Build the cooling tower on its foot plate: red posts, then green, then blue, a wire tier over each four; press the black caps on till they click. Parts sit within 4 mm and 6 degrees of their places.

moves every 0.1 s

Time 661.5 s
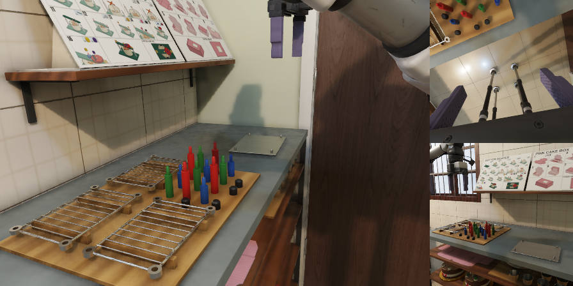C516 R536501412500600500554500584110e512470329

hold
B500498501
B502491505
B503482511
B505474517
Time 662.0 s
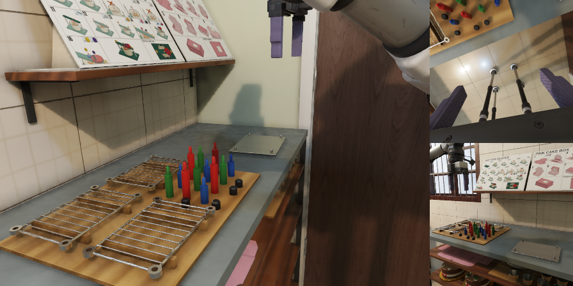C516 R536501413500600500553500585110e513470330

B507467520
B508463523
B508460525
B508460525
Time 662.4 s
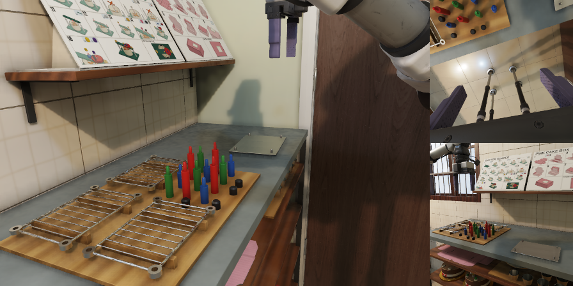C516 R535501421500600500548500588110e518470336

B508462523
B507467520
B505474517
B503482512
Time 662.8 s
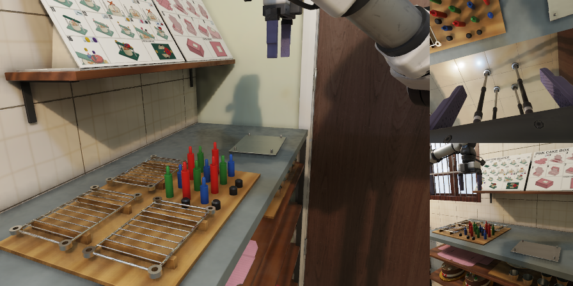C516 R534501428500600500542500591110e522470342

B502491506
hold
hold
hold
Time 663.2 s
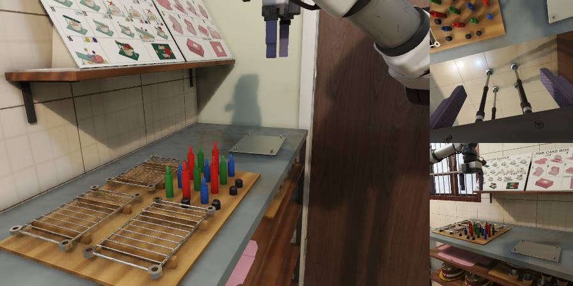C516 R534501429500600500542500591110e522470343

hold
hold
hold
R490510503501500502460
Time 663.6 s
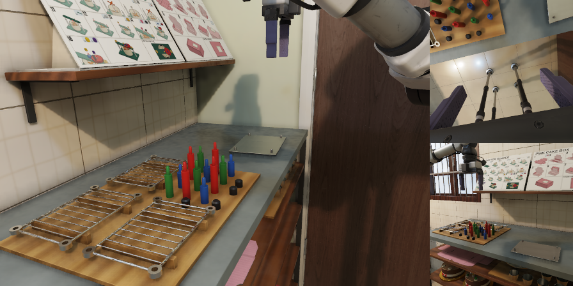C516 R534501428500600500542500591110e522470343

R479520506502500504460
R469532510503500507460
R463539512505500510500
R462544513506500513500
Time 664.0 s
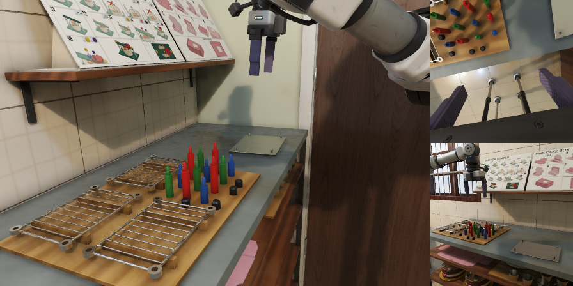C516 R523512432491600504542500591100e520476342

R462545513507499514460
R465547512506499514460
R468548512506500512463
R472550511504500509500
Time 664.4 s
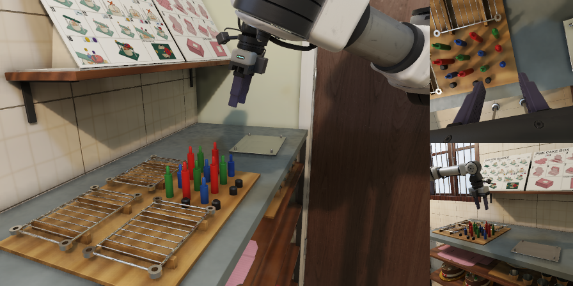C516 R509531437474596512541500591043e517484340

R475550510503500506500
R481545508
R486536506
R493521503
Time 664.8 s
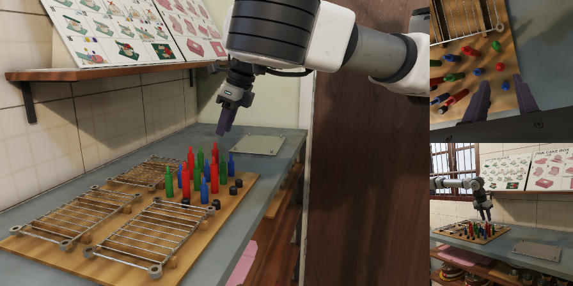C516 R501549440469594514541500591035e514492341

hold
hold
hold
hold
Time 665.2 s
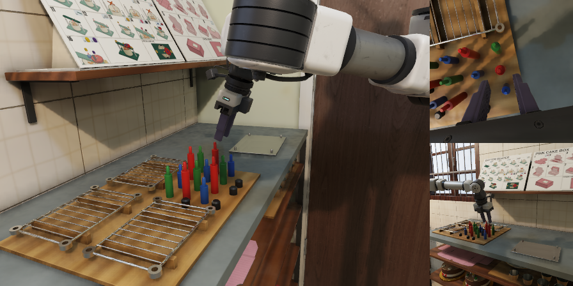C516 R500551440469594514541500591035e514493342

R496509501
R492518503
R489528504
R489531504
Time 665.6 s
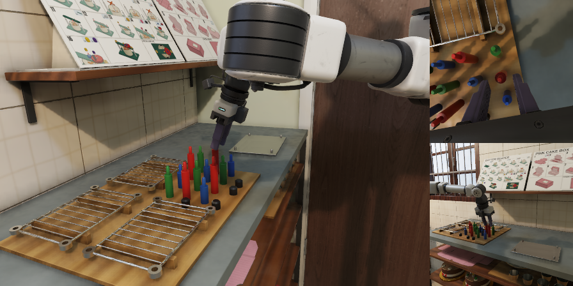C516 R497559442469594514541500591035e513496343

R491525503
R495516502
R498507501
hold
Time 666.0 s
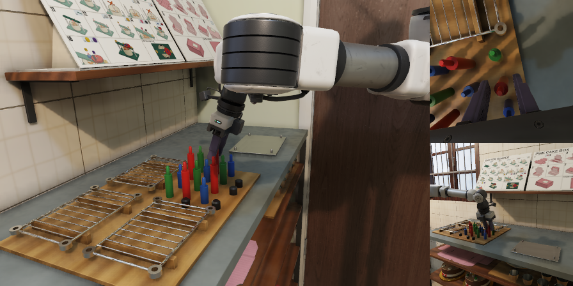C516 R495565442469594514541500591035e512500344

hold
R500499500500500500466
hold
R500500500
hold
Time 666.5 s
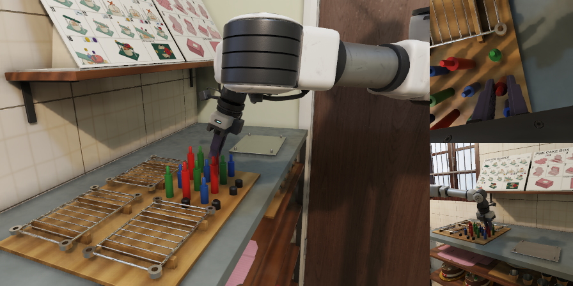C516 R495565442468594514541500591017e512500344

hold
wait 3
R500491500
R501483502
R503482510
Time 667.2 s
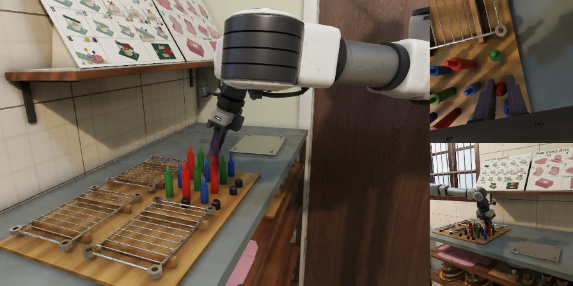C516 R495563442469594514541500591017e512498344

R506488521500501500500
R510492535500503500500
R514493546500505500500
R517494552500506500500
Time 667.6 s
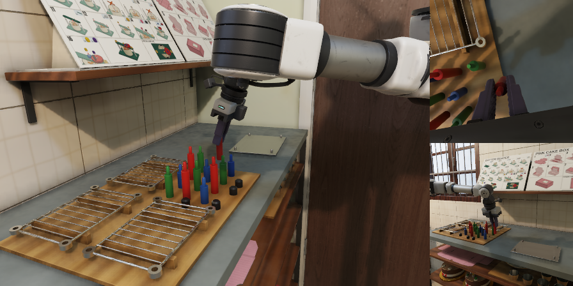C516 R499557455469594515544500590017e509496356

R517495554500507500500
R517496553500508500500
R517496553500508500500e498502551
R517497553500507500500e500506550
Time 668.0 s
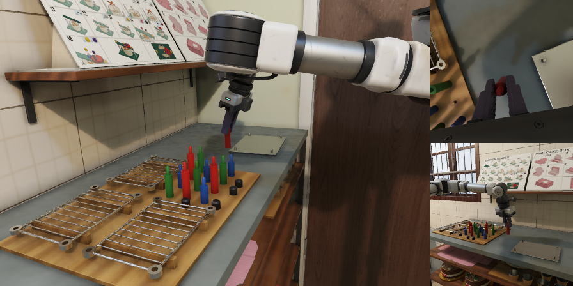C516 R505555477471594518553500585017e506495377

R516499552501506500500e503505549
R513503544501504500500e505503542
R510506532501503501500e505503531
R506505517e503504517
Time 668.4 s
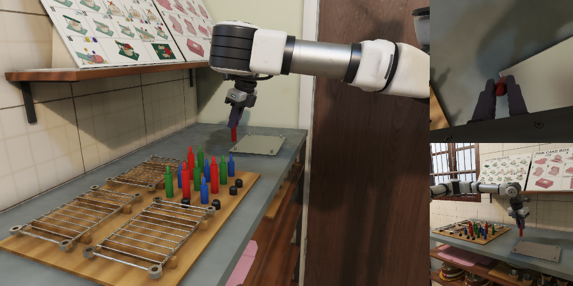C516 R511556494472594520558500581017e508497394

hold
hold
hold
R500500500
R500501500
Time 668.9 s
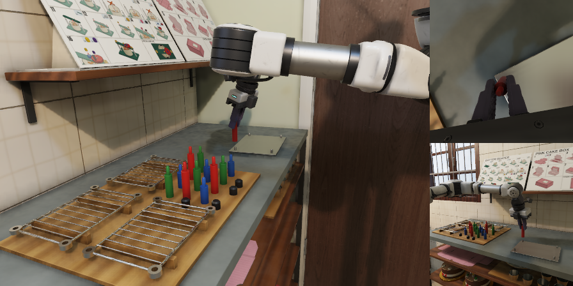C516 R512557496472594520559500581017e508498396

R500503499
R500505499
R500506499
R501506500
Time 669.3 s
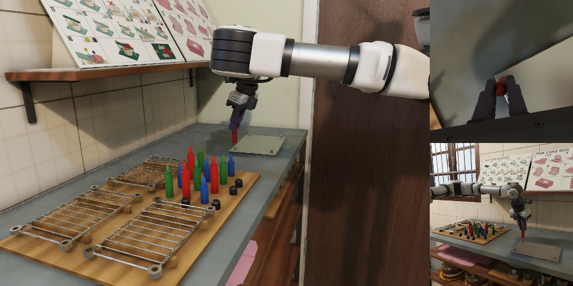C516 R512559496472594520559500581017e508498395

R501506500
R500506500
R500505500
R500505500
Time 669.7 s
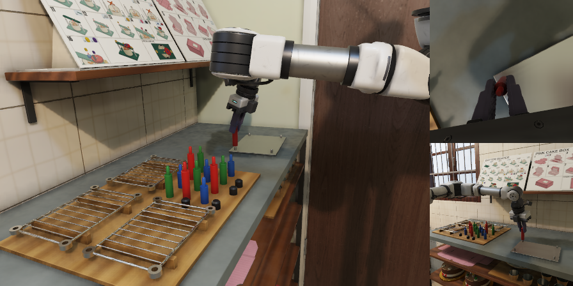C516 R512561496472594520559500581017e508500396

R500506500
R500506500
R500506500
R500506500
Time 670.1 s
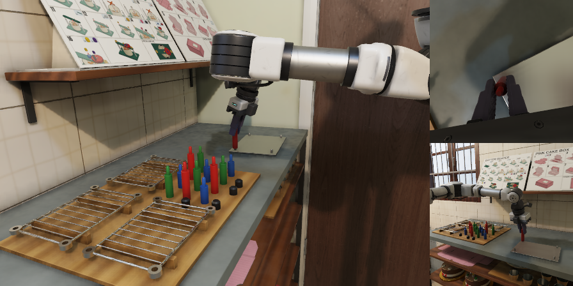C516 R512563496472594520559500581017e508501396

R500506500
R500504500
R500502500
hold
hold
R500500500
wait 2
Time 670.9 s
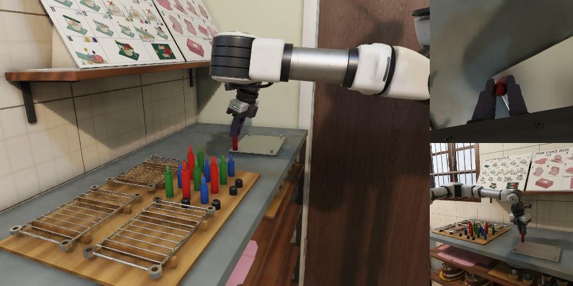C516 R512565496472594520559500581017e508501396

hold
R500500500500500500517
hold
hold
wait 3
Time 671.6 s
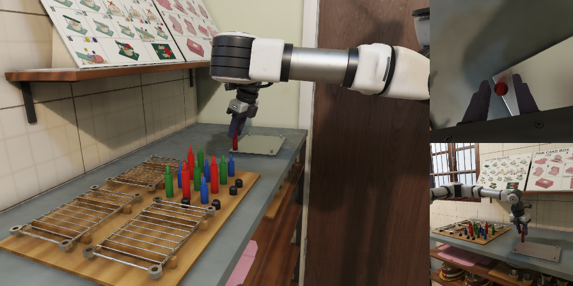C516 R512565496472594520559500581034e508501396

R502497499
R510489495
R515481487
R514478474499499499500
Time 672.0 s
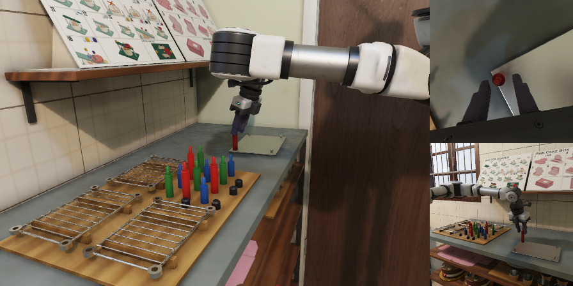C516 R515561494472594520559500581034e508499394

R506480462499498499500
R497487452500496500500
R490492446500496500500
R486495443500496499500e501497442
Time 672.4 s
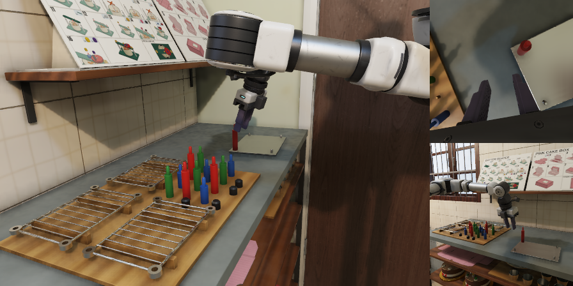C516 R515555476471594519555500583034e507494378

R486496442499495499500e504499441
R486496442499495500500e508500441
R486495443499495500500
R486495443500495500500
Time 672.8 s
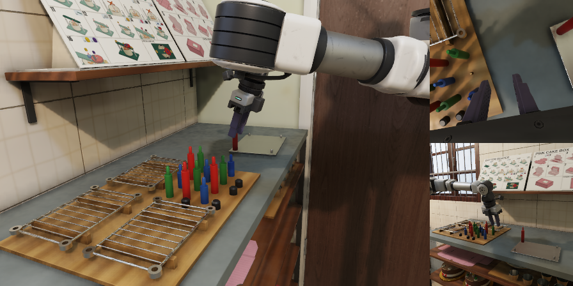C516 R509553452470594517550500587034e510494354

R486495443500495500500
R487495443500495500500
R487495443499495499500
R486495443499496499500
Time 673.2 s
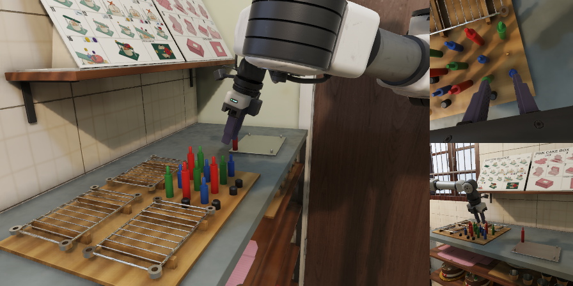C516 R504551429469594515544500590034e520493330

R487497447499497500500
R488502458500498500500e528510463
R491506472
R494505486500499500500
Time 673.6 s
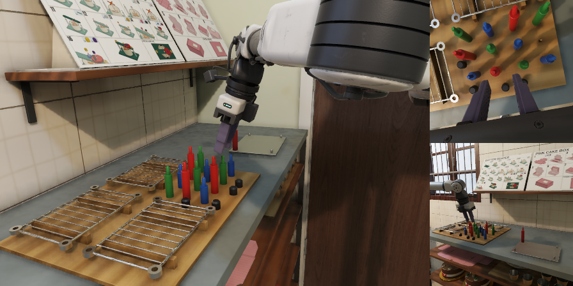C516 R499551412469594514541500591034e532497314

hold
hold
R496509502
R492519503
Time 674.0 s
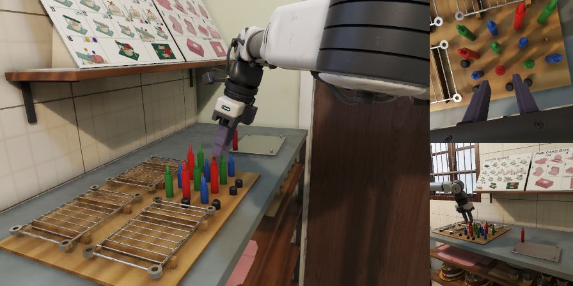C516 R498552411469594514541500591034e532497313

R490528504
R490530504
R492524503
R495515502
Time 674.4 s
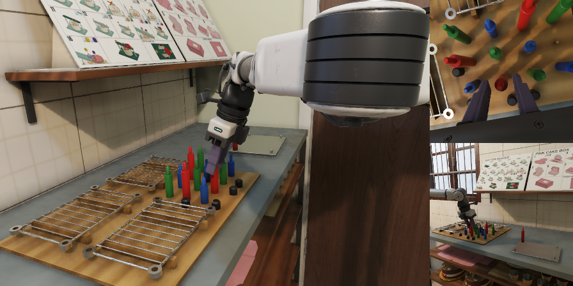C516 R494563412469594514541500591034e529502315

hold
R500502501500500501500
hold
R500500500500500500466
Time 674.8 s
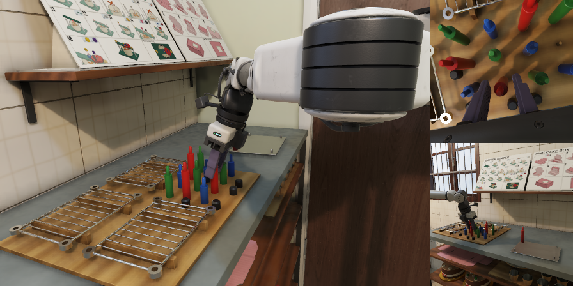C516 R494565413468594513541501591034e529503316

hold
hold
hold
hold
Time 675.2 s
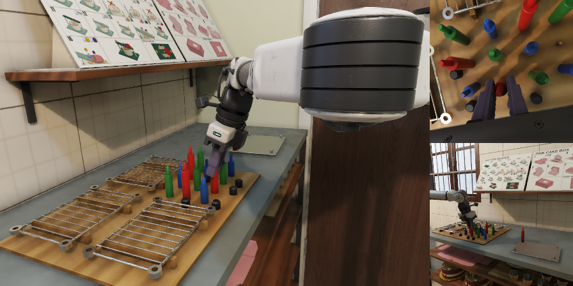C516 R494565412469594514541500591017e529503316

hold
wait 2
R500490500
R502480500
R510470499
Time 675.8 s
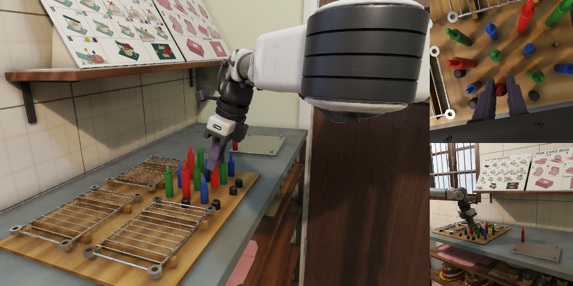C516 R495560413469594514541500591017e529501316

R519467501
R526467513499499500500e494481511
R528471528499497500500
R525480544500496500500
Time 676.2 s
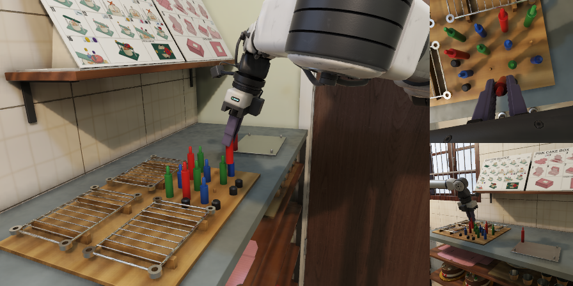C516 R505547420468594512538501592017e527493320

R519490551500496500500
R515499555500496500500
R512503556500495500500
R510505557500494500500
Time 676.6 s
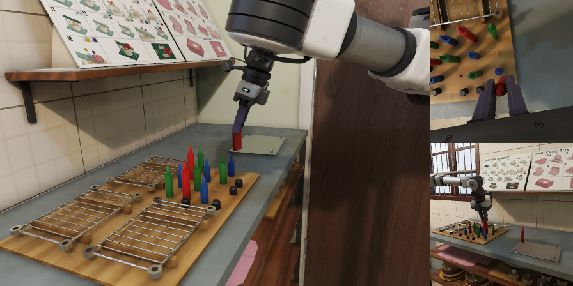C516 R511547442467594510532501595017e515487344

R510505557501494500500
R510506556501494500500
R511505556500494500500e491503565
R510505556500494500500
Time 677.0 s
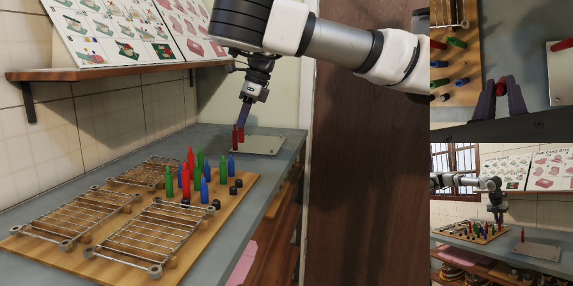C516 R515549465467594507524501597017e509486370

R511505557500494501500
R510505556501494501500
R510505557501494501500
R510505556501494500500
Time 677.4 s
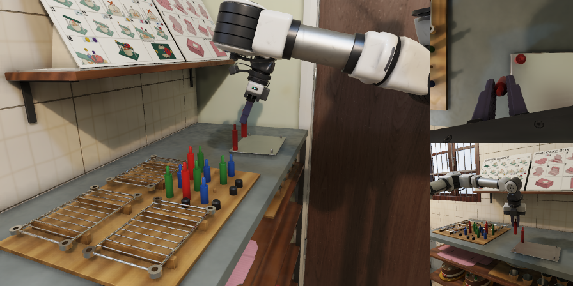C516 R519551488466594504515501599017e510488396

R510505557500494500500
R510505556500494500500
R510505557501495501500
R510505557501495501500
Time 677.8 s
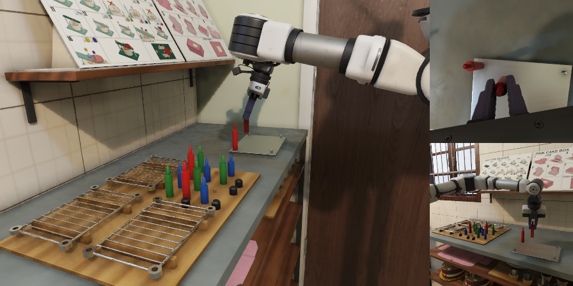C516 R523553510466594501507501600017e518491420

R510505557501496500500
R510507556501496500500
R509508555501497501500
R507510546501497501500
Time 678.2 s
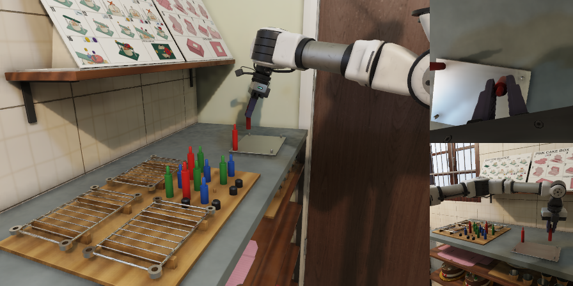C516 R528556533466594499501501600017e533497441

R505511535
R502509519
hold
hold
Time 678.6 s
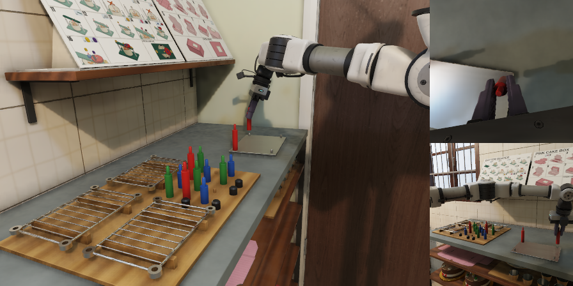C516 R529559539466594500500500600017e543501449

R499499499500500500500
hold
R500501500
R501503501
R501505501
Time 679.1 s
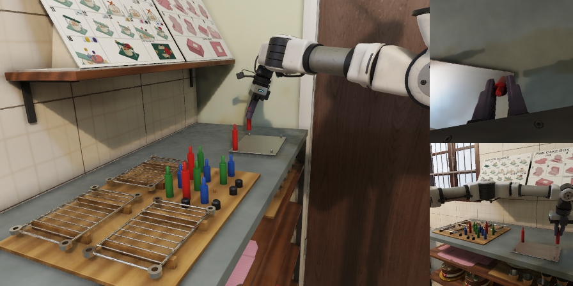C516 R529559539466594500500500600017e543501449

R501506500
R500506499
R500506499
R500506500
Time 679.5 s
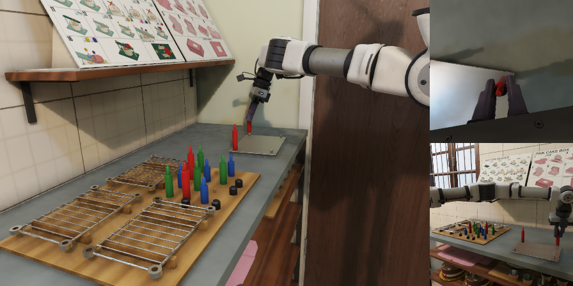C516 R529561539466594500500500600017e543502449

R500506500
R500505500
R500505500
R500505500
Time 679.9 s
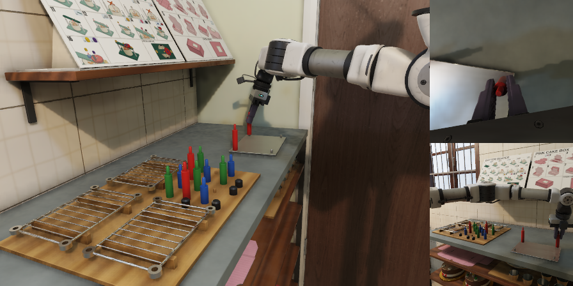C516 R529563539466594500500500600017e542503449

R500506500
R500505500
hold
hold
R500502500500500500517
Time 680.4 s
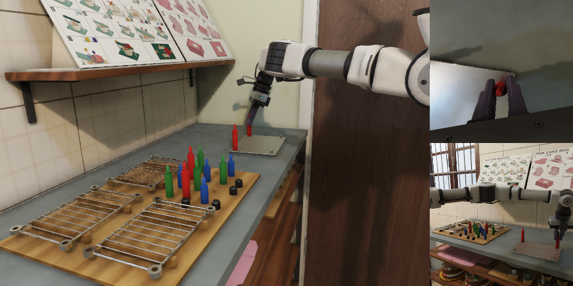C516 R529565539465594500500500600017e542504449

hold
hold
hold
hold
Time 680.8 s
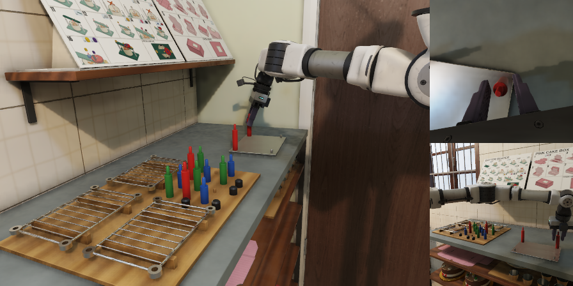C516 R529565539465594500500500600034e542504449

hold
R501494500
R503482500
R505468500
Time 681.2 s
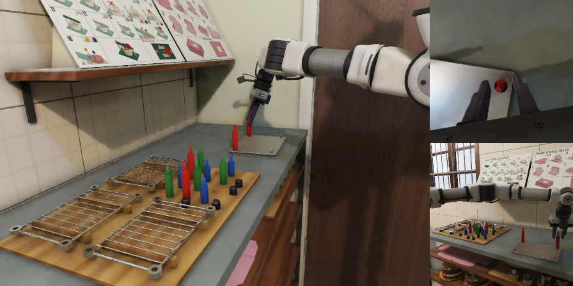C516 R530561539466594500500500600034e542502449

R506457498500501500500
R503459490500502500500
R494473475500503500500
R484489461499503500500
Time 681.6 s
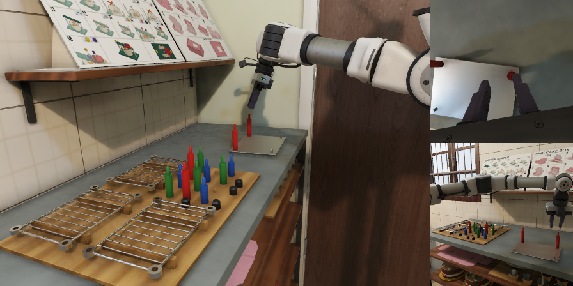C516 R529547533465594501503500600034e539494445

R478498452499504499500e456494455
R477501449500505499500e457495450
R477502448500505499500
R477502448500506500500
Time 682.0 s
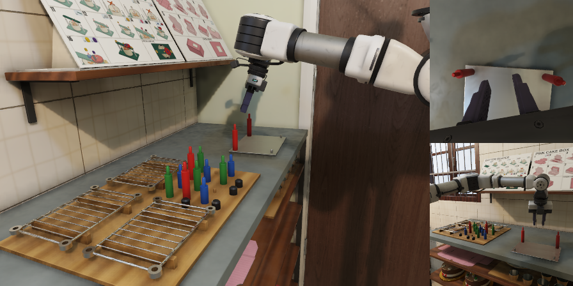C516 R520547513466594503510500600034e522491425

R477501448499506500500
R477501448499506500500
R477502448499506499500
R477502448500507499500
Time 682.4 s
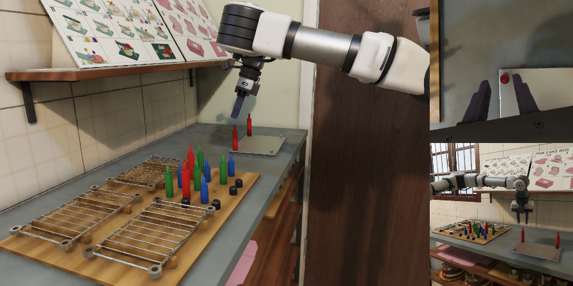C516 R511548492466594506519501598034e512488403

R477501449500507499500
R477501449500507500500e490503441
R477501449500506500500
R477501448499506500500
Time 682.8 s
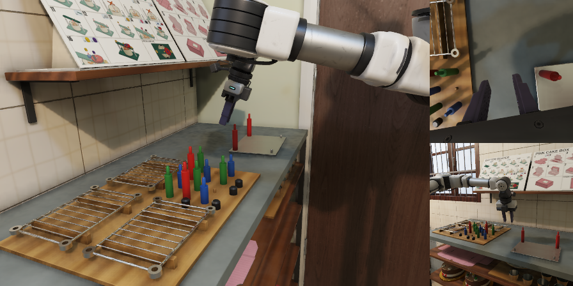C516 R502548471467594510528500596034e508488379

R477501449499506499500
R477501449500506499500
R477501449500505500500
R477501448500505500500
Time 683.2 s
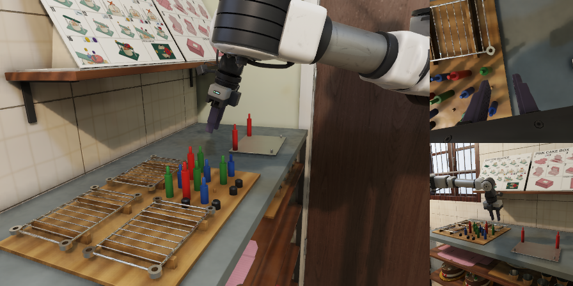C516 R493549451468594512536500593034e510489356

R478501449500505500500
R479503454500504500500
R482507465
R487509478499501500500
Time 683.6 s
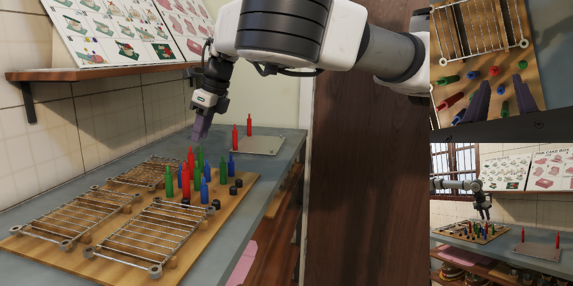C516 R485550434468594514540500592034e516491337

R493506490
hold
hold
hold
R497509502
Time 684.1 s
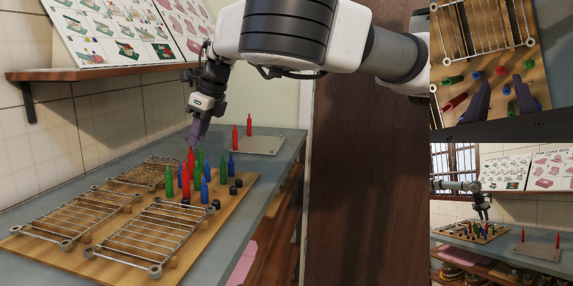C516 R484551432469594513541501591034e517492335

R494518503501500500500
R491528504e494520505
R490531504
R492525504
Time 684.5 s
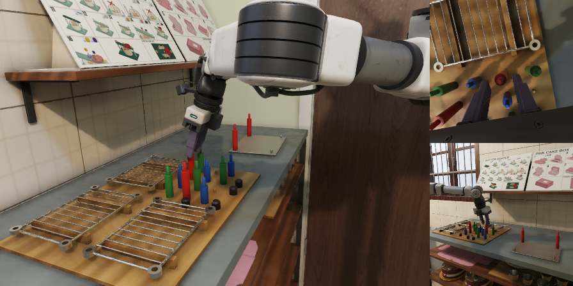C516 R481561434469594514541500591034e515498337

R495515502
R498506501
hold
hold
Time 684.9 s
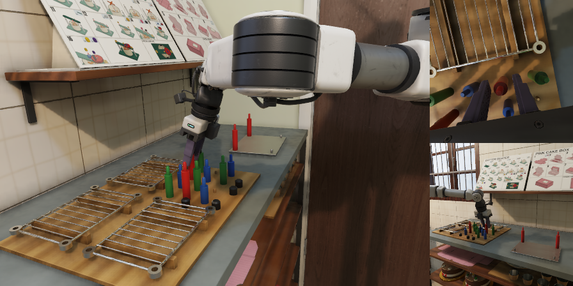C516 R479565434469594514541500591034e515500337

R500500500500500500466
hold
hold
hold
hold
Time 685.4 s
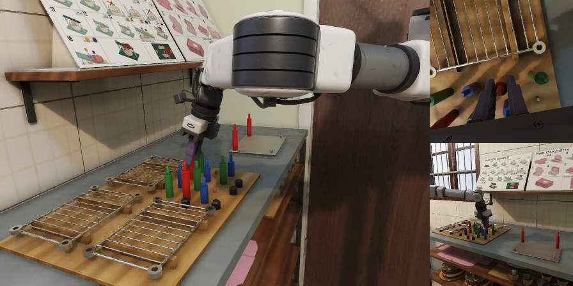C516 R479565434469594514541500591017e515500337

hold
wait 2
R500490500
R501479500
R509469503
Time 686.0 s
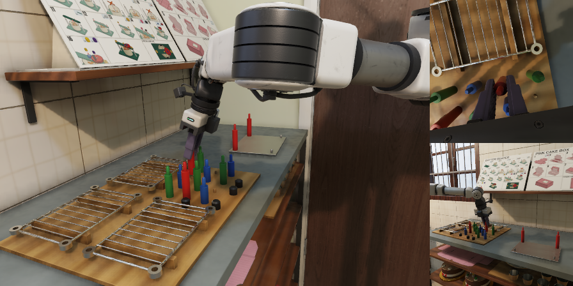C516 R479561434468594514541500591017e515498337

R519467507
R529471518
R534478529
R537488539
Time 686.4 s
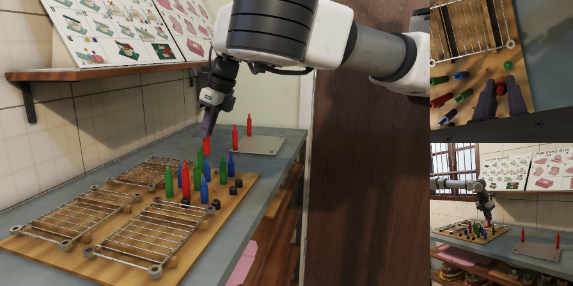C516 R491549443468594514541500591017e514491342

R537495542
R536501544
R535503544
R534504545e491501552
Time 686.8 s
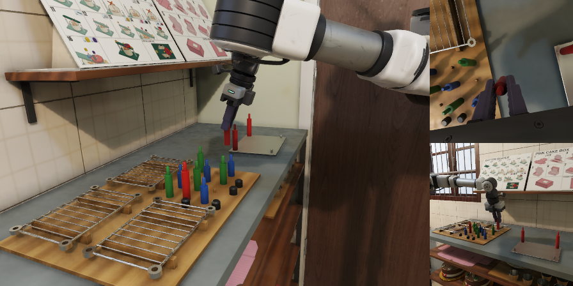C516 R504549458468594514541500591017e509488360

R534504545
R534505545
R534505545500500500500
R534504545
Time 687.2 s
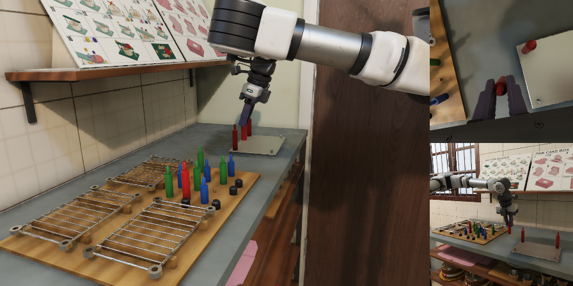C516 R519551479469594514540500591017e508488382

R534503545
R534504544
R535504545
R535504545
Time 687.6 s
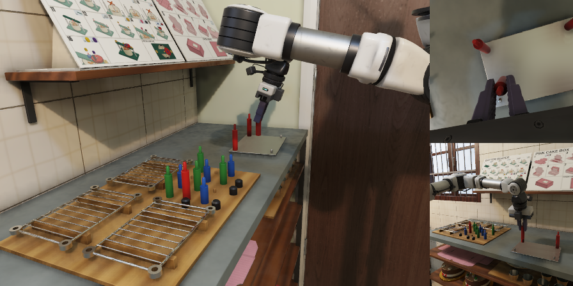C516 R531552495469594514540500591017e512489404

R534504545
R534504544
R534505544e526510548
R534506545e528511545
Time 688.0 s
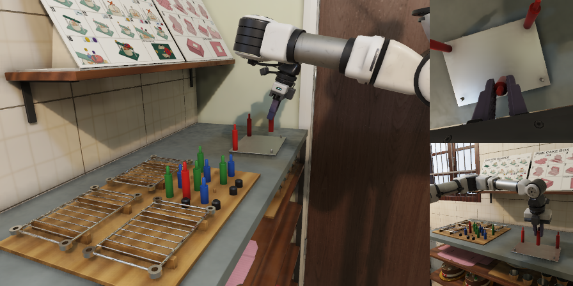C516 R547554515469594514540500592017e521491425

R533507544e531511544
R527509536
R520510526
R510508514
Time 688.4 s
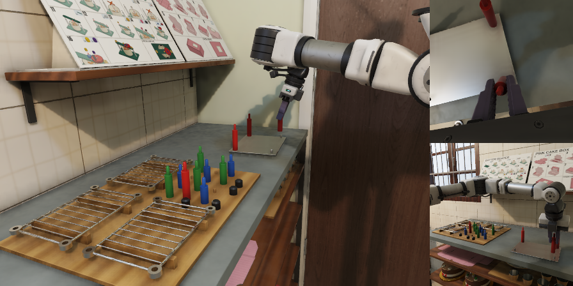C516 R557558528469594514540500592017e532495440

R504503506
hold
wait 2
R500501499
R501503499
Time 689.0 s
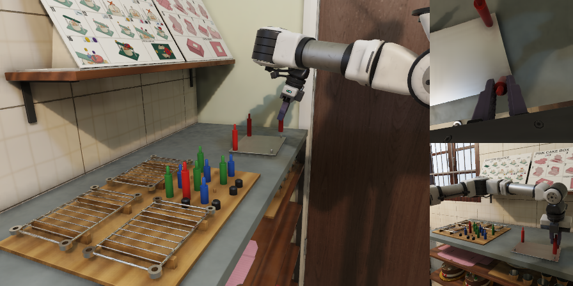C516 R558559529469594514540500591017e533496441

R501505500
R501506500
R501506500
R500505500
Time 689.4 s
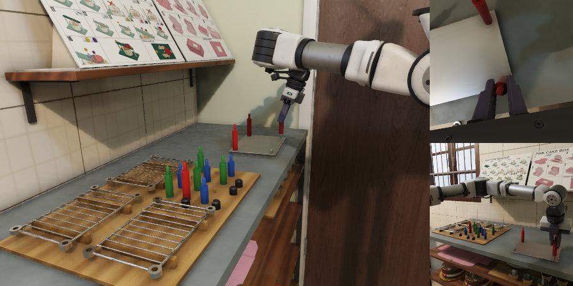C516 R558561529469594514540500591017e533497441

R500505500
R500505500
R500506500
R500506500
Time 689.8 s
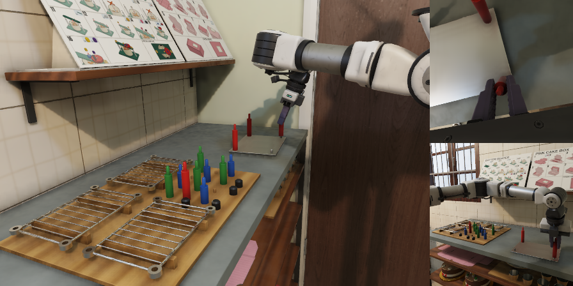C516 R558563529469594514541500591017e533498441

R500506500
R500505500
R500504500
hold
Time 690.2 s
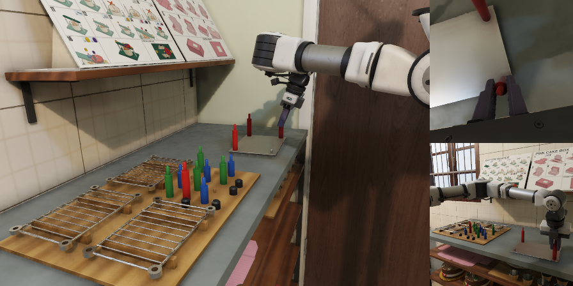C516 R558565529469594514540500591017e533499441

hold
R500501500500500500517
hold
hold
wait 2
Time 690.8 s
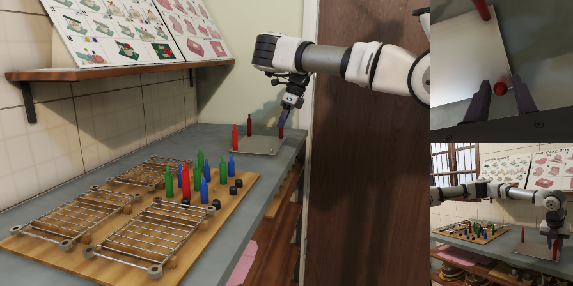C516 R558565529469594514540500591032e533499441

hold
R501494499
R503481498
R505467497
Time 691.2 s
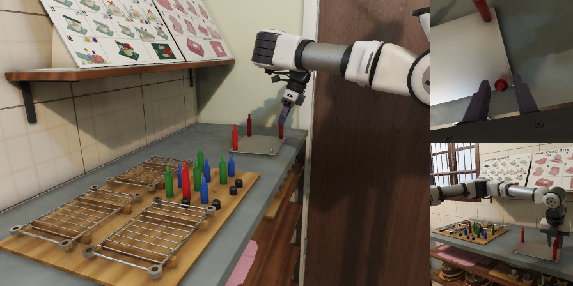C516 R559560528469594514540499591034e533498441

R505456494
R499459486
R488474472
R478490460499500500500
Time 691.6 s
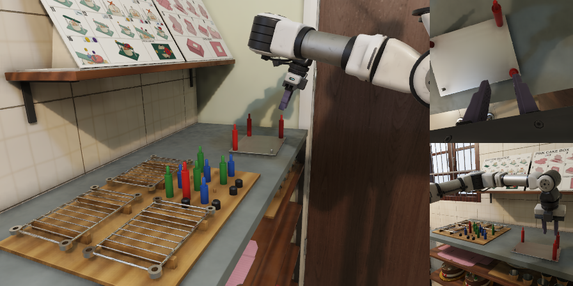C516 R557547520469594514541499591034e531489436

R471499453
R469501451e468498453
R469501450
R469501450
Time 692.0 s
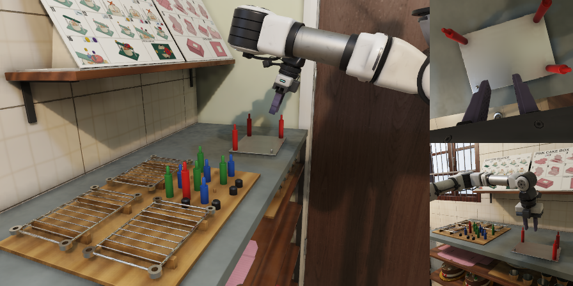C516 R545547501469594514541500591034e518487417

R469501450
R469501450
R469501450
R469501450
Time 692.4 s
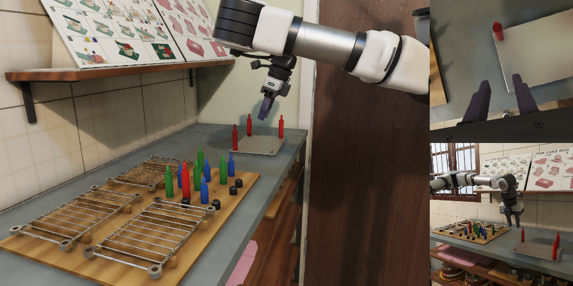C516 R532548481468594514541500591034e510486395

R469501450e492504442
R470501451
R469501451
R469501451
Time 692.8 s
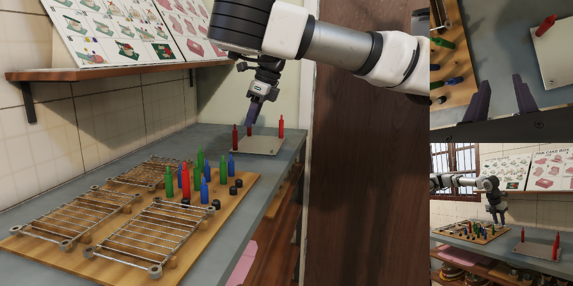C516 R520548461468594514541500591034e508487370

R469501450
R469501450
R469501451
R469501451e519511444
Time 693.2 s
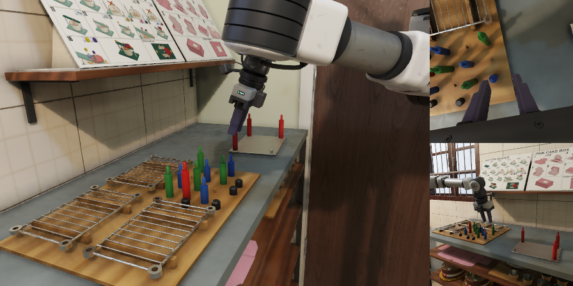C516 R507548441468594514541500591034e513489345

R469501451
R469501450
R469500450
R469500451
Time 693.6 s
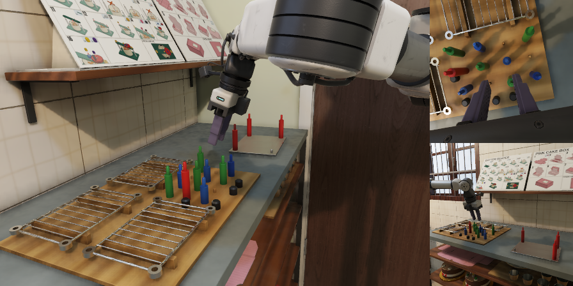C516 R495548420469594514541500591034e523493325

R469500451
R471503456
R476507465
R483509478
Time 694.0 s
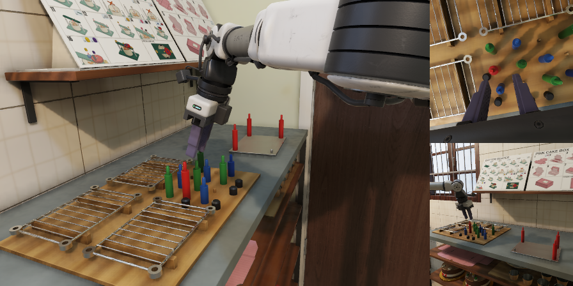C516 R484550404469594514541500591034e534497312

R491506490
hold
hold
hold
R498509501
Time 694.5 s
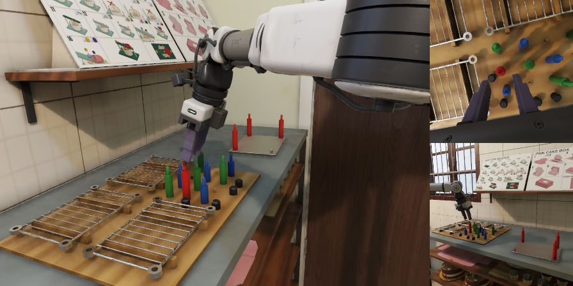C516 R483551403468594513541501591034e535498311

R495518502
R491528504e493519503
R490530505501500500500e493520504
R492525504e495515503
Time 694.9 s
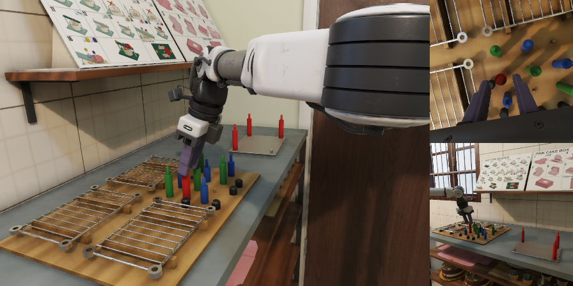C516 R480561404469594514541500591034e532504312

R495515502e497509502
R498506501e498504502
hold
hold
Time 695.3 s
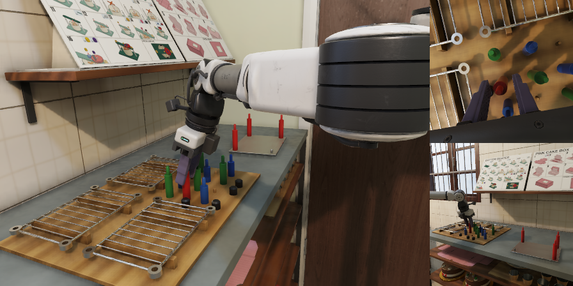C516 R478565404468594514541500591034e532506313

R500499500500500500466
hold
hold
hold
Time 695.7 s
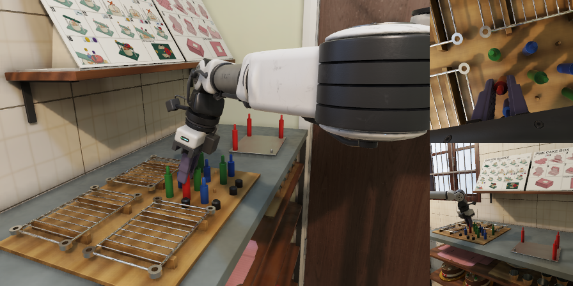C516 R478565404468594514541500591017e532506313

hold
hold
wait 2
R500487500
R500473500
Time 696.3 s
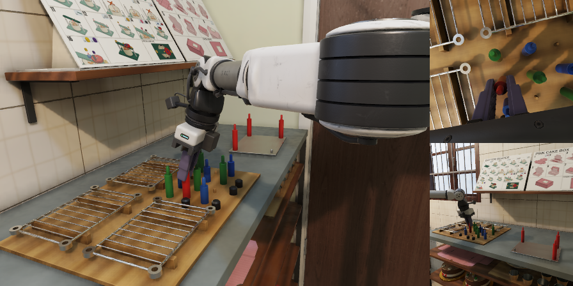C516 R478561405468594514541500591017e532505313

R501458501
R503452503
R511455514
R520466526
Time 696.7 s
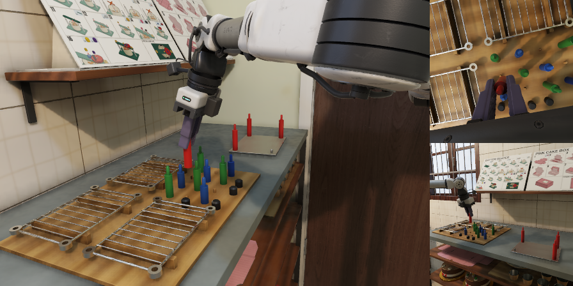C516 R481544408468594514541500591017e532496314

R528483537
R532497542
R534505544
R535506544
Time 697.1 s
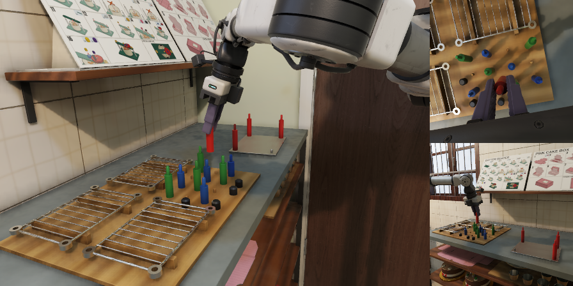C516 R494542425468594514540500591017e524490325

R535506544e477494540
R535507544e477496544
R534507544e479496547
R534506543e482494551
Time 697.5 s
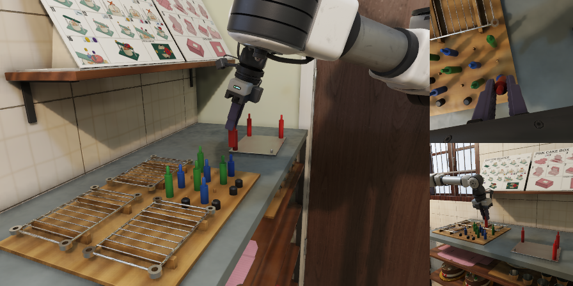C516 R508545443468594514540500591017e515487342

R534506543e484496553
R534506544
R534507544
R534506544
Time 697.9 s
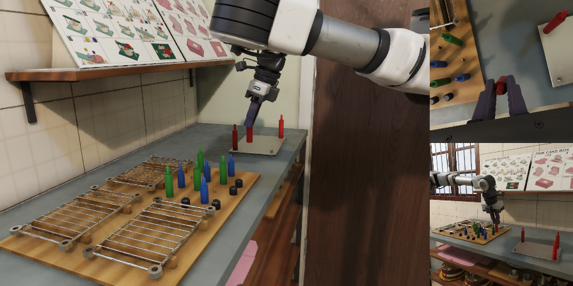C516 R522547460468594514540500591017e510485364

R535506543
R535506543500500500500
R534510543
R531514541
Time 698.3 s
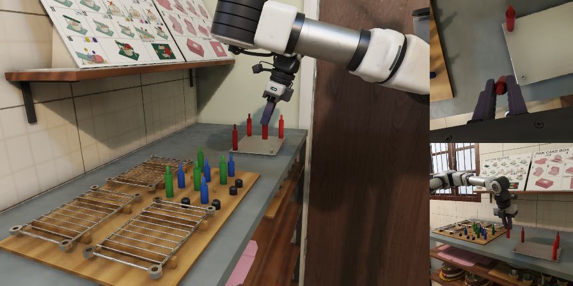C516 R536551478468594514540500592017e510485388

R523521529500501500500
R514523517
R506517507
hold
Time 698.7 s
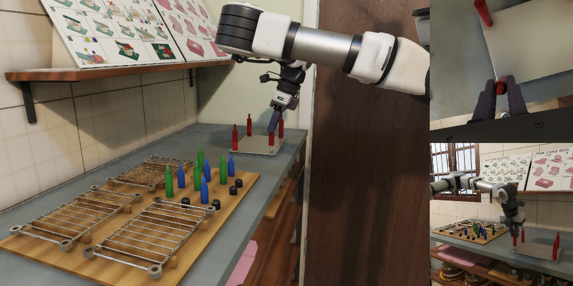C516 R541558485468594514541500591017e511488401

hold
hold
R500501500
R500504500
R501505500
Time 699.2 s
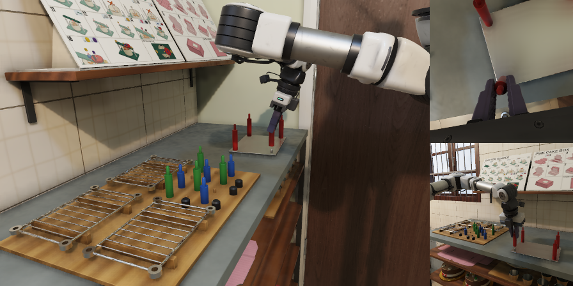C516 R541559485468594514541500591017e511489401

R501506500
R500505500
R500505500
R500505500
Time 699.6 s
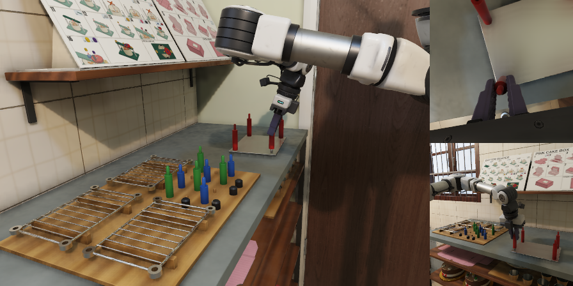C516 R541561484468594514541500591017e511490401

R500506500
R500506500
R500505500
R500505500
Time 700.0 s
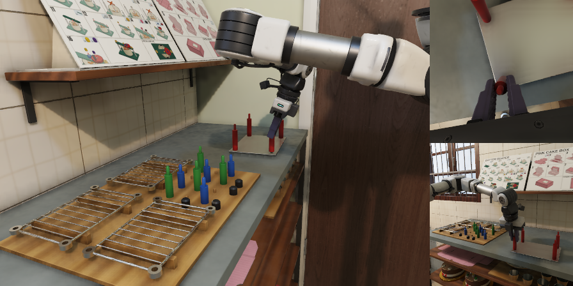C516 R541563485468594514541500591017e511491402

R500505500
R500505500
hold
hold
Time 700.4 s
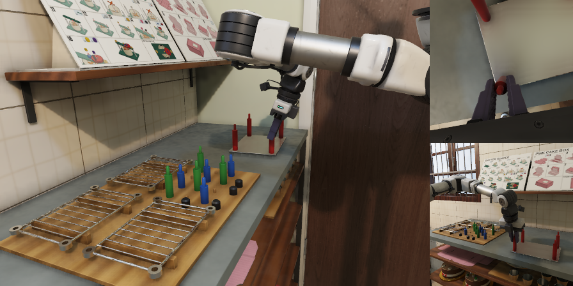C516 R541564484468594514541500591017e511492402

R500500500
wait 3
R500500500500500500517
hold
hold
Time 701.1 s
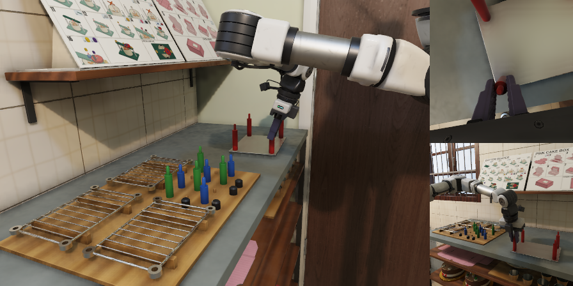C516 R541564484468594514541500591017e511492402

hold
hold
hold
R500497500
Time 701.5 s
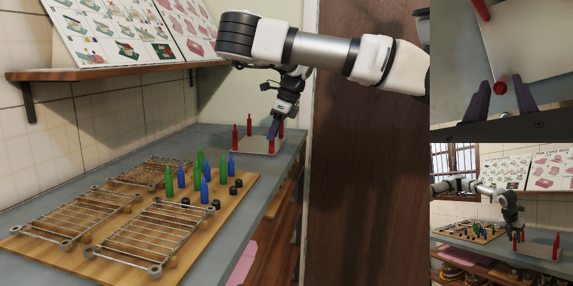C516 R541564484468594514541500591034e511492402

R502486499
R504472497
R506460495
R502459489
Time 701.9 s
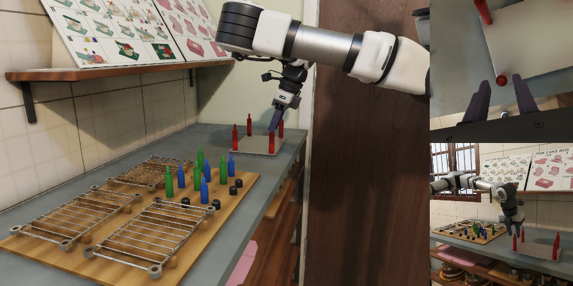C516 R543555483468594514541500591034e512486400

R492472477
R481489464500499500526
R474501455
R471505452e493506440
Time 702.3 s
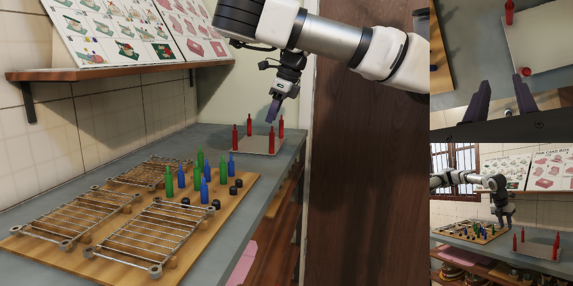C516 R537548471468594514541500591039e510482385

R470506451e497509437
R470506451
R471506451
R471505451
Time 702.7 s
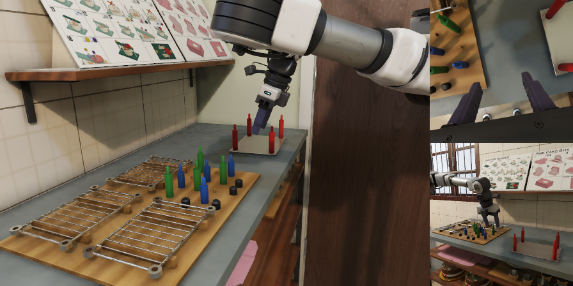C516 R525550451468594514541500591060e511485359

R471505451
R470505451
R471506451
R471506451
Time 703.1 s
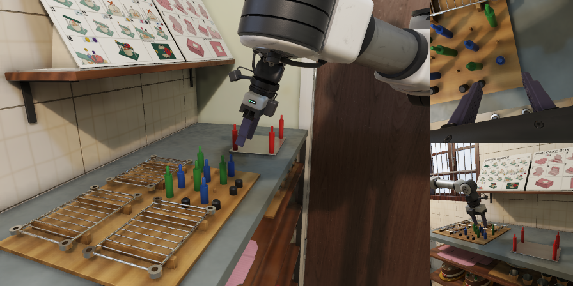C516 R513552431468594514541500591060e519489333

R471506451e532513447
R470505451e534514451
R470505451
R470505451
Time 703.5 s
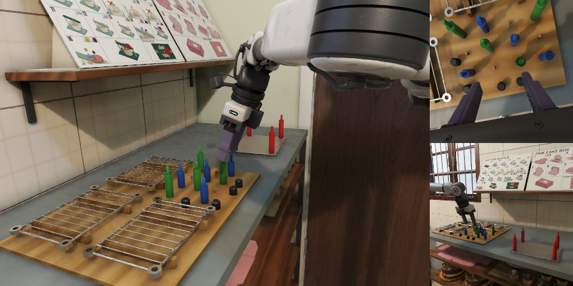C516 R501555411468594514541500591060e533494313

R470506452
R470505452
R470505451
R471505451
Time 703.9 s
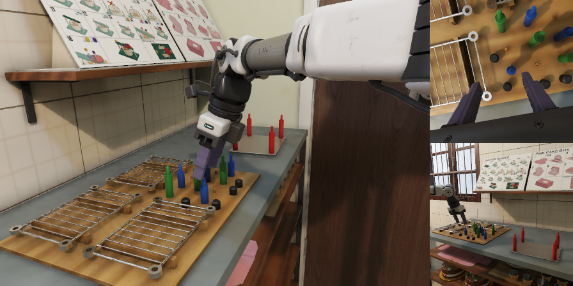C516 R489557391468594514541500591060e547498302

R471506451e525511484
R470506452e521511487
R471508454e516513490
R473511460
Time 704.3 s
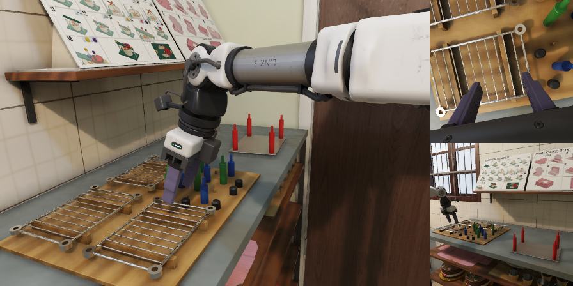C516 R477559372469594514541500591060e556502296

R479519476
R486521491
R493514500
hold
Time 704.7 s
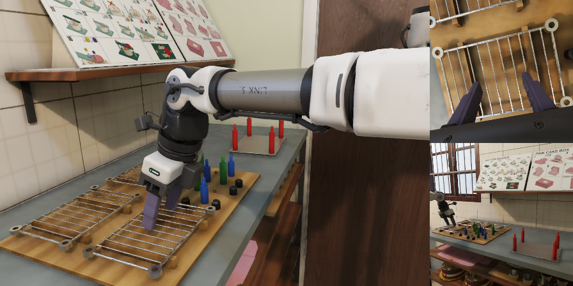C516 R471566366469594514541500591060e555507296

R500500500
hold
hold
R498507501
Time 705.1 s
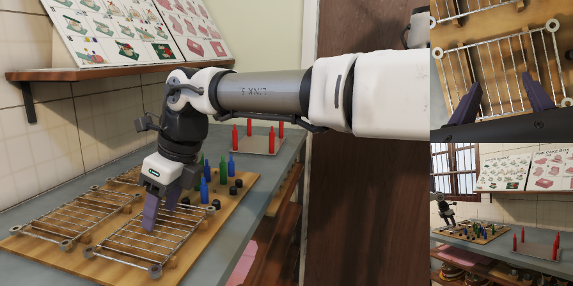C516 R471566366468594513540501591060e555507296

R495517501500500499500
R494521501
R494517502
R497510502
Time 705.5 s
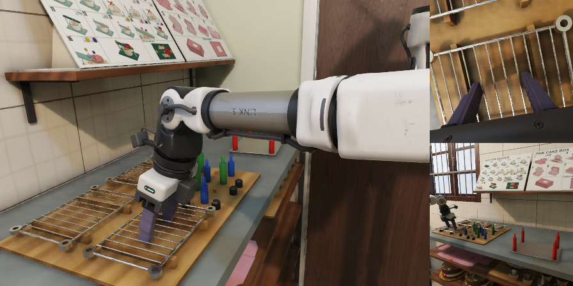C516 R468573366469594513540500591060e553510297

hold
hold
R500500500500500500460
R500500500500500500460
R500500500500500500460
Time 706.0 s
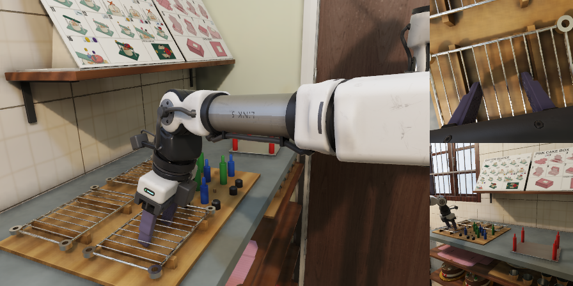C516 R468574366469594513540500591056e553510297

hold
R500500500500500500490
R500500500500500500490
R500500500500500500490
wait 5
R500486500
R500472502
R504458509
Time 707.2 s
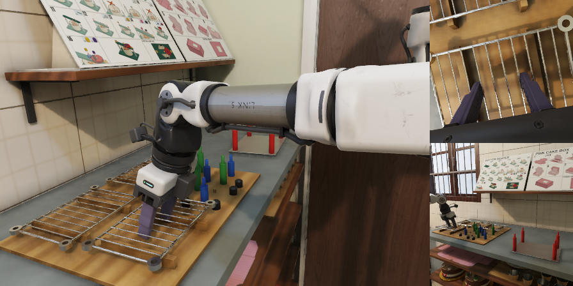C516 R468571366469594513540500591055e553508297

R509454519
R514459531
R519469541
R522481548
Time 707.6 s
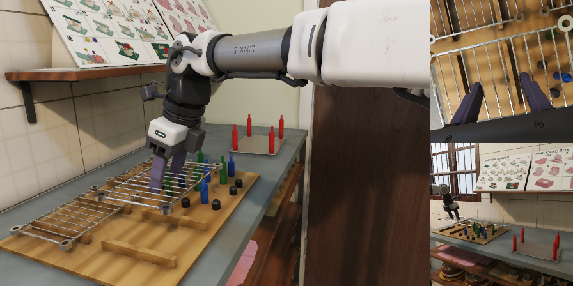C516 R473554375469594513540500592055e549498300

R523489550e477491517
R524496551
R524499552500499500500
R524500552
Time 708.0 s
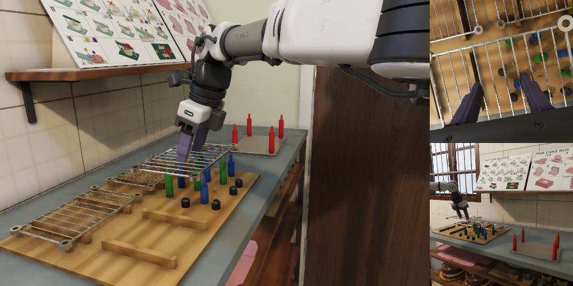C516 R483551398469594513540500592055e539494308

R524500552
R524500552
R524500552
R524500552
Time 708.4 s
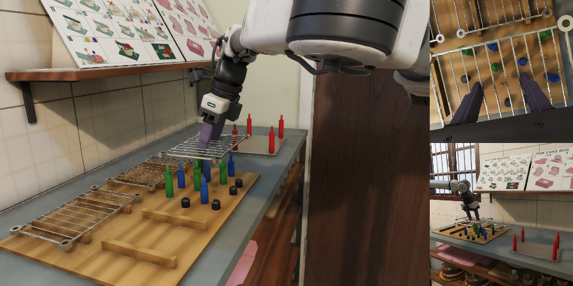C516 R493551419469594513539501592055e526490323

R524500552501499500500
R524499552
R524499552
R524499551500500500500
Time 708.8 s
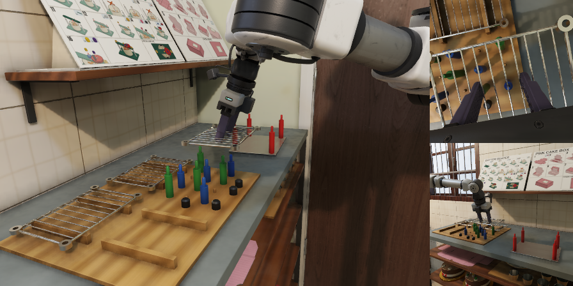C516 R502551441468594513538500592055e515487343

R524500551e483498558
R524499552e486500559
R524500552500500500500
R524499552500499500500
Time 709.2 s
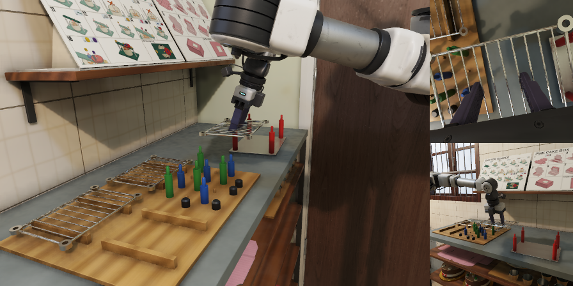C516 R512551462469594513538500593055e509486366

R524500552
R524499552
R524500551
R524499552
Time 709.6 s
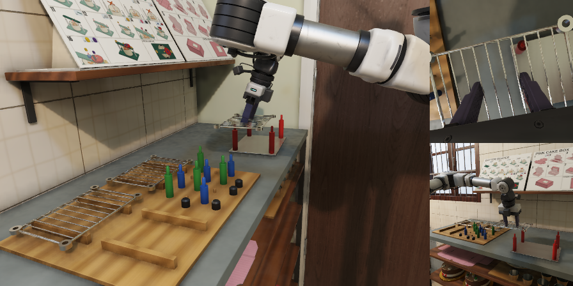C516 R522551483469594512537500593055e510486391

R524500552
R524501552
R523503550
R519505542
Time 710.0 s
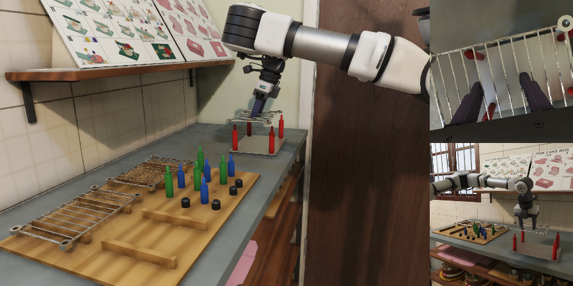C516 R531551503469594512537500593055e516488413

R514507532501499500500
R508505517
R503502506
hold
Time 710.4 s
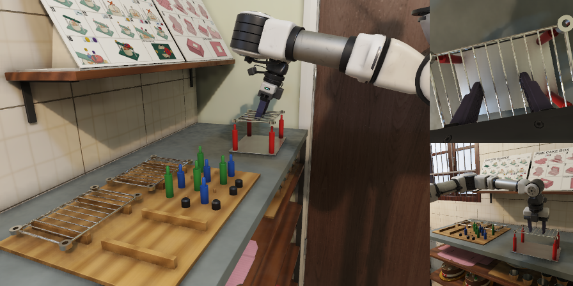C516 R535554512469594512536500593055e520490421

hold
R500500500
hold
R500502500
R499504500
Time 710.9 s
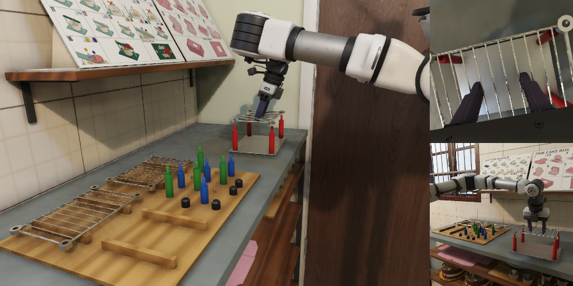C516 R535554512469594513536500593055e519490421

R499506500
R500505500
R500505500
R500505500
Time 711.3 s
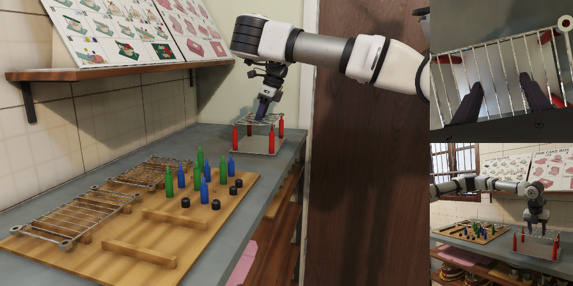C516 R535556512469594513536500593055e519491421

R500506500
R500506500
R500506500
R500505500
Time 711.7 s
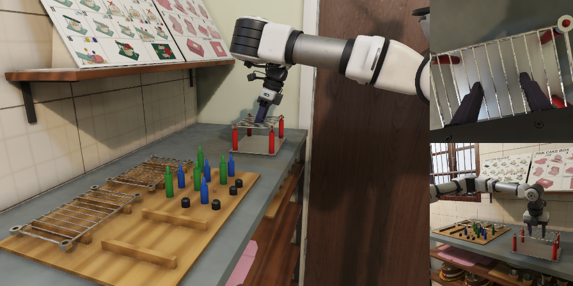C516 R535559512469594513536500593055e519492421

R500505500
R501505500
hold
R500502500
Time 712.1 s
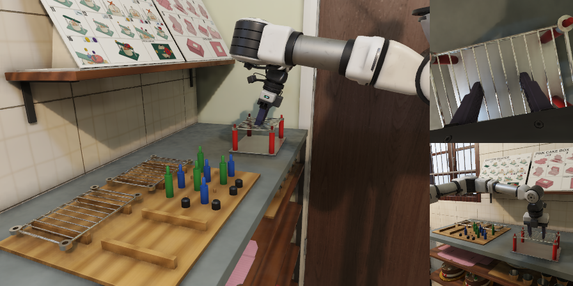C516 R535560512469594513536500593055e519493422

R500502500
hold
hold
R500500500
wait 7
R500500500500500500510
R500500500500500500504
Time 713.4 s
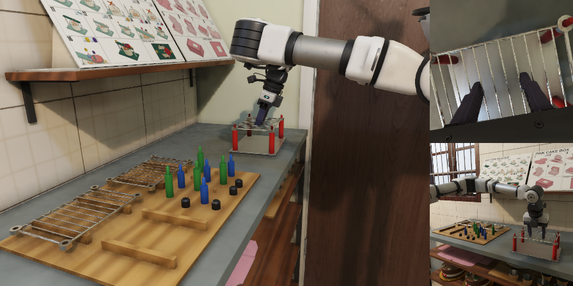C516 R535560512469594513536500593055e519493422

R500497500
R502486499
R503475495
R500471484
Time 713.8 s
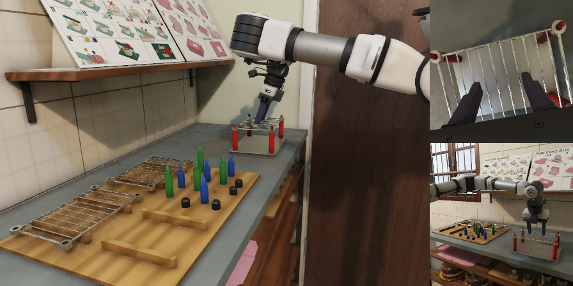C516 R536554511469594513536499593059e519490421

R495477471
R487488458499501500500
R483496449499501500475
R480501444
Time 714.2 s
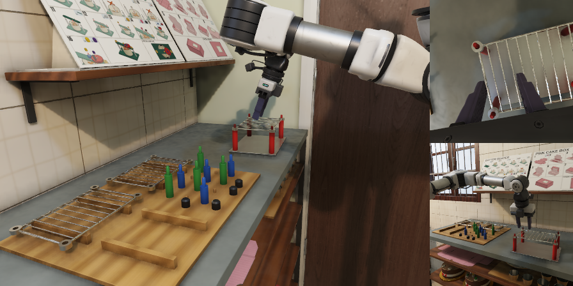C516 R530549493468594513537500593038e514485406

R480501444500501500500
R480502444
R481502443499501500500e492500439
R481501444499501500500
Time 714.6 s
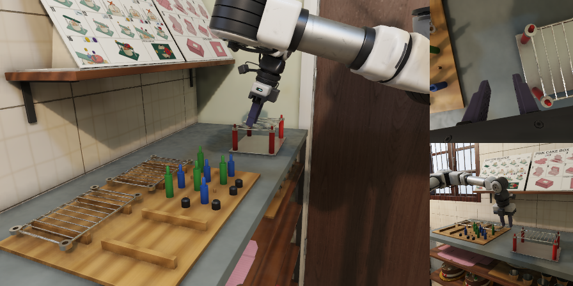C516 R523550471468594513538500592034e509483382

R480501444
R480501445500501500500
R480501444500501500500
R480501444
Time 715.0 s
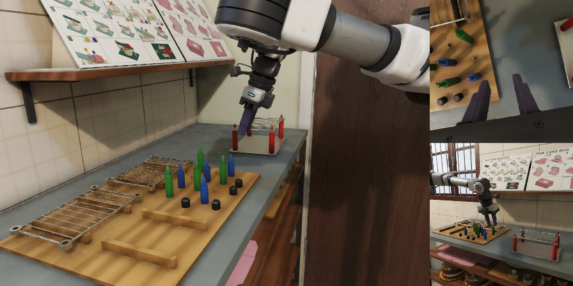C516 R515550448468594514540500592034e511484356

R480501444499501500500
R481502445
R482504449e526511443
R484510463500500500500
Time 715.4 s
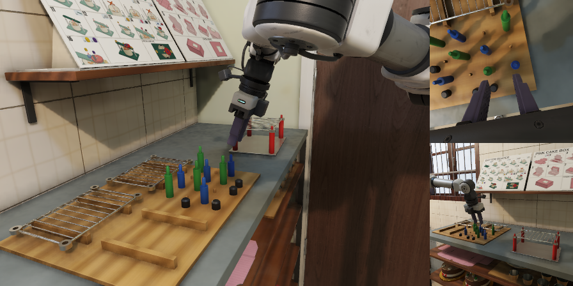C516 R507552427468594514541500591034e521486331

R487515479
R492512492
hold
R500500500
hold
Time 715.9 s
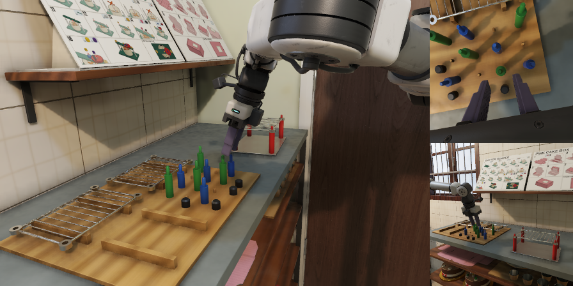C516 R504555423468594513541501591034e524490325

hold
R498505501
R495514502
R492524504
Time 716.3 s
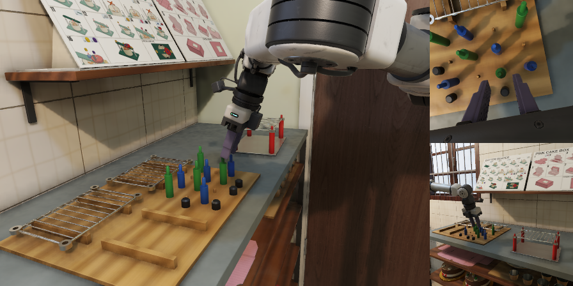C516 R503557424468594513541501591034e523491326

R490530504
R491527504
R494519503
R497509501
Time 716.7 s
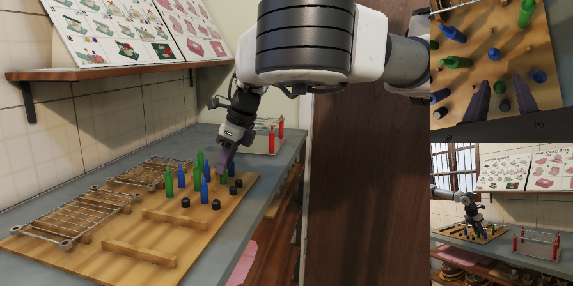C516 R500568425468594513541501591034e520496328

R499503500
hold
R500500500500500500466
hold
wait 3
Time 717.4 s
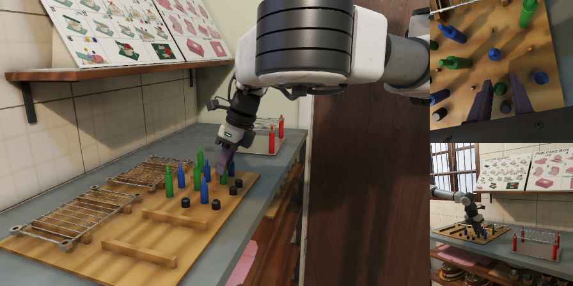C516 R500569425468594513541501591019e520497328

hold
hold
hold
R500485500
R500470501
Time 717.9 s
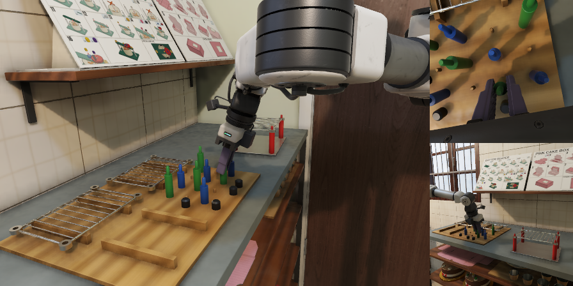C516 R500568425468594513541501591017e520496328

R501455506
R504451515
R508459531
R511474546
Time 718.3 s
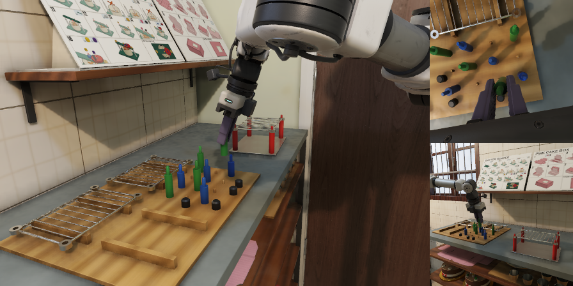C516 R501549431468594513541501591017e520486333

R513488555
R514494558e478497560
R515496558e482499561
R516497559
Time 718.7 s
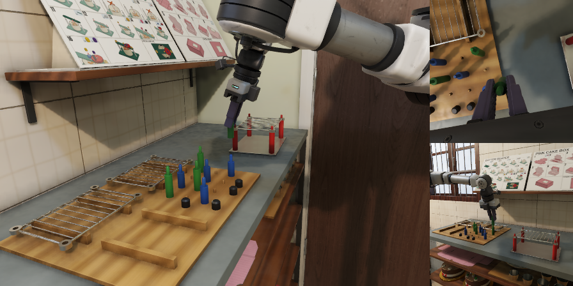C516 R507545454469594513541501591017e512483357

R515497559
R515497559
R515496558
R515496558
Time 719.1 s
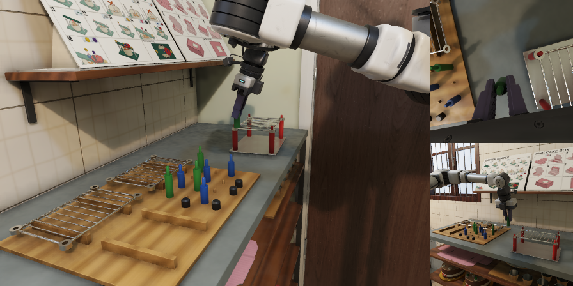C516 R513544478469594513541501591017e510482382

R515496558
R515496559
R514497558
R514496558
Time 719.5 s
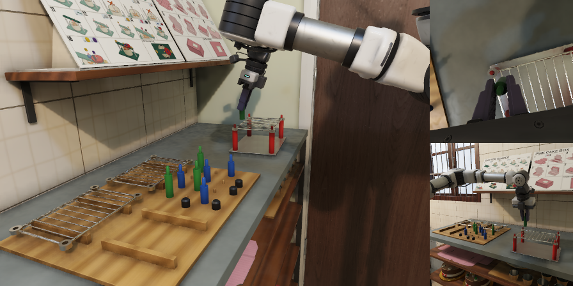C516 R519542501469594513541501591017e514483406

R514496558
R515496559
R515497559
R514498557501501501500
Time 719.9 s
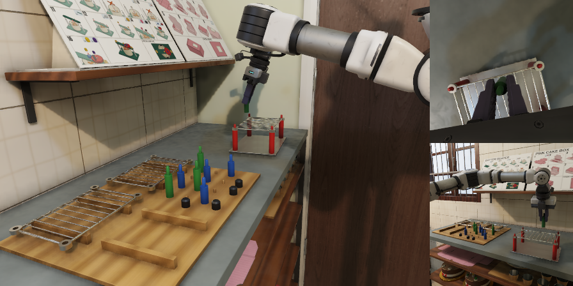C516 R525541525469594513540501591017e525486428

R511503548
R508508536
R504507520
hold
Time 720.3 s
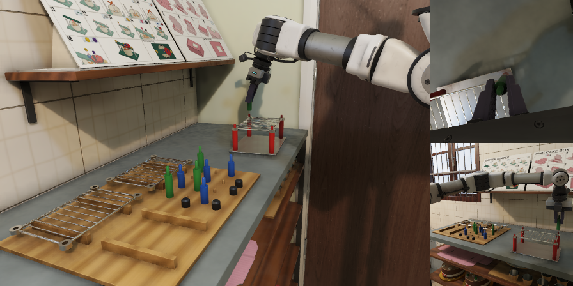C516 R529543540469594514541500591017e536490442

hold
hold
hold
R500501500
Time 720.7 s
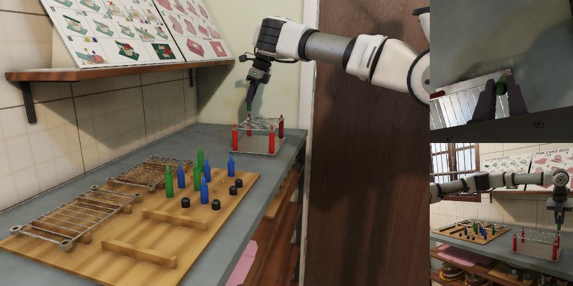C516 R529543540469594514541500591017e536490442

R500503499
R500505499
R499506499
R500505500
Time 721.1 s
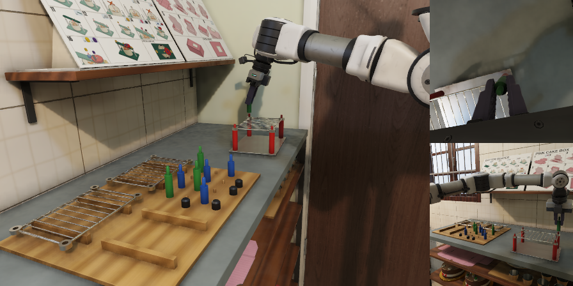C516 R529545540469594514541500591017e536491442

R500505500
R500505500
R500505500
R500505500
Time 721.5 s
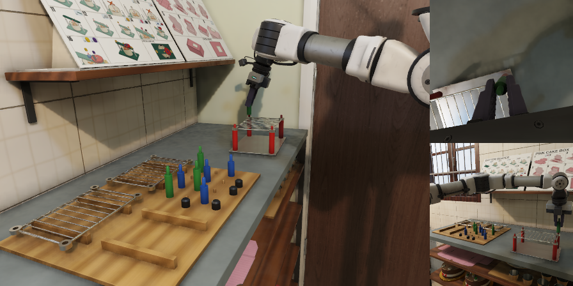C516 R529547540469594514541500591017e535492442

R500505500
R500506500
R500505500
R500504500
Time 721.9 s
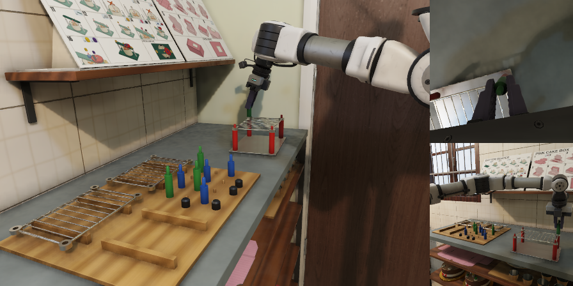C516 R529549540469594514541500591017e535493442

R500502500
hold
hold
R500502500500500500517
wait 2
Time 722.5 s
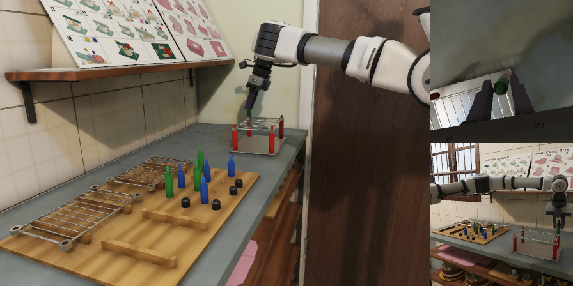C516 R529549540469594514541500591033e535493442

hold
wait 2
R501494500
R503482499
R505468497
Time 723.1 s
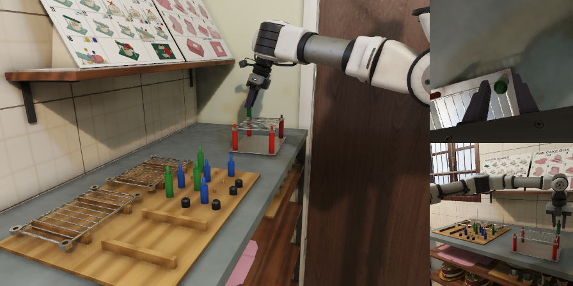C516 R529547540469594514541500591034e535492441

R506458495
R502461487
R494478474
R484496461
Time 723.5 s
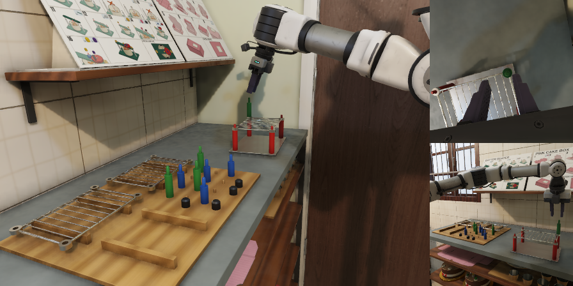C516 R530533534468594514541500591034e533484437

R479506453
R478510450
R478511449499499500500e470500452
R477511449
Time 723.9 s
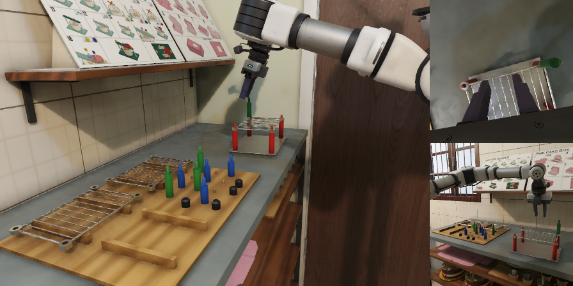C516 R522536515468594514541500591034e520482418

R477511449
R477512448
R478511448
R478511449
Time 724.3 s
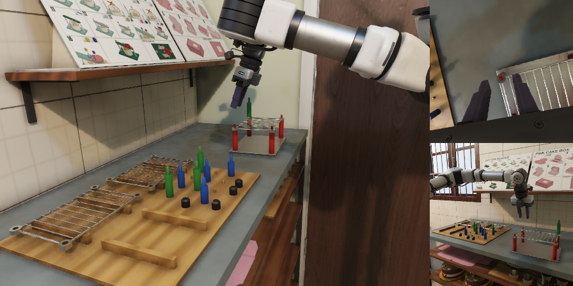C516 R513540494468594514541500591034e512482397

R478511449
R478511449
R478511449
R477511450
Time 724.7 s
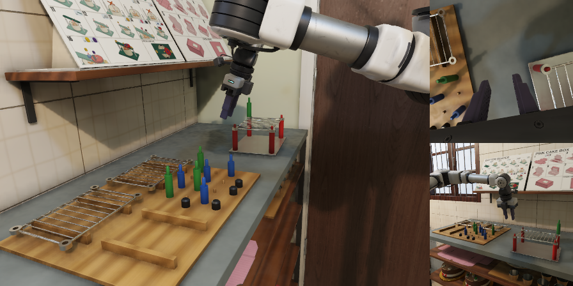C516 R504545473468594514541500591034e509483376

R477511450
R477511449500500499500e505510448
R478511449e508510448
R480513456e508511457
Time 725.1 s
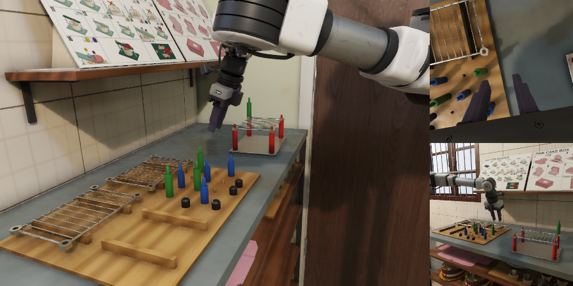C516 R494549453468594514541500591034e511486354

R483517471
R488518486
R494511495
R498503499
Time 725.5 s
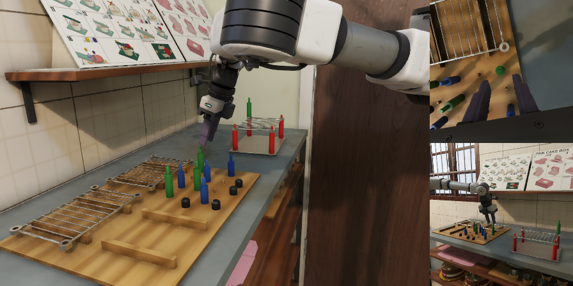C516 R489555445469594514541500591034e513490347

hold
hold
R497509502
R494519504
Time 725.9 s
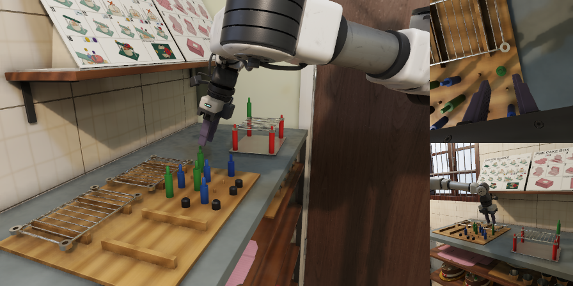C516 R489556445468594514541500591034e512490347

R491528505
R490530505
R492524503
R495515502
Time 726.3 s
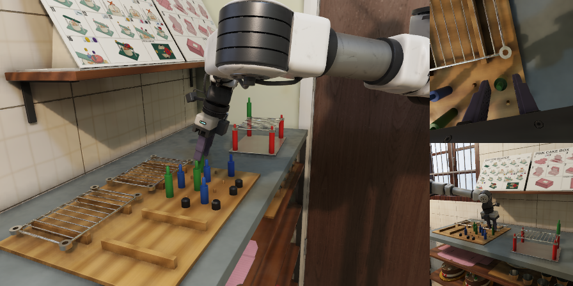C516 R485567447469594513541500591034e510496350

R498506501
hold
hold
R500500500500500500466
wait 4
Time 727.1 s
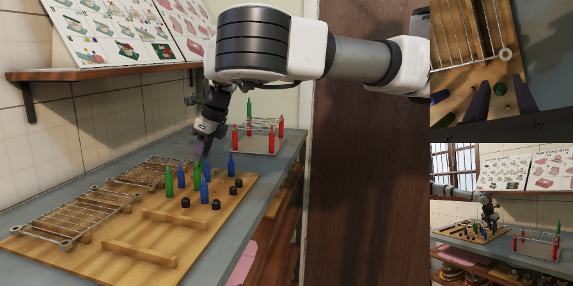C516 R485569447469594514541500591034e510497350

hold
hold
hold
hold
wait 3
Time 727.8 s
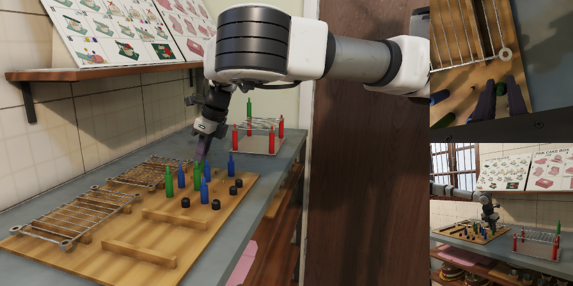C516 R485569447469594514541500591017e510497350

R500491500
R501482502
R506477510
R511479521
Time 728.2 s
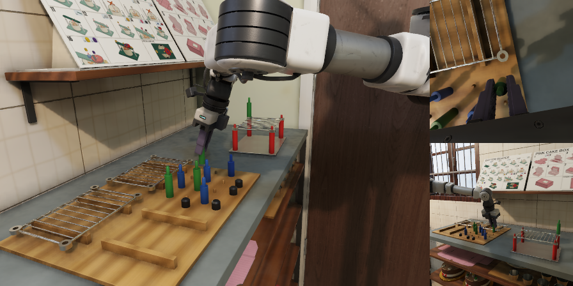C516 R486562450469594514541500591017e510494351

R518480533
R522479542
R526478546
R526478547
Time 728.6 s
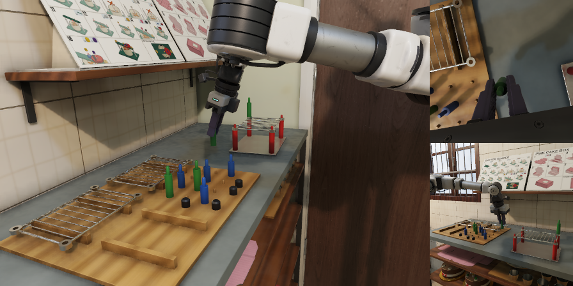C516 R495553466469594513541500591017e508489366

R526478547
R526479548e502494550
R526480548
R526482546
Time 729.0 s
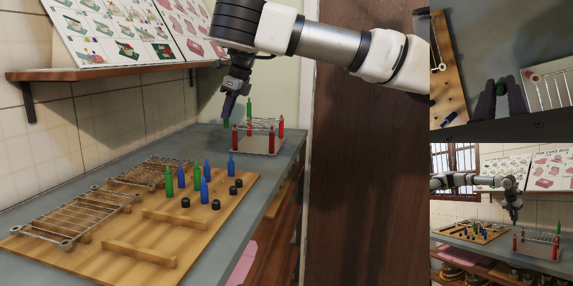C516 R506545485469594514541500591017e509486385

R522488539
R517495530
R509499517
hold
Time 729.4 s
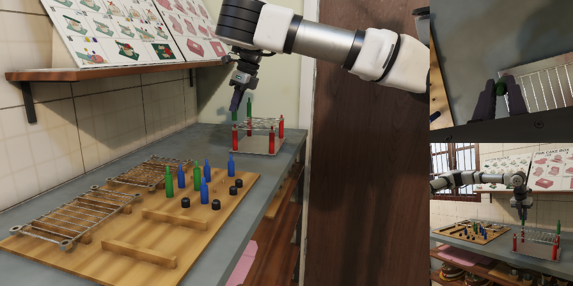C516 R512543496469594514541500591017e512485399

hold
hold
R500502500
R501504500
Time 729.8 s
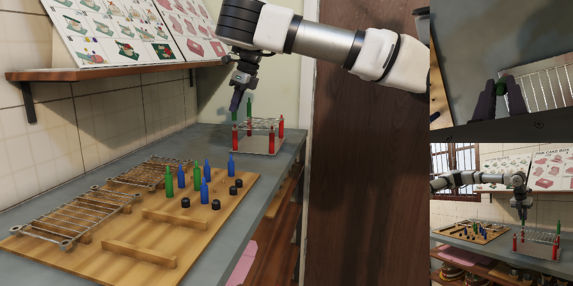C516 R512543496469594514541500591017e512485399

R501506499
R501506499
R500505500
R500505500
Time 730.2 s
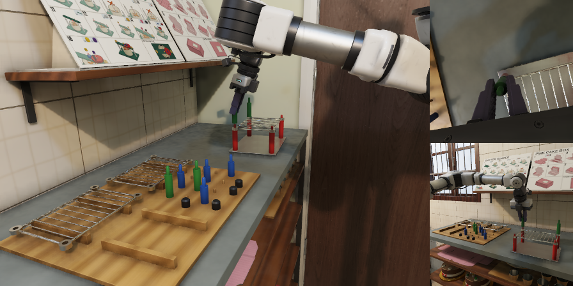C516 R512545496469594514541500591017e511486399

R500506500
R500506500
R500505500
R500505500
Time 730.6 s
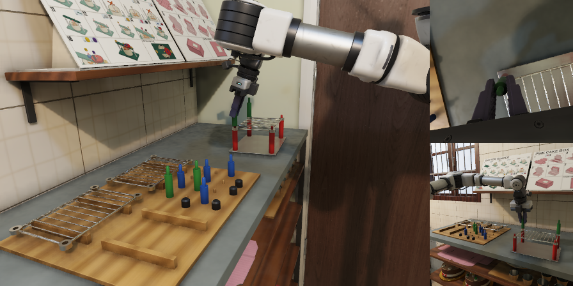C516 R512547496469594514541500591017e511487399

R500505500
R500505500
R500504500
hold
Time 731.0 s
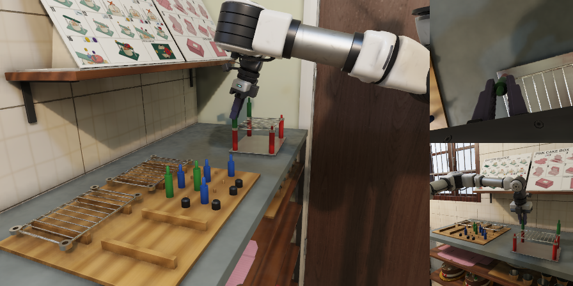C516 R512549496469594514541500591017e511488399

R500502500
R500502500499500500500
hold
R500500500500500500500
hold
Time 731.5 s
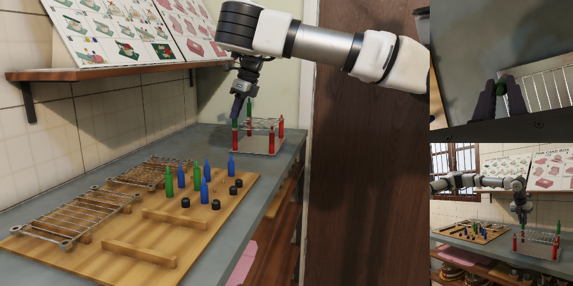C516 R512549496468594514541500591017e511487399

hold
hold
R500500500500500500517
hold
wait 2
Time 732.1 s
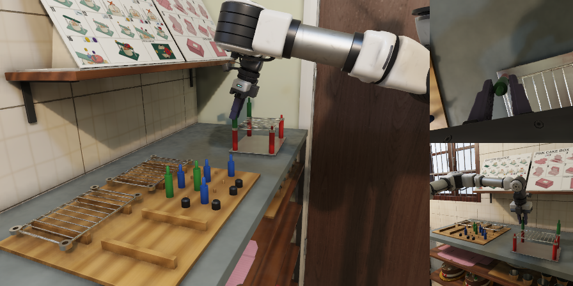C516 R512549496469594514541500591031e511487399

hold
hold
hold
R501491499
R503479499
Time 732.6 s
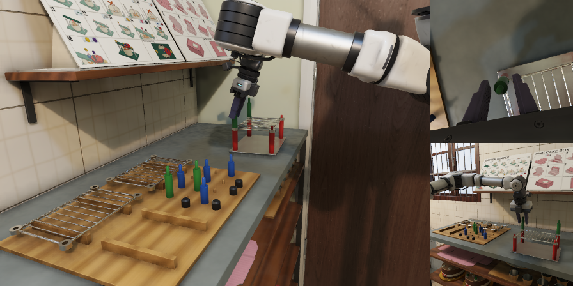C516 R512548495469594514541500591034e511487399

R505465496
R506458493499499500500
R501467482
R494486469
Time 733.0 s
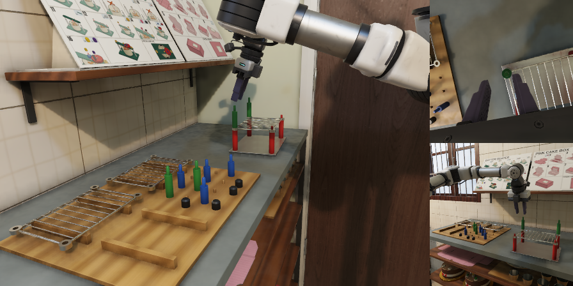C516 R514534492468594513540501592034e513479396

R487505455
R484512449
R483515447
R483515447
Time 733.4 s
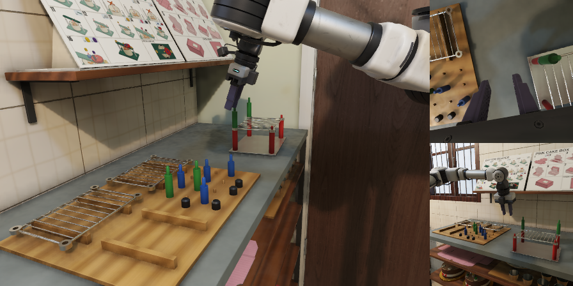C516 R507538470468594513540501592034e510480376

R483515447
R483514446e504513443
R483514446e508513444
R482515447
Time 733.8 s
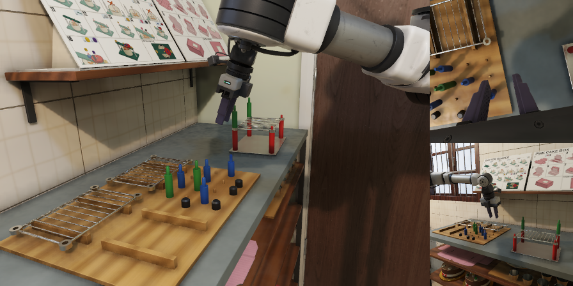C516 R500543449468594513540501592034e512484353

R483515447
R483515447
R483514446
R483514447500500499500
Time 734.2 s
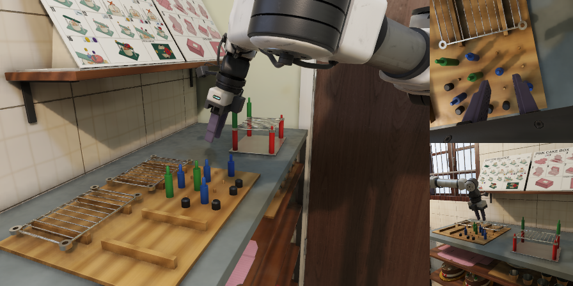C516 R493549427468594513540501592034e520489332

R484515455
R486517467
R491513482
R496507493
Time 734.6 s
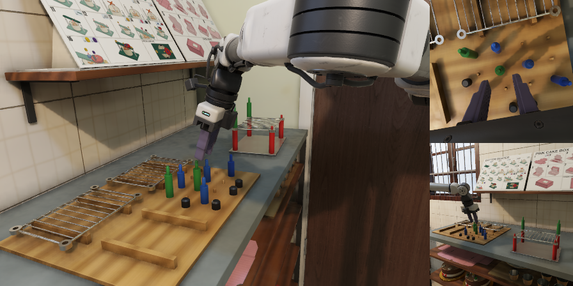C516 R489555415469594513540500592034e527493320

hold
hold
hold
R497508501
R493518502500501501500
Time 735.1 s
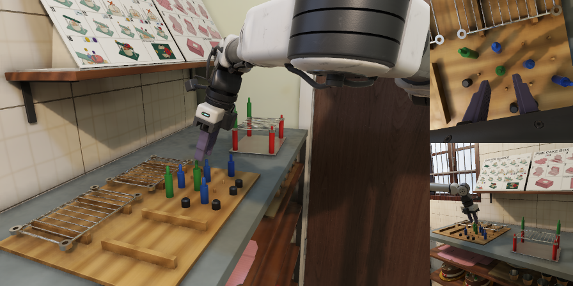C516 R488556415469594513540501592034e527494320

R490528504
R489530505e492520505
R492524504501500500500
R495515502
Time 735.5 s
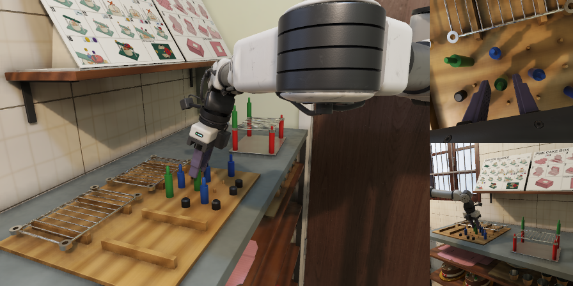C516 R484567417468594514541501591034e524501321

R498506501
R499502500
hold
R500500500500500500466
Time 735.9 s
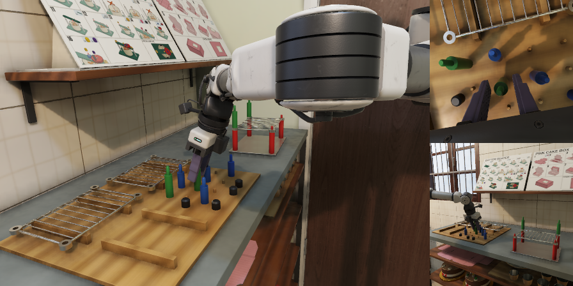C516 R484569417468594514541500591034e524502322

hold
hold
hold
hold
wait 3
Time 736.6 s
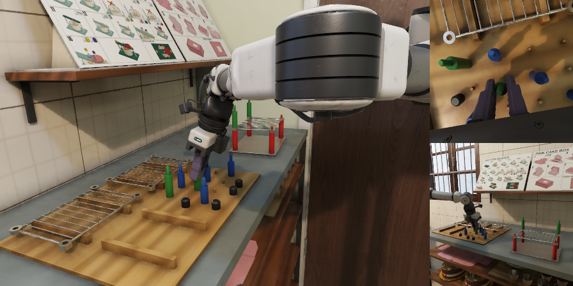C516 R484569417468594514541500591017e524502322

R500487500
R500472500
R502457504
R506452510
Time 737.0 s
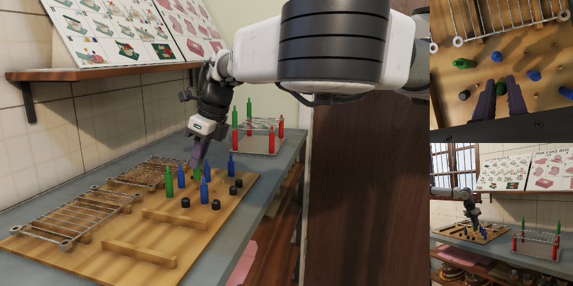C516 R484559418468594514541500591017e525496322

R515459523
R524472535
R529486544
R531493547
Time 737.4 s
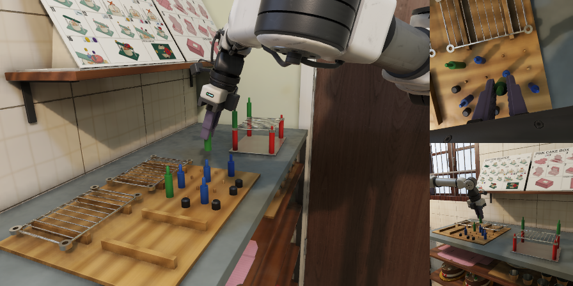C516 R491547428468594514541500591017e520488332

R532497548
R532498548500500500500
R531498547e483496552
R531497547
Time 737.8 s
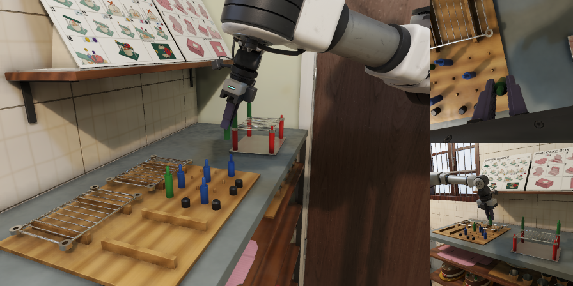C516 R505545449468594514541501591017e513484351

R531497547
R532497548500500500500
R531497548
R531497548
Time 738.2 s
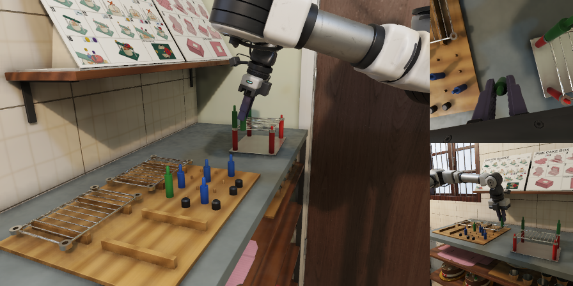C516 R516544466468594514541501591017e510482374

R531497547
R532497547
R532497548
R532497548
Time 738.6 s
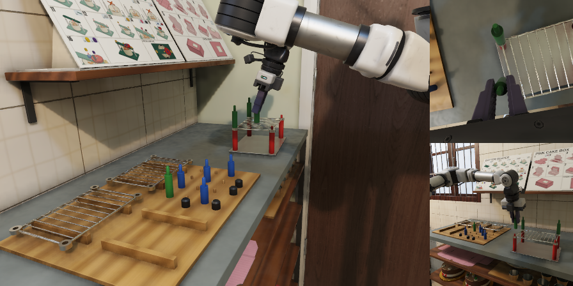C516 R530543488468594514541500591017e512481397

R531497547
R531497547
R531497548
R532497548
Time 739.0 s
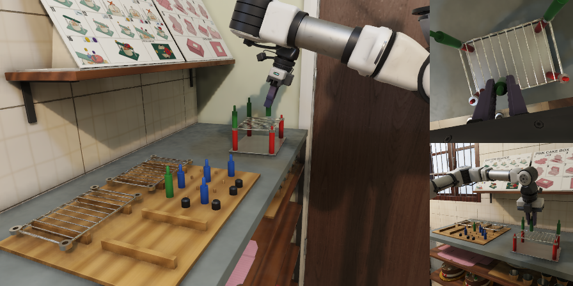C516 R543542507469594513540500591017e521481418

R532497548
R531499546
R526503538
R518508528
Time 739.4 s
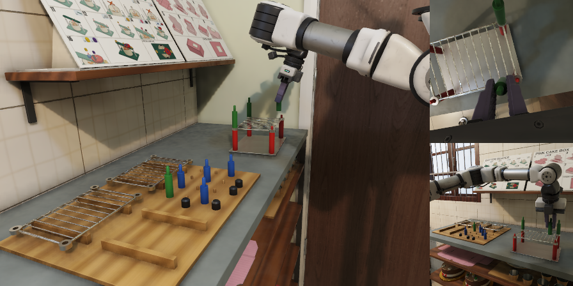C516 R555541525469594513541501591017e533484436

R509507515
R503503506
hold
hold
R500501500
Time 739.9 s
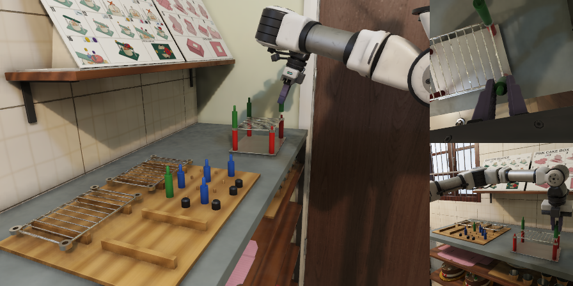C516 R558543529469594514541500591017e536485440

R501503499
R501505499
R501506499
R500507500
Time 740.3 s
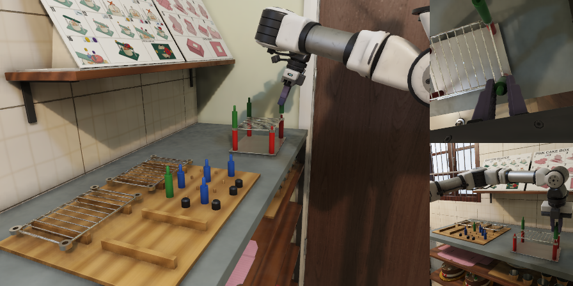C516 R558545529468594514541500591017e536486440

R500507500
R500506500
R501506500
R500506500
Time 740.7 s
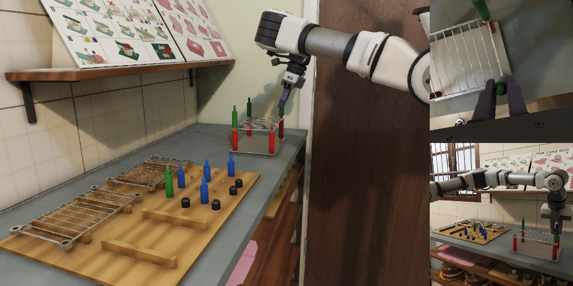C516 R558547529469594514541500591017e535487440

R500506500
R500505500
R500503500
hold
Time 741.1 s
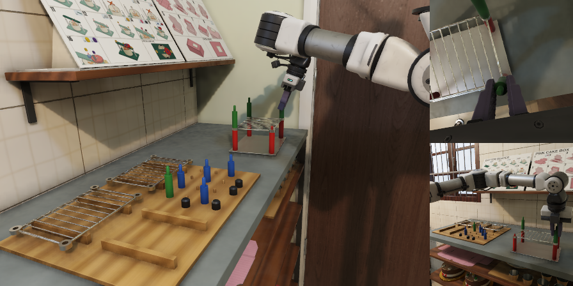C516 R558549529468594514541500591017e535488440

hold
R500502500499500500517
hold
hold
R500502500500500500500
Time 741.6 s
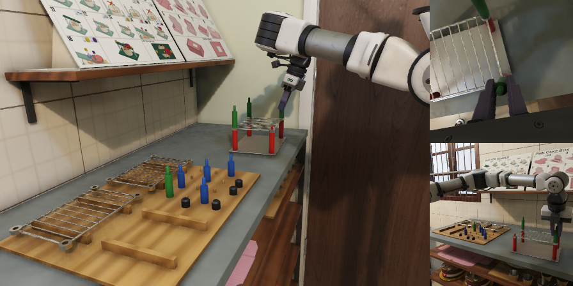C516 R558549529468594514541501591021e535488440

hold
hold
R501494499
R503481498
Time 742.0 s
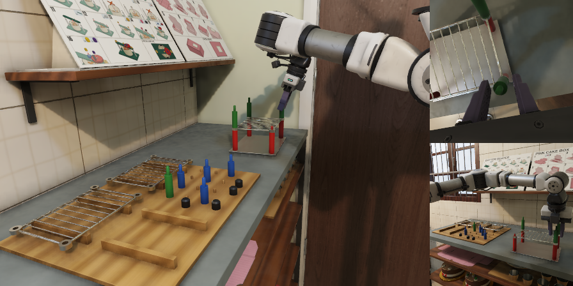C516 R558549529468594514541501591034e535488440

R504467497
R505457495
R499460488
R487477474
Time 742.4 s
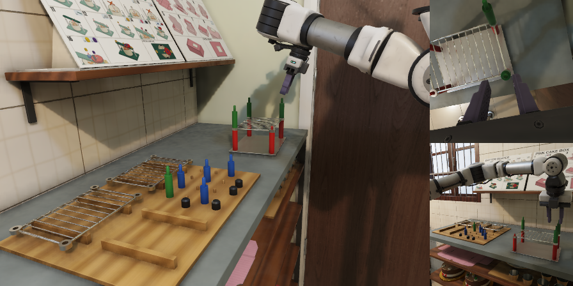C516 R559533525468594514541500591034e536480438

R474495462e470495464
R467505455
R466509453
R465509452
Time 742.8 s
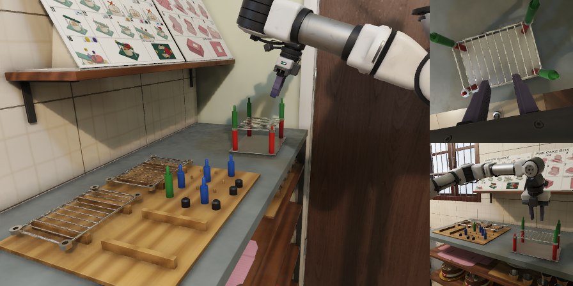C516 R546535507468594514541500591034e524479421

R465509451
R465509452
R465509452
R465508453
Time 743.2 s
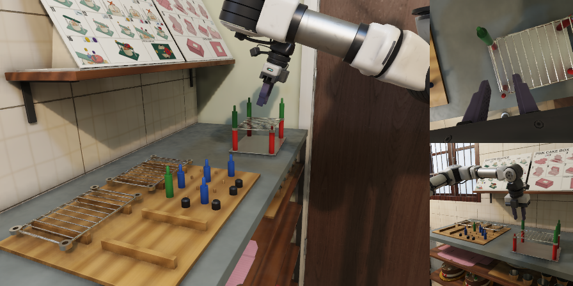C516 R532538488468594514541500591034e514479400

R465508452
R465509452
R466509452e493510443
R466509452
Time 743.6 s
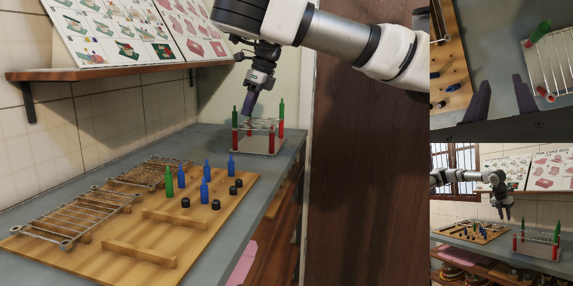C516 R518541468468594514541500591034e510481377

R465509452
R465509452
R465508452
R465508453
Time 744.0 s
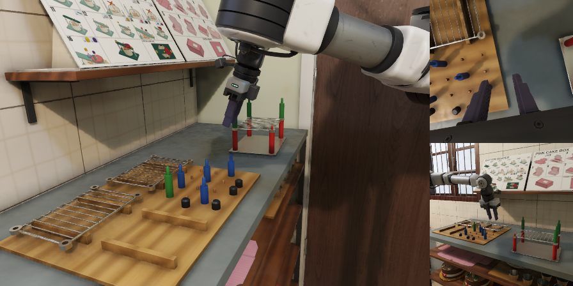C516 R504545449468594514541501591034e512485354

R465508453
R466509453
R465509452
R465509452e520515457
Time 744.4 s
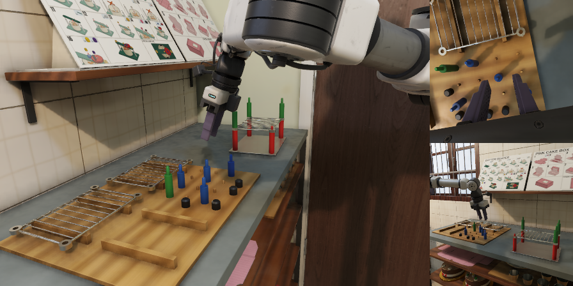C516 R490548430468594513541501591034e518489334

R465508452
R465508453
R467509456
R472512466
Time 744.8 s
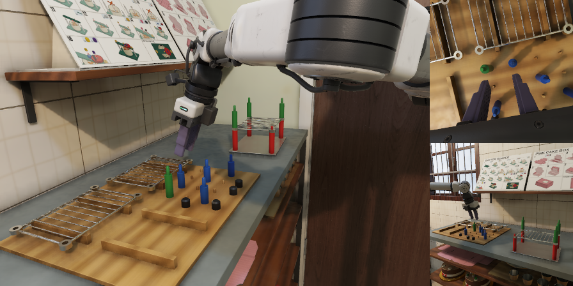C516 R476552411468594513541501591034e527495320

R480512478
R490508490
R497503497500500500500
hold
hold
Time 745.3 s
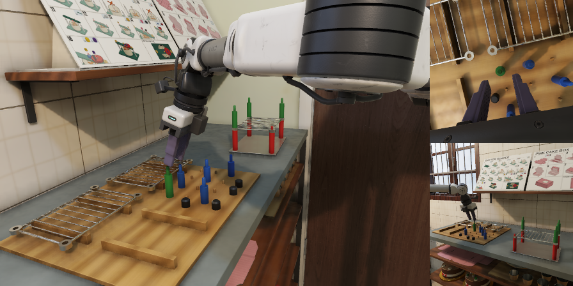C516 R473555407468594513541501591034e529497317

R497509501
R494518502
R490528503501499499500
R489530504
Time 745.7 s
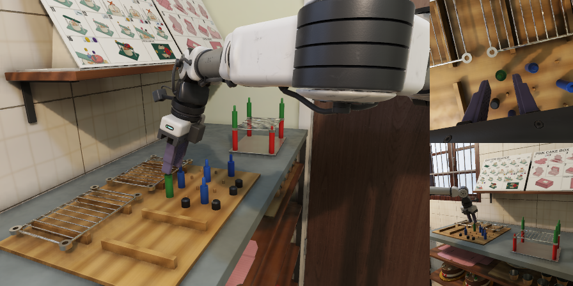C516 R470561408469594513540500592034e527500318

R492525504500500500500
R495516502
hold
hold
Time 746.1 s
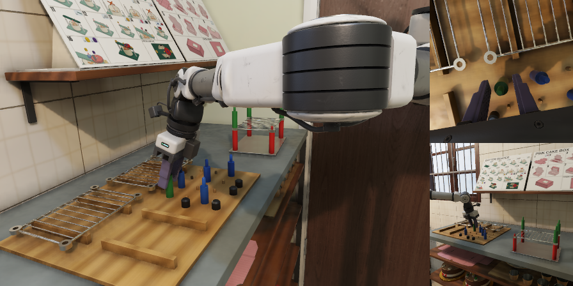C516 R468569409469594513540500592034e525504320

R500500500
R500500500500500500466
hold
hold
hold
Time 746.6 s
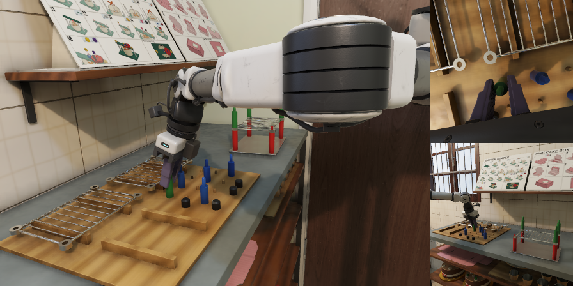C516 R468569409469594514540500592017e525504320

hold
hold
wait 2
R500486501
R501472502e501490500
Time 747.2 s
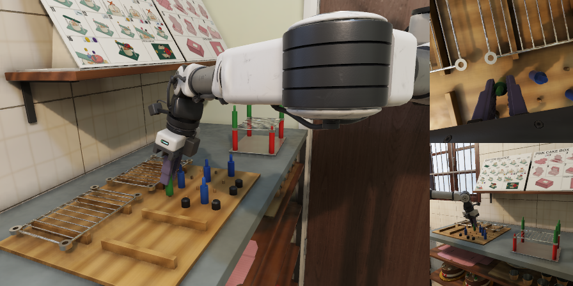C516 R468565409468594513540500592017e525503320

R508458508
R516456516
R526461527
R532471534
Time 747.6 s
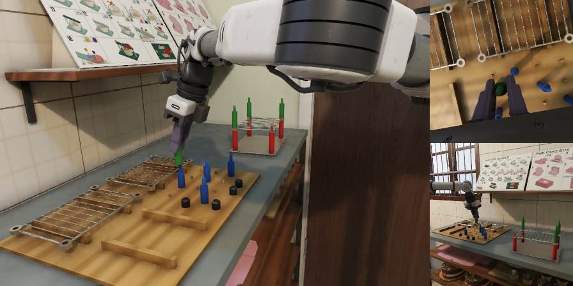C516 R476549417468594513540500592017e525495322

R537482539
R539489541
R541494542
R541495542
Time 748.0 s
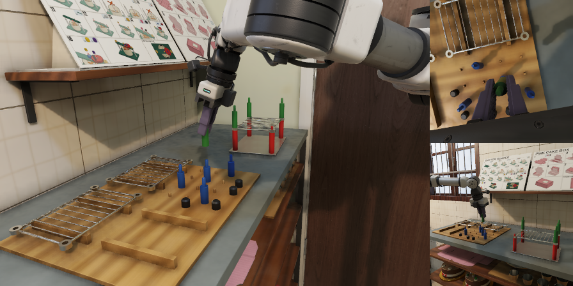C516 R491545433468594513540500592017e519489333

R540496542
R540496542
R540496542
R540496542
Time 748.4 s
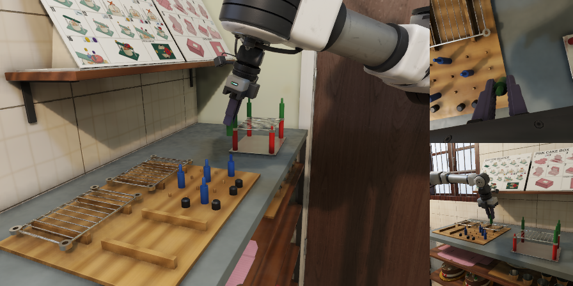C516 R507543450468594514540500592017e513484350

R540496542
R540496542
R540496542e496495555
R540497542
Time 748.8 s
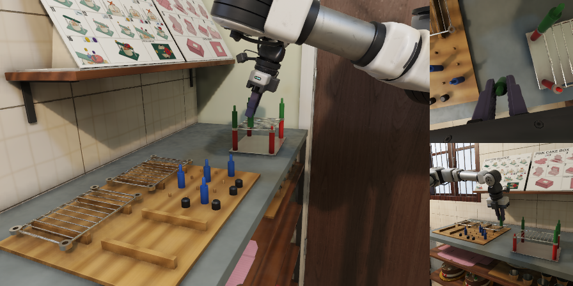C516 R524541467469594514540500592017e510480372

R540498542e500507558
R539499541e501514557
R533503535e503514549
R525506526
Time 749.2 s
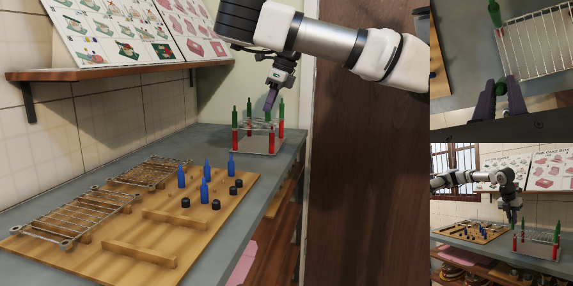C516 R538542483469594514540500592017e511484394

R514505514
R506502505
hold
hold
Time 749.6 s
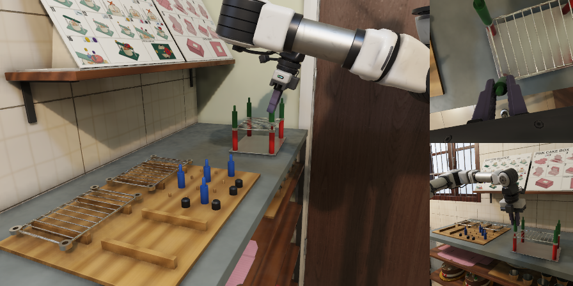C516 R541543485469594514540500592017e512484399

hold
R500501500
R501503498
R501505498
R500505498
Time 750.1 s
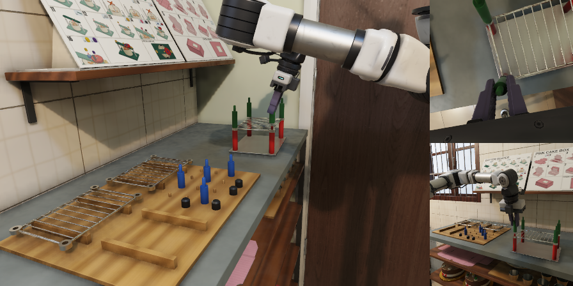C516 R541544484469594514540500591017e512484399

R500505499
R500506500
R500506500
R500506500
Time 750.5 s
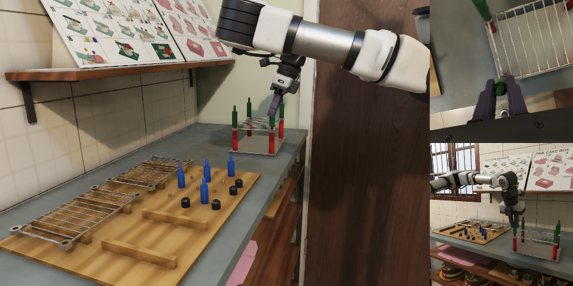C516 R541546484469594514540500591017e511485399

R500505500
R500505500
R500505500
R500506500
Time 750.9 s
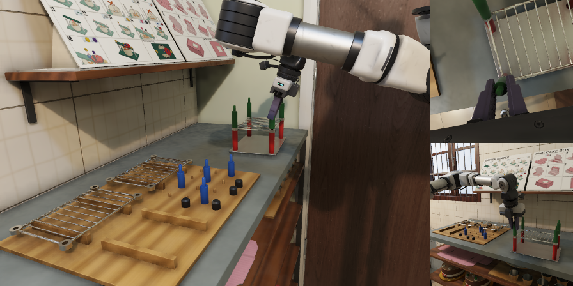C516 R541548484469594514540500592017e511486399

R500505500
hold
R500502500
hold
hold
R500500500
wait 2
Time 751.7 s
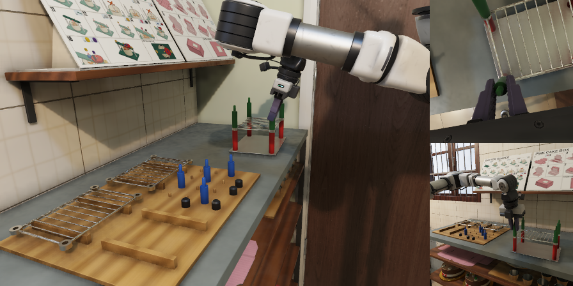C516 R541549484469594514540500591017e511487400

hold
R500500500500500500517
hold
hold
hold
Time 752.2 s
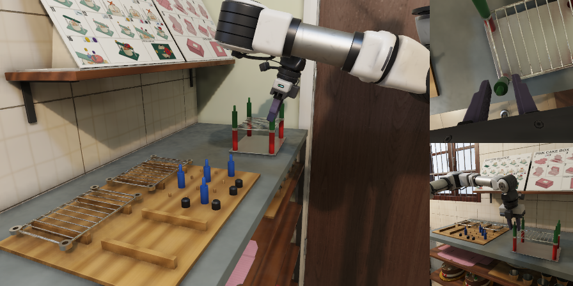C516 R541549484469594514540500591034e511487399

hold
hold
R500498500
R502488499
R504475498
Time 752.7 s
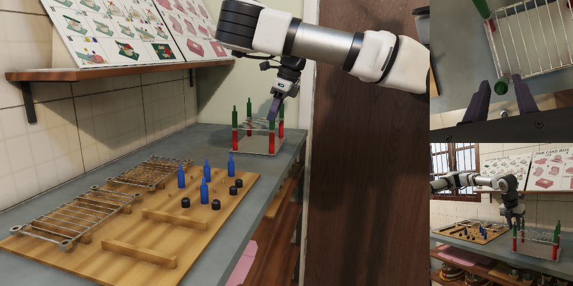C516 R541548484469594514540500591034e511486399

R505462496
R502459493
R490472485
R476490475499500500526
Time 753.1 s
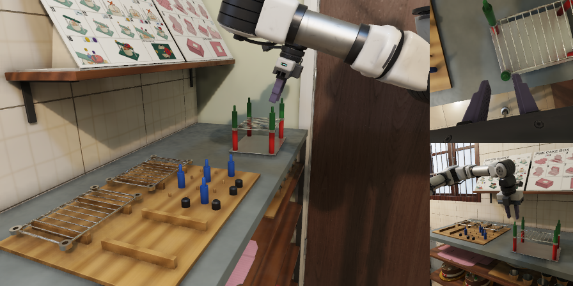C516 R542534482469594514541500591034e513479395

R465505468
R460510465
R458512463
R458512462500500500500e496516447
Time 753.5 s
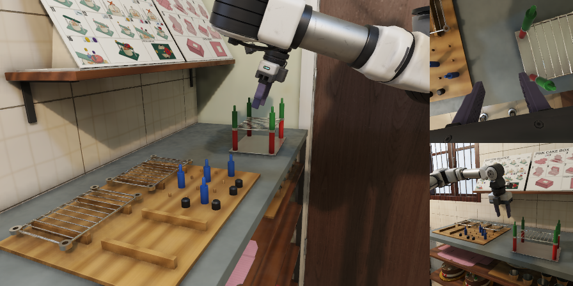C516 R526536467469594514541500591059e509482376

R458512463e499517449
R458512463e502517450
R459513463
R459513463
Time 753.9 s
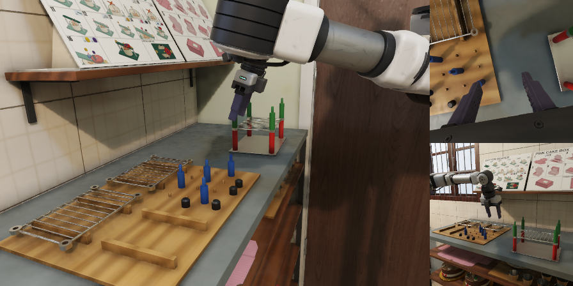C516 R509541452469594514541500591060e510489355

R458512463
R458512463
R458512463
R458512464
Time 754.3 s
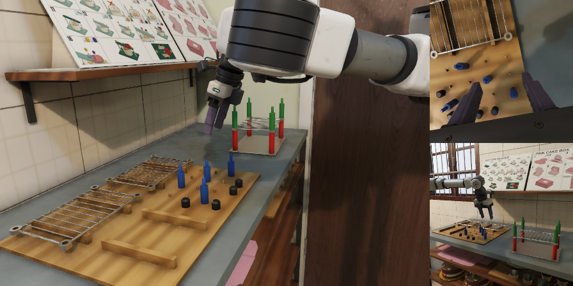C516 R492546437469594514541500591060e515494339

R458512463
R458512463e513516472
R458511463
R458512464
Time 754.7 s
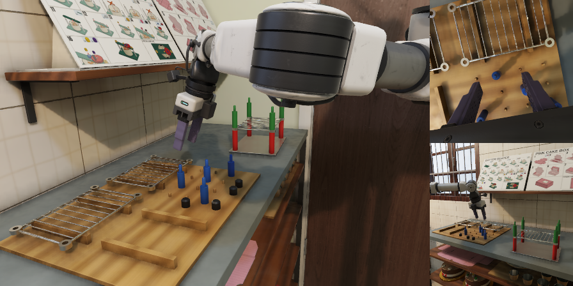C516 R475551422469594514541500591060e520500328

R458512463
R458512463
R458512463
R458512464
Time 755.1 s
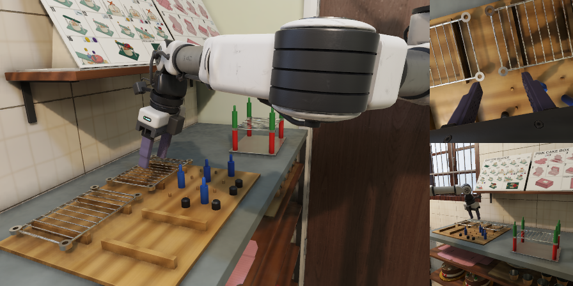C516 R458556407469594513541500591060e524504322

R459512463
R458511463
R458511463
R459512465e497514503
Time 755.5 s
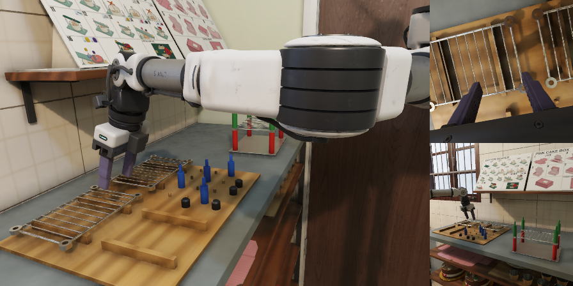C516 R442560392469594513541500591060e524508321

R466514472e495514506
R474515481e497511505
R486510491
hold
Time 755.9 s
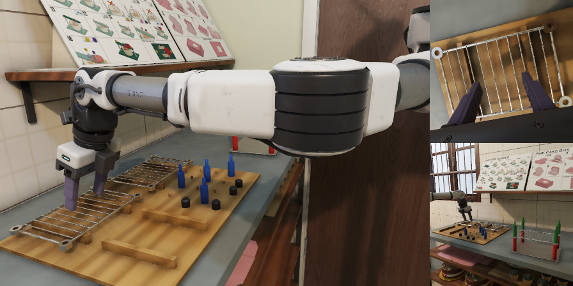C516 R431566383469594513541500591060e523512323

R500500500
hold
R500500500
R498506500
R495515501501500501500
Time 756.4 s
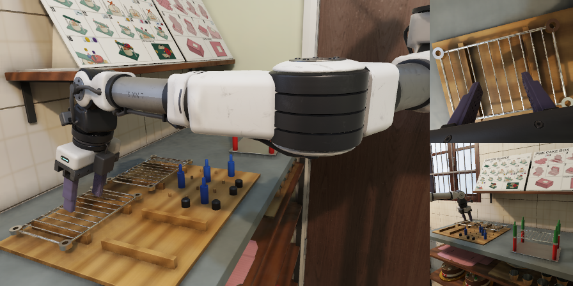C516 R430566383469594513541501591060e523512323

R494521502
R494519502
R496511502
R499505501
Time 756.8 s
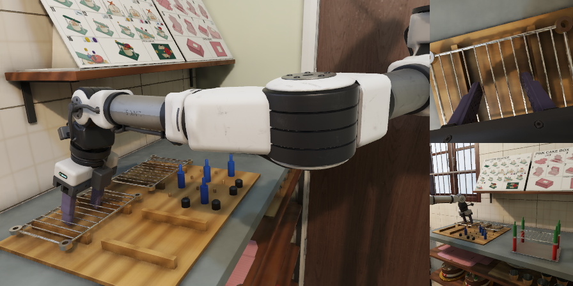C516 R428573384468594514541500591060e522516325

hold
hold
R500500500500500500460
R500500500500500500460
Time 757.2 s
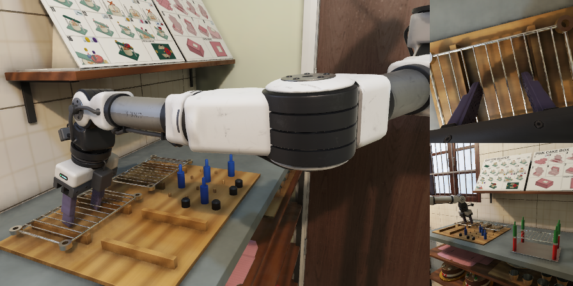C516 R428574384468594514541500591060e522516325

R500500500500500500460
R500500500500500500460
R500500500500500500490
R500500500500500500490
R500500500500500500490
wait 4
R500485501
R502470503
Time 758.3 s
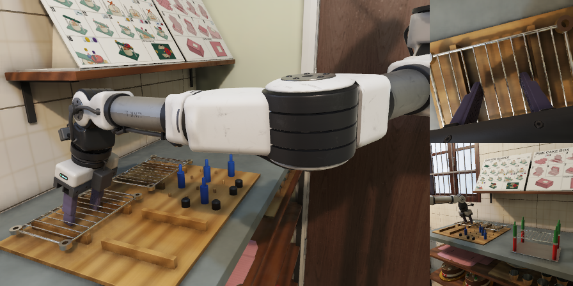C516 R428574384468594514541500591055e522516325

R509456511
R518455521
R527460532
R533470539
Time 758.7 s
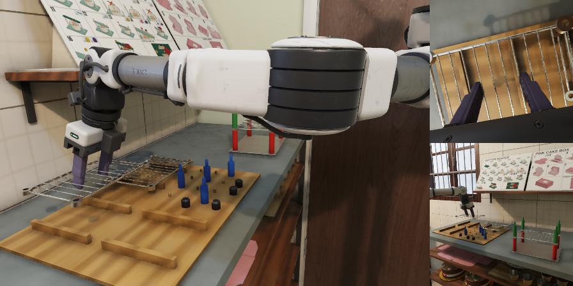C516 R434556392468594514540501591055e522506324

R537479544
R537485545500499499500
R538488545e493492512
R538490546
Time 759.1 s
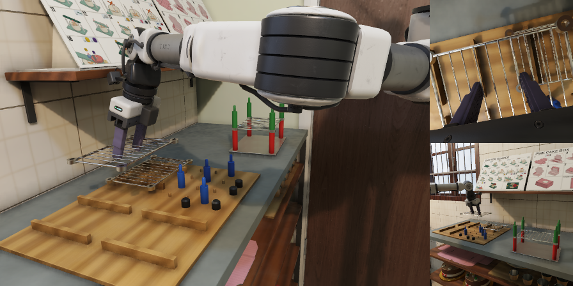C516 R449549410468594513540500592055e520501328

R539491546
R539491546
R539490545
R538490545500499500500
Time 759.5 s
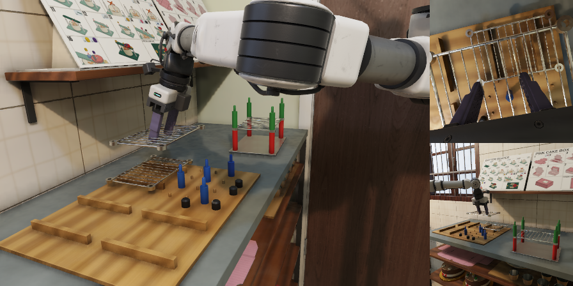C516 R465545428468594513539500592055e516496336

R538490546
R538490546
R538489546
R538489545e490492539
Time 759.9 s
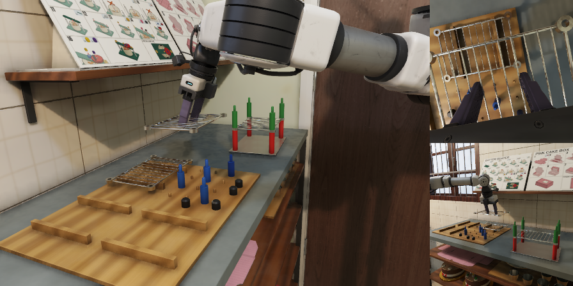C516 R480541447468594513538501592055e511491349

R539490546
R539491545500499500500
R538490545
R538490545
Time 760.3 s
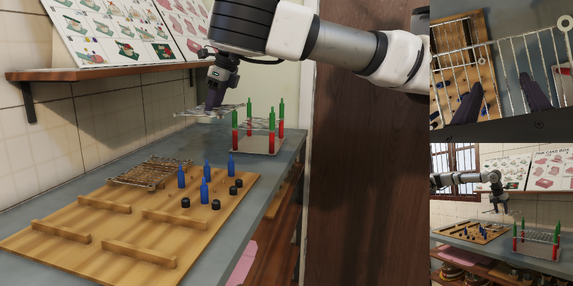C516 R496537465468594512538501593055e508487367

R538490546
R538490546
R538489546501499500500
R539490546
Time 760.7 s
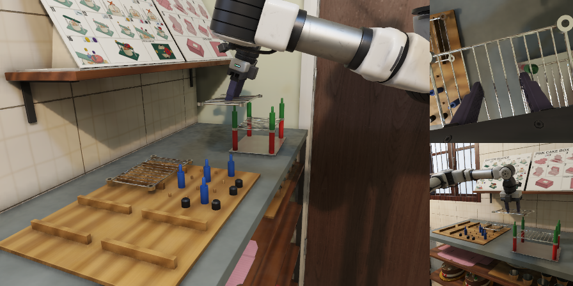C516 R511533484468594513537500593055e510483388

R538491546
R538493546500500500500
R538498545e518502552
R537505543
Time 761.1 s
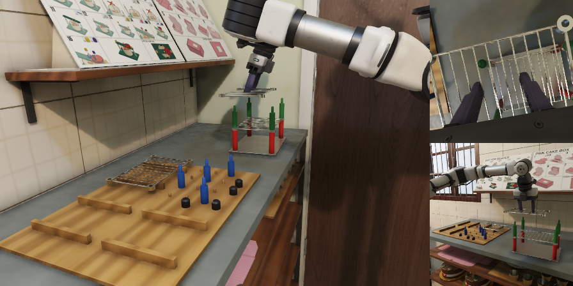C516 R527531502468594512536500593055e516481409

R529515533
R518521521
R507516509
R502507503
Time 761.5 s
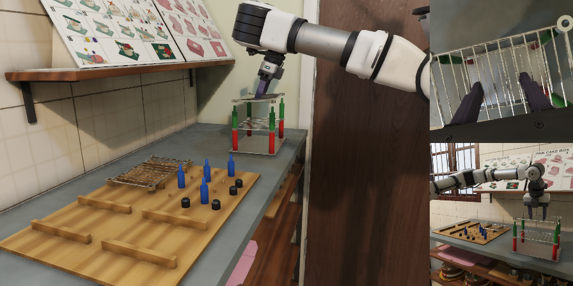C516 R535538512468594512536500593055e521485420

hold
hold
hold
R499495501500499500500
R499491503500498500500
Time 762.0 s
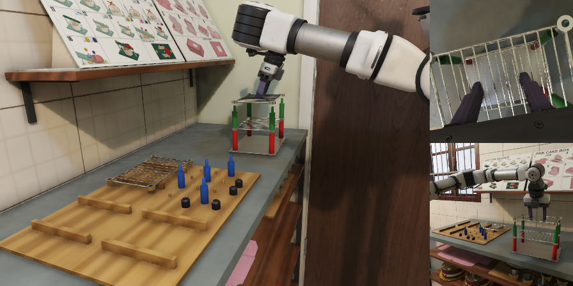C516 R535537512468594512536500593055e521485420

R499496504500497501500
R500505503
R500507501
R500503500
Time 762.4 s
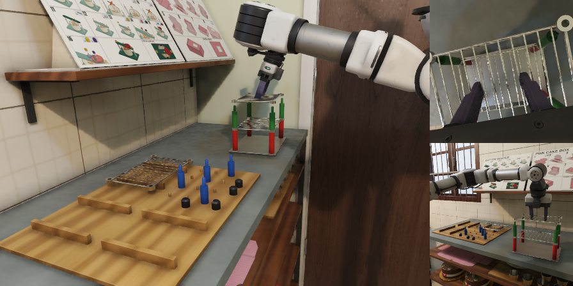C516 R535538513467594511534500594055e521485422

hold
hold
R500495499
R501492497500501500500
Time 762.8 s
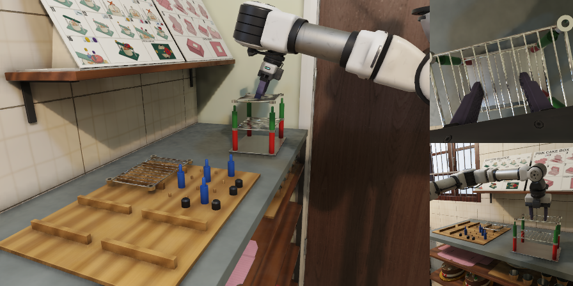C516 R535537513467594512534500594055e521485422

R501497496
R501505497500501500500
R500507499500501500500
hold
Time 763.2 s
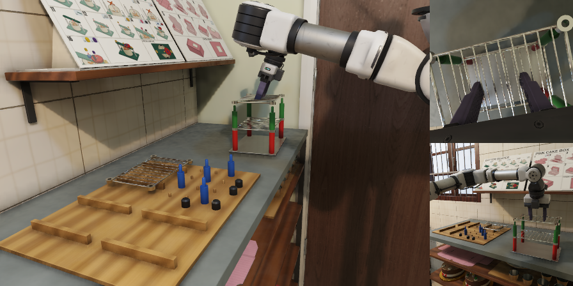C516 R535538512467594512535500594055e521485421

hold
hold
R500501500
R500503500
R500505500
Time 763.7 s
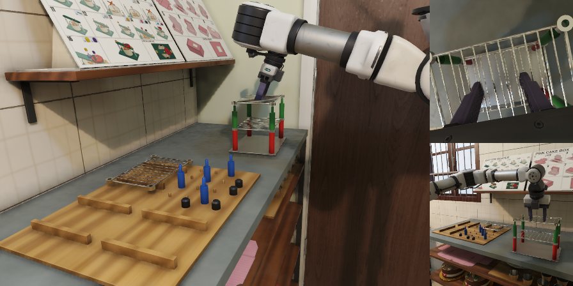C516 R535539512467594512535500594055e521485421

R500506499500501500500
R500506499
R500505500
R500505500
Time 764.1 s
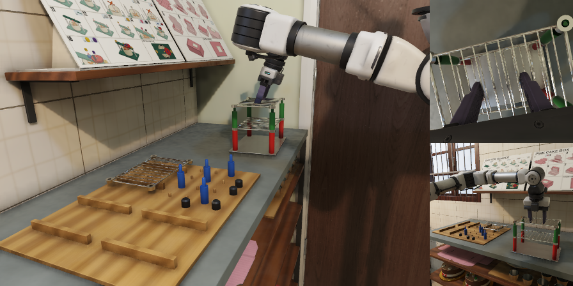C516 R535541512467594512536500593055e520486421

R500505500
R500505500
R500505500
R501505500
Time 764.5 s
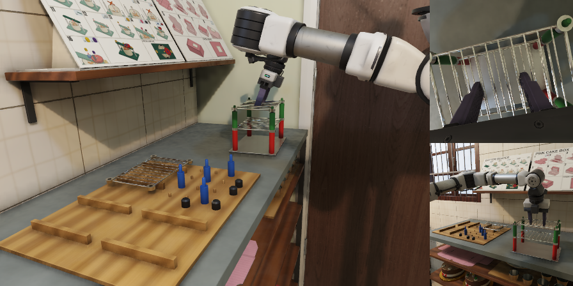C516 R535544512467594512536500593055e520487421

R500505500
R500504500
hold
hold
R500500500500500500500
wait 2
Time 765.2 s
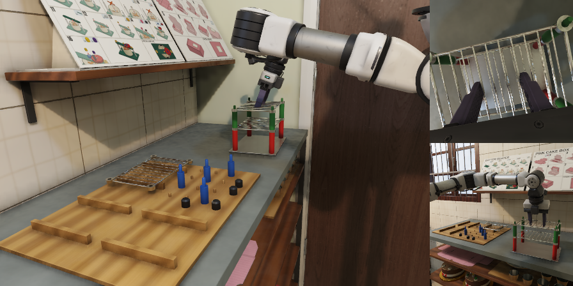C516 R535545512467594513536500593055e520488421

hold
R500500500500500500510
R500500500500500500504
R501496500
R503484499
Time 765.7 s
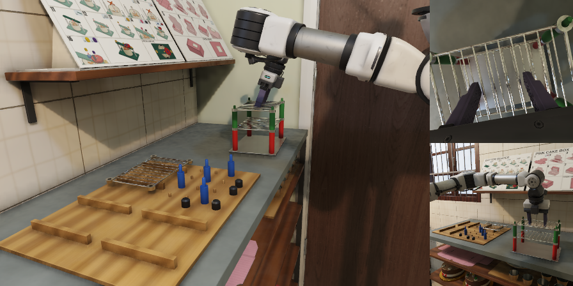C516 R535544512467594513536500593061e520488421

R503474493
R500471480
R494481466
R487496455
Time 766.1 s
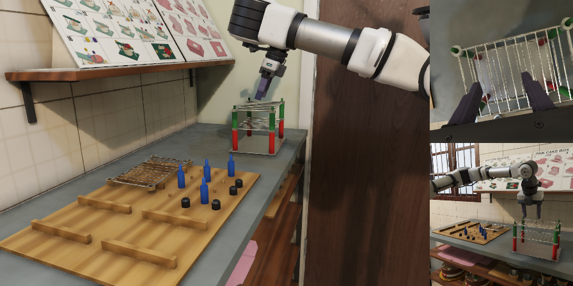C516 R534534503467594513536500593059e518482414

R483510448499501500475
R482516446
R482517446499501499500
R482517447e486511444
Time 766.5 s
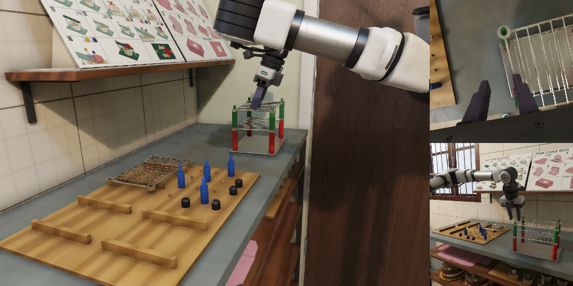C516 R527540481468594513537500593034e511483393

R481517446499501499500
R482517446
R482517446500501500500
R482517447500501500500
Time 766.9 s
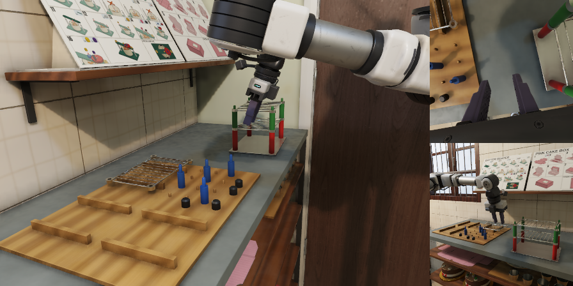C516 R520547459468594514539500592034e508487369

R481518447
R481519447499501500500
R482520453e513516446
R485521465
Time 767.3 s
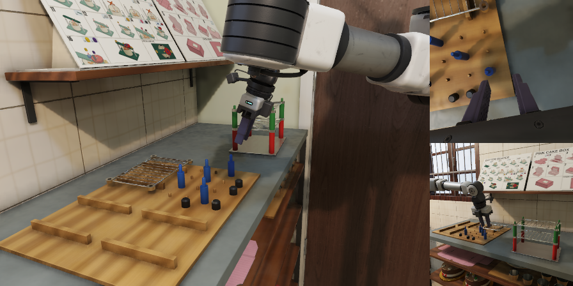C516 R512555440468594514540500592034e513492345

R488520479
R493512490
R498504497
hold
hold
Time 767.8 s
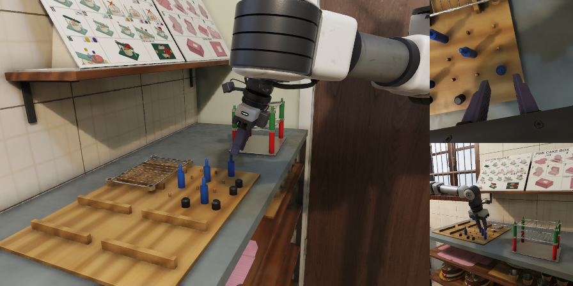C516 R510559436468594513540501592034e515496339

R496508502500501499500
R493518504
R490527505
R490529505
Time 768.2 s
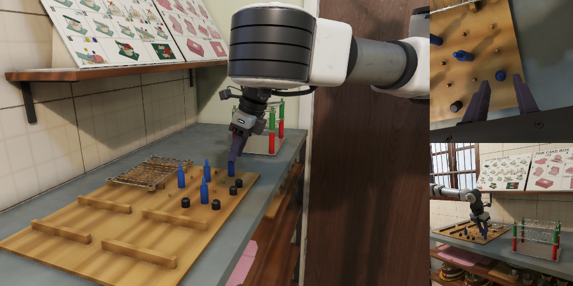C516 R508565437469594513541500591034e514499340

R492524504
R495515502
R498506501
hold
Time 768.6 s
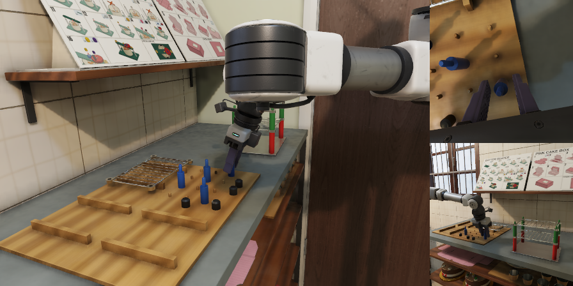C516 R505572438469594513541500591034e513502341

hold
R500500500500500500466
hold
hold
hold
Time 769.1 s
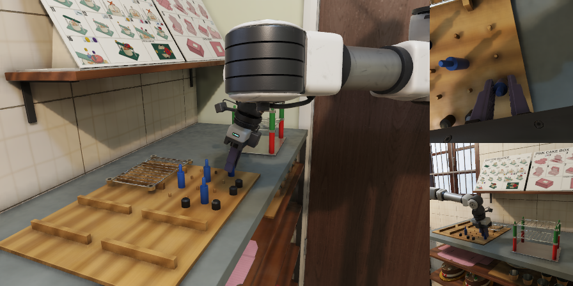C516 R505572438469594513541500591017e513502341

hold
hold
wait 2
R500487500
R500472501
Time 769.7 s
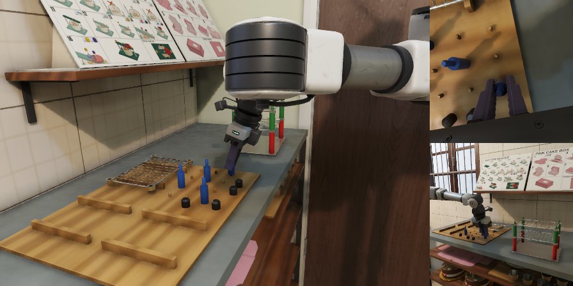C516 R505571438469594513541500591017e513502341

R500456503e503480499
R501449507
R503447515
R505450525
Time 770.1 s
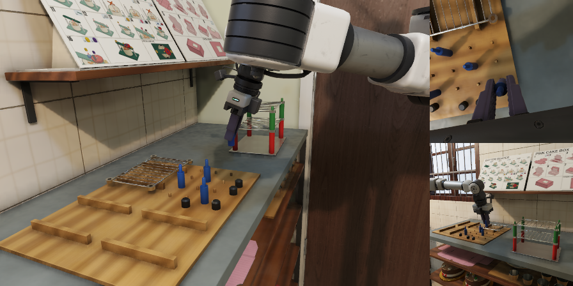C516 R506549442469594514541500591017e513492343

R508458536
R510467544
R511477550
R512485554
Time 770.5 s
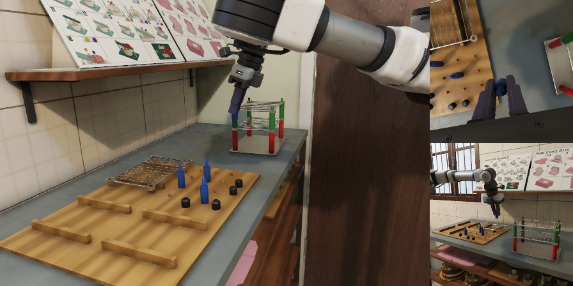C516 R510537460469594513541500591017e511484360

R512491556
R512494556
R512495556
R513495556
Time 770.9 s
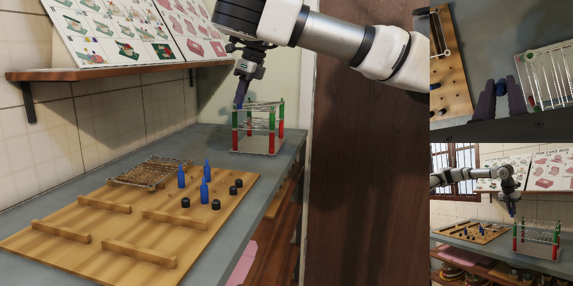C516 R515534483469594513541500591017e510481384

R513495556
R513495556
R512495556
R512495556
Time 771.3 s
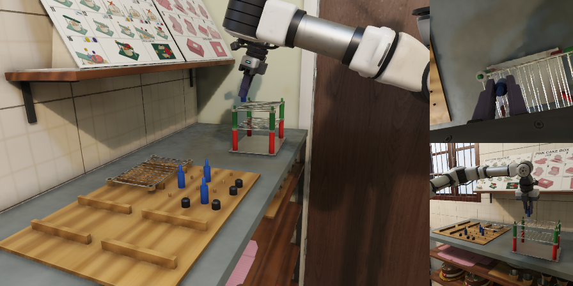C516 R520532505470594513541500591017e515481407

R512495556
R513495556
R512496557
R512498555
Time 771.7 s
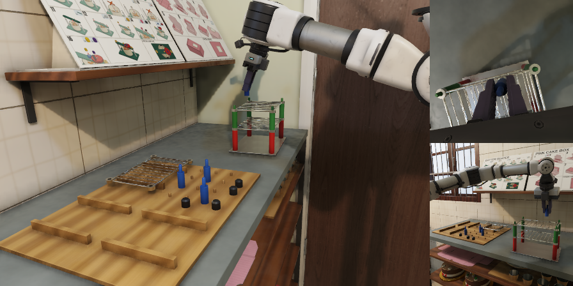C516 R526530528470594513541500591017e527483429

R510502547
R507506535
R503505520
R500503507501500501500
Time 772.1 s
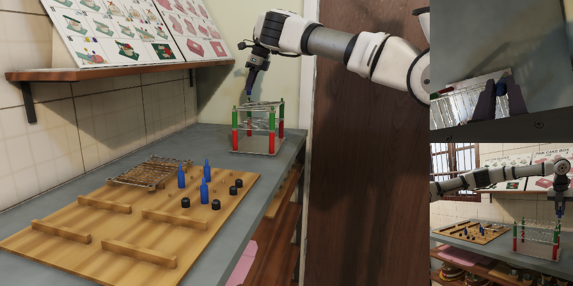C516 R529532540469594513541500591017e538486442

hold
R499500499
hold
R501501500
R501503499
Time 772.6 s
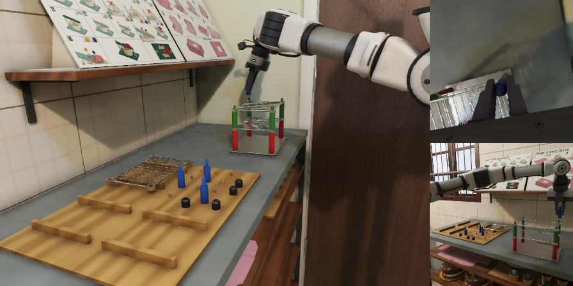C516 R528532540469594514541500591017e538486442

R502505499
R501506499
R500506499
R499506500
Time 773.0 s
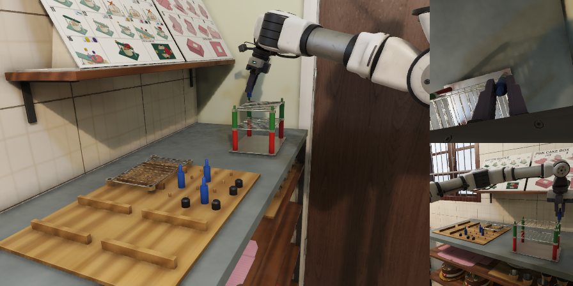C516 R529534540469594514541500591017e537487442

R500506500
R500505500
R500505500
R500506500
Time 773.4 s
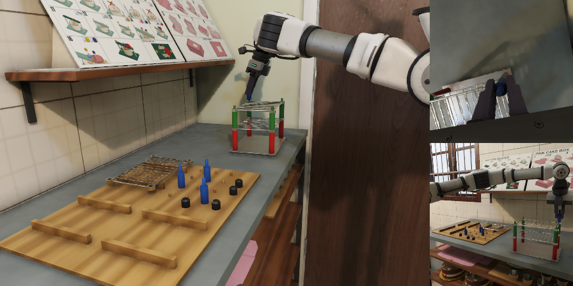C516 R529536540469594514541500591017e537488442

R500505500
R500503500
hold
hold
R500500500
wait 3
R500500500500500500517
hold
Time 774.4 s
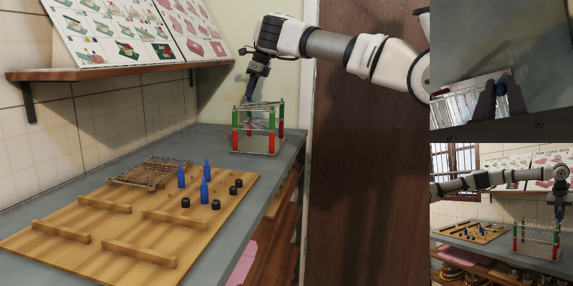C516 R529537540469594514541500591017e537489442

hold
hold
hold
hold
R500497500
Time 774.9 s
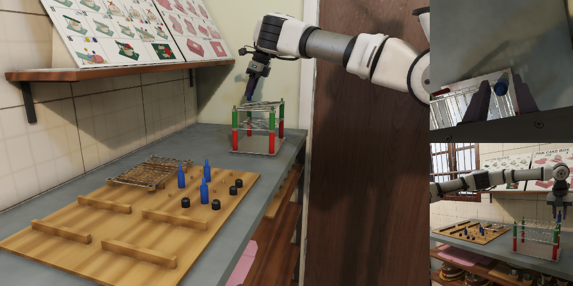C516 R529537540469594514541500591034e537489442

R502486499
R504473497
R506461495
R505460489
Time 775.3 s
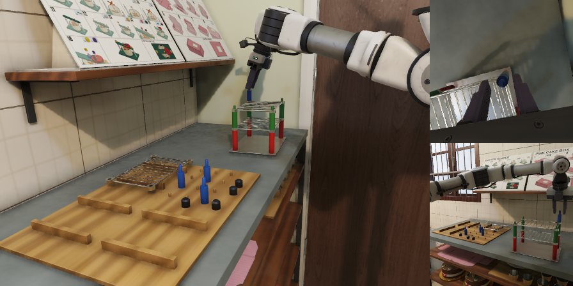C516 R530528539469594514541500591034e538484441

R498476475
R489497461
R483512451
R482516447
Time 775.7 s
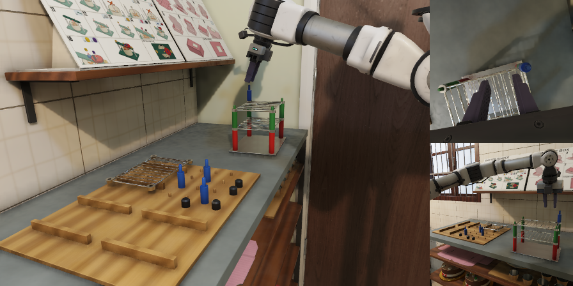C516 R527523525469594514541500591034e528479429

R483518445
R483518445
R482519446499500499500
R482519445
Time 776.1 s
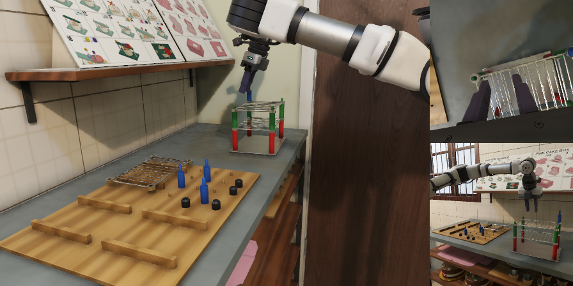C516 R520530504468594514541500591034e516479407

R482518445
R482517445
R482518446e488509446
R482518446e491511445
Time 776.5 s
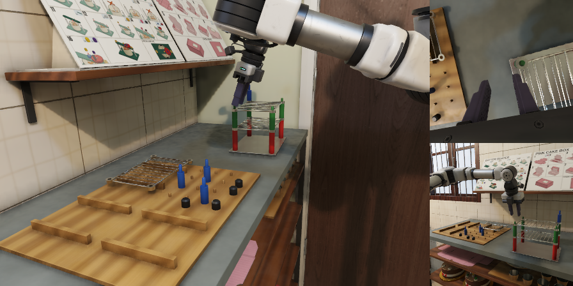C516 R513537482469594514541500591034e510481385

R483518447
R483517447
R482517446
R482517446
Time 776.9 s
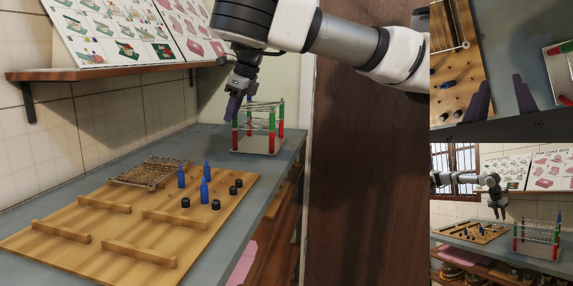C516 R506544460469594514541500591034e510485362

R482518446
R483517447
R482517447
R483518450
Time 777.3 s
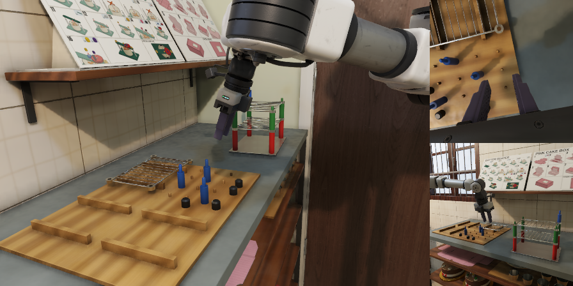C516 R499551439469594514541500591034e515489340

R485522463
R488522479e507516481
R493515492
hold
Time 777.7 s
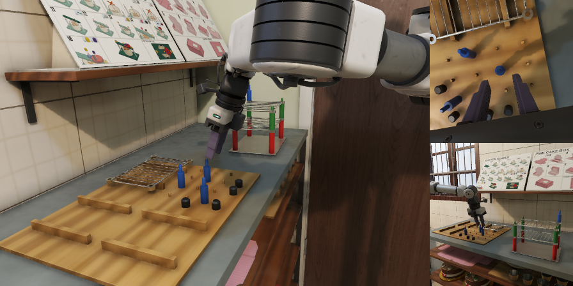C516 R494559428469594514541500591034e520495330

hold
R499501501
R496509502
R493518503
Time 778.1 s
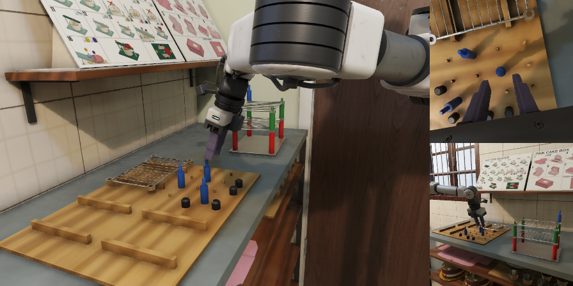C516 R493560428469594513541501591034e519495330

R491526504
R491529504
R493523504501500501500
R495514502
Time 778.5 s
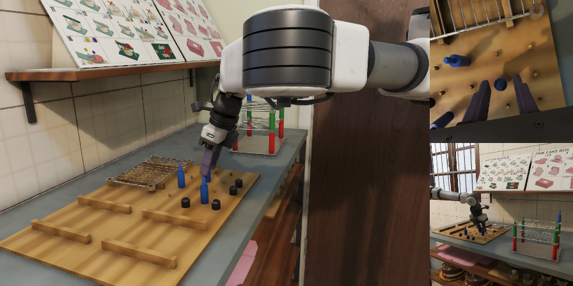C516 R490570429469594513541501591034e517500333

R498506501
hold
hold
R500500500500500500466
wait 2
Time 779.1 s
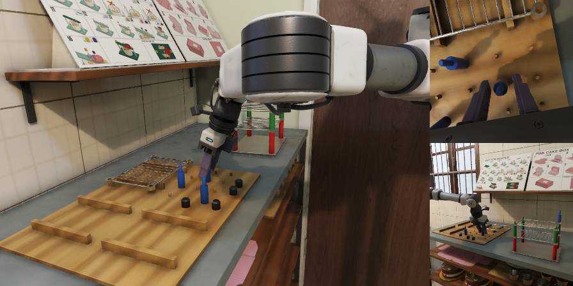C516 R489572430468594514541500591034e517501333

hold
hold
hold
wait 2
R500491500
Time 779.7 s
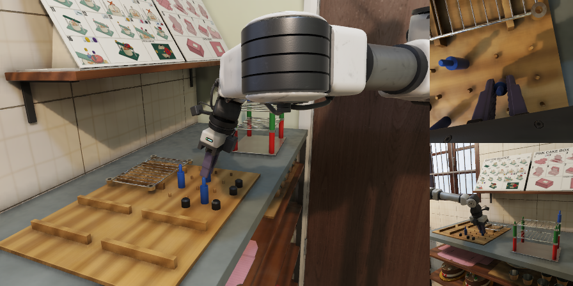C516 R489572430468594514541500591017e517501333

R500482501
R503477509
R506479519
R510477532
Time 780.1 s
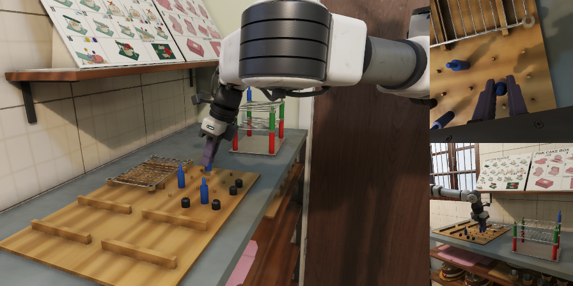C516 R490565433468594514541500591017e516497335

R513475540
R516473545
R516474546e487490546
R515474547
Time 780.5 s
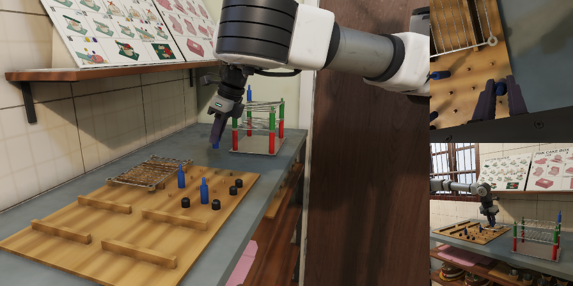C516 R495555448468594514541500591017e510492352

R515474546
R515474546500500500500
R516474547
R516474547
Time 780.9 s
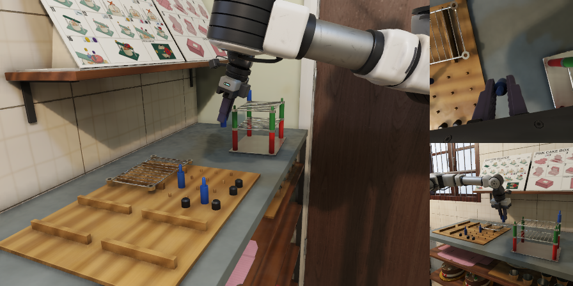C516 R502544469468594514541500591017e508487371

R515475547
R515476547
R515478546
R513484539
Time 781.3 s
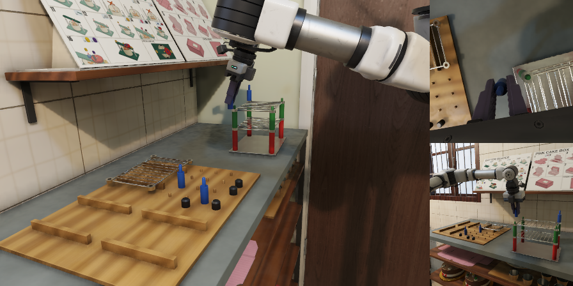C516 R509534488469594514541500591017e511482391

R510492529
R505498515
R502499506
hold
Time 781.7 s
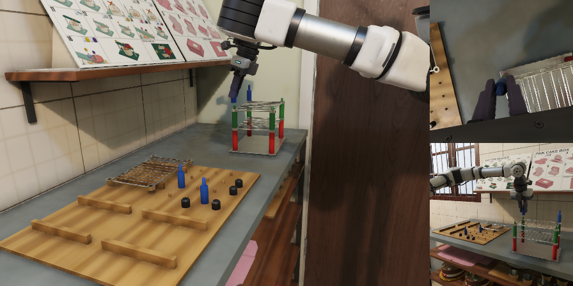C516 R511532496468594514541500591017e513481399

R500500500
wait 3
R501502499
R502504498
R502505498
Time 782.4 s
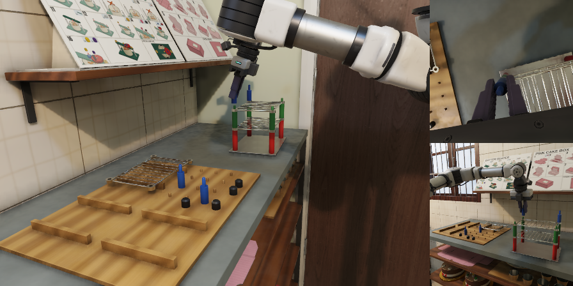C516 R512532496468594514541500591017e512481398

R501506499
R500506499
R500506500
R500505500
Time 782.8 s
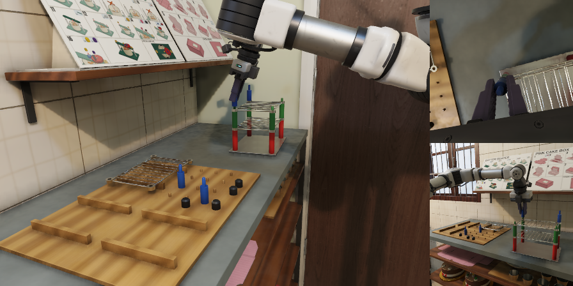C516 R512535495468594514541500591017e512482398

R500505500
R500506500
R500506500
R500504500
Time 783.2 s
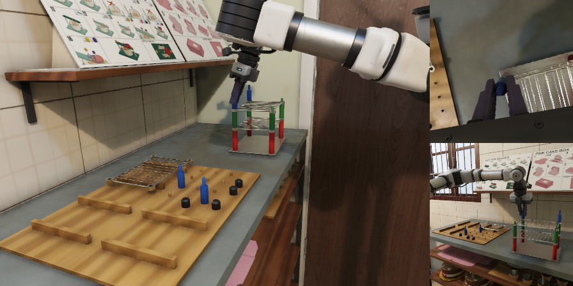C516 R512537495468594514541500591017e512483398

hold
hold
R500500500
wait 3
R500500500500500500517
hold
hold
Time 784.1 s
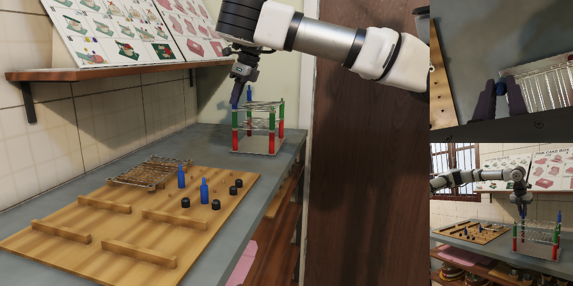C516 R512537495468594514541500591017e512483398

hold
hold
hold
R500499500
R502490499
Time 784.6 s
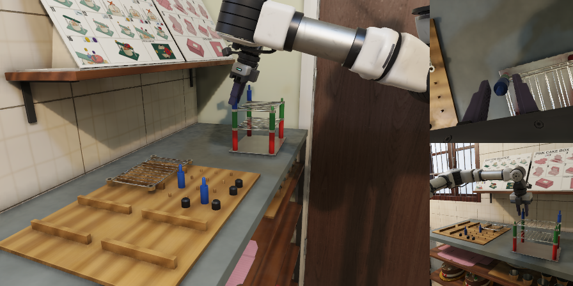C516 R512537495468594514541500591034e512483398

R504478498
R506464496
R506458493
R502471482
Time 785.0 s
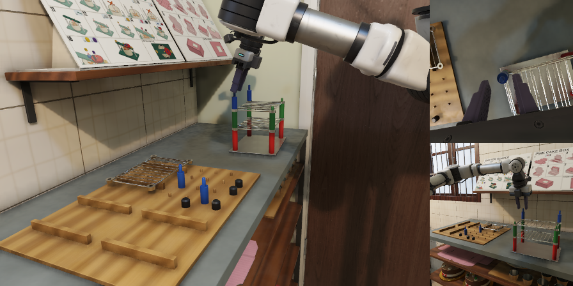C516 R514527494468594514541500591034e514477397

R496492469
R491510457
R489517451
R489520448
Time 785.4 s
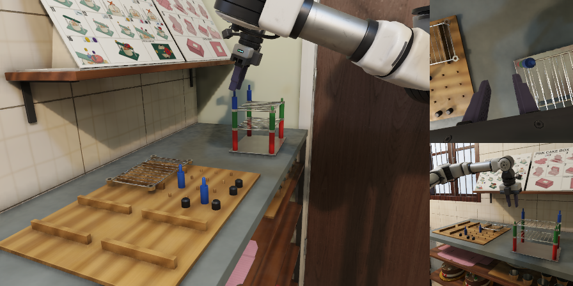C516 R512524481468594514541500591034e511477381

R489520448
R489520449
R489521449e502516448
R489521449499500499500
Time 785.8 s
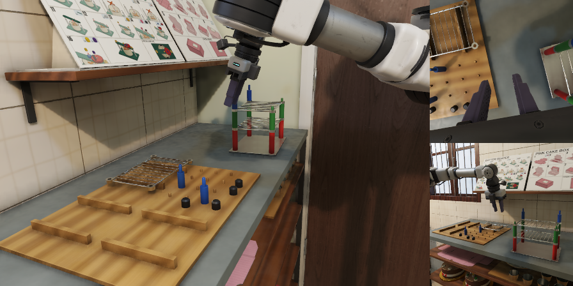C516 R507533458468594514541500591034e511482360

R489520448
R488520448
R489520449
R489520449
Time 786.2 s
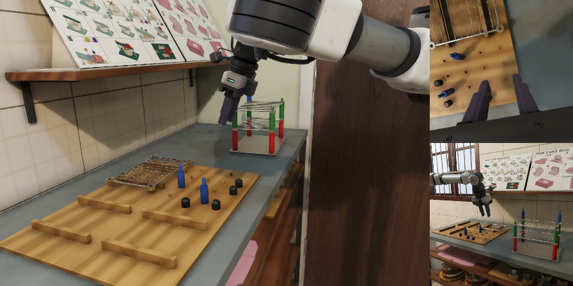C516 R502542437469594514541500591034e517488338

R489520449
R488520449
R489520449
R489520449e535519455
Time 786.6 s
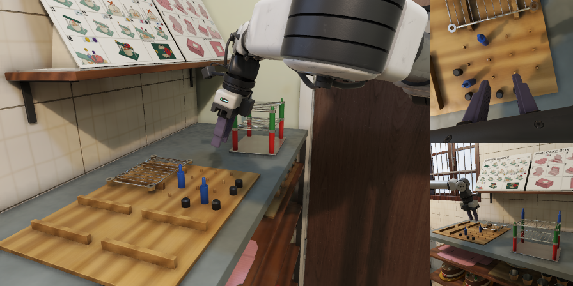C516 R498550416469594514541500591034e528495318

R489519450e536519460
R489520459e530517470
R491519471e521513481
R494513486
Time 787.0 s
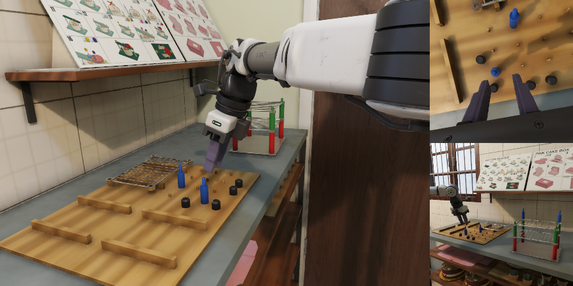C516 R494558399469594513541500591034e540502305

R498506495
hold
R500500500
hold
hold
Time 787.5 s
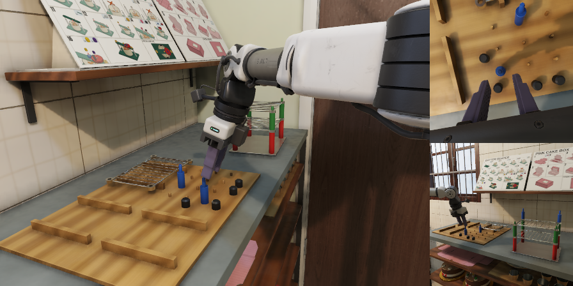C516 R493559398469594513541501591034e541503305

R497508501
R493518502
R490527503501500500500
R490530504
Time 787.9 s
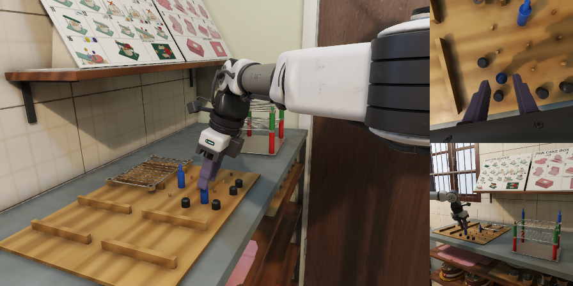C516 R490567399469594514541500591034e540506306

R493524504
R495515503
hold
R499502500
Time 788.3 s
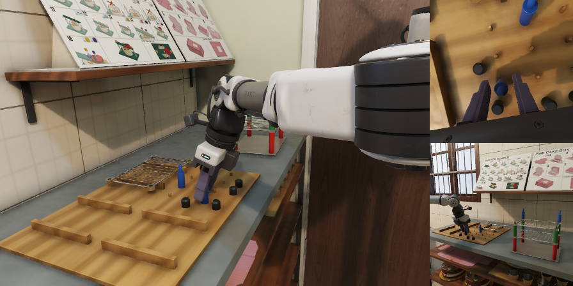C516 R488572400469594514541500591034e538509307

R500500500
R500500500500500500466
hold
hold
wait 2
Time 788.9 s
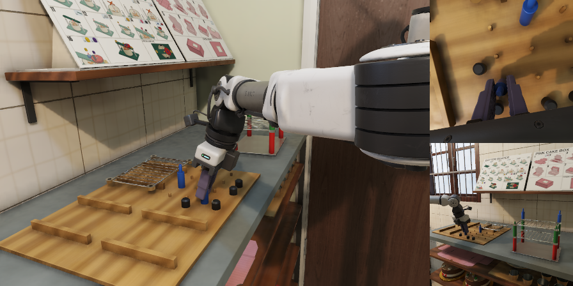C516 R488572400469594514541500591017e538509307

hold
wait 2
R500486500
R501472501e500488501
R504457507
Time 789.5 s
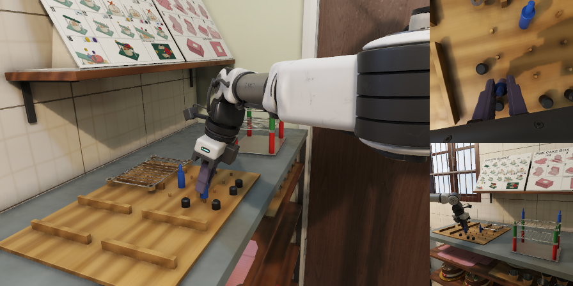C516 R488567400469594514541500591017e538507307

R507452514
R513454525
R518461535
R523472544
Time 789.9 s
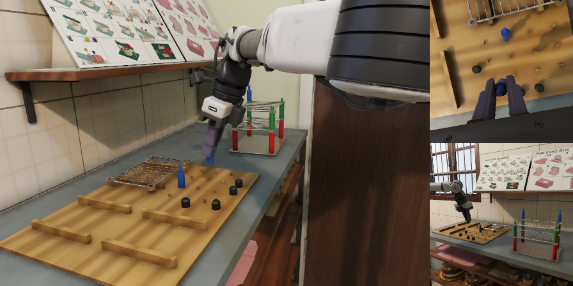C516 R493549409469594514541500591017e533496313

R525480547
R527487549
R527490550500500500500
R527492551
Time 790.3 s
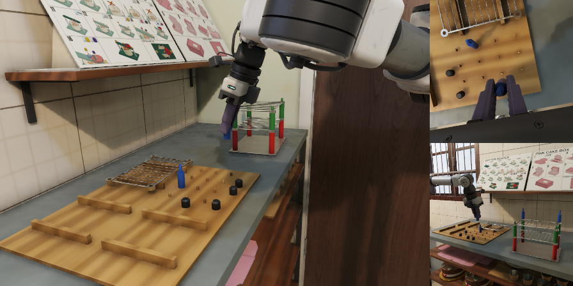C516 R504543429468594514541500591017e521489330

R527492551
R527493551e480489558
R527493551e484491559
R527493551e488490560
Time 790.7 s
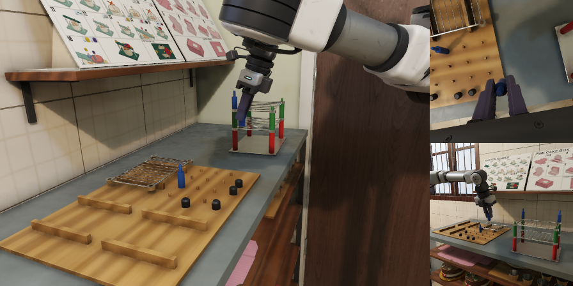C516 R515540449469594514541500591017e512483353

R527492551e493489562
R527492550e497490561
R527492551500500500500e501491560
R527492551e505492560
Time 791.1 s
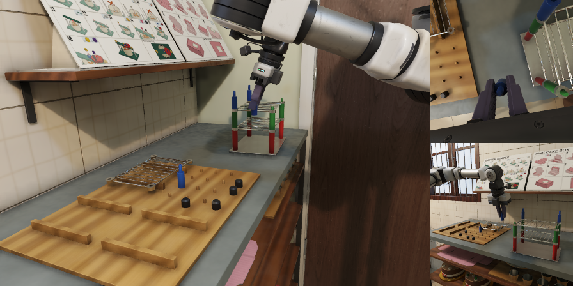C516 R524537467469594514541500591017e510479378

R527492551e509494560
R527492551e511499557
R527492551e511511558
R527492551e514513557
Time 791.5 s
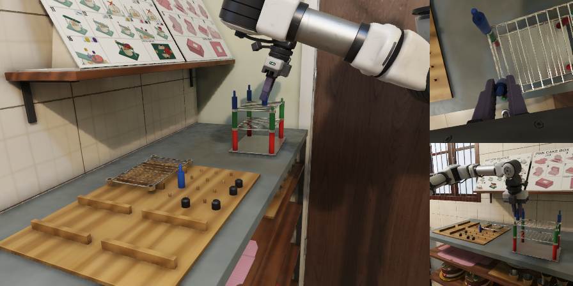C516 R537533490469594513540501592017e514479402

R527492551e520506555
R527492551e525500551
R528493551501500501500e529500550
R527495551e532502548
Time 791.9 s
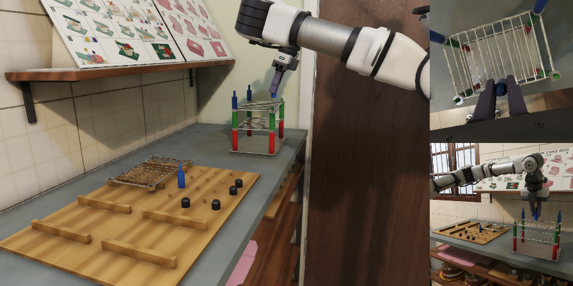C516 R548530511469594513540501592017e524481423

R526498549
R522504541
R516509531
R508508517
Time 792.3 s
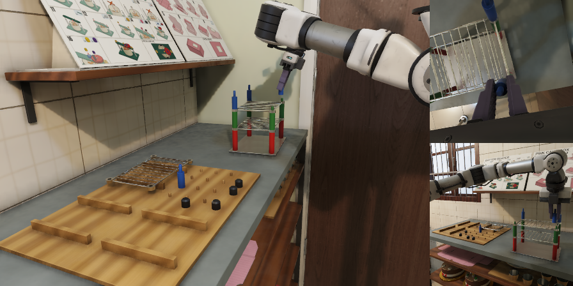C516 R557531528468594513540501592017e536483439

hold
hold
hold
hold
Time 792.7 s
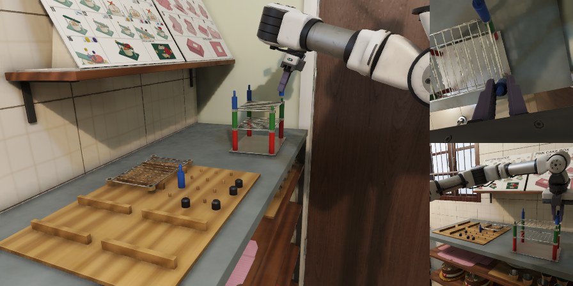C516 R558532529468594514540500592017e537484440

R500501499
R501503498
R502505498
R501506499
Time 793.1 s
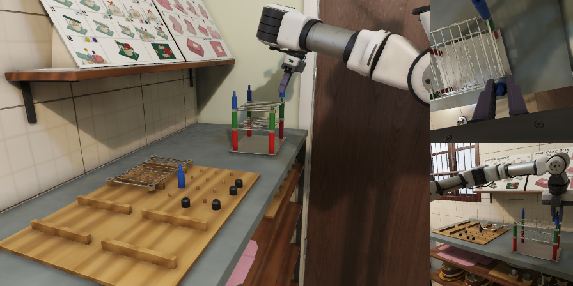C516 R558533529468594514540500592017e536484440

R500505500
R500505500
R500505500
R500505500
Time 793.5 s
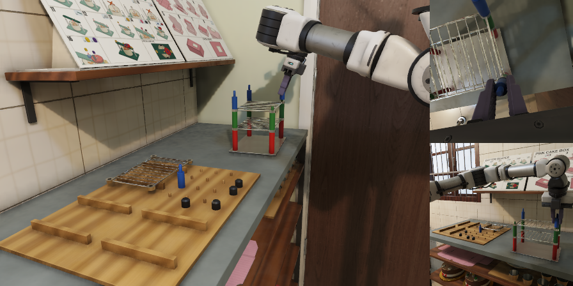C516 R558535529468594514540500592017e536485440

R500505500
R500505500
R500505500
hold
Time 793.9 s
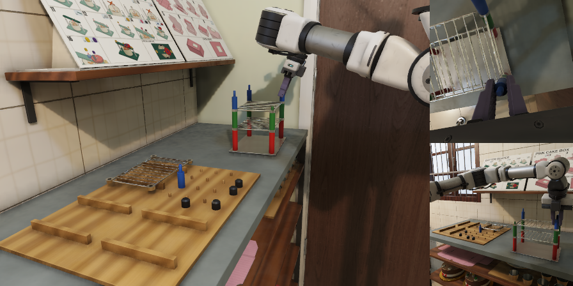C516 R558537529468594514540500592017e536486440

hold
R500500500
hold
hold
hold
R500500500500500500517
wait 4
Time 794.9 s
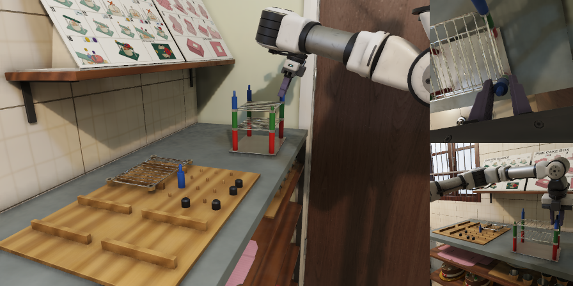C516 R558537529468594514540500592031e536486440

hold
R500498500
R502487499
R504473498
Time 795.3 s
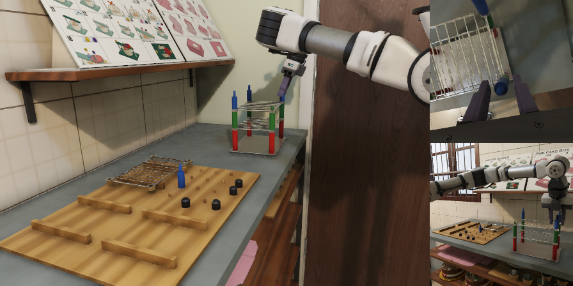C516 R558535529468594514540500592034e536485440

R505461495
R502458490
R490475479
R477496466
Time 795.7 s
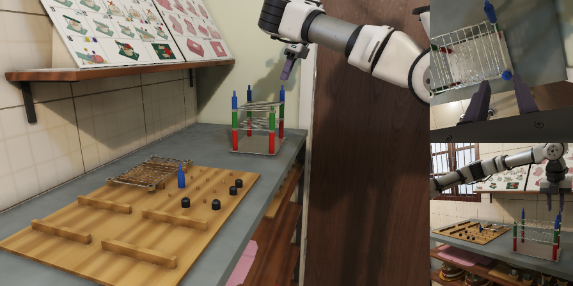C516 R559521524468594514540500591034e536478436

R468511457
R465515454
R465516453
R465517453
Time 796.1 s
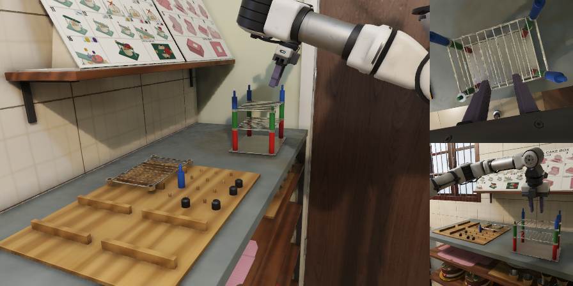C516 R545526507468594514540500591034e522478418

R465517453e473510450
R465516454
R464516454
R464516453
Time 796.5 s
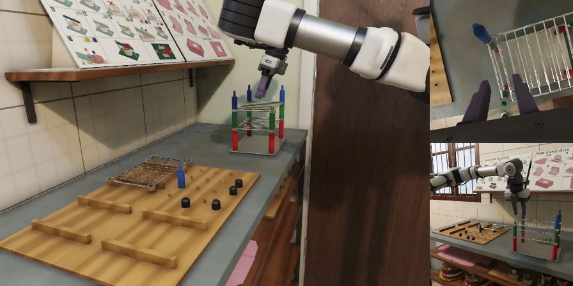C516 R531533488468594514540500591034e512482397

R465517453
R465516453
R465516454
R465516454499500499500e497517444
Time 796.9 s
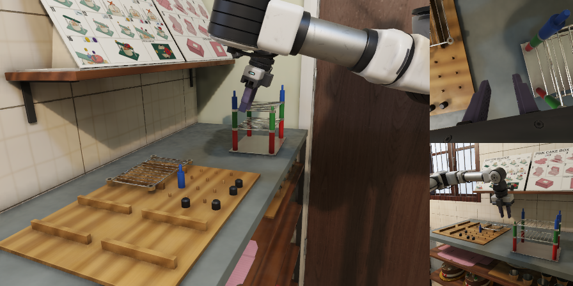C516 R517539469468594514540500591034e508486374

R464516454
R464516453
R465516453500500500500
R465516454
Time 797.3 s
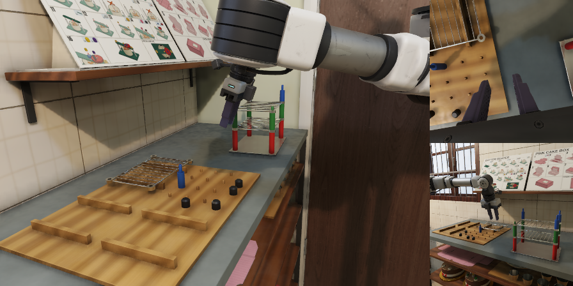C516 R502546450469594514541500591034e510492352

R465517454
R464516454
R464516453
R465516455e519515461
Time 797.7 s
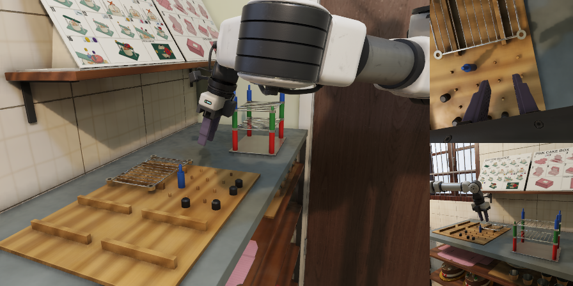C516 R488552431469594514541500591034e517498333

R470517464e515515471
R477517475e510515481
R487512487e505507491
hold
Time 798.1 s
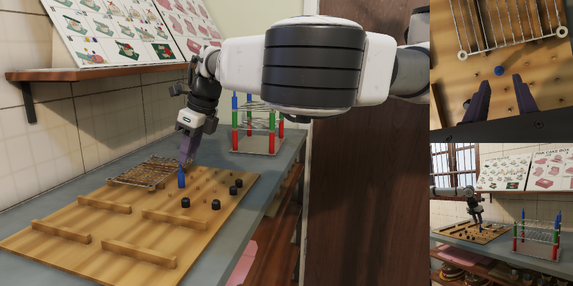C516 R478559420469594514541500591034e522503325

hold
R500499500
R500500500
R498505500
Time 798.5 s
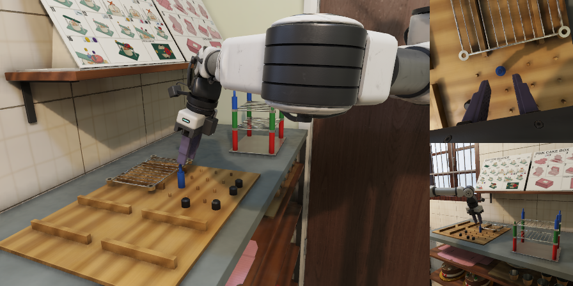C516 R478559420469594513541500591034e522503325

R495513502
R492523503
R490530504
R491529504
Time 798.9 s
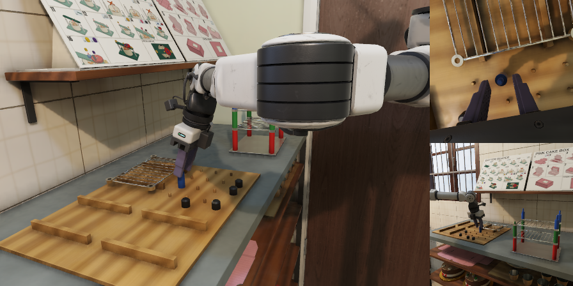C516 R475567421469594513541500591034e520507326

R493520503
R497510502
hold
hold
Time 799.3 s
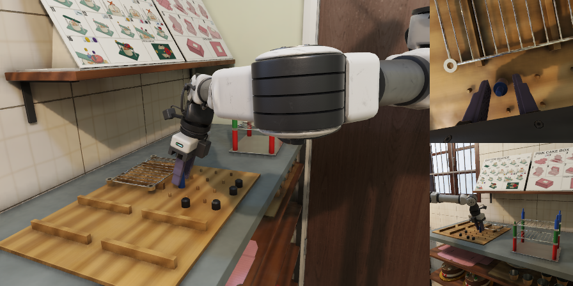C516 R474572422469594513541500591034e519509328

hold
R499500500500500501466
hold
R500500500
hold
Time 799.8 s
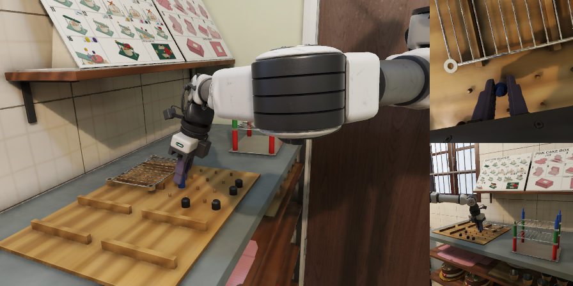C516 R473572422468594513541501591017e519509328

hold
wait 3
R500490500
R501481501
R509476508
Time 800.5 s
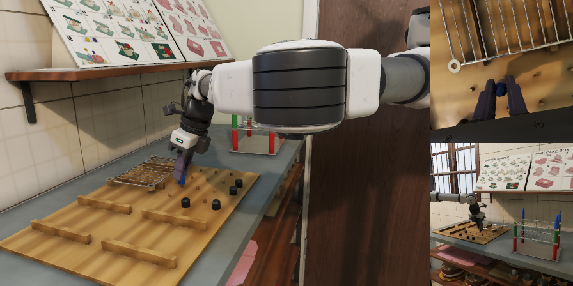C516 R473570422468594513541501591017e519507328

R520479518e494493510
R530479529e490490517
R537478535e487488525
R540477537
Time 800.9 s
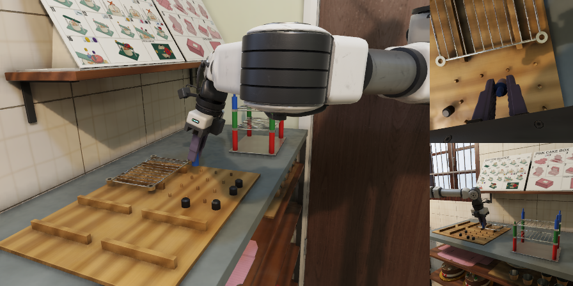C516 R484560432468594514540501591017e516503334

R541477538
R541478538
R540478538
R540478538
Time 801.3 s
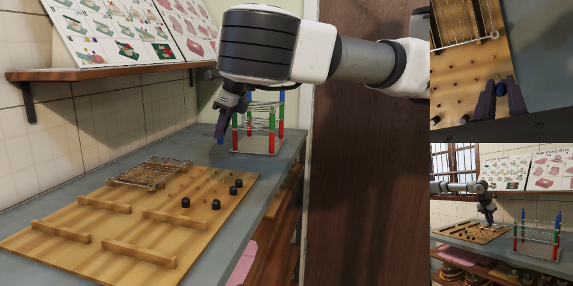C516 R500551447468594514540501591017e510496349

R541478538
R541477538
R540478538e496486550
R540478538
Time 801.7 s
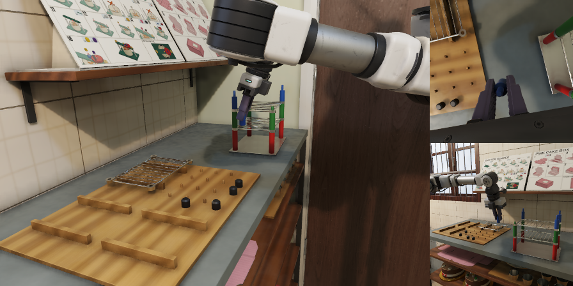C516 R517542462468594514541501591017e508489368

R540479538
R541479539
R540480538
R534487533
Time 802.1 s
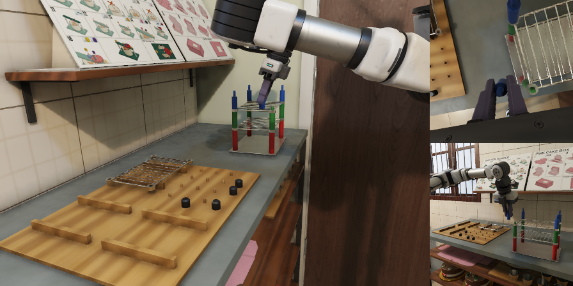C516 R533533478468594514541500591017e510482390

R526494525
R515499514
hold
hold
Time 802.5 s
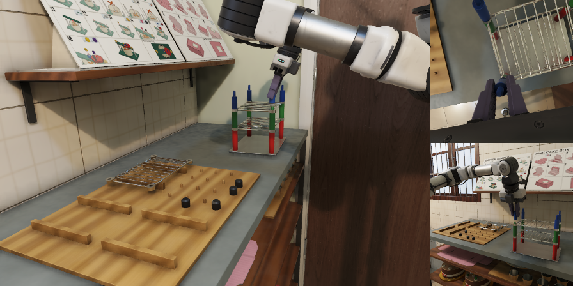C516 R541532485468594514541500591017e513481399

hold
hold
hold
R501502499
R501505499
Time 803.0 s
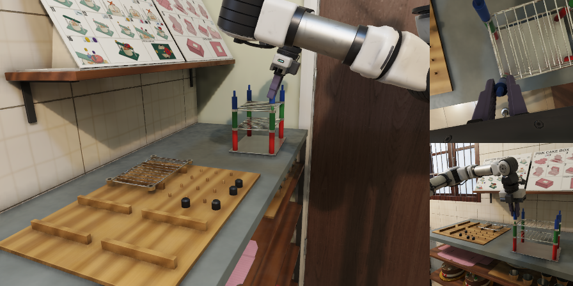C516 R541532485468594514541500591017e513481399

R501506499
R501506500
R500506500
R500506500
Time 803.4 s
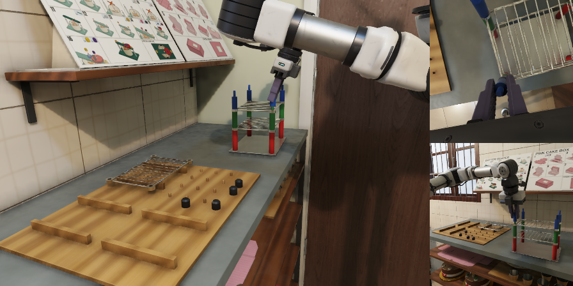C516 R541534484468594514541500591017e512482399

R500506500
R500506500
R500506500
R500505500
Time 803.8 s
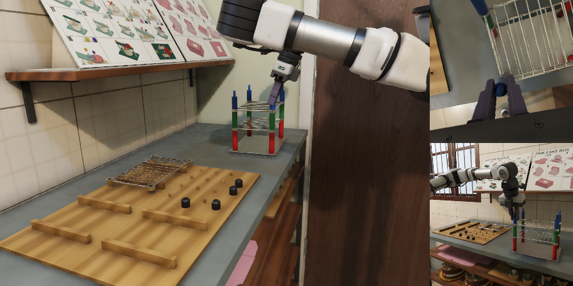C516 R541537484468594514541500591017e512483399

R500503500
hold
hold
R500500500
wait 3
R500500500500500500517
hold
hold
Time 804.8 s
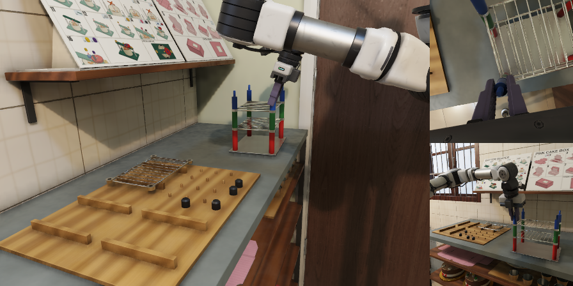C516 R541537484468594514541500591017e512483399

hold
hold
hold
R500497500
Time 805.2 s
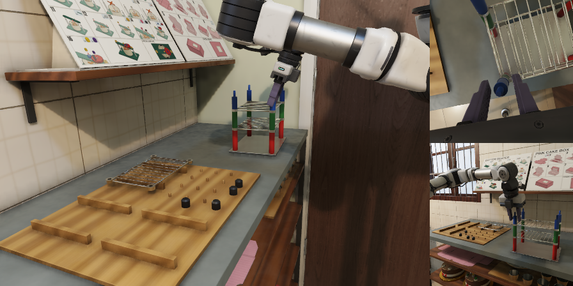C516 R541537484468594514541500591034e512483399

R502486499
R504472497
R503459495
R496458491
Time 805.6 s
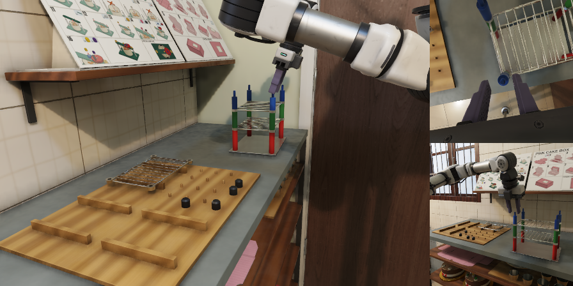C516 R542525483468594514541500591034e513478398

R481474484
R467496479500500500526
R457513476
R454521476
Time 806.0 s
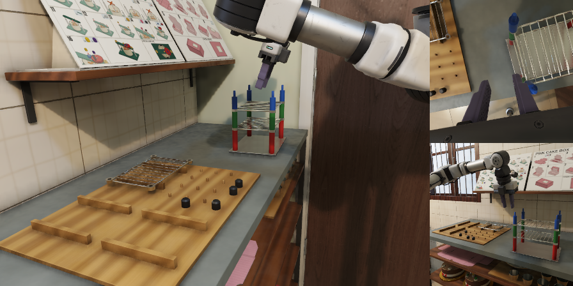C516 R529524475468594514541500591035e511478386

R454525476
R454525477
R454525477e494524464
R453524476
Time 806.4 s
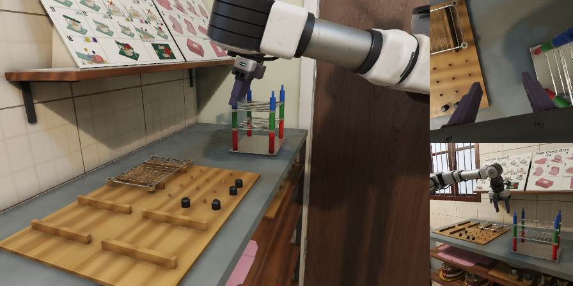C516 R510534465468594514541500591060e508487371

R454525476
R454524476
R454524477
R453524477
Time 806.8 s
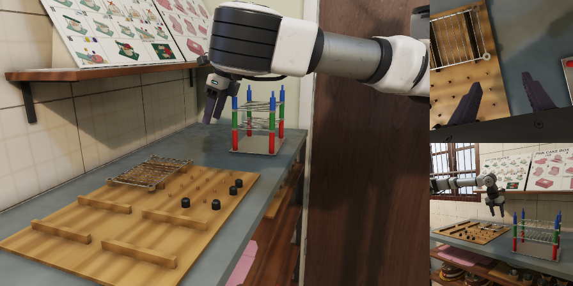C516 R491544455468594514541500591060e508494358

R453524476500500500500
R454524476
R454524477
R454524477
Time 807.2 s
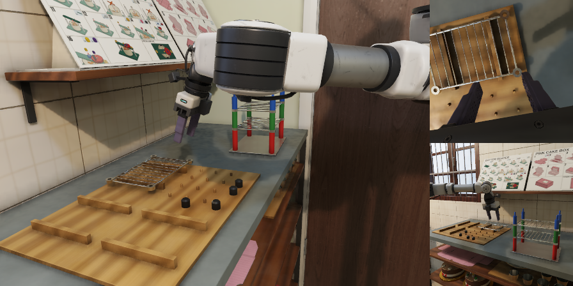C516 R472554446469594514541500591060e509501350

R454525477
R458526480
R466526486e500519497
R477522492
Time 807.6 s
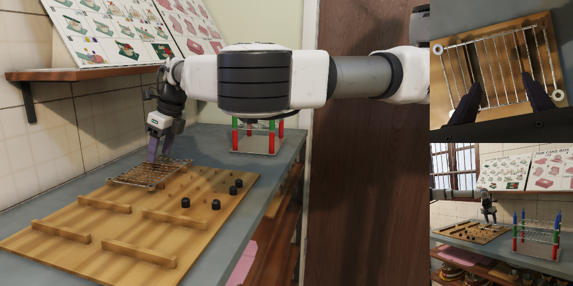C516 R457564439469594514541500591060e510507347

R489513497
hold
hold
R500500500
hold
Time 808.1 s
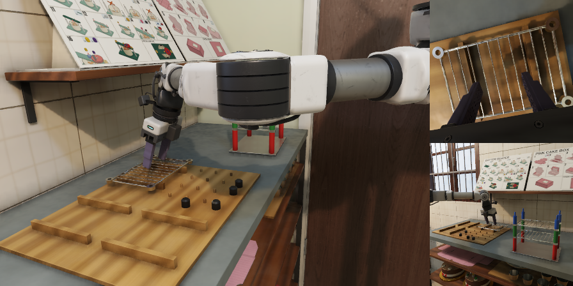C516 R455566438469594514541500591060e510510347

R499503500
R496511502
R493519503e498512506
R493520503e498512506
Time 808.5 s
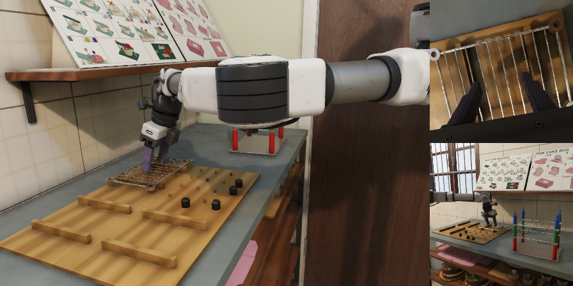C516 R453570439469594514541500591060e510512348

R495514501e499511504
R498505501500500500500e500504501
hold
hold
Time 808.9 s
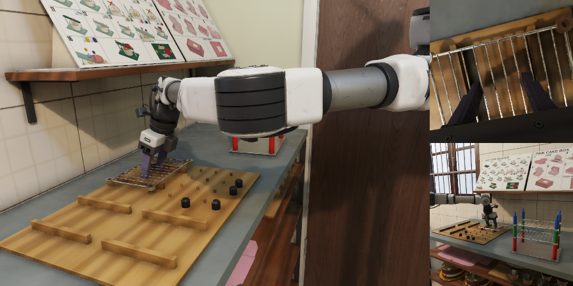C516 R452574439469594514541500591060e509515349

R500499500500500500460
R500499500500500500460
R500500500500500500460
hold
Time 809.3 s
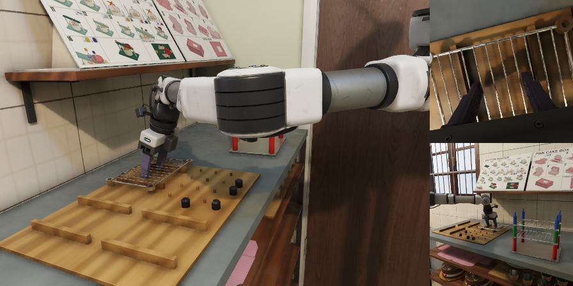C516 R452574439469594514541500591060e509515349

hold
hold
R500500500500500500490
R500500500500500500490
R500500500500500500490
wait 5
R501490500
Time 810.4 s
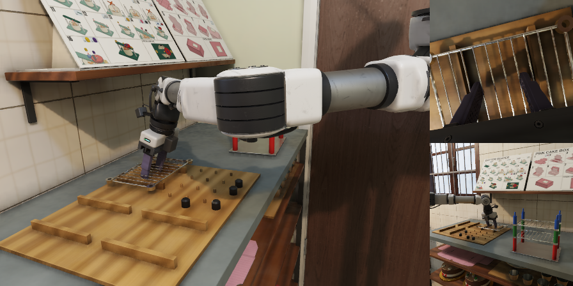C516 R452574439469594514541500591055e509515349

R503479499
R509464496
R515455493
R518449492
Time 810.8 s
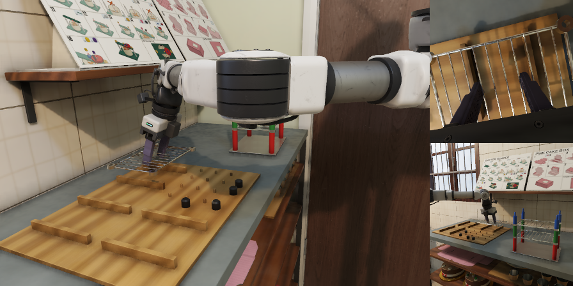C516 R455564438469594514541500591055e510508347

R520448494
R524449499e504475496
R528451505500499500500e503476500
R532456514
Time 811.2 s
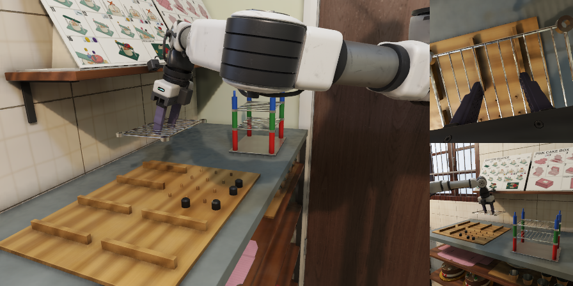C516 R464544437469594514541500591055e512498344

R534461521
R536469529500499499500
R537476534
R538484539
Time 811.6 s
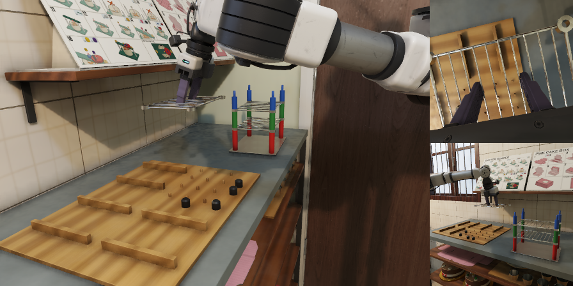C516 R479528448469594513539500592055e511489352

R537488541500499500500
R537491542
R537492542
R537492542500500500500
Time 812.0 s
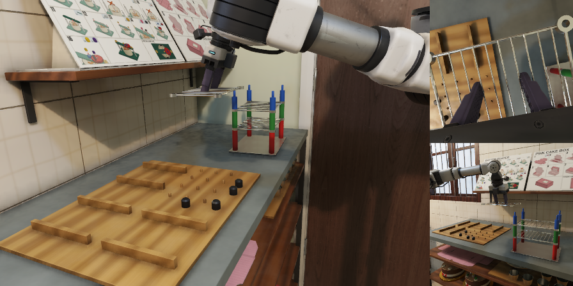C516 R494524465469594513538500593055e510483367

R536492542500499500500e501492546
R536491543
R536492543
R537491543
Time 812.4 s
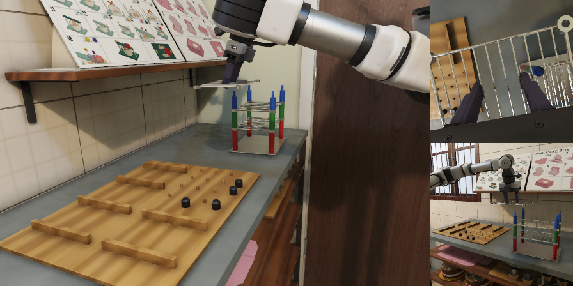C516 R509521482469594512537500593055e511479386

R537491542500499501500
R537493542
R536495543
R536501543501500500500
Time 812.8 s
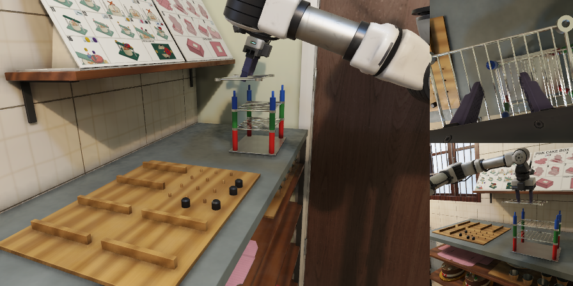C516 R524519499468594511536501593055e517476406

R535508540
R526517529
R516521518
R506516508
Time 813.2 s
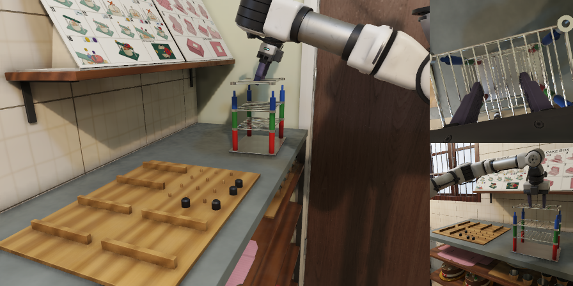C516 R535524512468594512536500593055e523478420

hold
hold
hold
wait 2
R500502499500499500500
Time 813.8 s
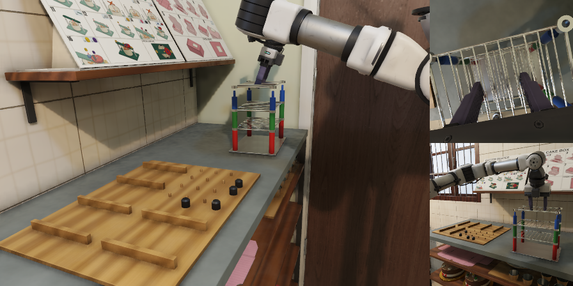C516 R535526512468594512536500593055e523479420

R500504499
R500506499
R500505500
R500505500
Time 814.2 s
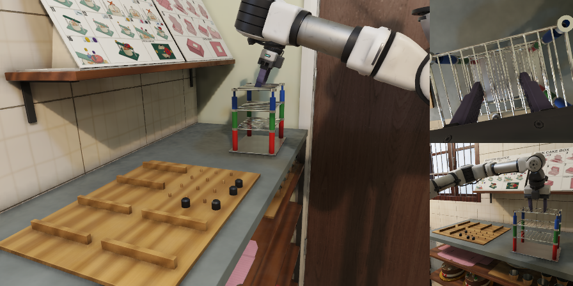C516 R535528512468594512535500594055e522480420

R500505500
R500506500
R500506500
R500506500
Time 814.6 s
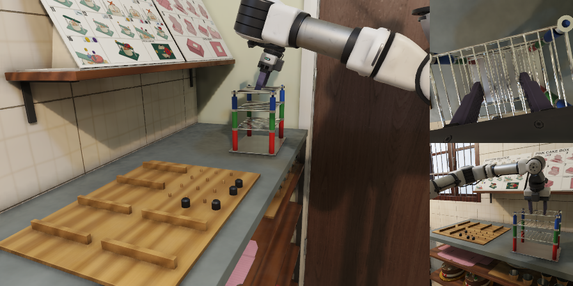C516 R535531512468594512535500594055e522481420

R500505499
R500505499
R500505500
hold
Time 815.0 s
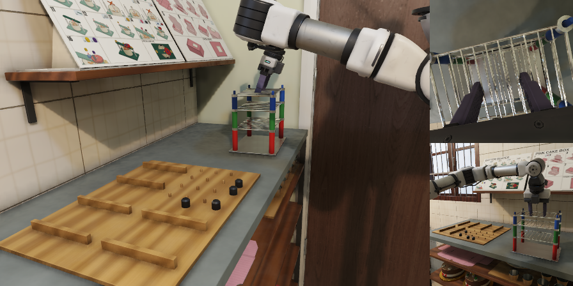C516 R535533512468594512535500594055e521482420

R500502500
hold
hold
R500500500
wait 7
R500500500500500500510
R500500500500500500504
R501497500
R502485499
R504472495
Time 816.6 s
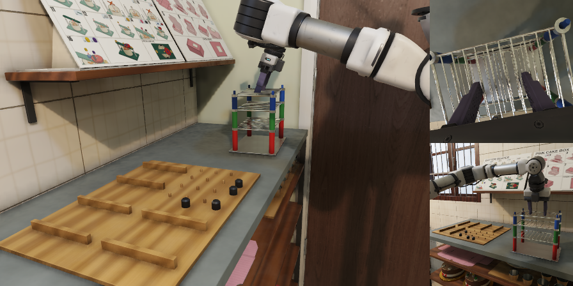C516 R535531512468594512535500594059e522481420

R503464484499500500500
R500466472
R492483458
R487504449500501500475
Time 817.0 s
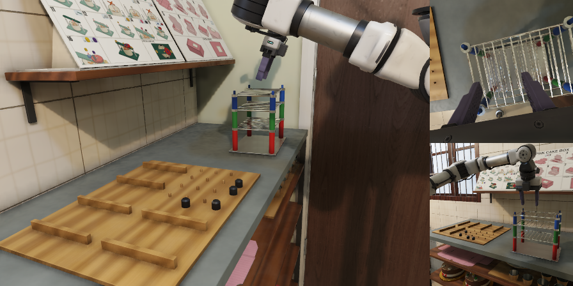C516 R534519499468594512535501594052e520474411

R483520445
R484526447500501499500
R484529448
R484529449499501500500e485519448
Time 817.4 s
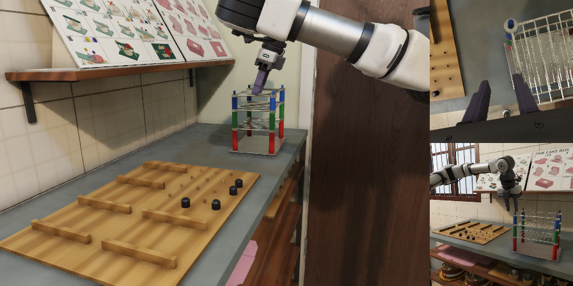C516 R528529478468594513537500593034e512478389

R483529449499501500500e489519447
R483529450
R484530449500501499500
R485529449500502500500
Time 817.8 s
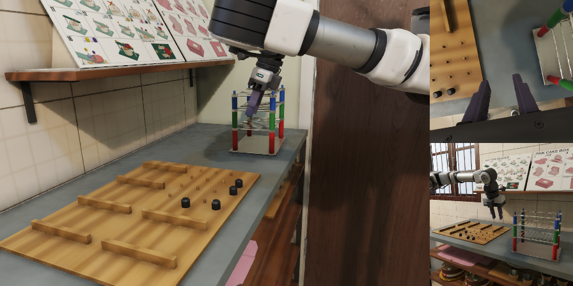C516 R521541457469594513538500592034e509485367

R485529449
R486528449499501500500
R488528448
R489528448
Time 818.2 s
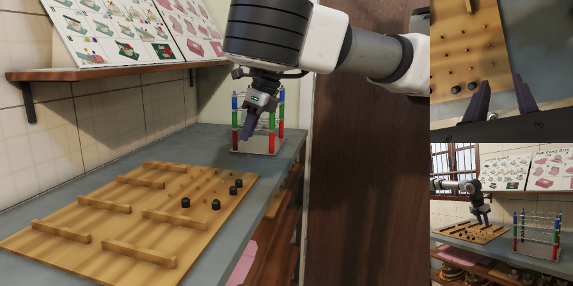C516 R516553437468594513540501592034e513492343

R491529448500501500500e526521440
R493530452e528522445
R493531466e521521463
R493529481
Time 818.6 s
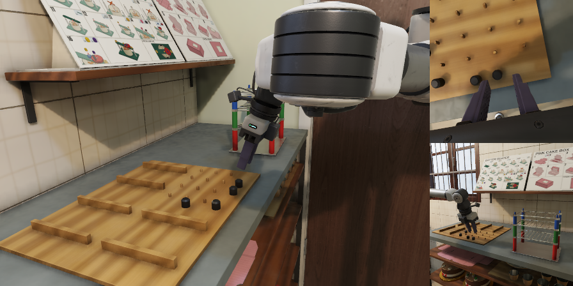C516 R512565420468594514541500591034e523501323

R495519493
hold
R499500500
hold
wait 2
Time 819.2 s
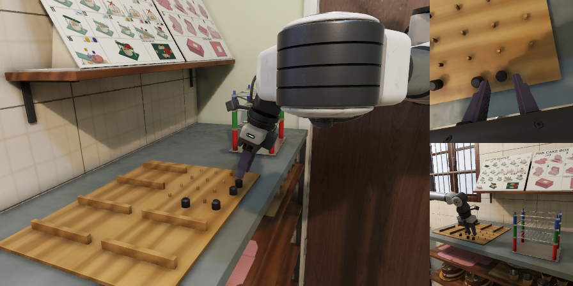C516 R511568419468594513541501591034e524503321

R500499500500507500500
R499498499500514500500
R499497499501519500500
R500498499501520500500
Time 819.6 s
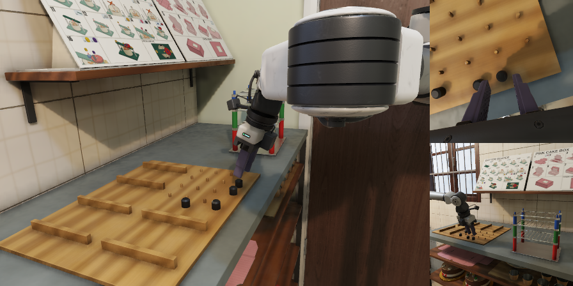C516 R511568419471594518554501584034e527503318

R500498499500519500500
R499498499500519500500
R499498500500519500500
R499499500501519499500e508506492
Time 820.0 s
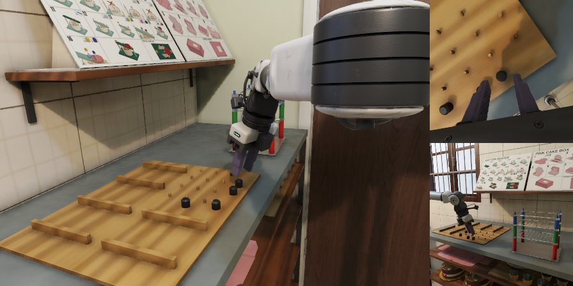C516 R511567418477594525575501566034e531502313

R499502500500517499500
R498504500500514500500
R499503500500509500500
hold
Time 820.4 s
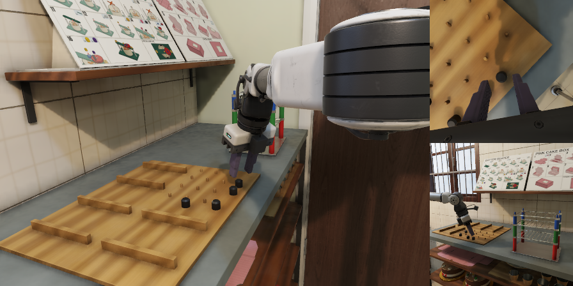C516 R510568418483594529587500550034e533504312

R500500500
hold
hold
R498510502500499501500
R497519505
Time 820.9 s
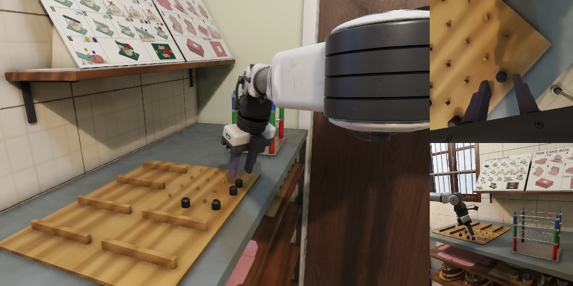C516 R510568418483594530587500550034e533505312

R497521506
R497516504
R499508502
hold
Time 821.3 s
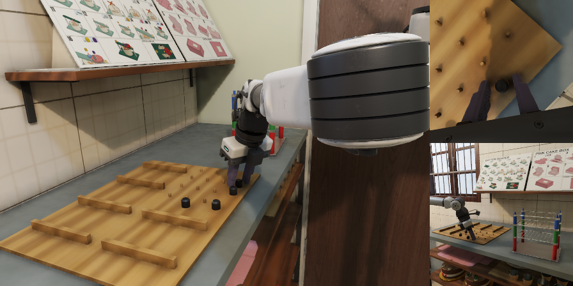C516 R509576420482594529586500550034e530508314

hold
R500500500500500500466
hold
hold
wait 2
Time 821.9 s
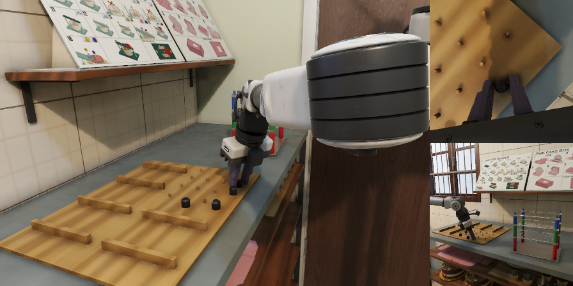C516 R509576420482594529586500550019e530508314

hold
hold
hold
R499486500
R499470501
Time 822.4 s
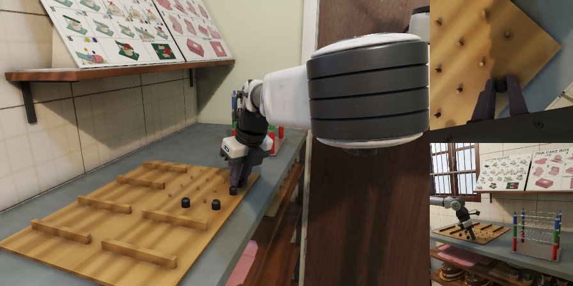C516 R509574420482594529586500550018e530507314

R500455504
R502448509500499500500
R503446517500498500500
R504449525500496500500
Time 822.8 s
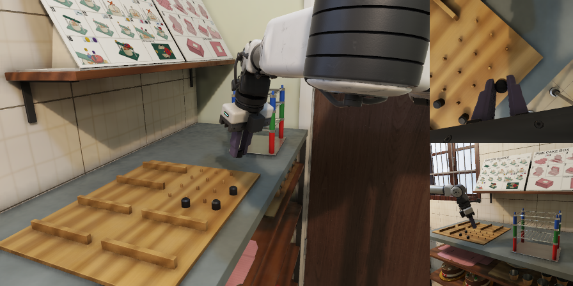C516 R510554424482594529586501552018e529496316

R505456536500494500500
R506462543500493500500
R507470549500493500500
R508476552500492500500
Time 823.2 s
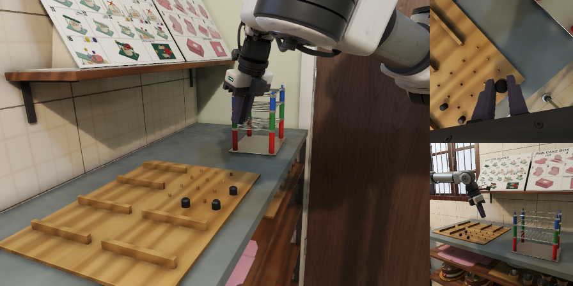C516 R512538440479594527581501559018e521484333

R509482555500492500500e479482561
R509484556500491500500e478497564
R509485555500491500500e483499565
R508484555501490501500e487502565
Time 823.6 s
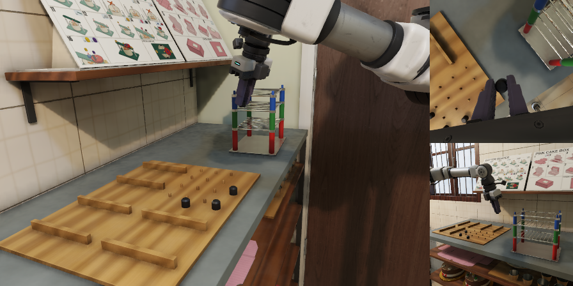C516 R515532459477594525574500567018e512480359

R508483555501490501500e493500565
R509484556500490500500e499497565
R509484556500490500500e505494564
R509484556500491501500e507503564
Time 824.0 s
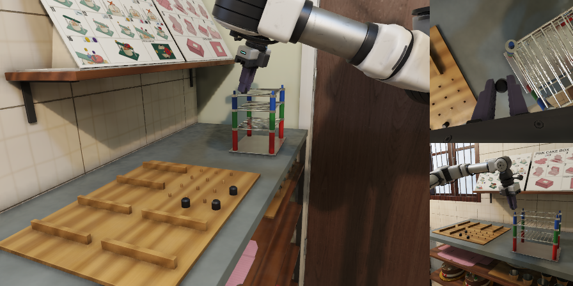C516 R519525484473594521562501578018e511479385

R509484555501491501500e511504562
R509485555500491501500e518499560
R509483555500491501500
R509483556501492501500
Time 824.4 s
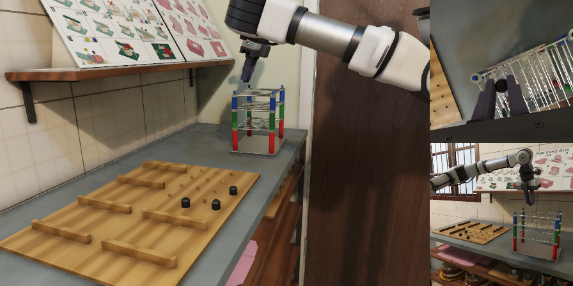C516 R523518507471594517552501586018e518478411

R509486556501493500500
R509490556501493500500
R509498556501494501500
R508508553501495501500
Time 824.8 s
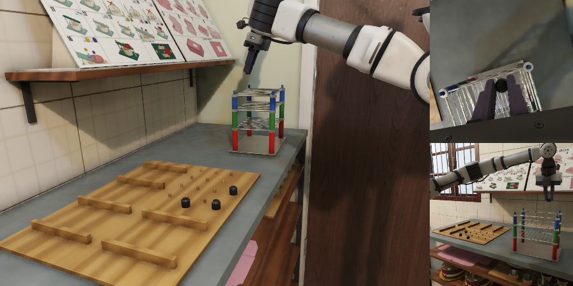C516 R527514529469594514543501590018e533478433

R505520538
R502526521
R499520508
R499508502
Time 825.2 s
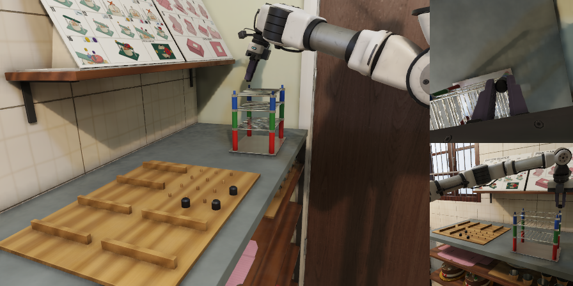C516 R529522540469594513541501591018e540484443

hold
hold
hold
R500502500
R501504499
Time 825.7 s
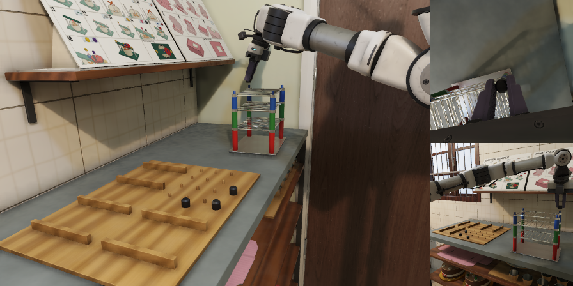C516 R529523540469594514541500591018e540484443

R501505499
R501506499
R500506500
R500506500
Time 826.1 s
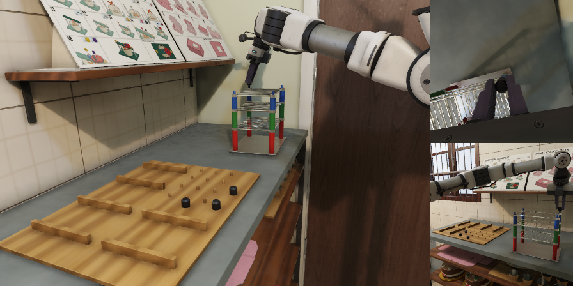C516 R529525540469594514541500591018e539485443

R500506500
R500506500
R500506500
R500506500
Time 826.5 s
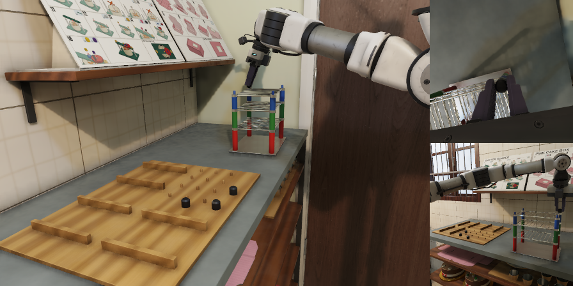C516 R529527540469594514541500591018e539486442

R500507500
R500509500
R500511500
R500513500
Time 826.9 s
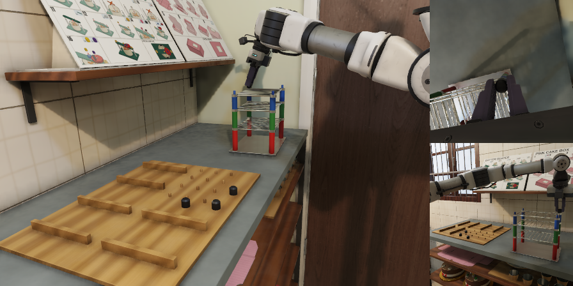C516 R529527540468594515541499591018e538486442

R499515500
R499517500
R499518500
R499519501
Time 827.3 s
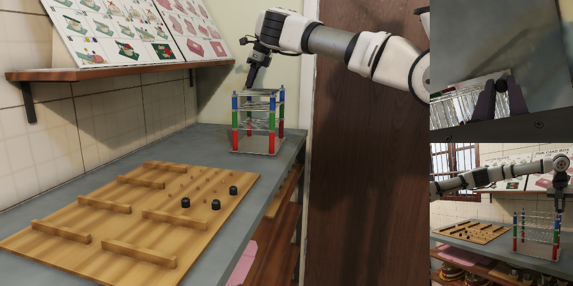C516 R529528540468593515541499591018e538486442

R499502501499500499500
hold
hold
hold
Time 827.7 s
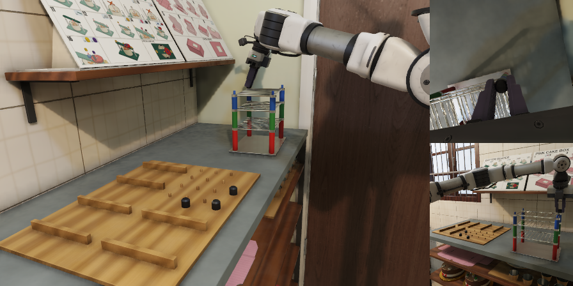C516 R529528540468594515541500591018e538486442

hold
hold
R500501499499500500516
hold
hold
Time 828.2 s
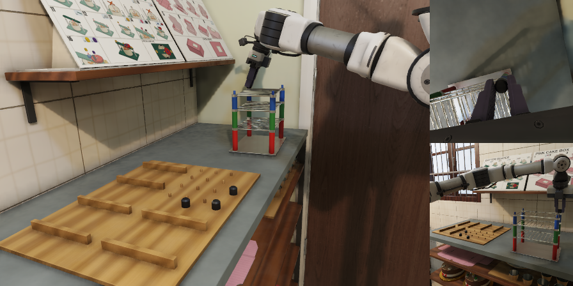C516 R529528540468594514541500591026e538486442

R500500500
hold
hold
R501493499
R503481496
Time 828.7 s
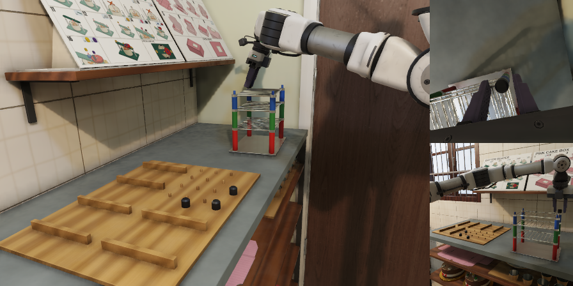C516 R529528539468594514541500591034e538486442

R504468488
R503462474
R498469459
R493485448
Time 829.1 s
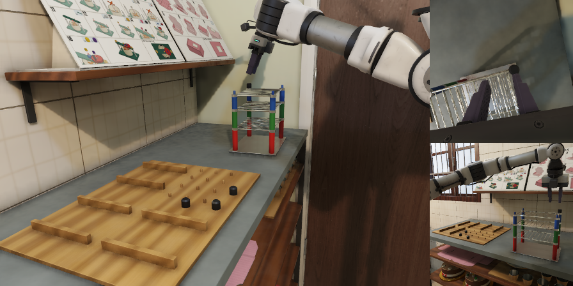C516 R530515530468594514541500591034e534478434

R490502443
R489514443499499499500
R488520444
R487522444
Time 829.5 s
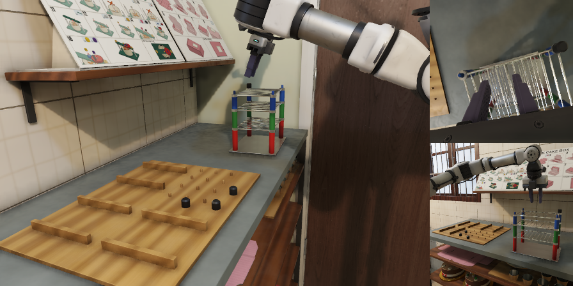C516 R526518508468594514540500591034e520476413

R487522443e475509447
R487522444
R487523444
R487523444499500499500
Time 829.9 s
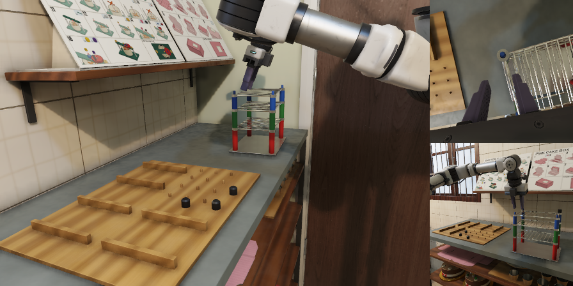C516 R521526486468594514540500592034e512479391

R488522444
R488521445
R488522445
R488521445
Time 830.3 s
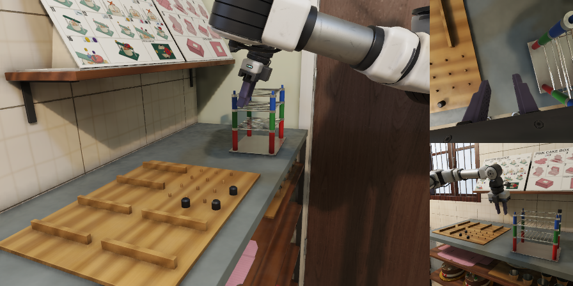C516 R516535463468594514541500591034e509484368

R490521444e506517441
R491521444e510519441
R492521444
R493520444
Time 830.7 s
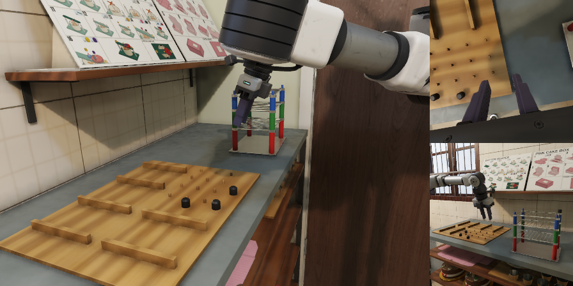C516 R512544441468594513540501591034e513491344

R496520444
R499520444
R500524447
R497532453e535524452
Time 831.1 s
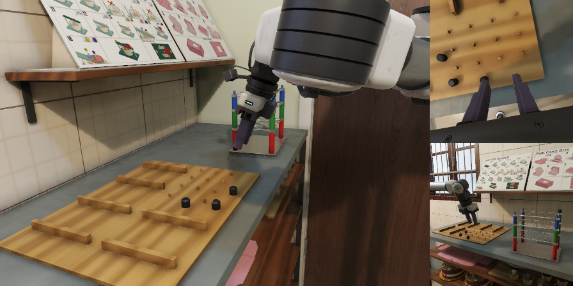C516 R511552418468594513541501591034e526497320

R494538465e527525467
R491538481e514523483
R492530494e503516496
R495516499
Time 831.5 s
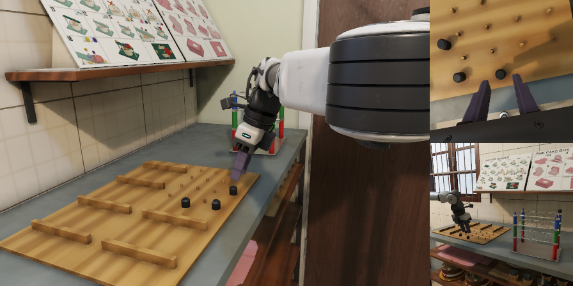C516 R508567409469594513540501591034e533507311

hold
hold
hold
R497510502
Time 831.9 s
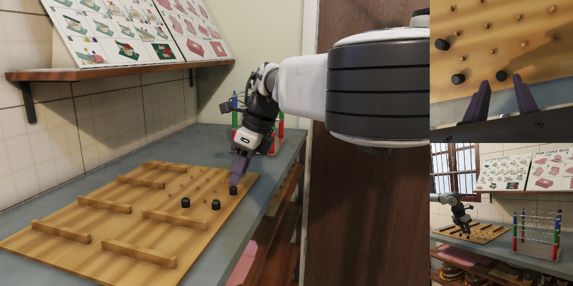C516 R507568409468594513540501591034e533507311

R493519503501500499500
R493520503
R495515502
R498508501
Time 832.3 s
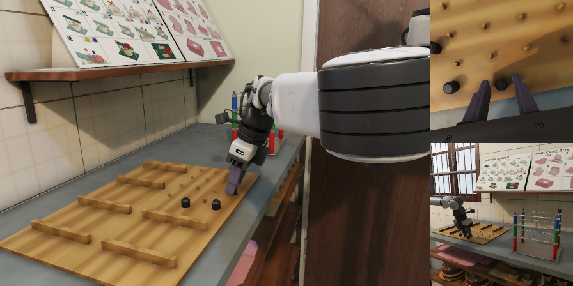C516 R505575410469594514540500591034e532511312

R499503500
hold
R500500500500500500466
hold
hold
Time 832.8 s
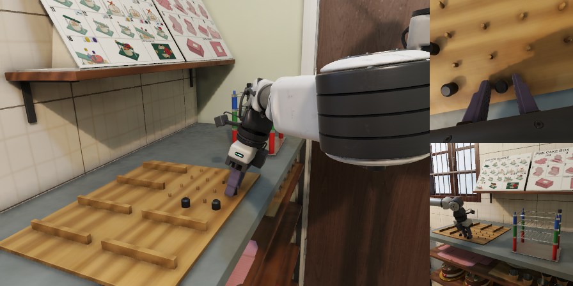C516 R505575410469594514540500591034e532511312

hold
hold
hold
hold
hold
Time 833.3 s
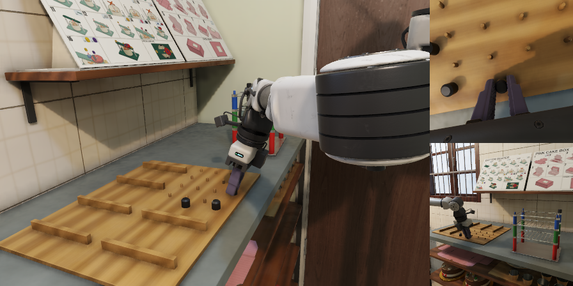C516 R505575410469594514540500591018e532511312

R500486500
R500472503
R501459513e490480512
R502457526e480480523
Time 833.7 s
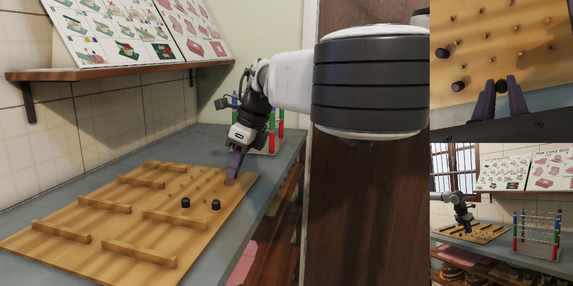C516 R505563413469594514540500591018e531506313

R503461539e470481538
R503468547
R504473551
R504475552
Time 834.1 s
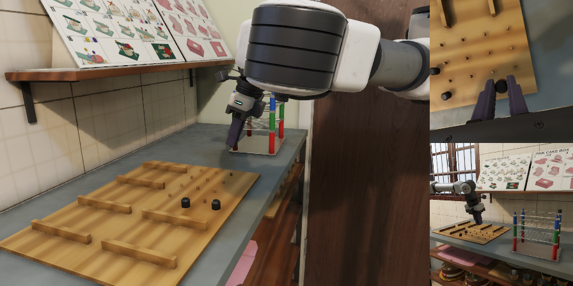C516 R507551432469594513540500591018e518498331

R504475552
R504474552
R504474552
R504474553500500501500
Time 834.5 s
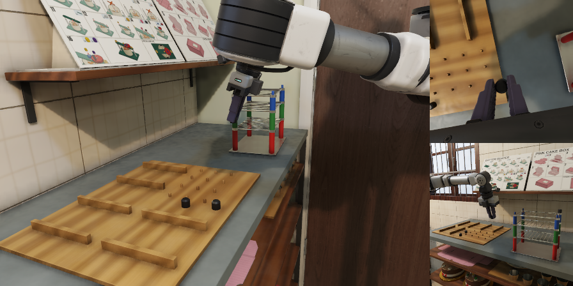C516 R508540453470594513540500592018e510491353

R504474552
R504475552
R503475552
R504475552e503491552
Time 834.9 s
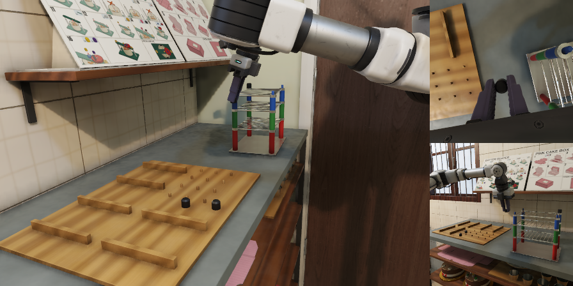C516 R510530474469594513540500592018e509484375

R504475552
R504476551
R503484543
R503494532
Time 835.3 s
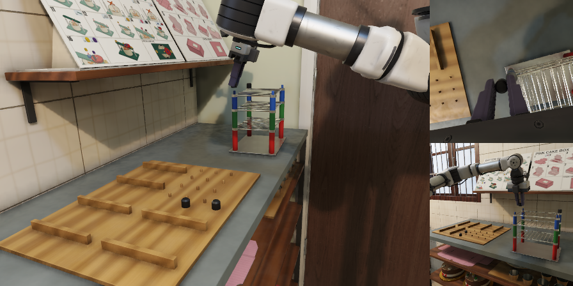C516 R512522493469594513540501592018e512480395

R501500517
hold
R499500500
hold
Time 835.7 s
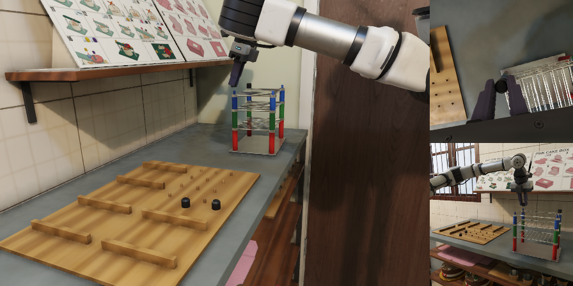C516 R512522496469594514540500591018e513480399

hold
R500502500
R501503499
R501505499
R501506499
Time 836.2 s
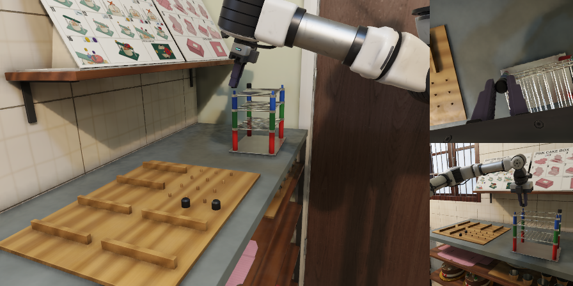C516 R512523495469594514540500591018e513481399

R500506500
R500505500
R500505500
R500506500
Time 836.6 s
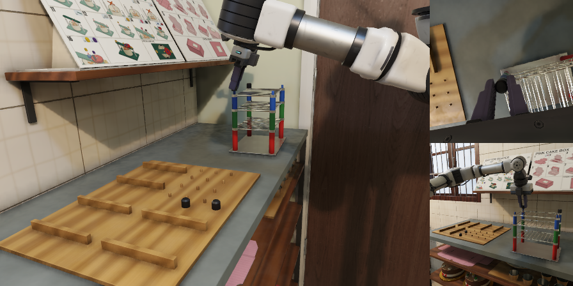C516 R512525495469594514540500591018e513482399

R500506500
R500506500
R500506500
R500506500
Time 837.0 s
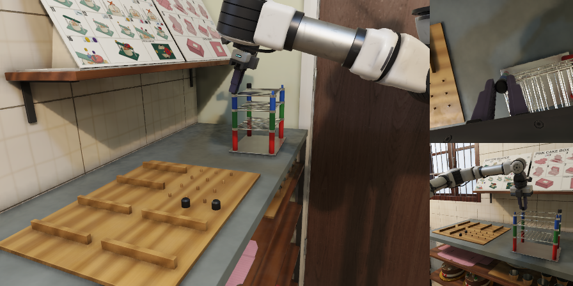C516 R512528495469594514540500591018e512483399

R500507500
R500509500
R499511500
R499513500
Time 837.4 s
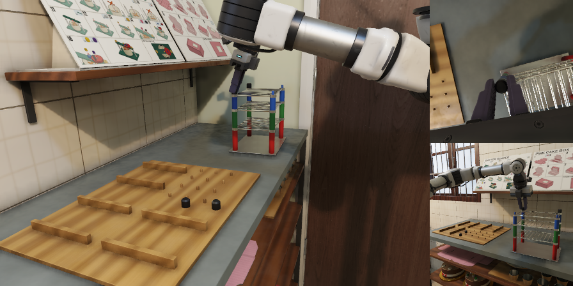C516 R512528495468594515540500591018e512483399

R499515500
R499516500
R499502501500500500500
R499501501499500499500
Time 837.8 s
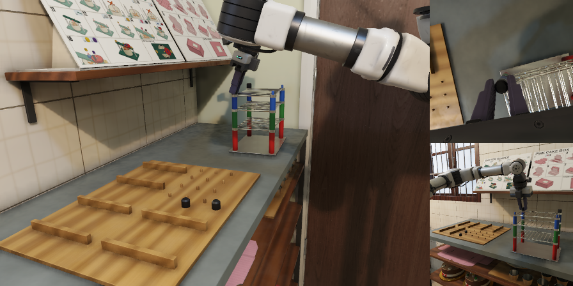C516 R512528495468593515540499591018e512483399

hold
hold
hold
hold
R500501500500500500516
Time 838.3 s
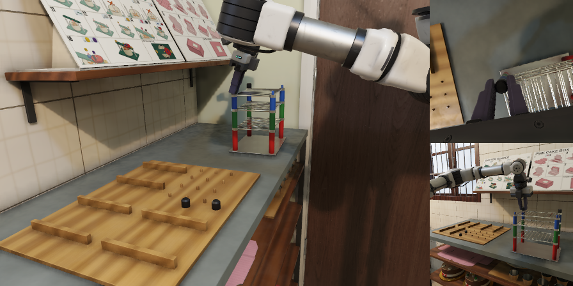C516 R512528496468594514540500591018e512483399

R500501499499501500500
hold
R500501500499500499500
R500501500
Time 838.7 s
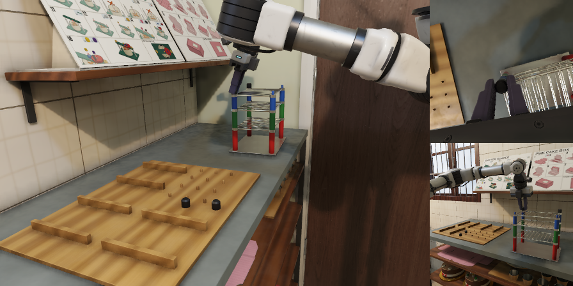C516 R512528495469594514541500591018e512483399

hold
hold
hold
hold
R501491499
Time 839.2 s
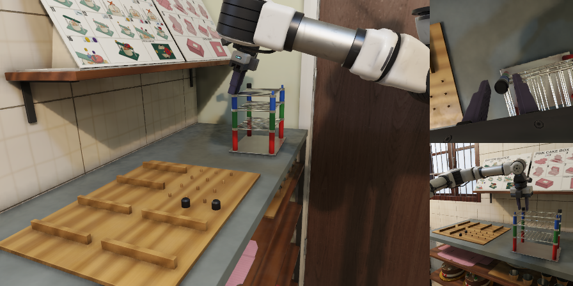C516 R512528495469594514541500591034e512483399

R503479498
R504474492
R503479484
R499493471
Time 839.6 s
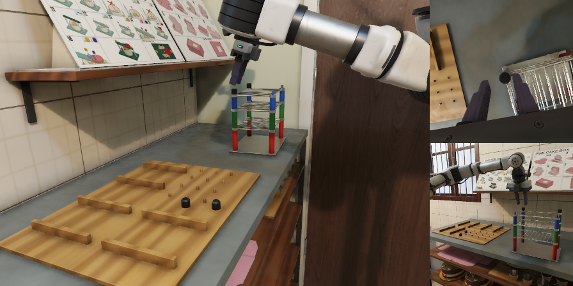C516 R513520492469594514541500591034e513479396

R495510458
R492522450
R491525448
R492524449
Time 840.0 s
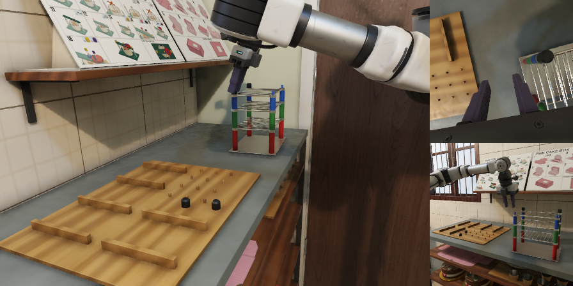C516 R511526474469594514541500591034e510482378

R493525449e497518447
R492525448
R492525448
R492525448
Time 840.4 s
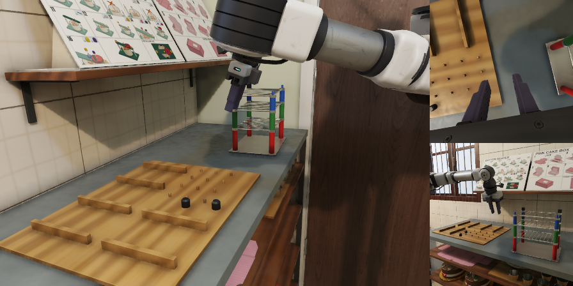C516 R507536453469594514541500591034e510488356

R492524449
R492524449
R492524449
R493525448e526521446
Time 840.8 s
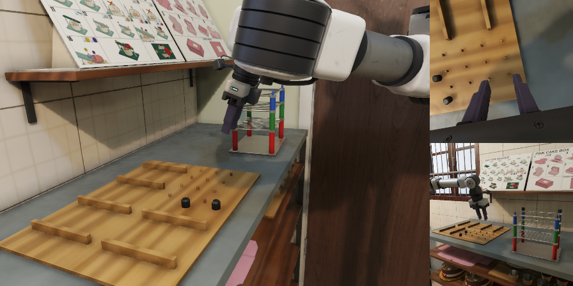C516 R504546432469594514541500591034e517495334

R493524448e530522449
R492524449
R492524449
R492524449
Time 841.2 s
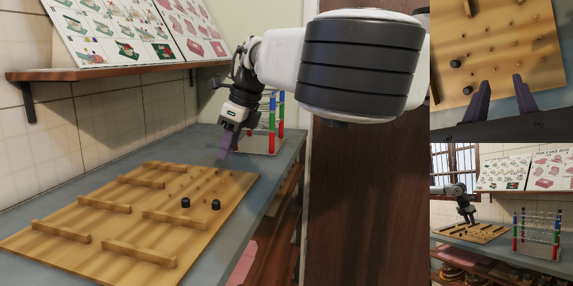C516 R501556412469594514541500591034e531504314

R492524449
R492524456
R493523467
R494517481e516512489
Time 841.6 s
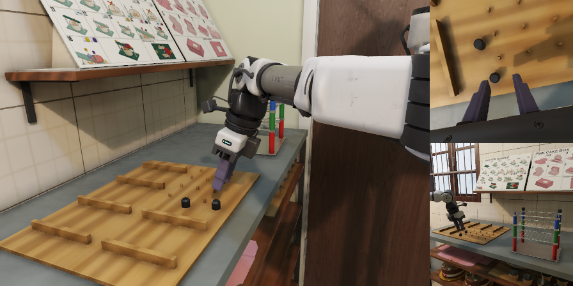C516 R498566394469594513541501591034e546509301

R497509492
hold
hold
R497509502
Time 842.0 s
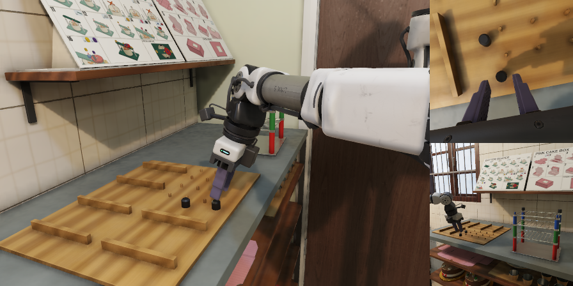C516 R497568392469594513541501591034e548511300

R494518503501500500500
R493520503
R495514502
R498507501
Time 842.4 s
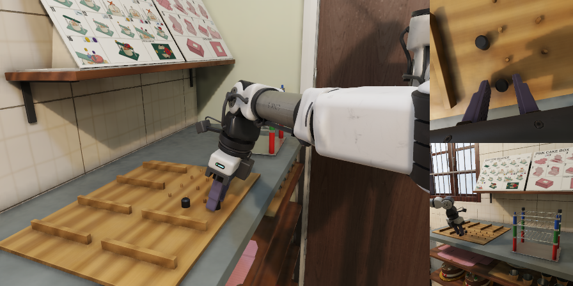C516 R495575393469594514541500591034e547515300

R499503501
hold
R500500500500500500466
hold
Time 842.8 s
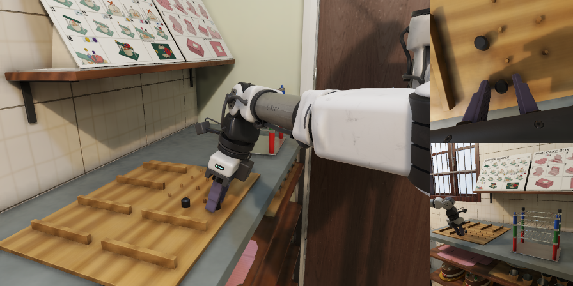C516 R495575393469594514541500591034e546515301

hold
hold
hold
hold
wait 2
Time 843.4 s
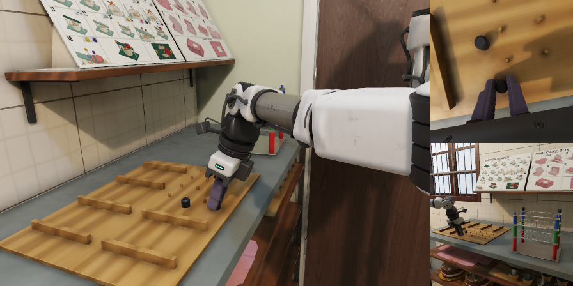C516 R495575393469594514541500591018e546515301

R500486501
R500471502
R503456506
R506450512e490477508
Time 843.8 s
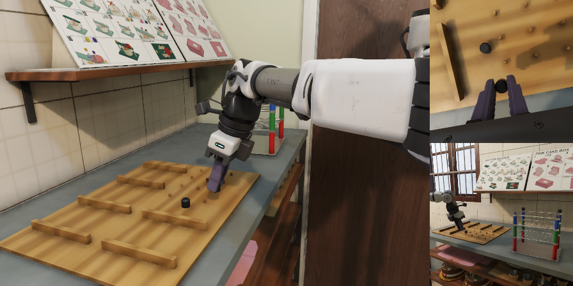C516 R495563394469594514541500591018e546509301

R510449522
R514454531
R518463539
R521470545
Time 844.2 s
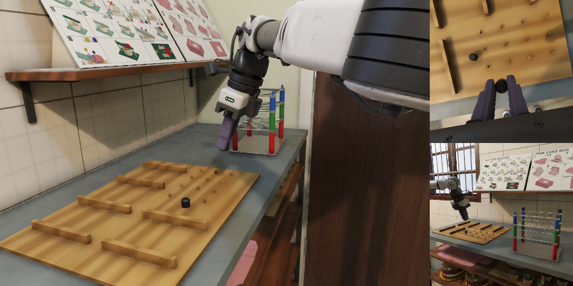C516 R502545408469594514541500591018e537499309

R522477549
R523482551
R524485551500500500500
R524485551
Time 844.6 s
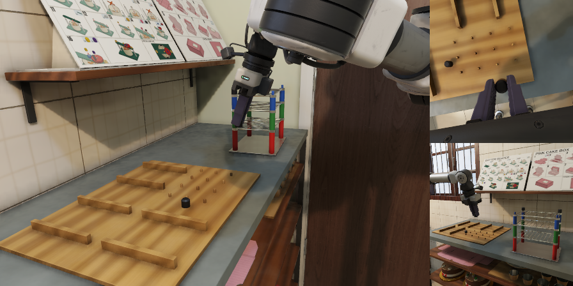C516 R511538428469594514541500591018e523489327

R524485551
R524485552
R524486552
R524486551
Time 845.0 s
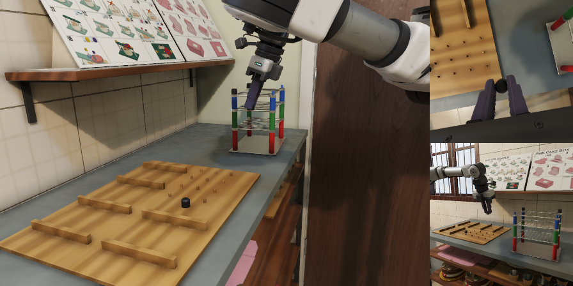C516 R521532449469594514541500591018e514480351

R524485551e489495563
R524484551e490504565
R523485552e496501564
R523485552e505491561
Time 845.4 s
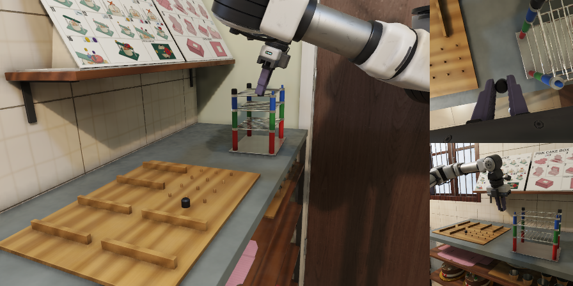C516 R530526470469594514541500591018e511478376

R524485551e511488558
R524485551
R524485552
R524485552
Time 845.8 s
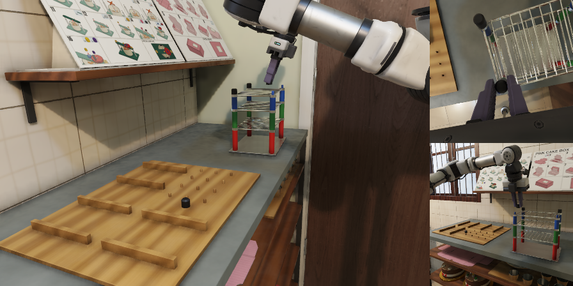C516 R540519491469594514541500591018e516474399

R524485552
R524485552
R524487552500500501500
R524491552
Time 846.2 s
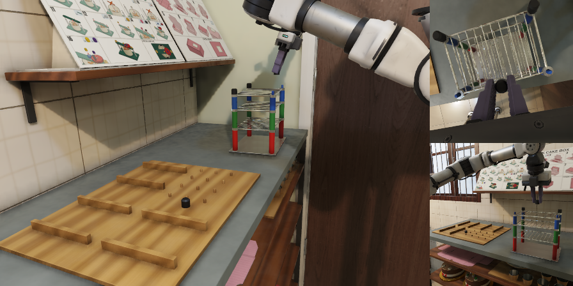C516 R550514511469594513540501591018e527471421

R524500551
R522510548501501500500
R515522535
R508527520
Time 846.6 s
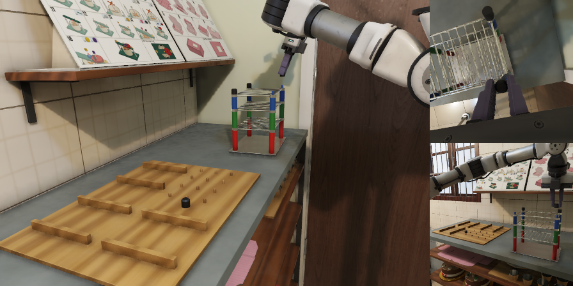C516 R558519528469594513541501591018e539475438

R501520507
hold
R499501500
hold
hold
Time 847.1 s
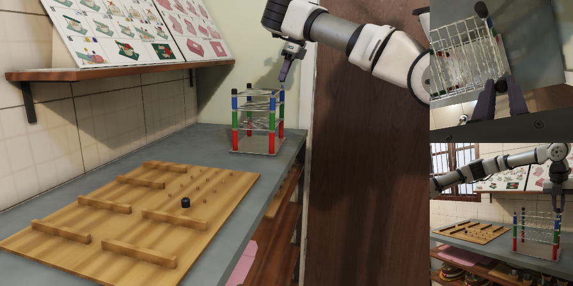C516 R558522529469594514541500591018e539477439

R500501499
R501503499
R501505499
R500506499
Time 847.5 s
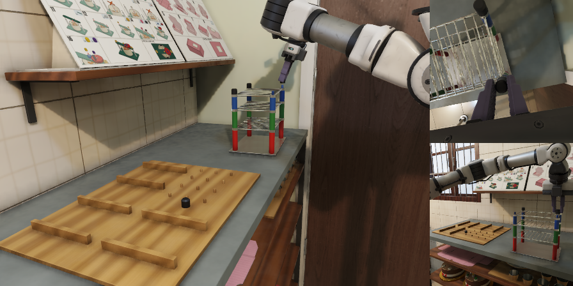C516 R558524529469594514541500591018e539477439

R500505499
R500505500
R500505500
R500506500
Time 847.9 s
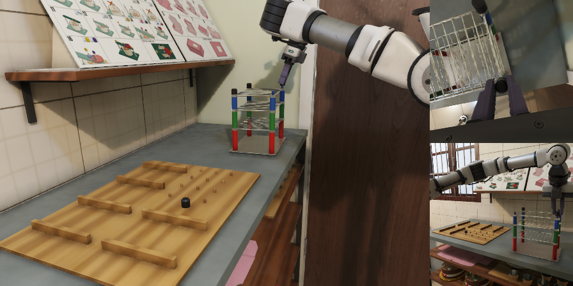C516 R558526529469594514541500591018e538478439

R500505500
R500505500
R500505500
R500506500
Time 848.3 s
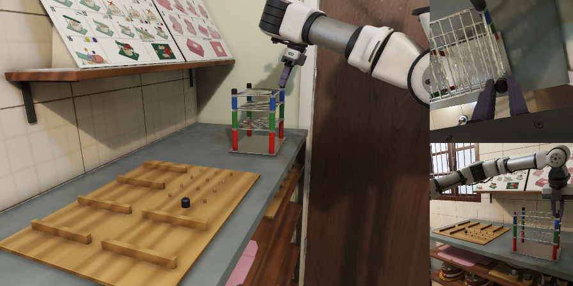C516 R558527529469594514541500591018e538479439

R500507500
R500509500
R499511500
R499513500
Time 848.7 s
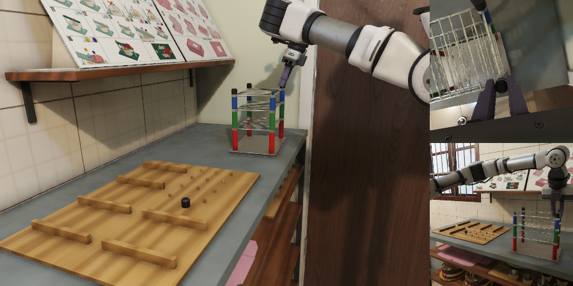C516 R558528529468594515541499591018e538479439

R499515501
R499516501
R499517501
R499517500
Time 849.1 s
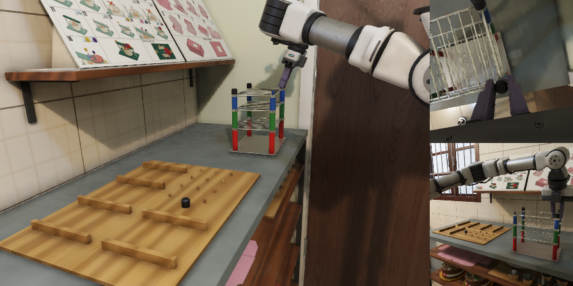C516 R558528529468594515541499591019e538480439

R499517500
R499517500
R499501501499500500500
R499501501499500499500
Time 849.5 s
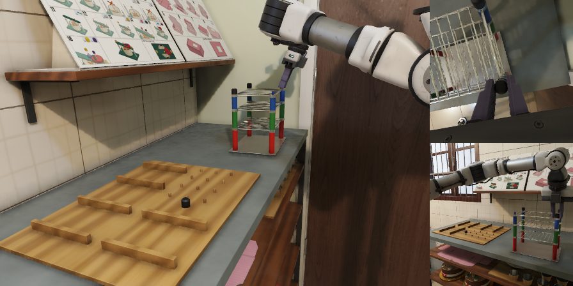C516 R558529529468594515541500591018e538480439

hold
hold
hold
hold
R500502500499500500516
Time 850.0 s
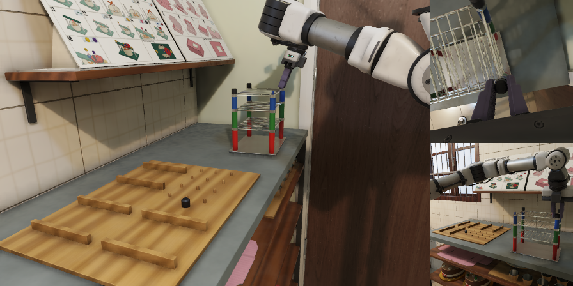C516 R558529529469594515541500591018e537480439

hold
hold
hold
hold
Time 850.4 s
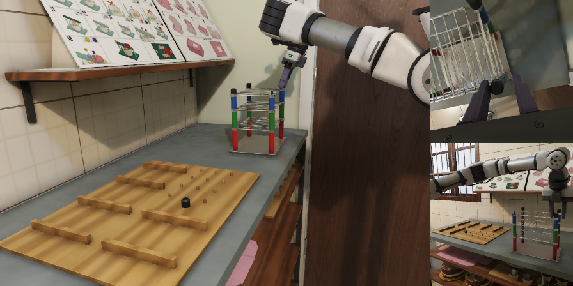C516 R558529529468594514541500591034e538480439

R499502499
R500499499
R502488498
R503474496
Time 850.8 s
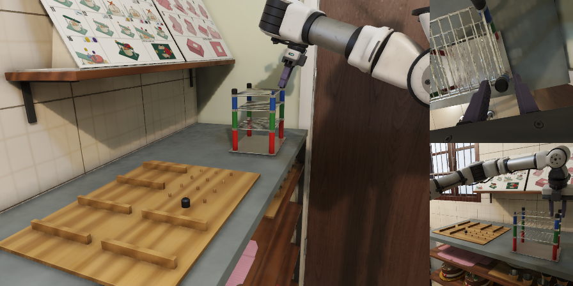C516 R559526528469594514541500591034e538479439

R501462488500498500500
R495461478500495500500
R484477465500493500500
R474496455500491500500
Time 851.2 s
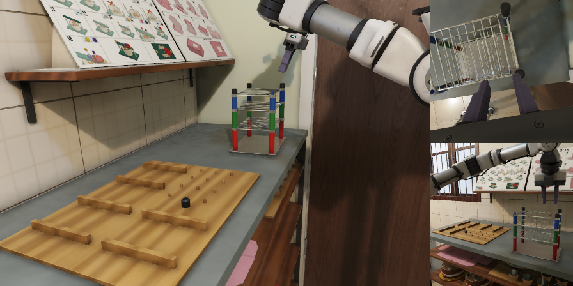C516 R555514518468594512535500594034e536472432

R469510450499489500500
R468514449499487500500
R469515449499486500500
R468515450500485500500
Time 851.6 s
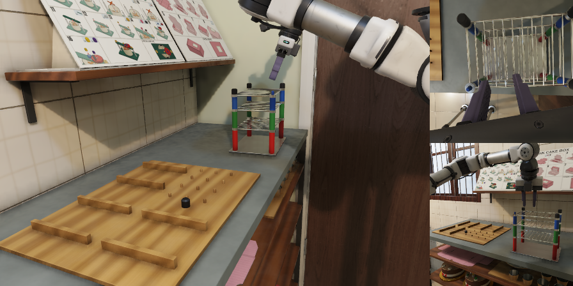C516 R543519498466594506518500598034e524470415

R468515450500485500500
R469515450499484499500
R470514450499483499500
R470514450499483500500e486505456
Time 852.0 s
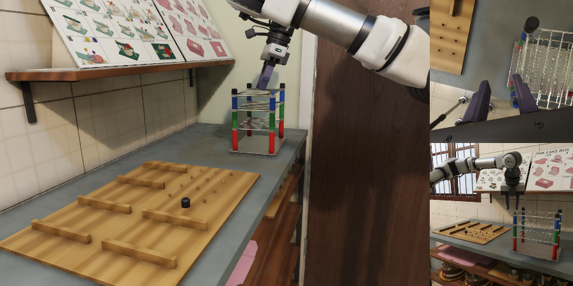C516 R530525478466594498495500600034e517471397

R469515450500483500500
R469515450500483500500
R469514450499482500500
R470514450499482500500
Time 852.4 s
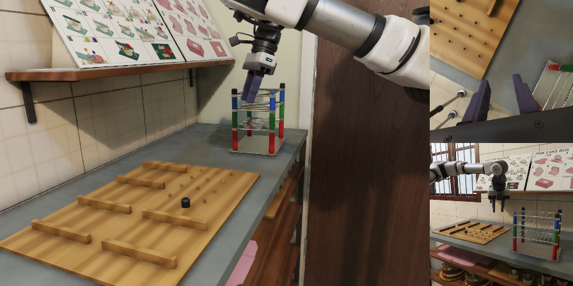C516 R518531458467594490471500596034e513473378

R470514450499483500500
R470515450500483500500
R470514451499483500500
R470514451499483500500
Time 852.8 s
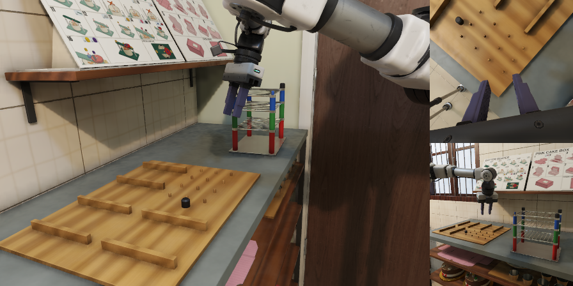C516 R506537438471594482450501586034e514475360

R470514451499485501500
R470514450500485501500
R470514451500486500500
R470515452500487500500
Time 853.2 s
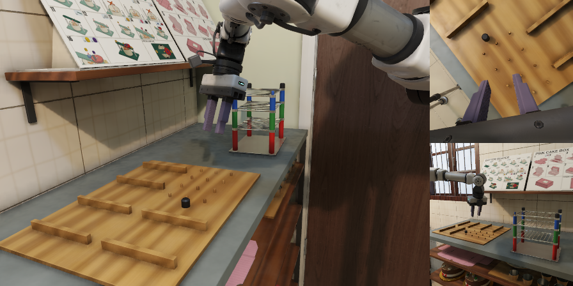C516 R495542420474594477435501576034e518478344

R471521454500488500500
R474528458500489500500e508518472
R478539466500491500500
R482546474499494500500
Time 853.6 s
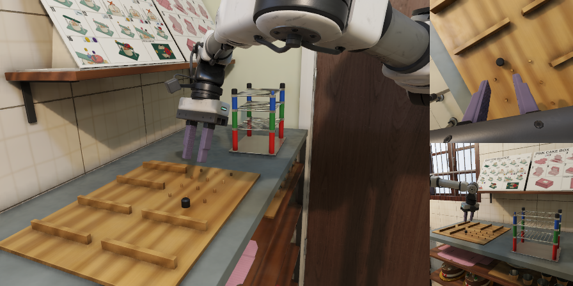C516 R483556402479594473423501564034e521484332

R487544482
R492536488500499501500
R496521495
hold
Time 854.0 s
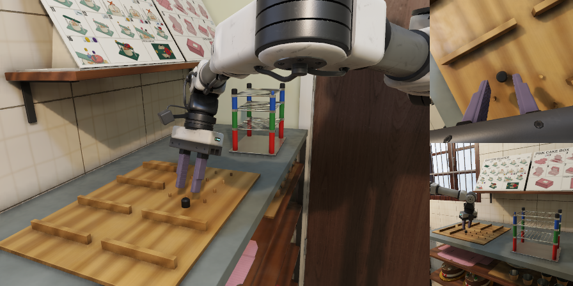C516 R480568397479594472422501563034e520491330

R500500501500500500500
R500499500
hold
R499505498
R497514496501500500500
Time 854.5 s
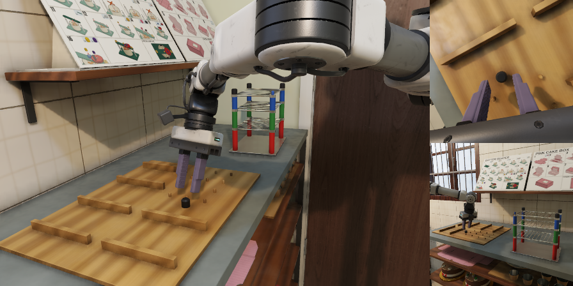C516 R480568397478594472422501563034e520492330

R496519495
R496517495
R498511497
hold
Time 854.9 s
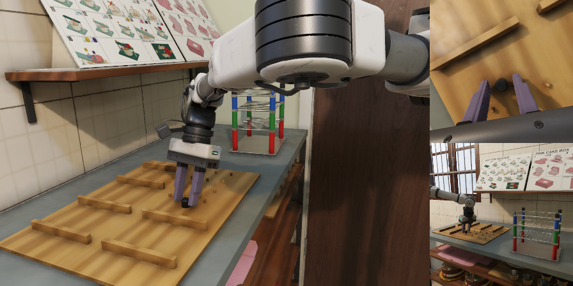C516 R479574396479594473422500563034e520495329

hold
hold
R500500500500501500466
hold
R500500500500500500500
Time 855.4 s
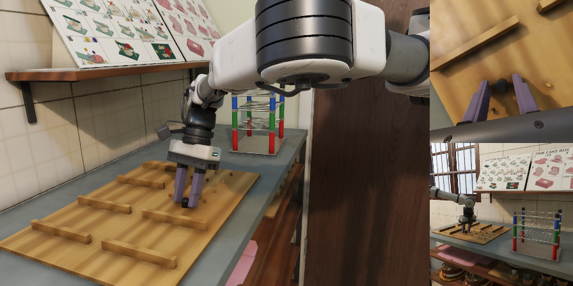C516 R479575395478594473423500563034e520495329

hold
hold
hold
hold
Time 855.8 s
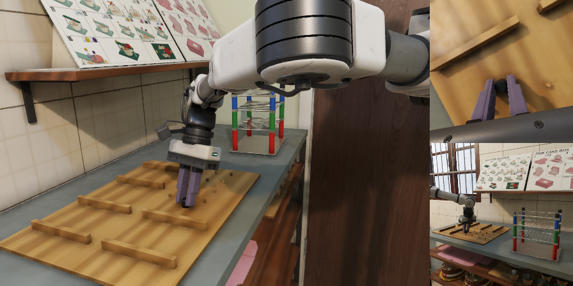C516 R479575395478594473422500563018e520495329

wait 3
R500492500
R502484503
R510478514500503500500
R519477527500506500500
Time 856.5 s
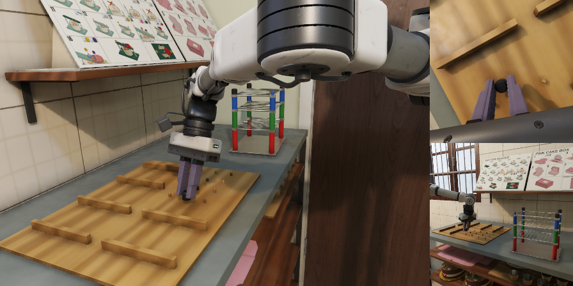C516 R480570397478594474423500564018e520492329

R525476536500510500500e492490518
R527475540500513500500
R528476542500516500500
R529477541500518500500
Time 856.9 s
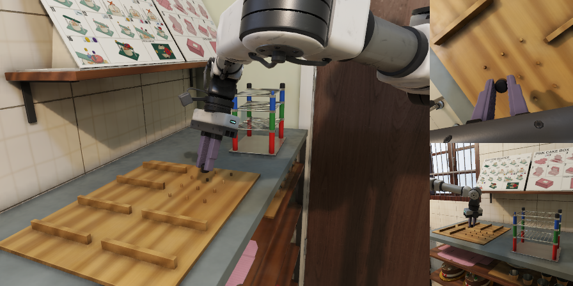C516 R491560413474594478435500576018e517488338

R528478540500518500500
R526478538500518499500
R525479537500518499500
R524480535500519500500
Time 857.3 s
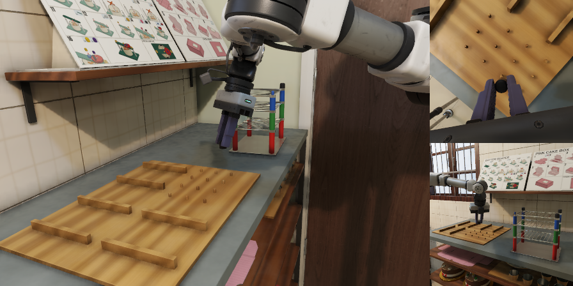C516 R501551429469594485456500590018e514483348

R524481535500519500500
R523481534500519500500
R523480535500518500500
R524481534500518500500
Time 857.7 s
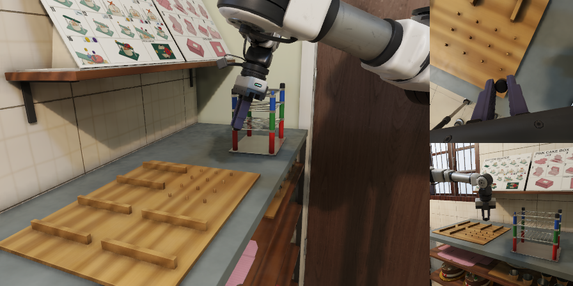C516 R511543443466594493481501598018e513479358

R524480535500518500500
R524480536500519499500e497497529
R525479537500519499500
R527479538500518500500
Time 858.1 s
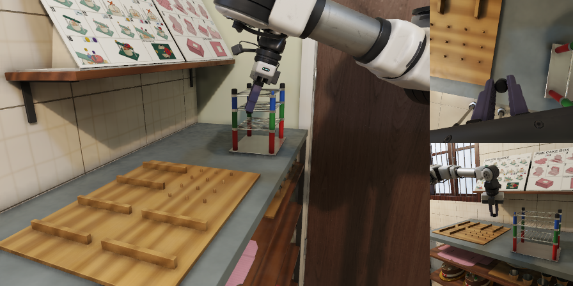C516 R521535457466594502507501600018e512477370

R528477540501518500500
R530476542501518500500
R530477543500516500500e503502543
R530479542500514500500e502509546
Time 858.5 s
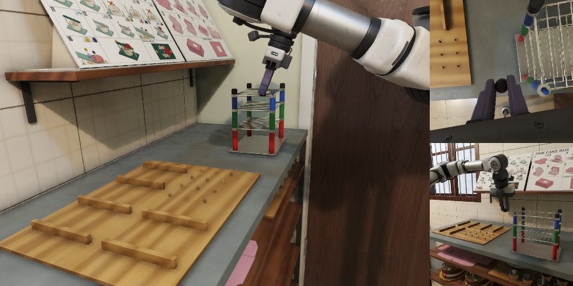C516 R533526473467594510531501595018e513474386

R525487534500510500500e503509539
R518495525501506500500
R509500513
R503501505500501500500
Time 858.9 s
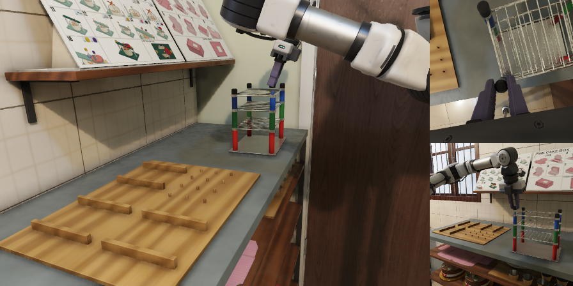C516 R541522484468594513540500591018e514477398

hold
hold
hold
R500501500
R501503499
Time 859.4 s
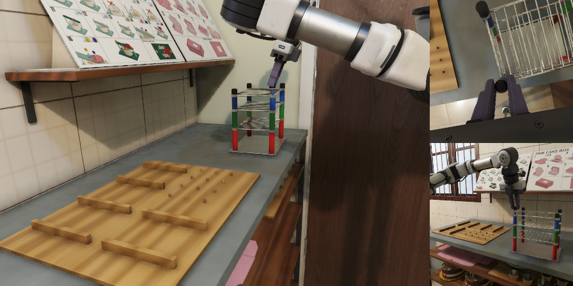C516 R541523484468594513541501591018e514477398

R502505499
R501506499
R500506500
R500506500
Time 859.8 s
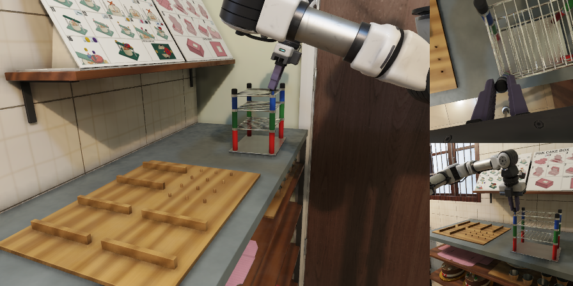C516 R541525484468594513541501591018e514477398

R500506500
R500507500
R500507500
R500506500
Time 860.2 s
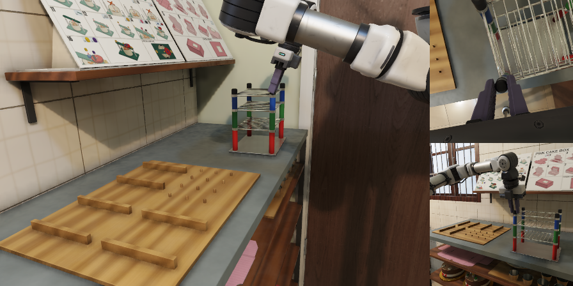C516 R541527484468594513541501591018e514478398

R500506500
R500508500
R500510500
R499511500
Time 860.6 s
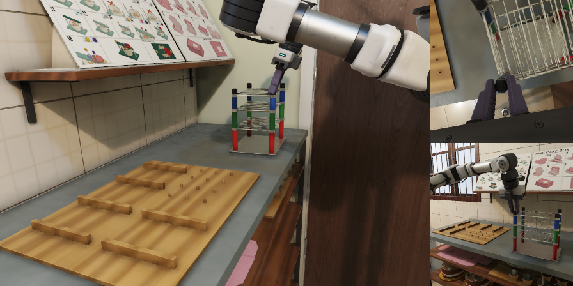C516 R541528484467594514541500591018e514479398

R499513500
R499515500
R499516500
R499515500
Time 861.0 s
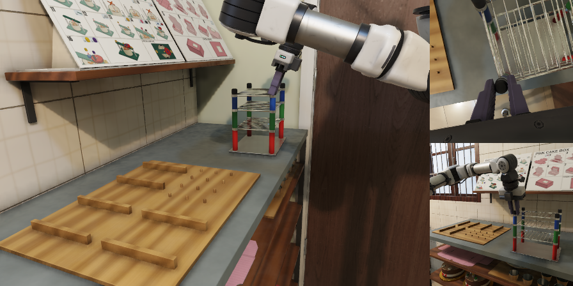C516 R541529484467593514540500591019e513479399

R499515500
R499501501500500499500
R499501501499500499500
hold
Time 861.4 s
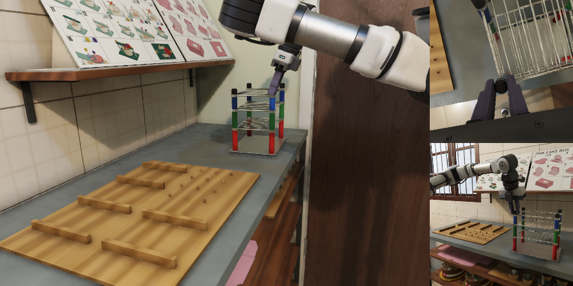C516 R541529484468594514540500591018e513479398

hold
hold
hold
R500500500
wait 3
R500500500500500500516
hold
hold
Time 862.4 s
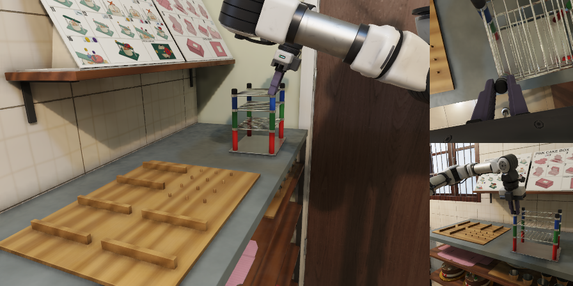C516 R541529484468594514540500591018e514479399

hold
hold
hold
R501499500
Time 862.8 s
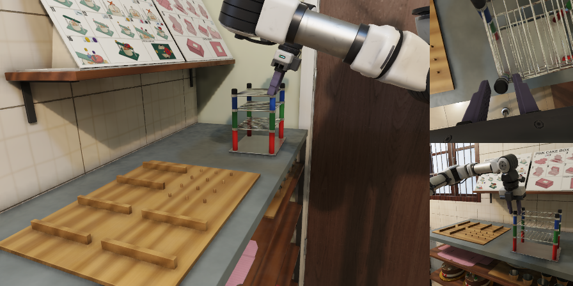C516 R541529484468594514540500591034e514479399

R508491496
R518481491
R528470487
R535464484
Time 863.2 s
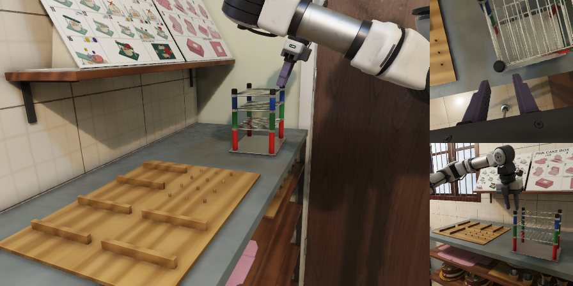C516 R547522481468594514541500591034e515475399

R540465482
R541473482499500499540
R534489485499500499540
R525503489499500500540
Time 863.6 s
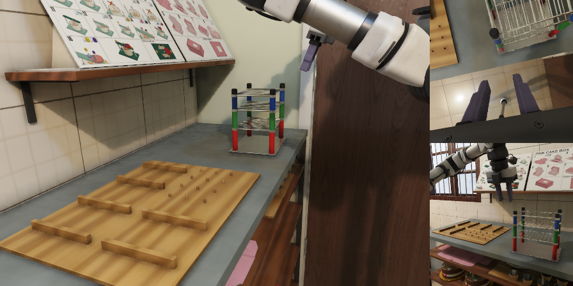C516 R564512474468594514541501591042e520467401

R513507494500500500540
R505503498500500500531
hold
hold
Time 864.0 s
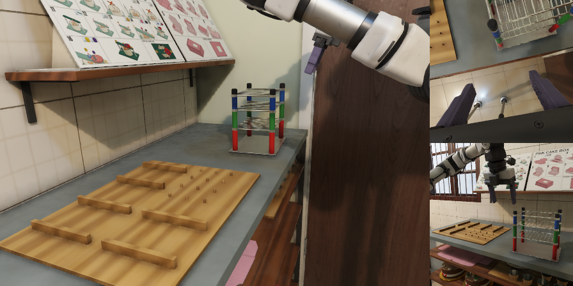C516 R566513473468594514541501591081e521466402

hold
hold
hold
hold
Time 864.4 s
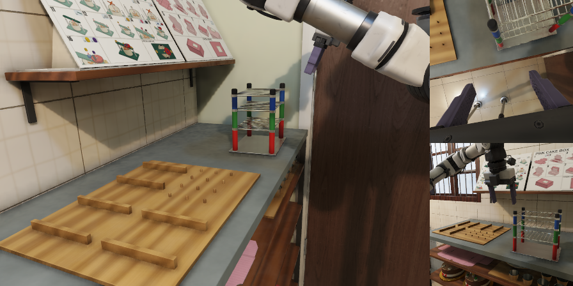C516 R566513473468594513541501591081e521466402

hold
hold
hold
hold
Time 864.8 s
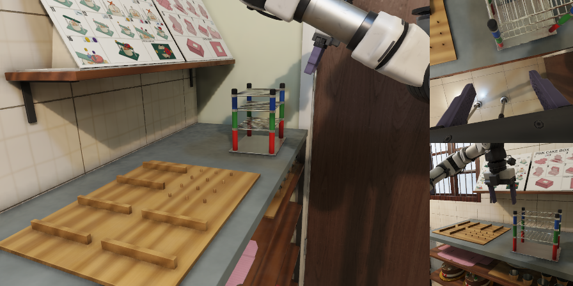C516 R566513473468594513541501591081e521466402

done
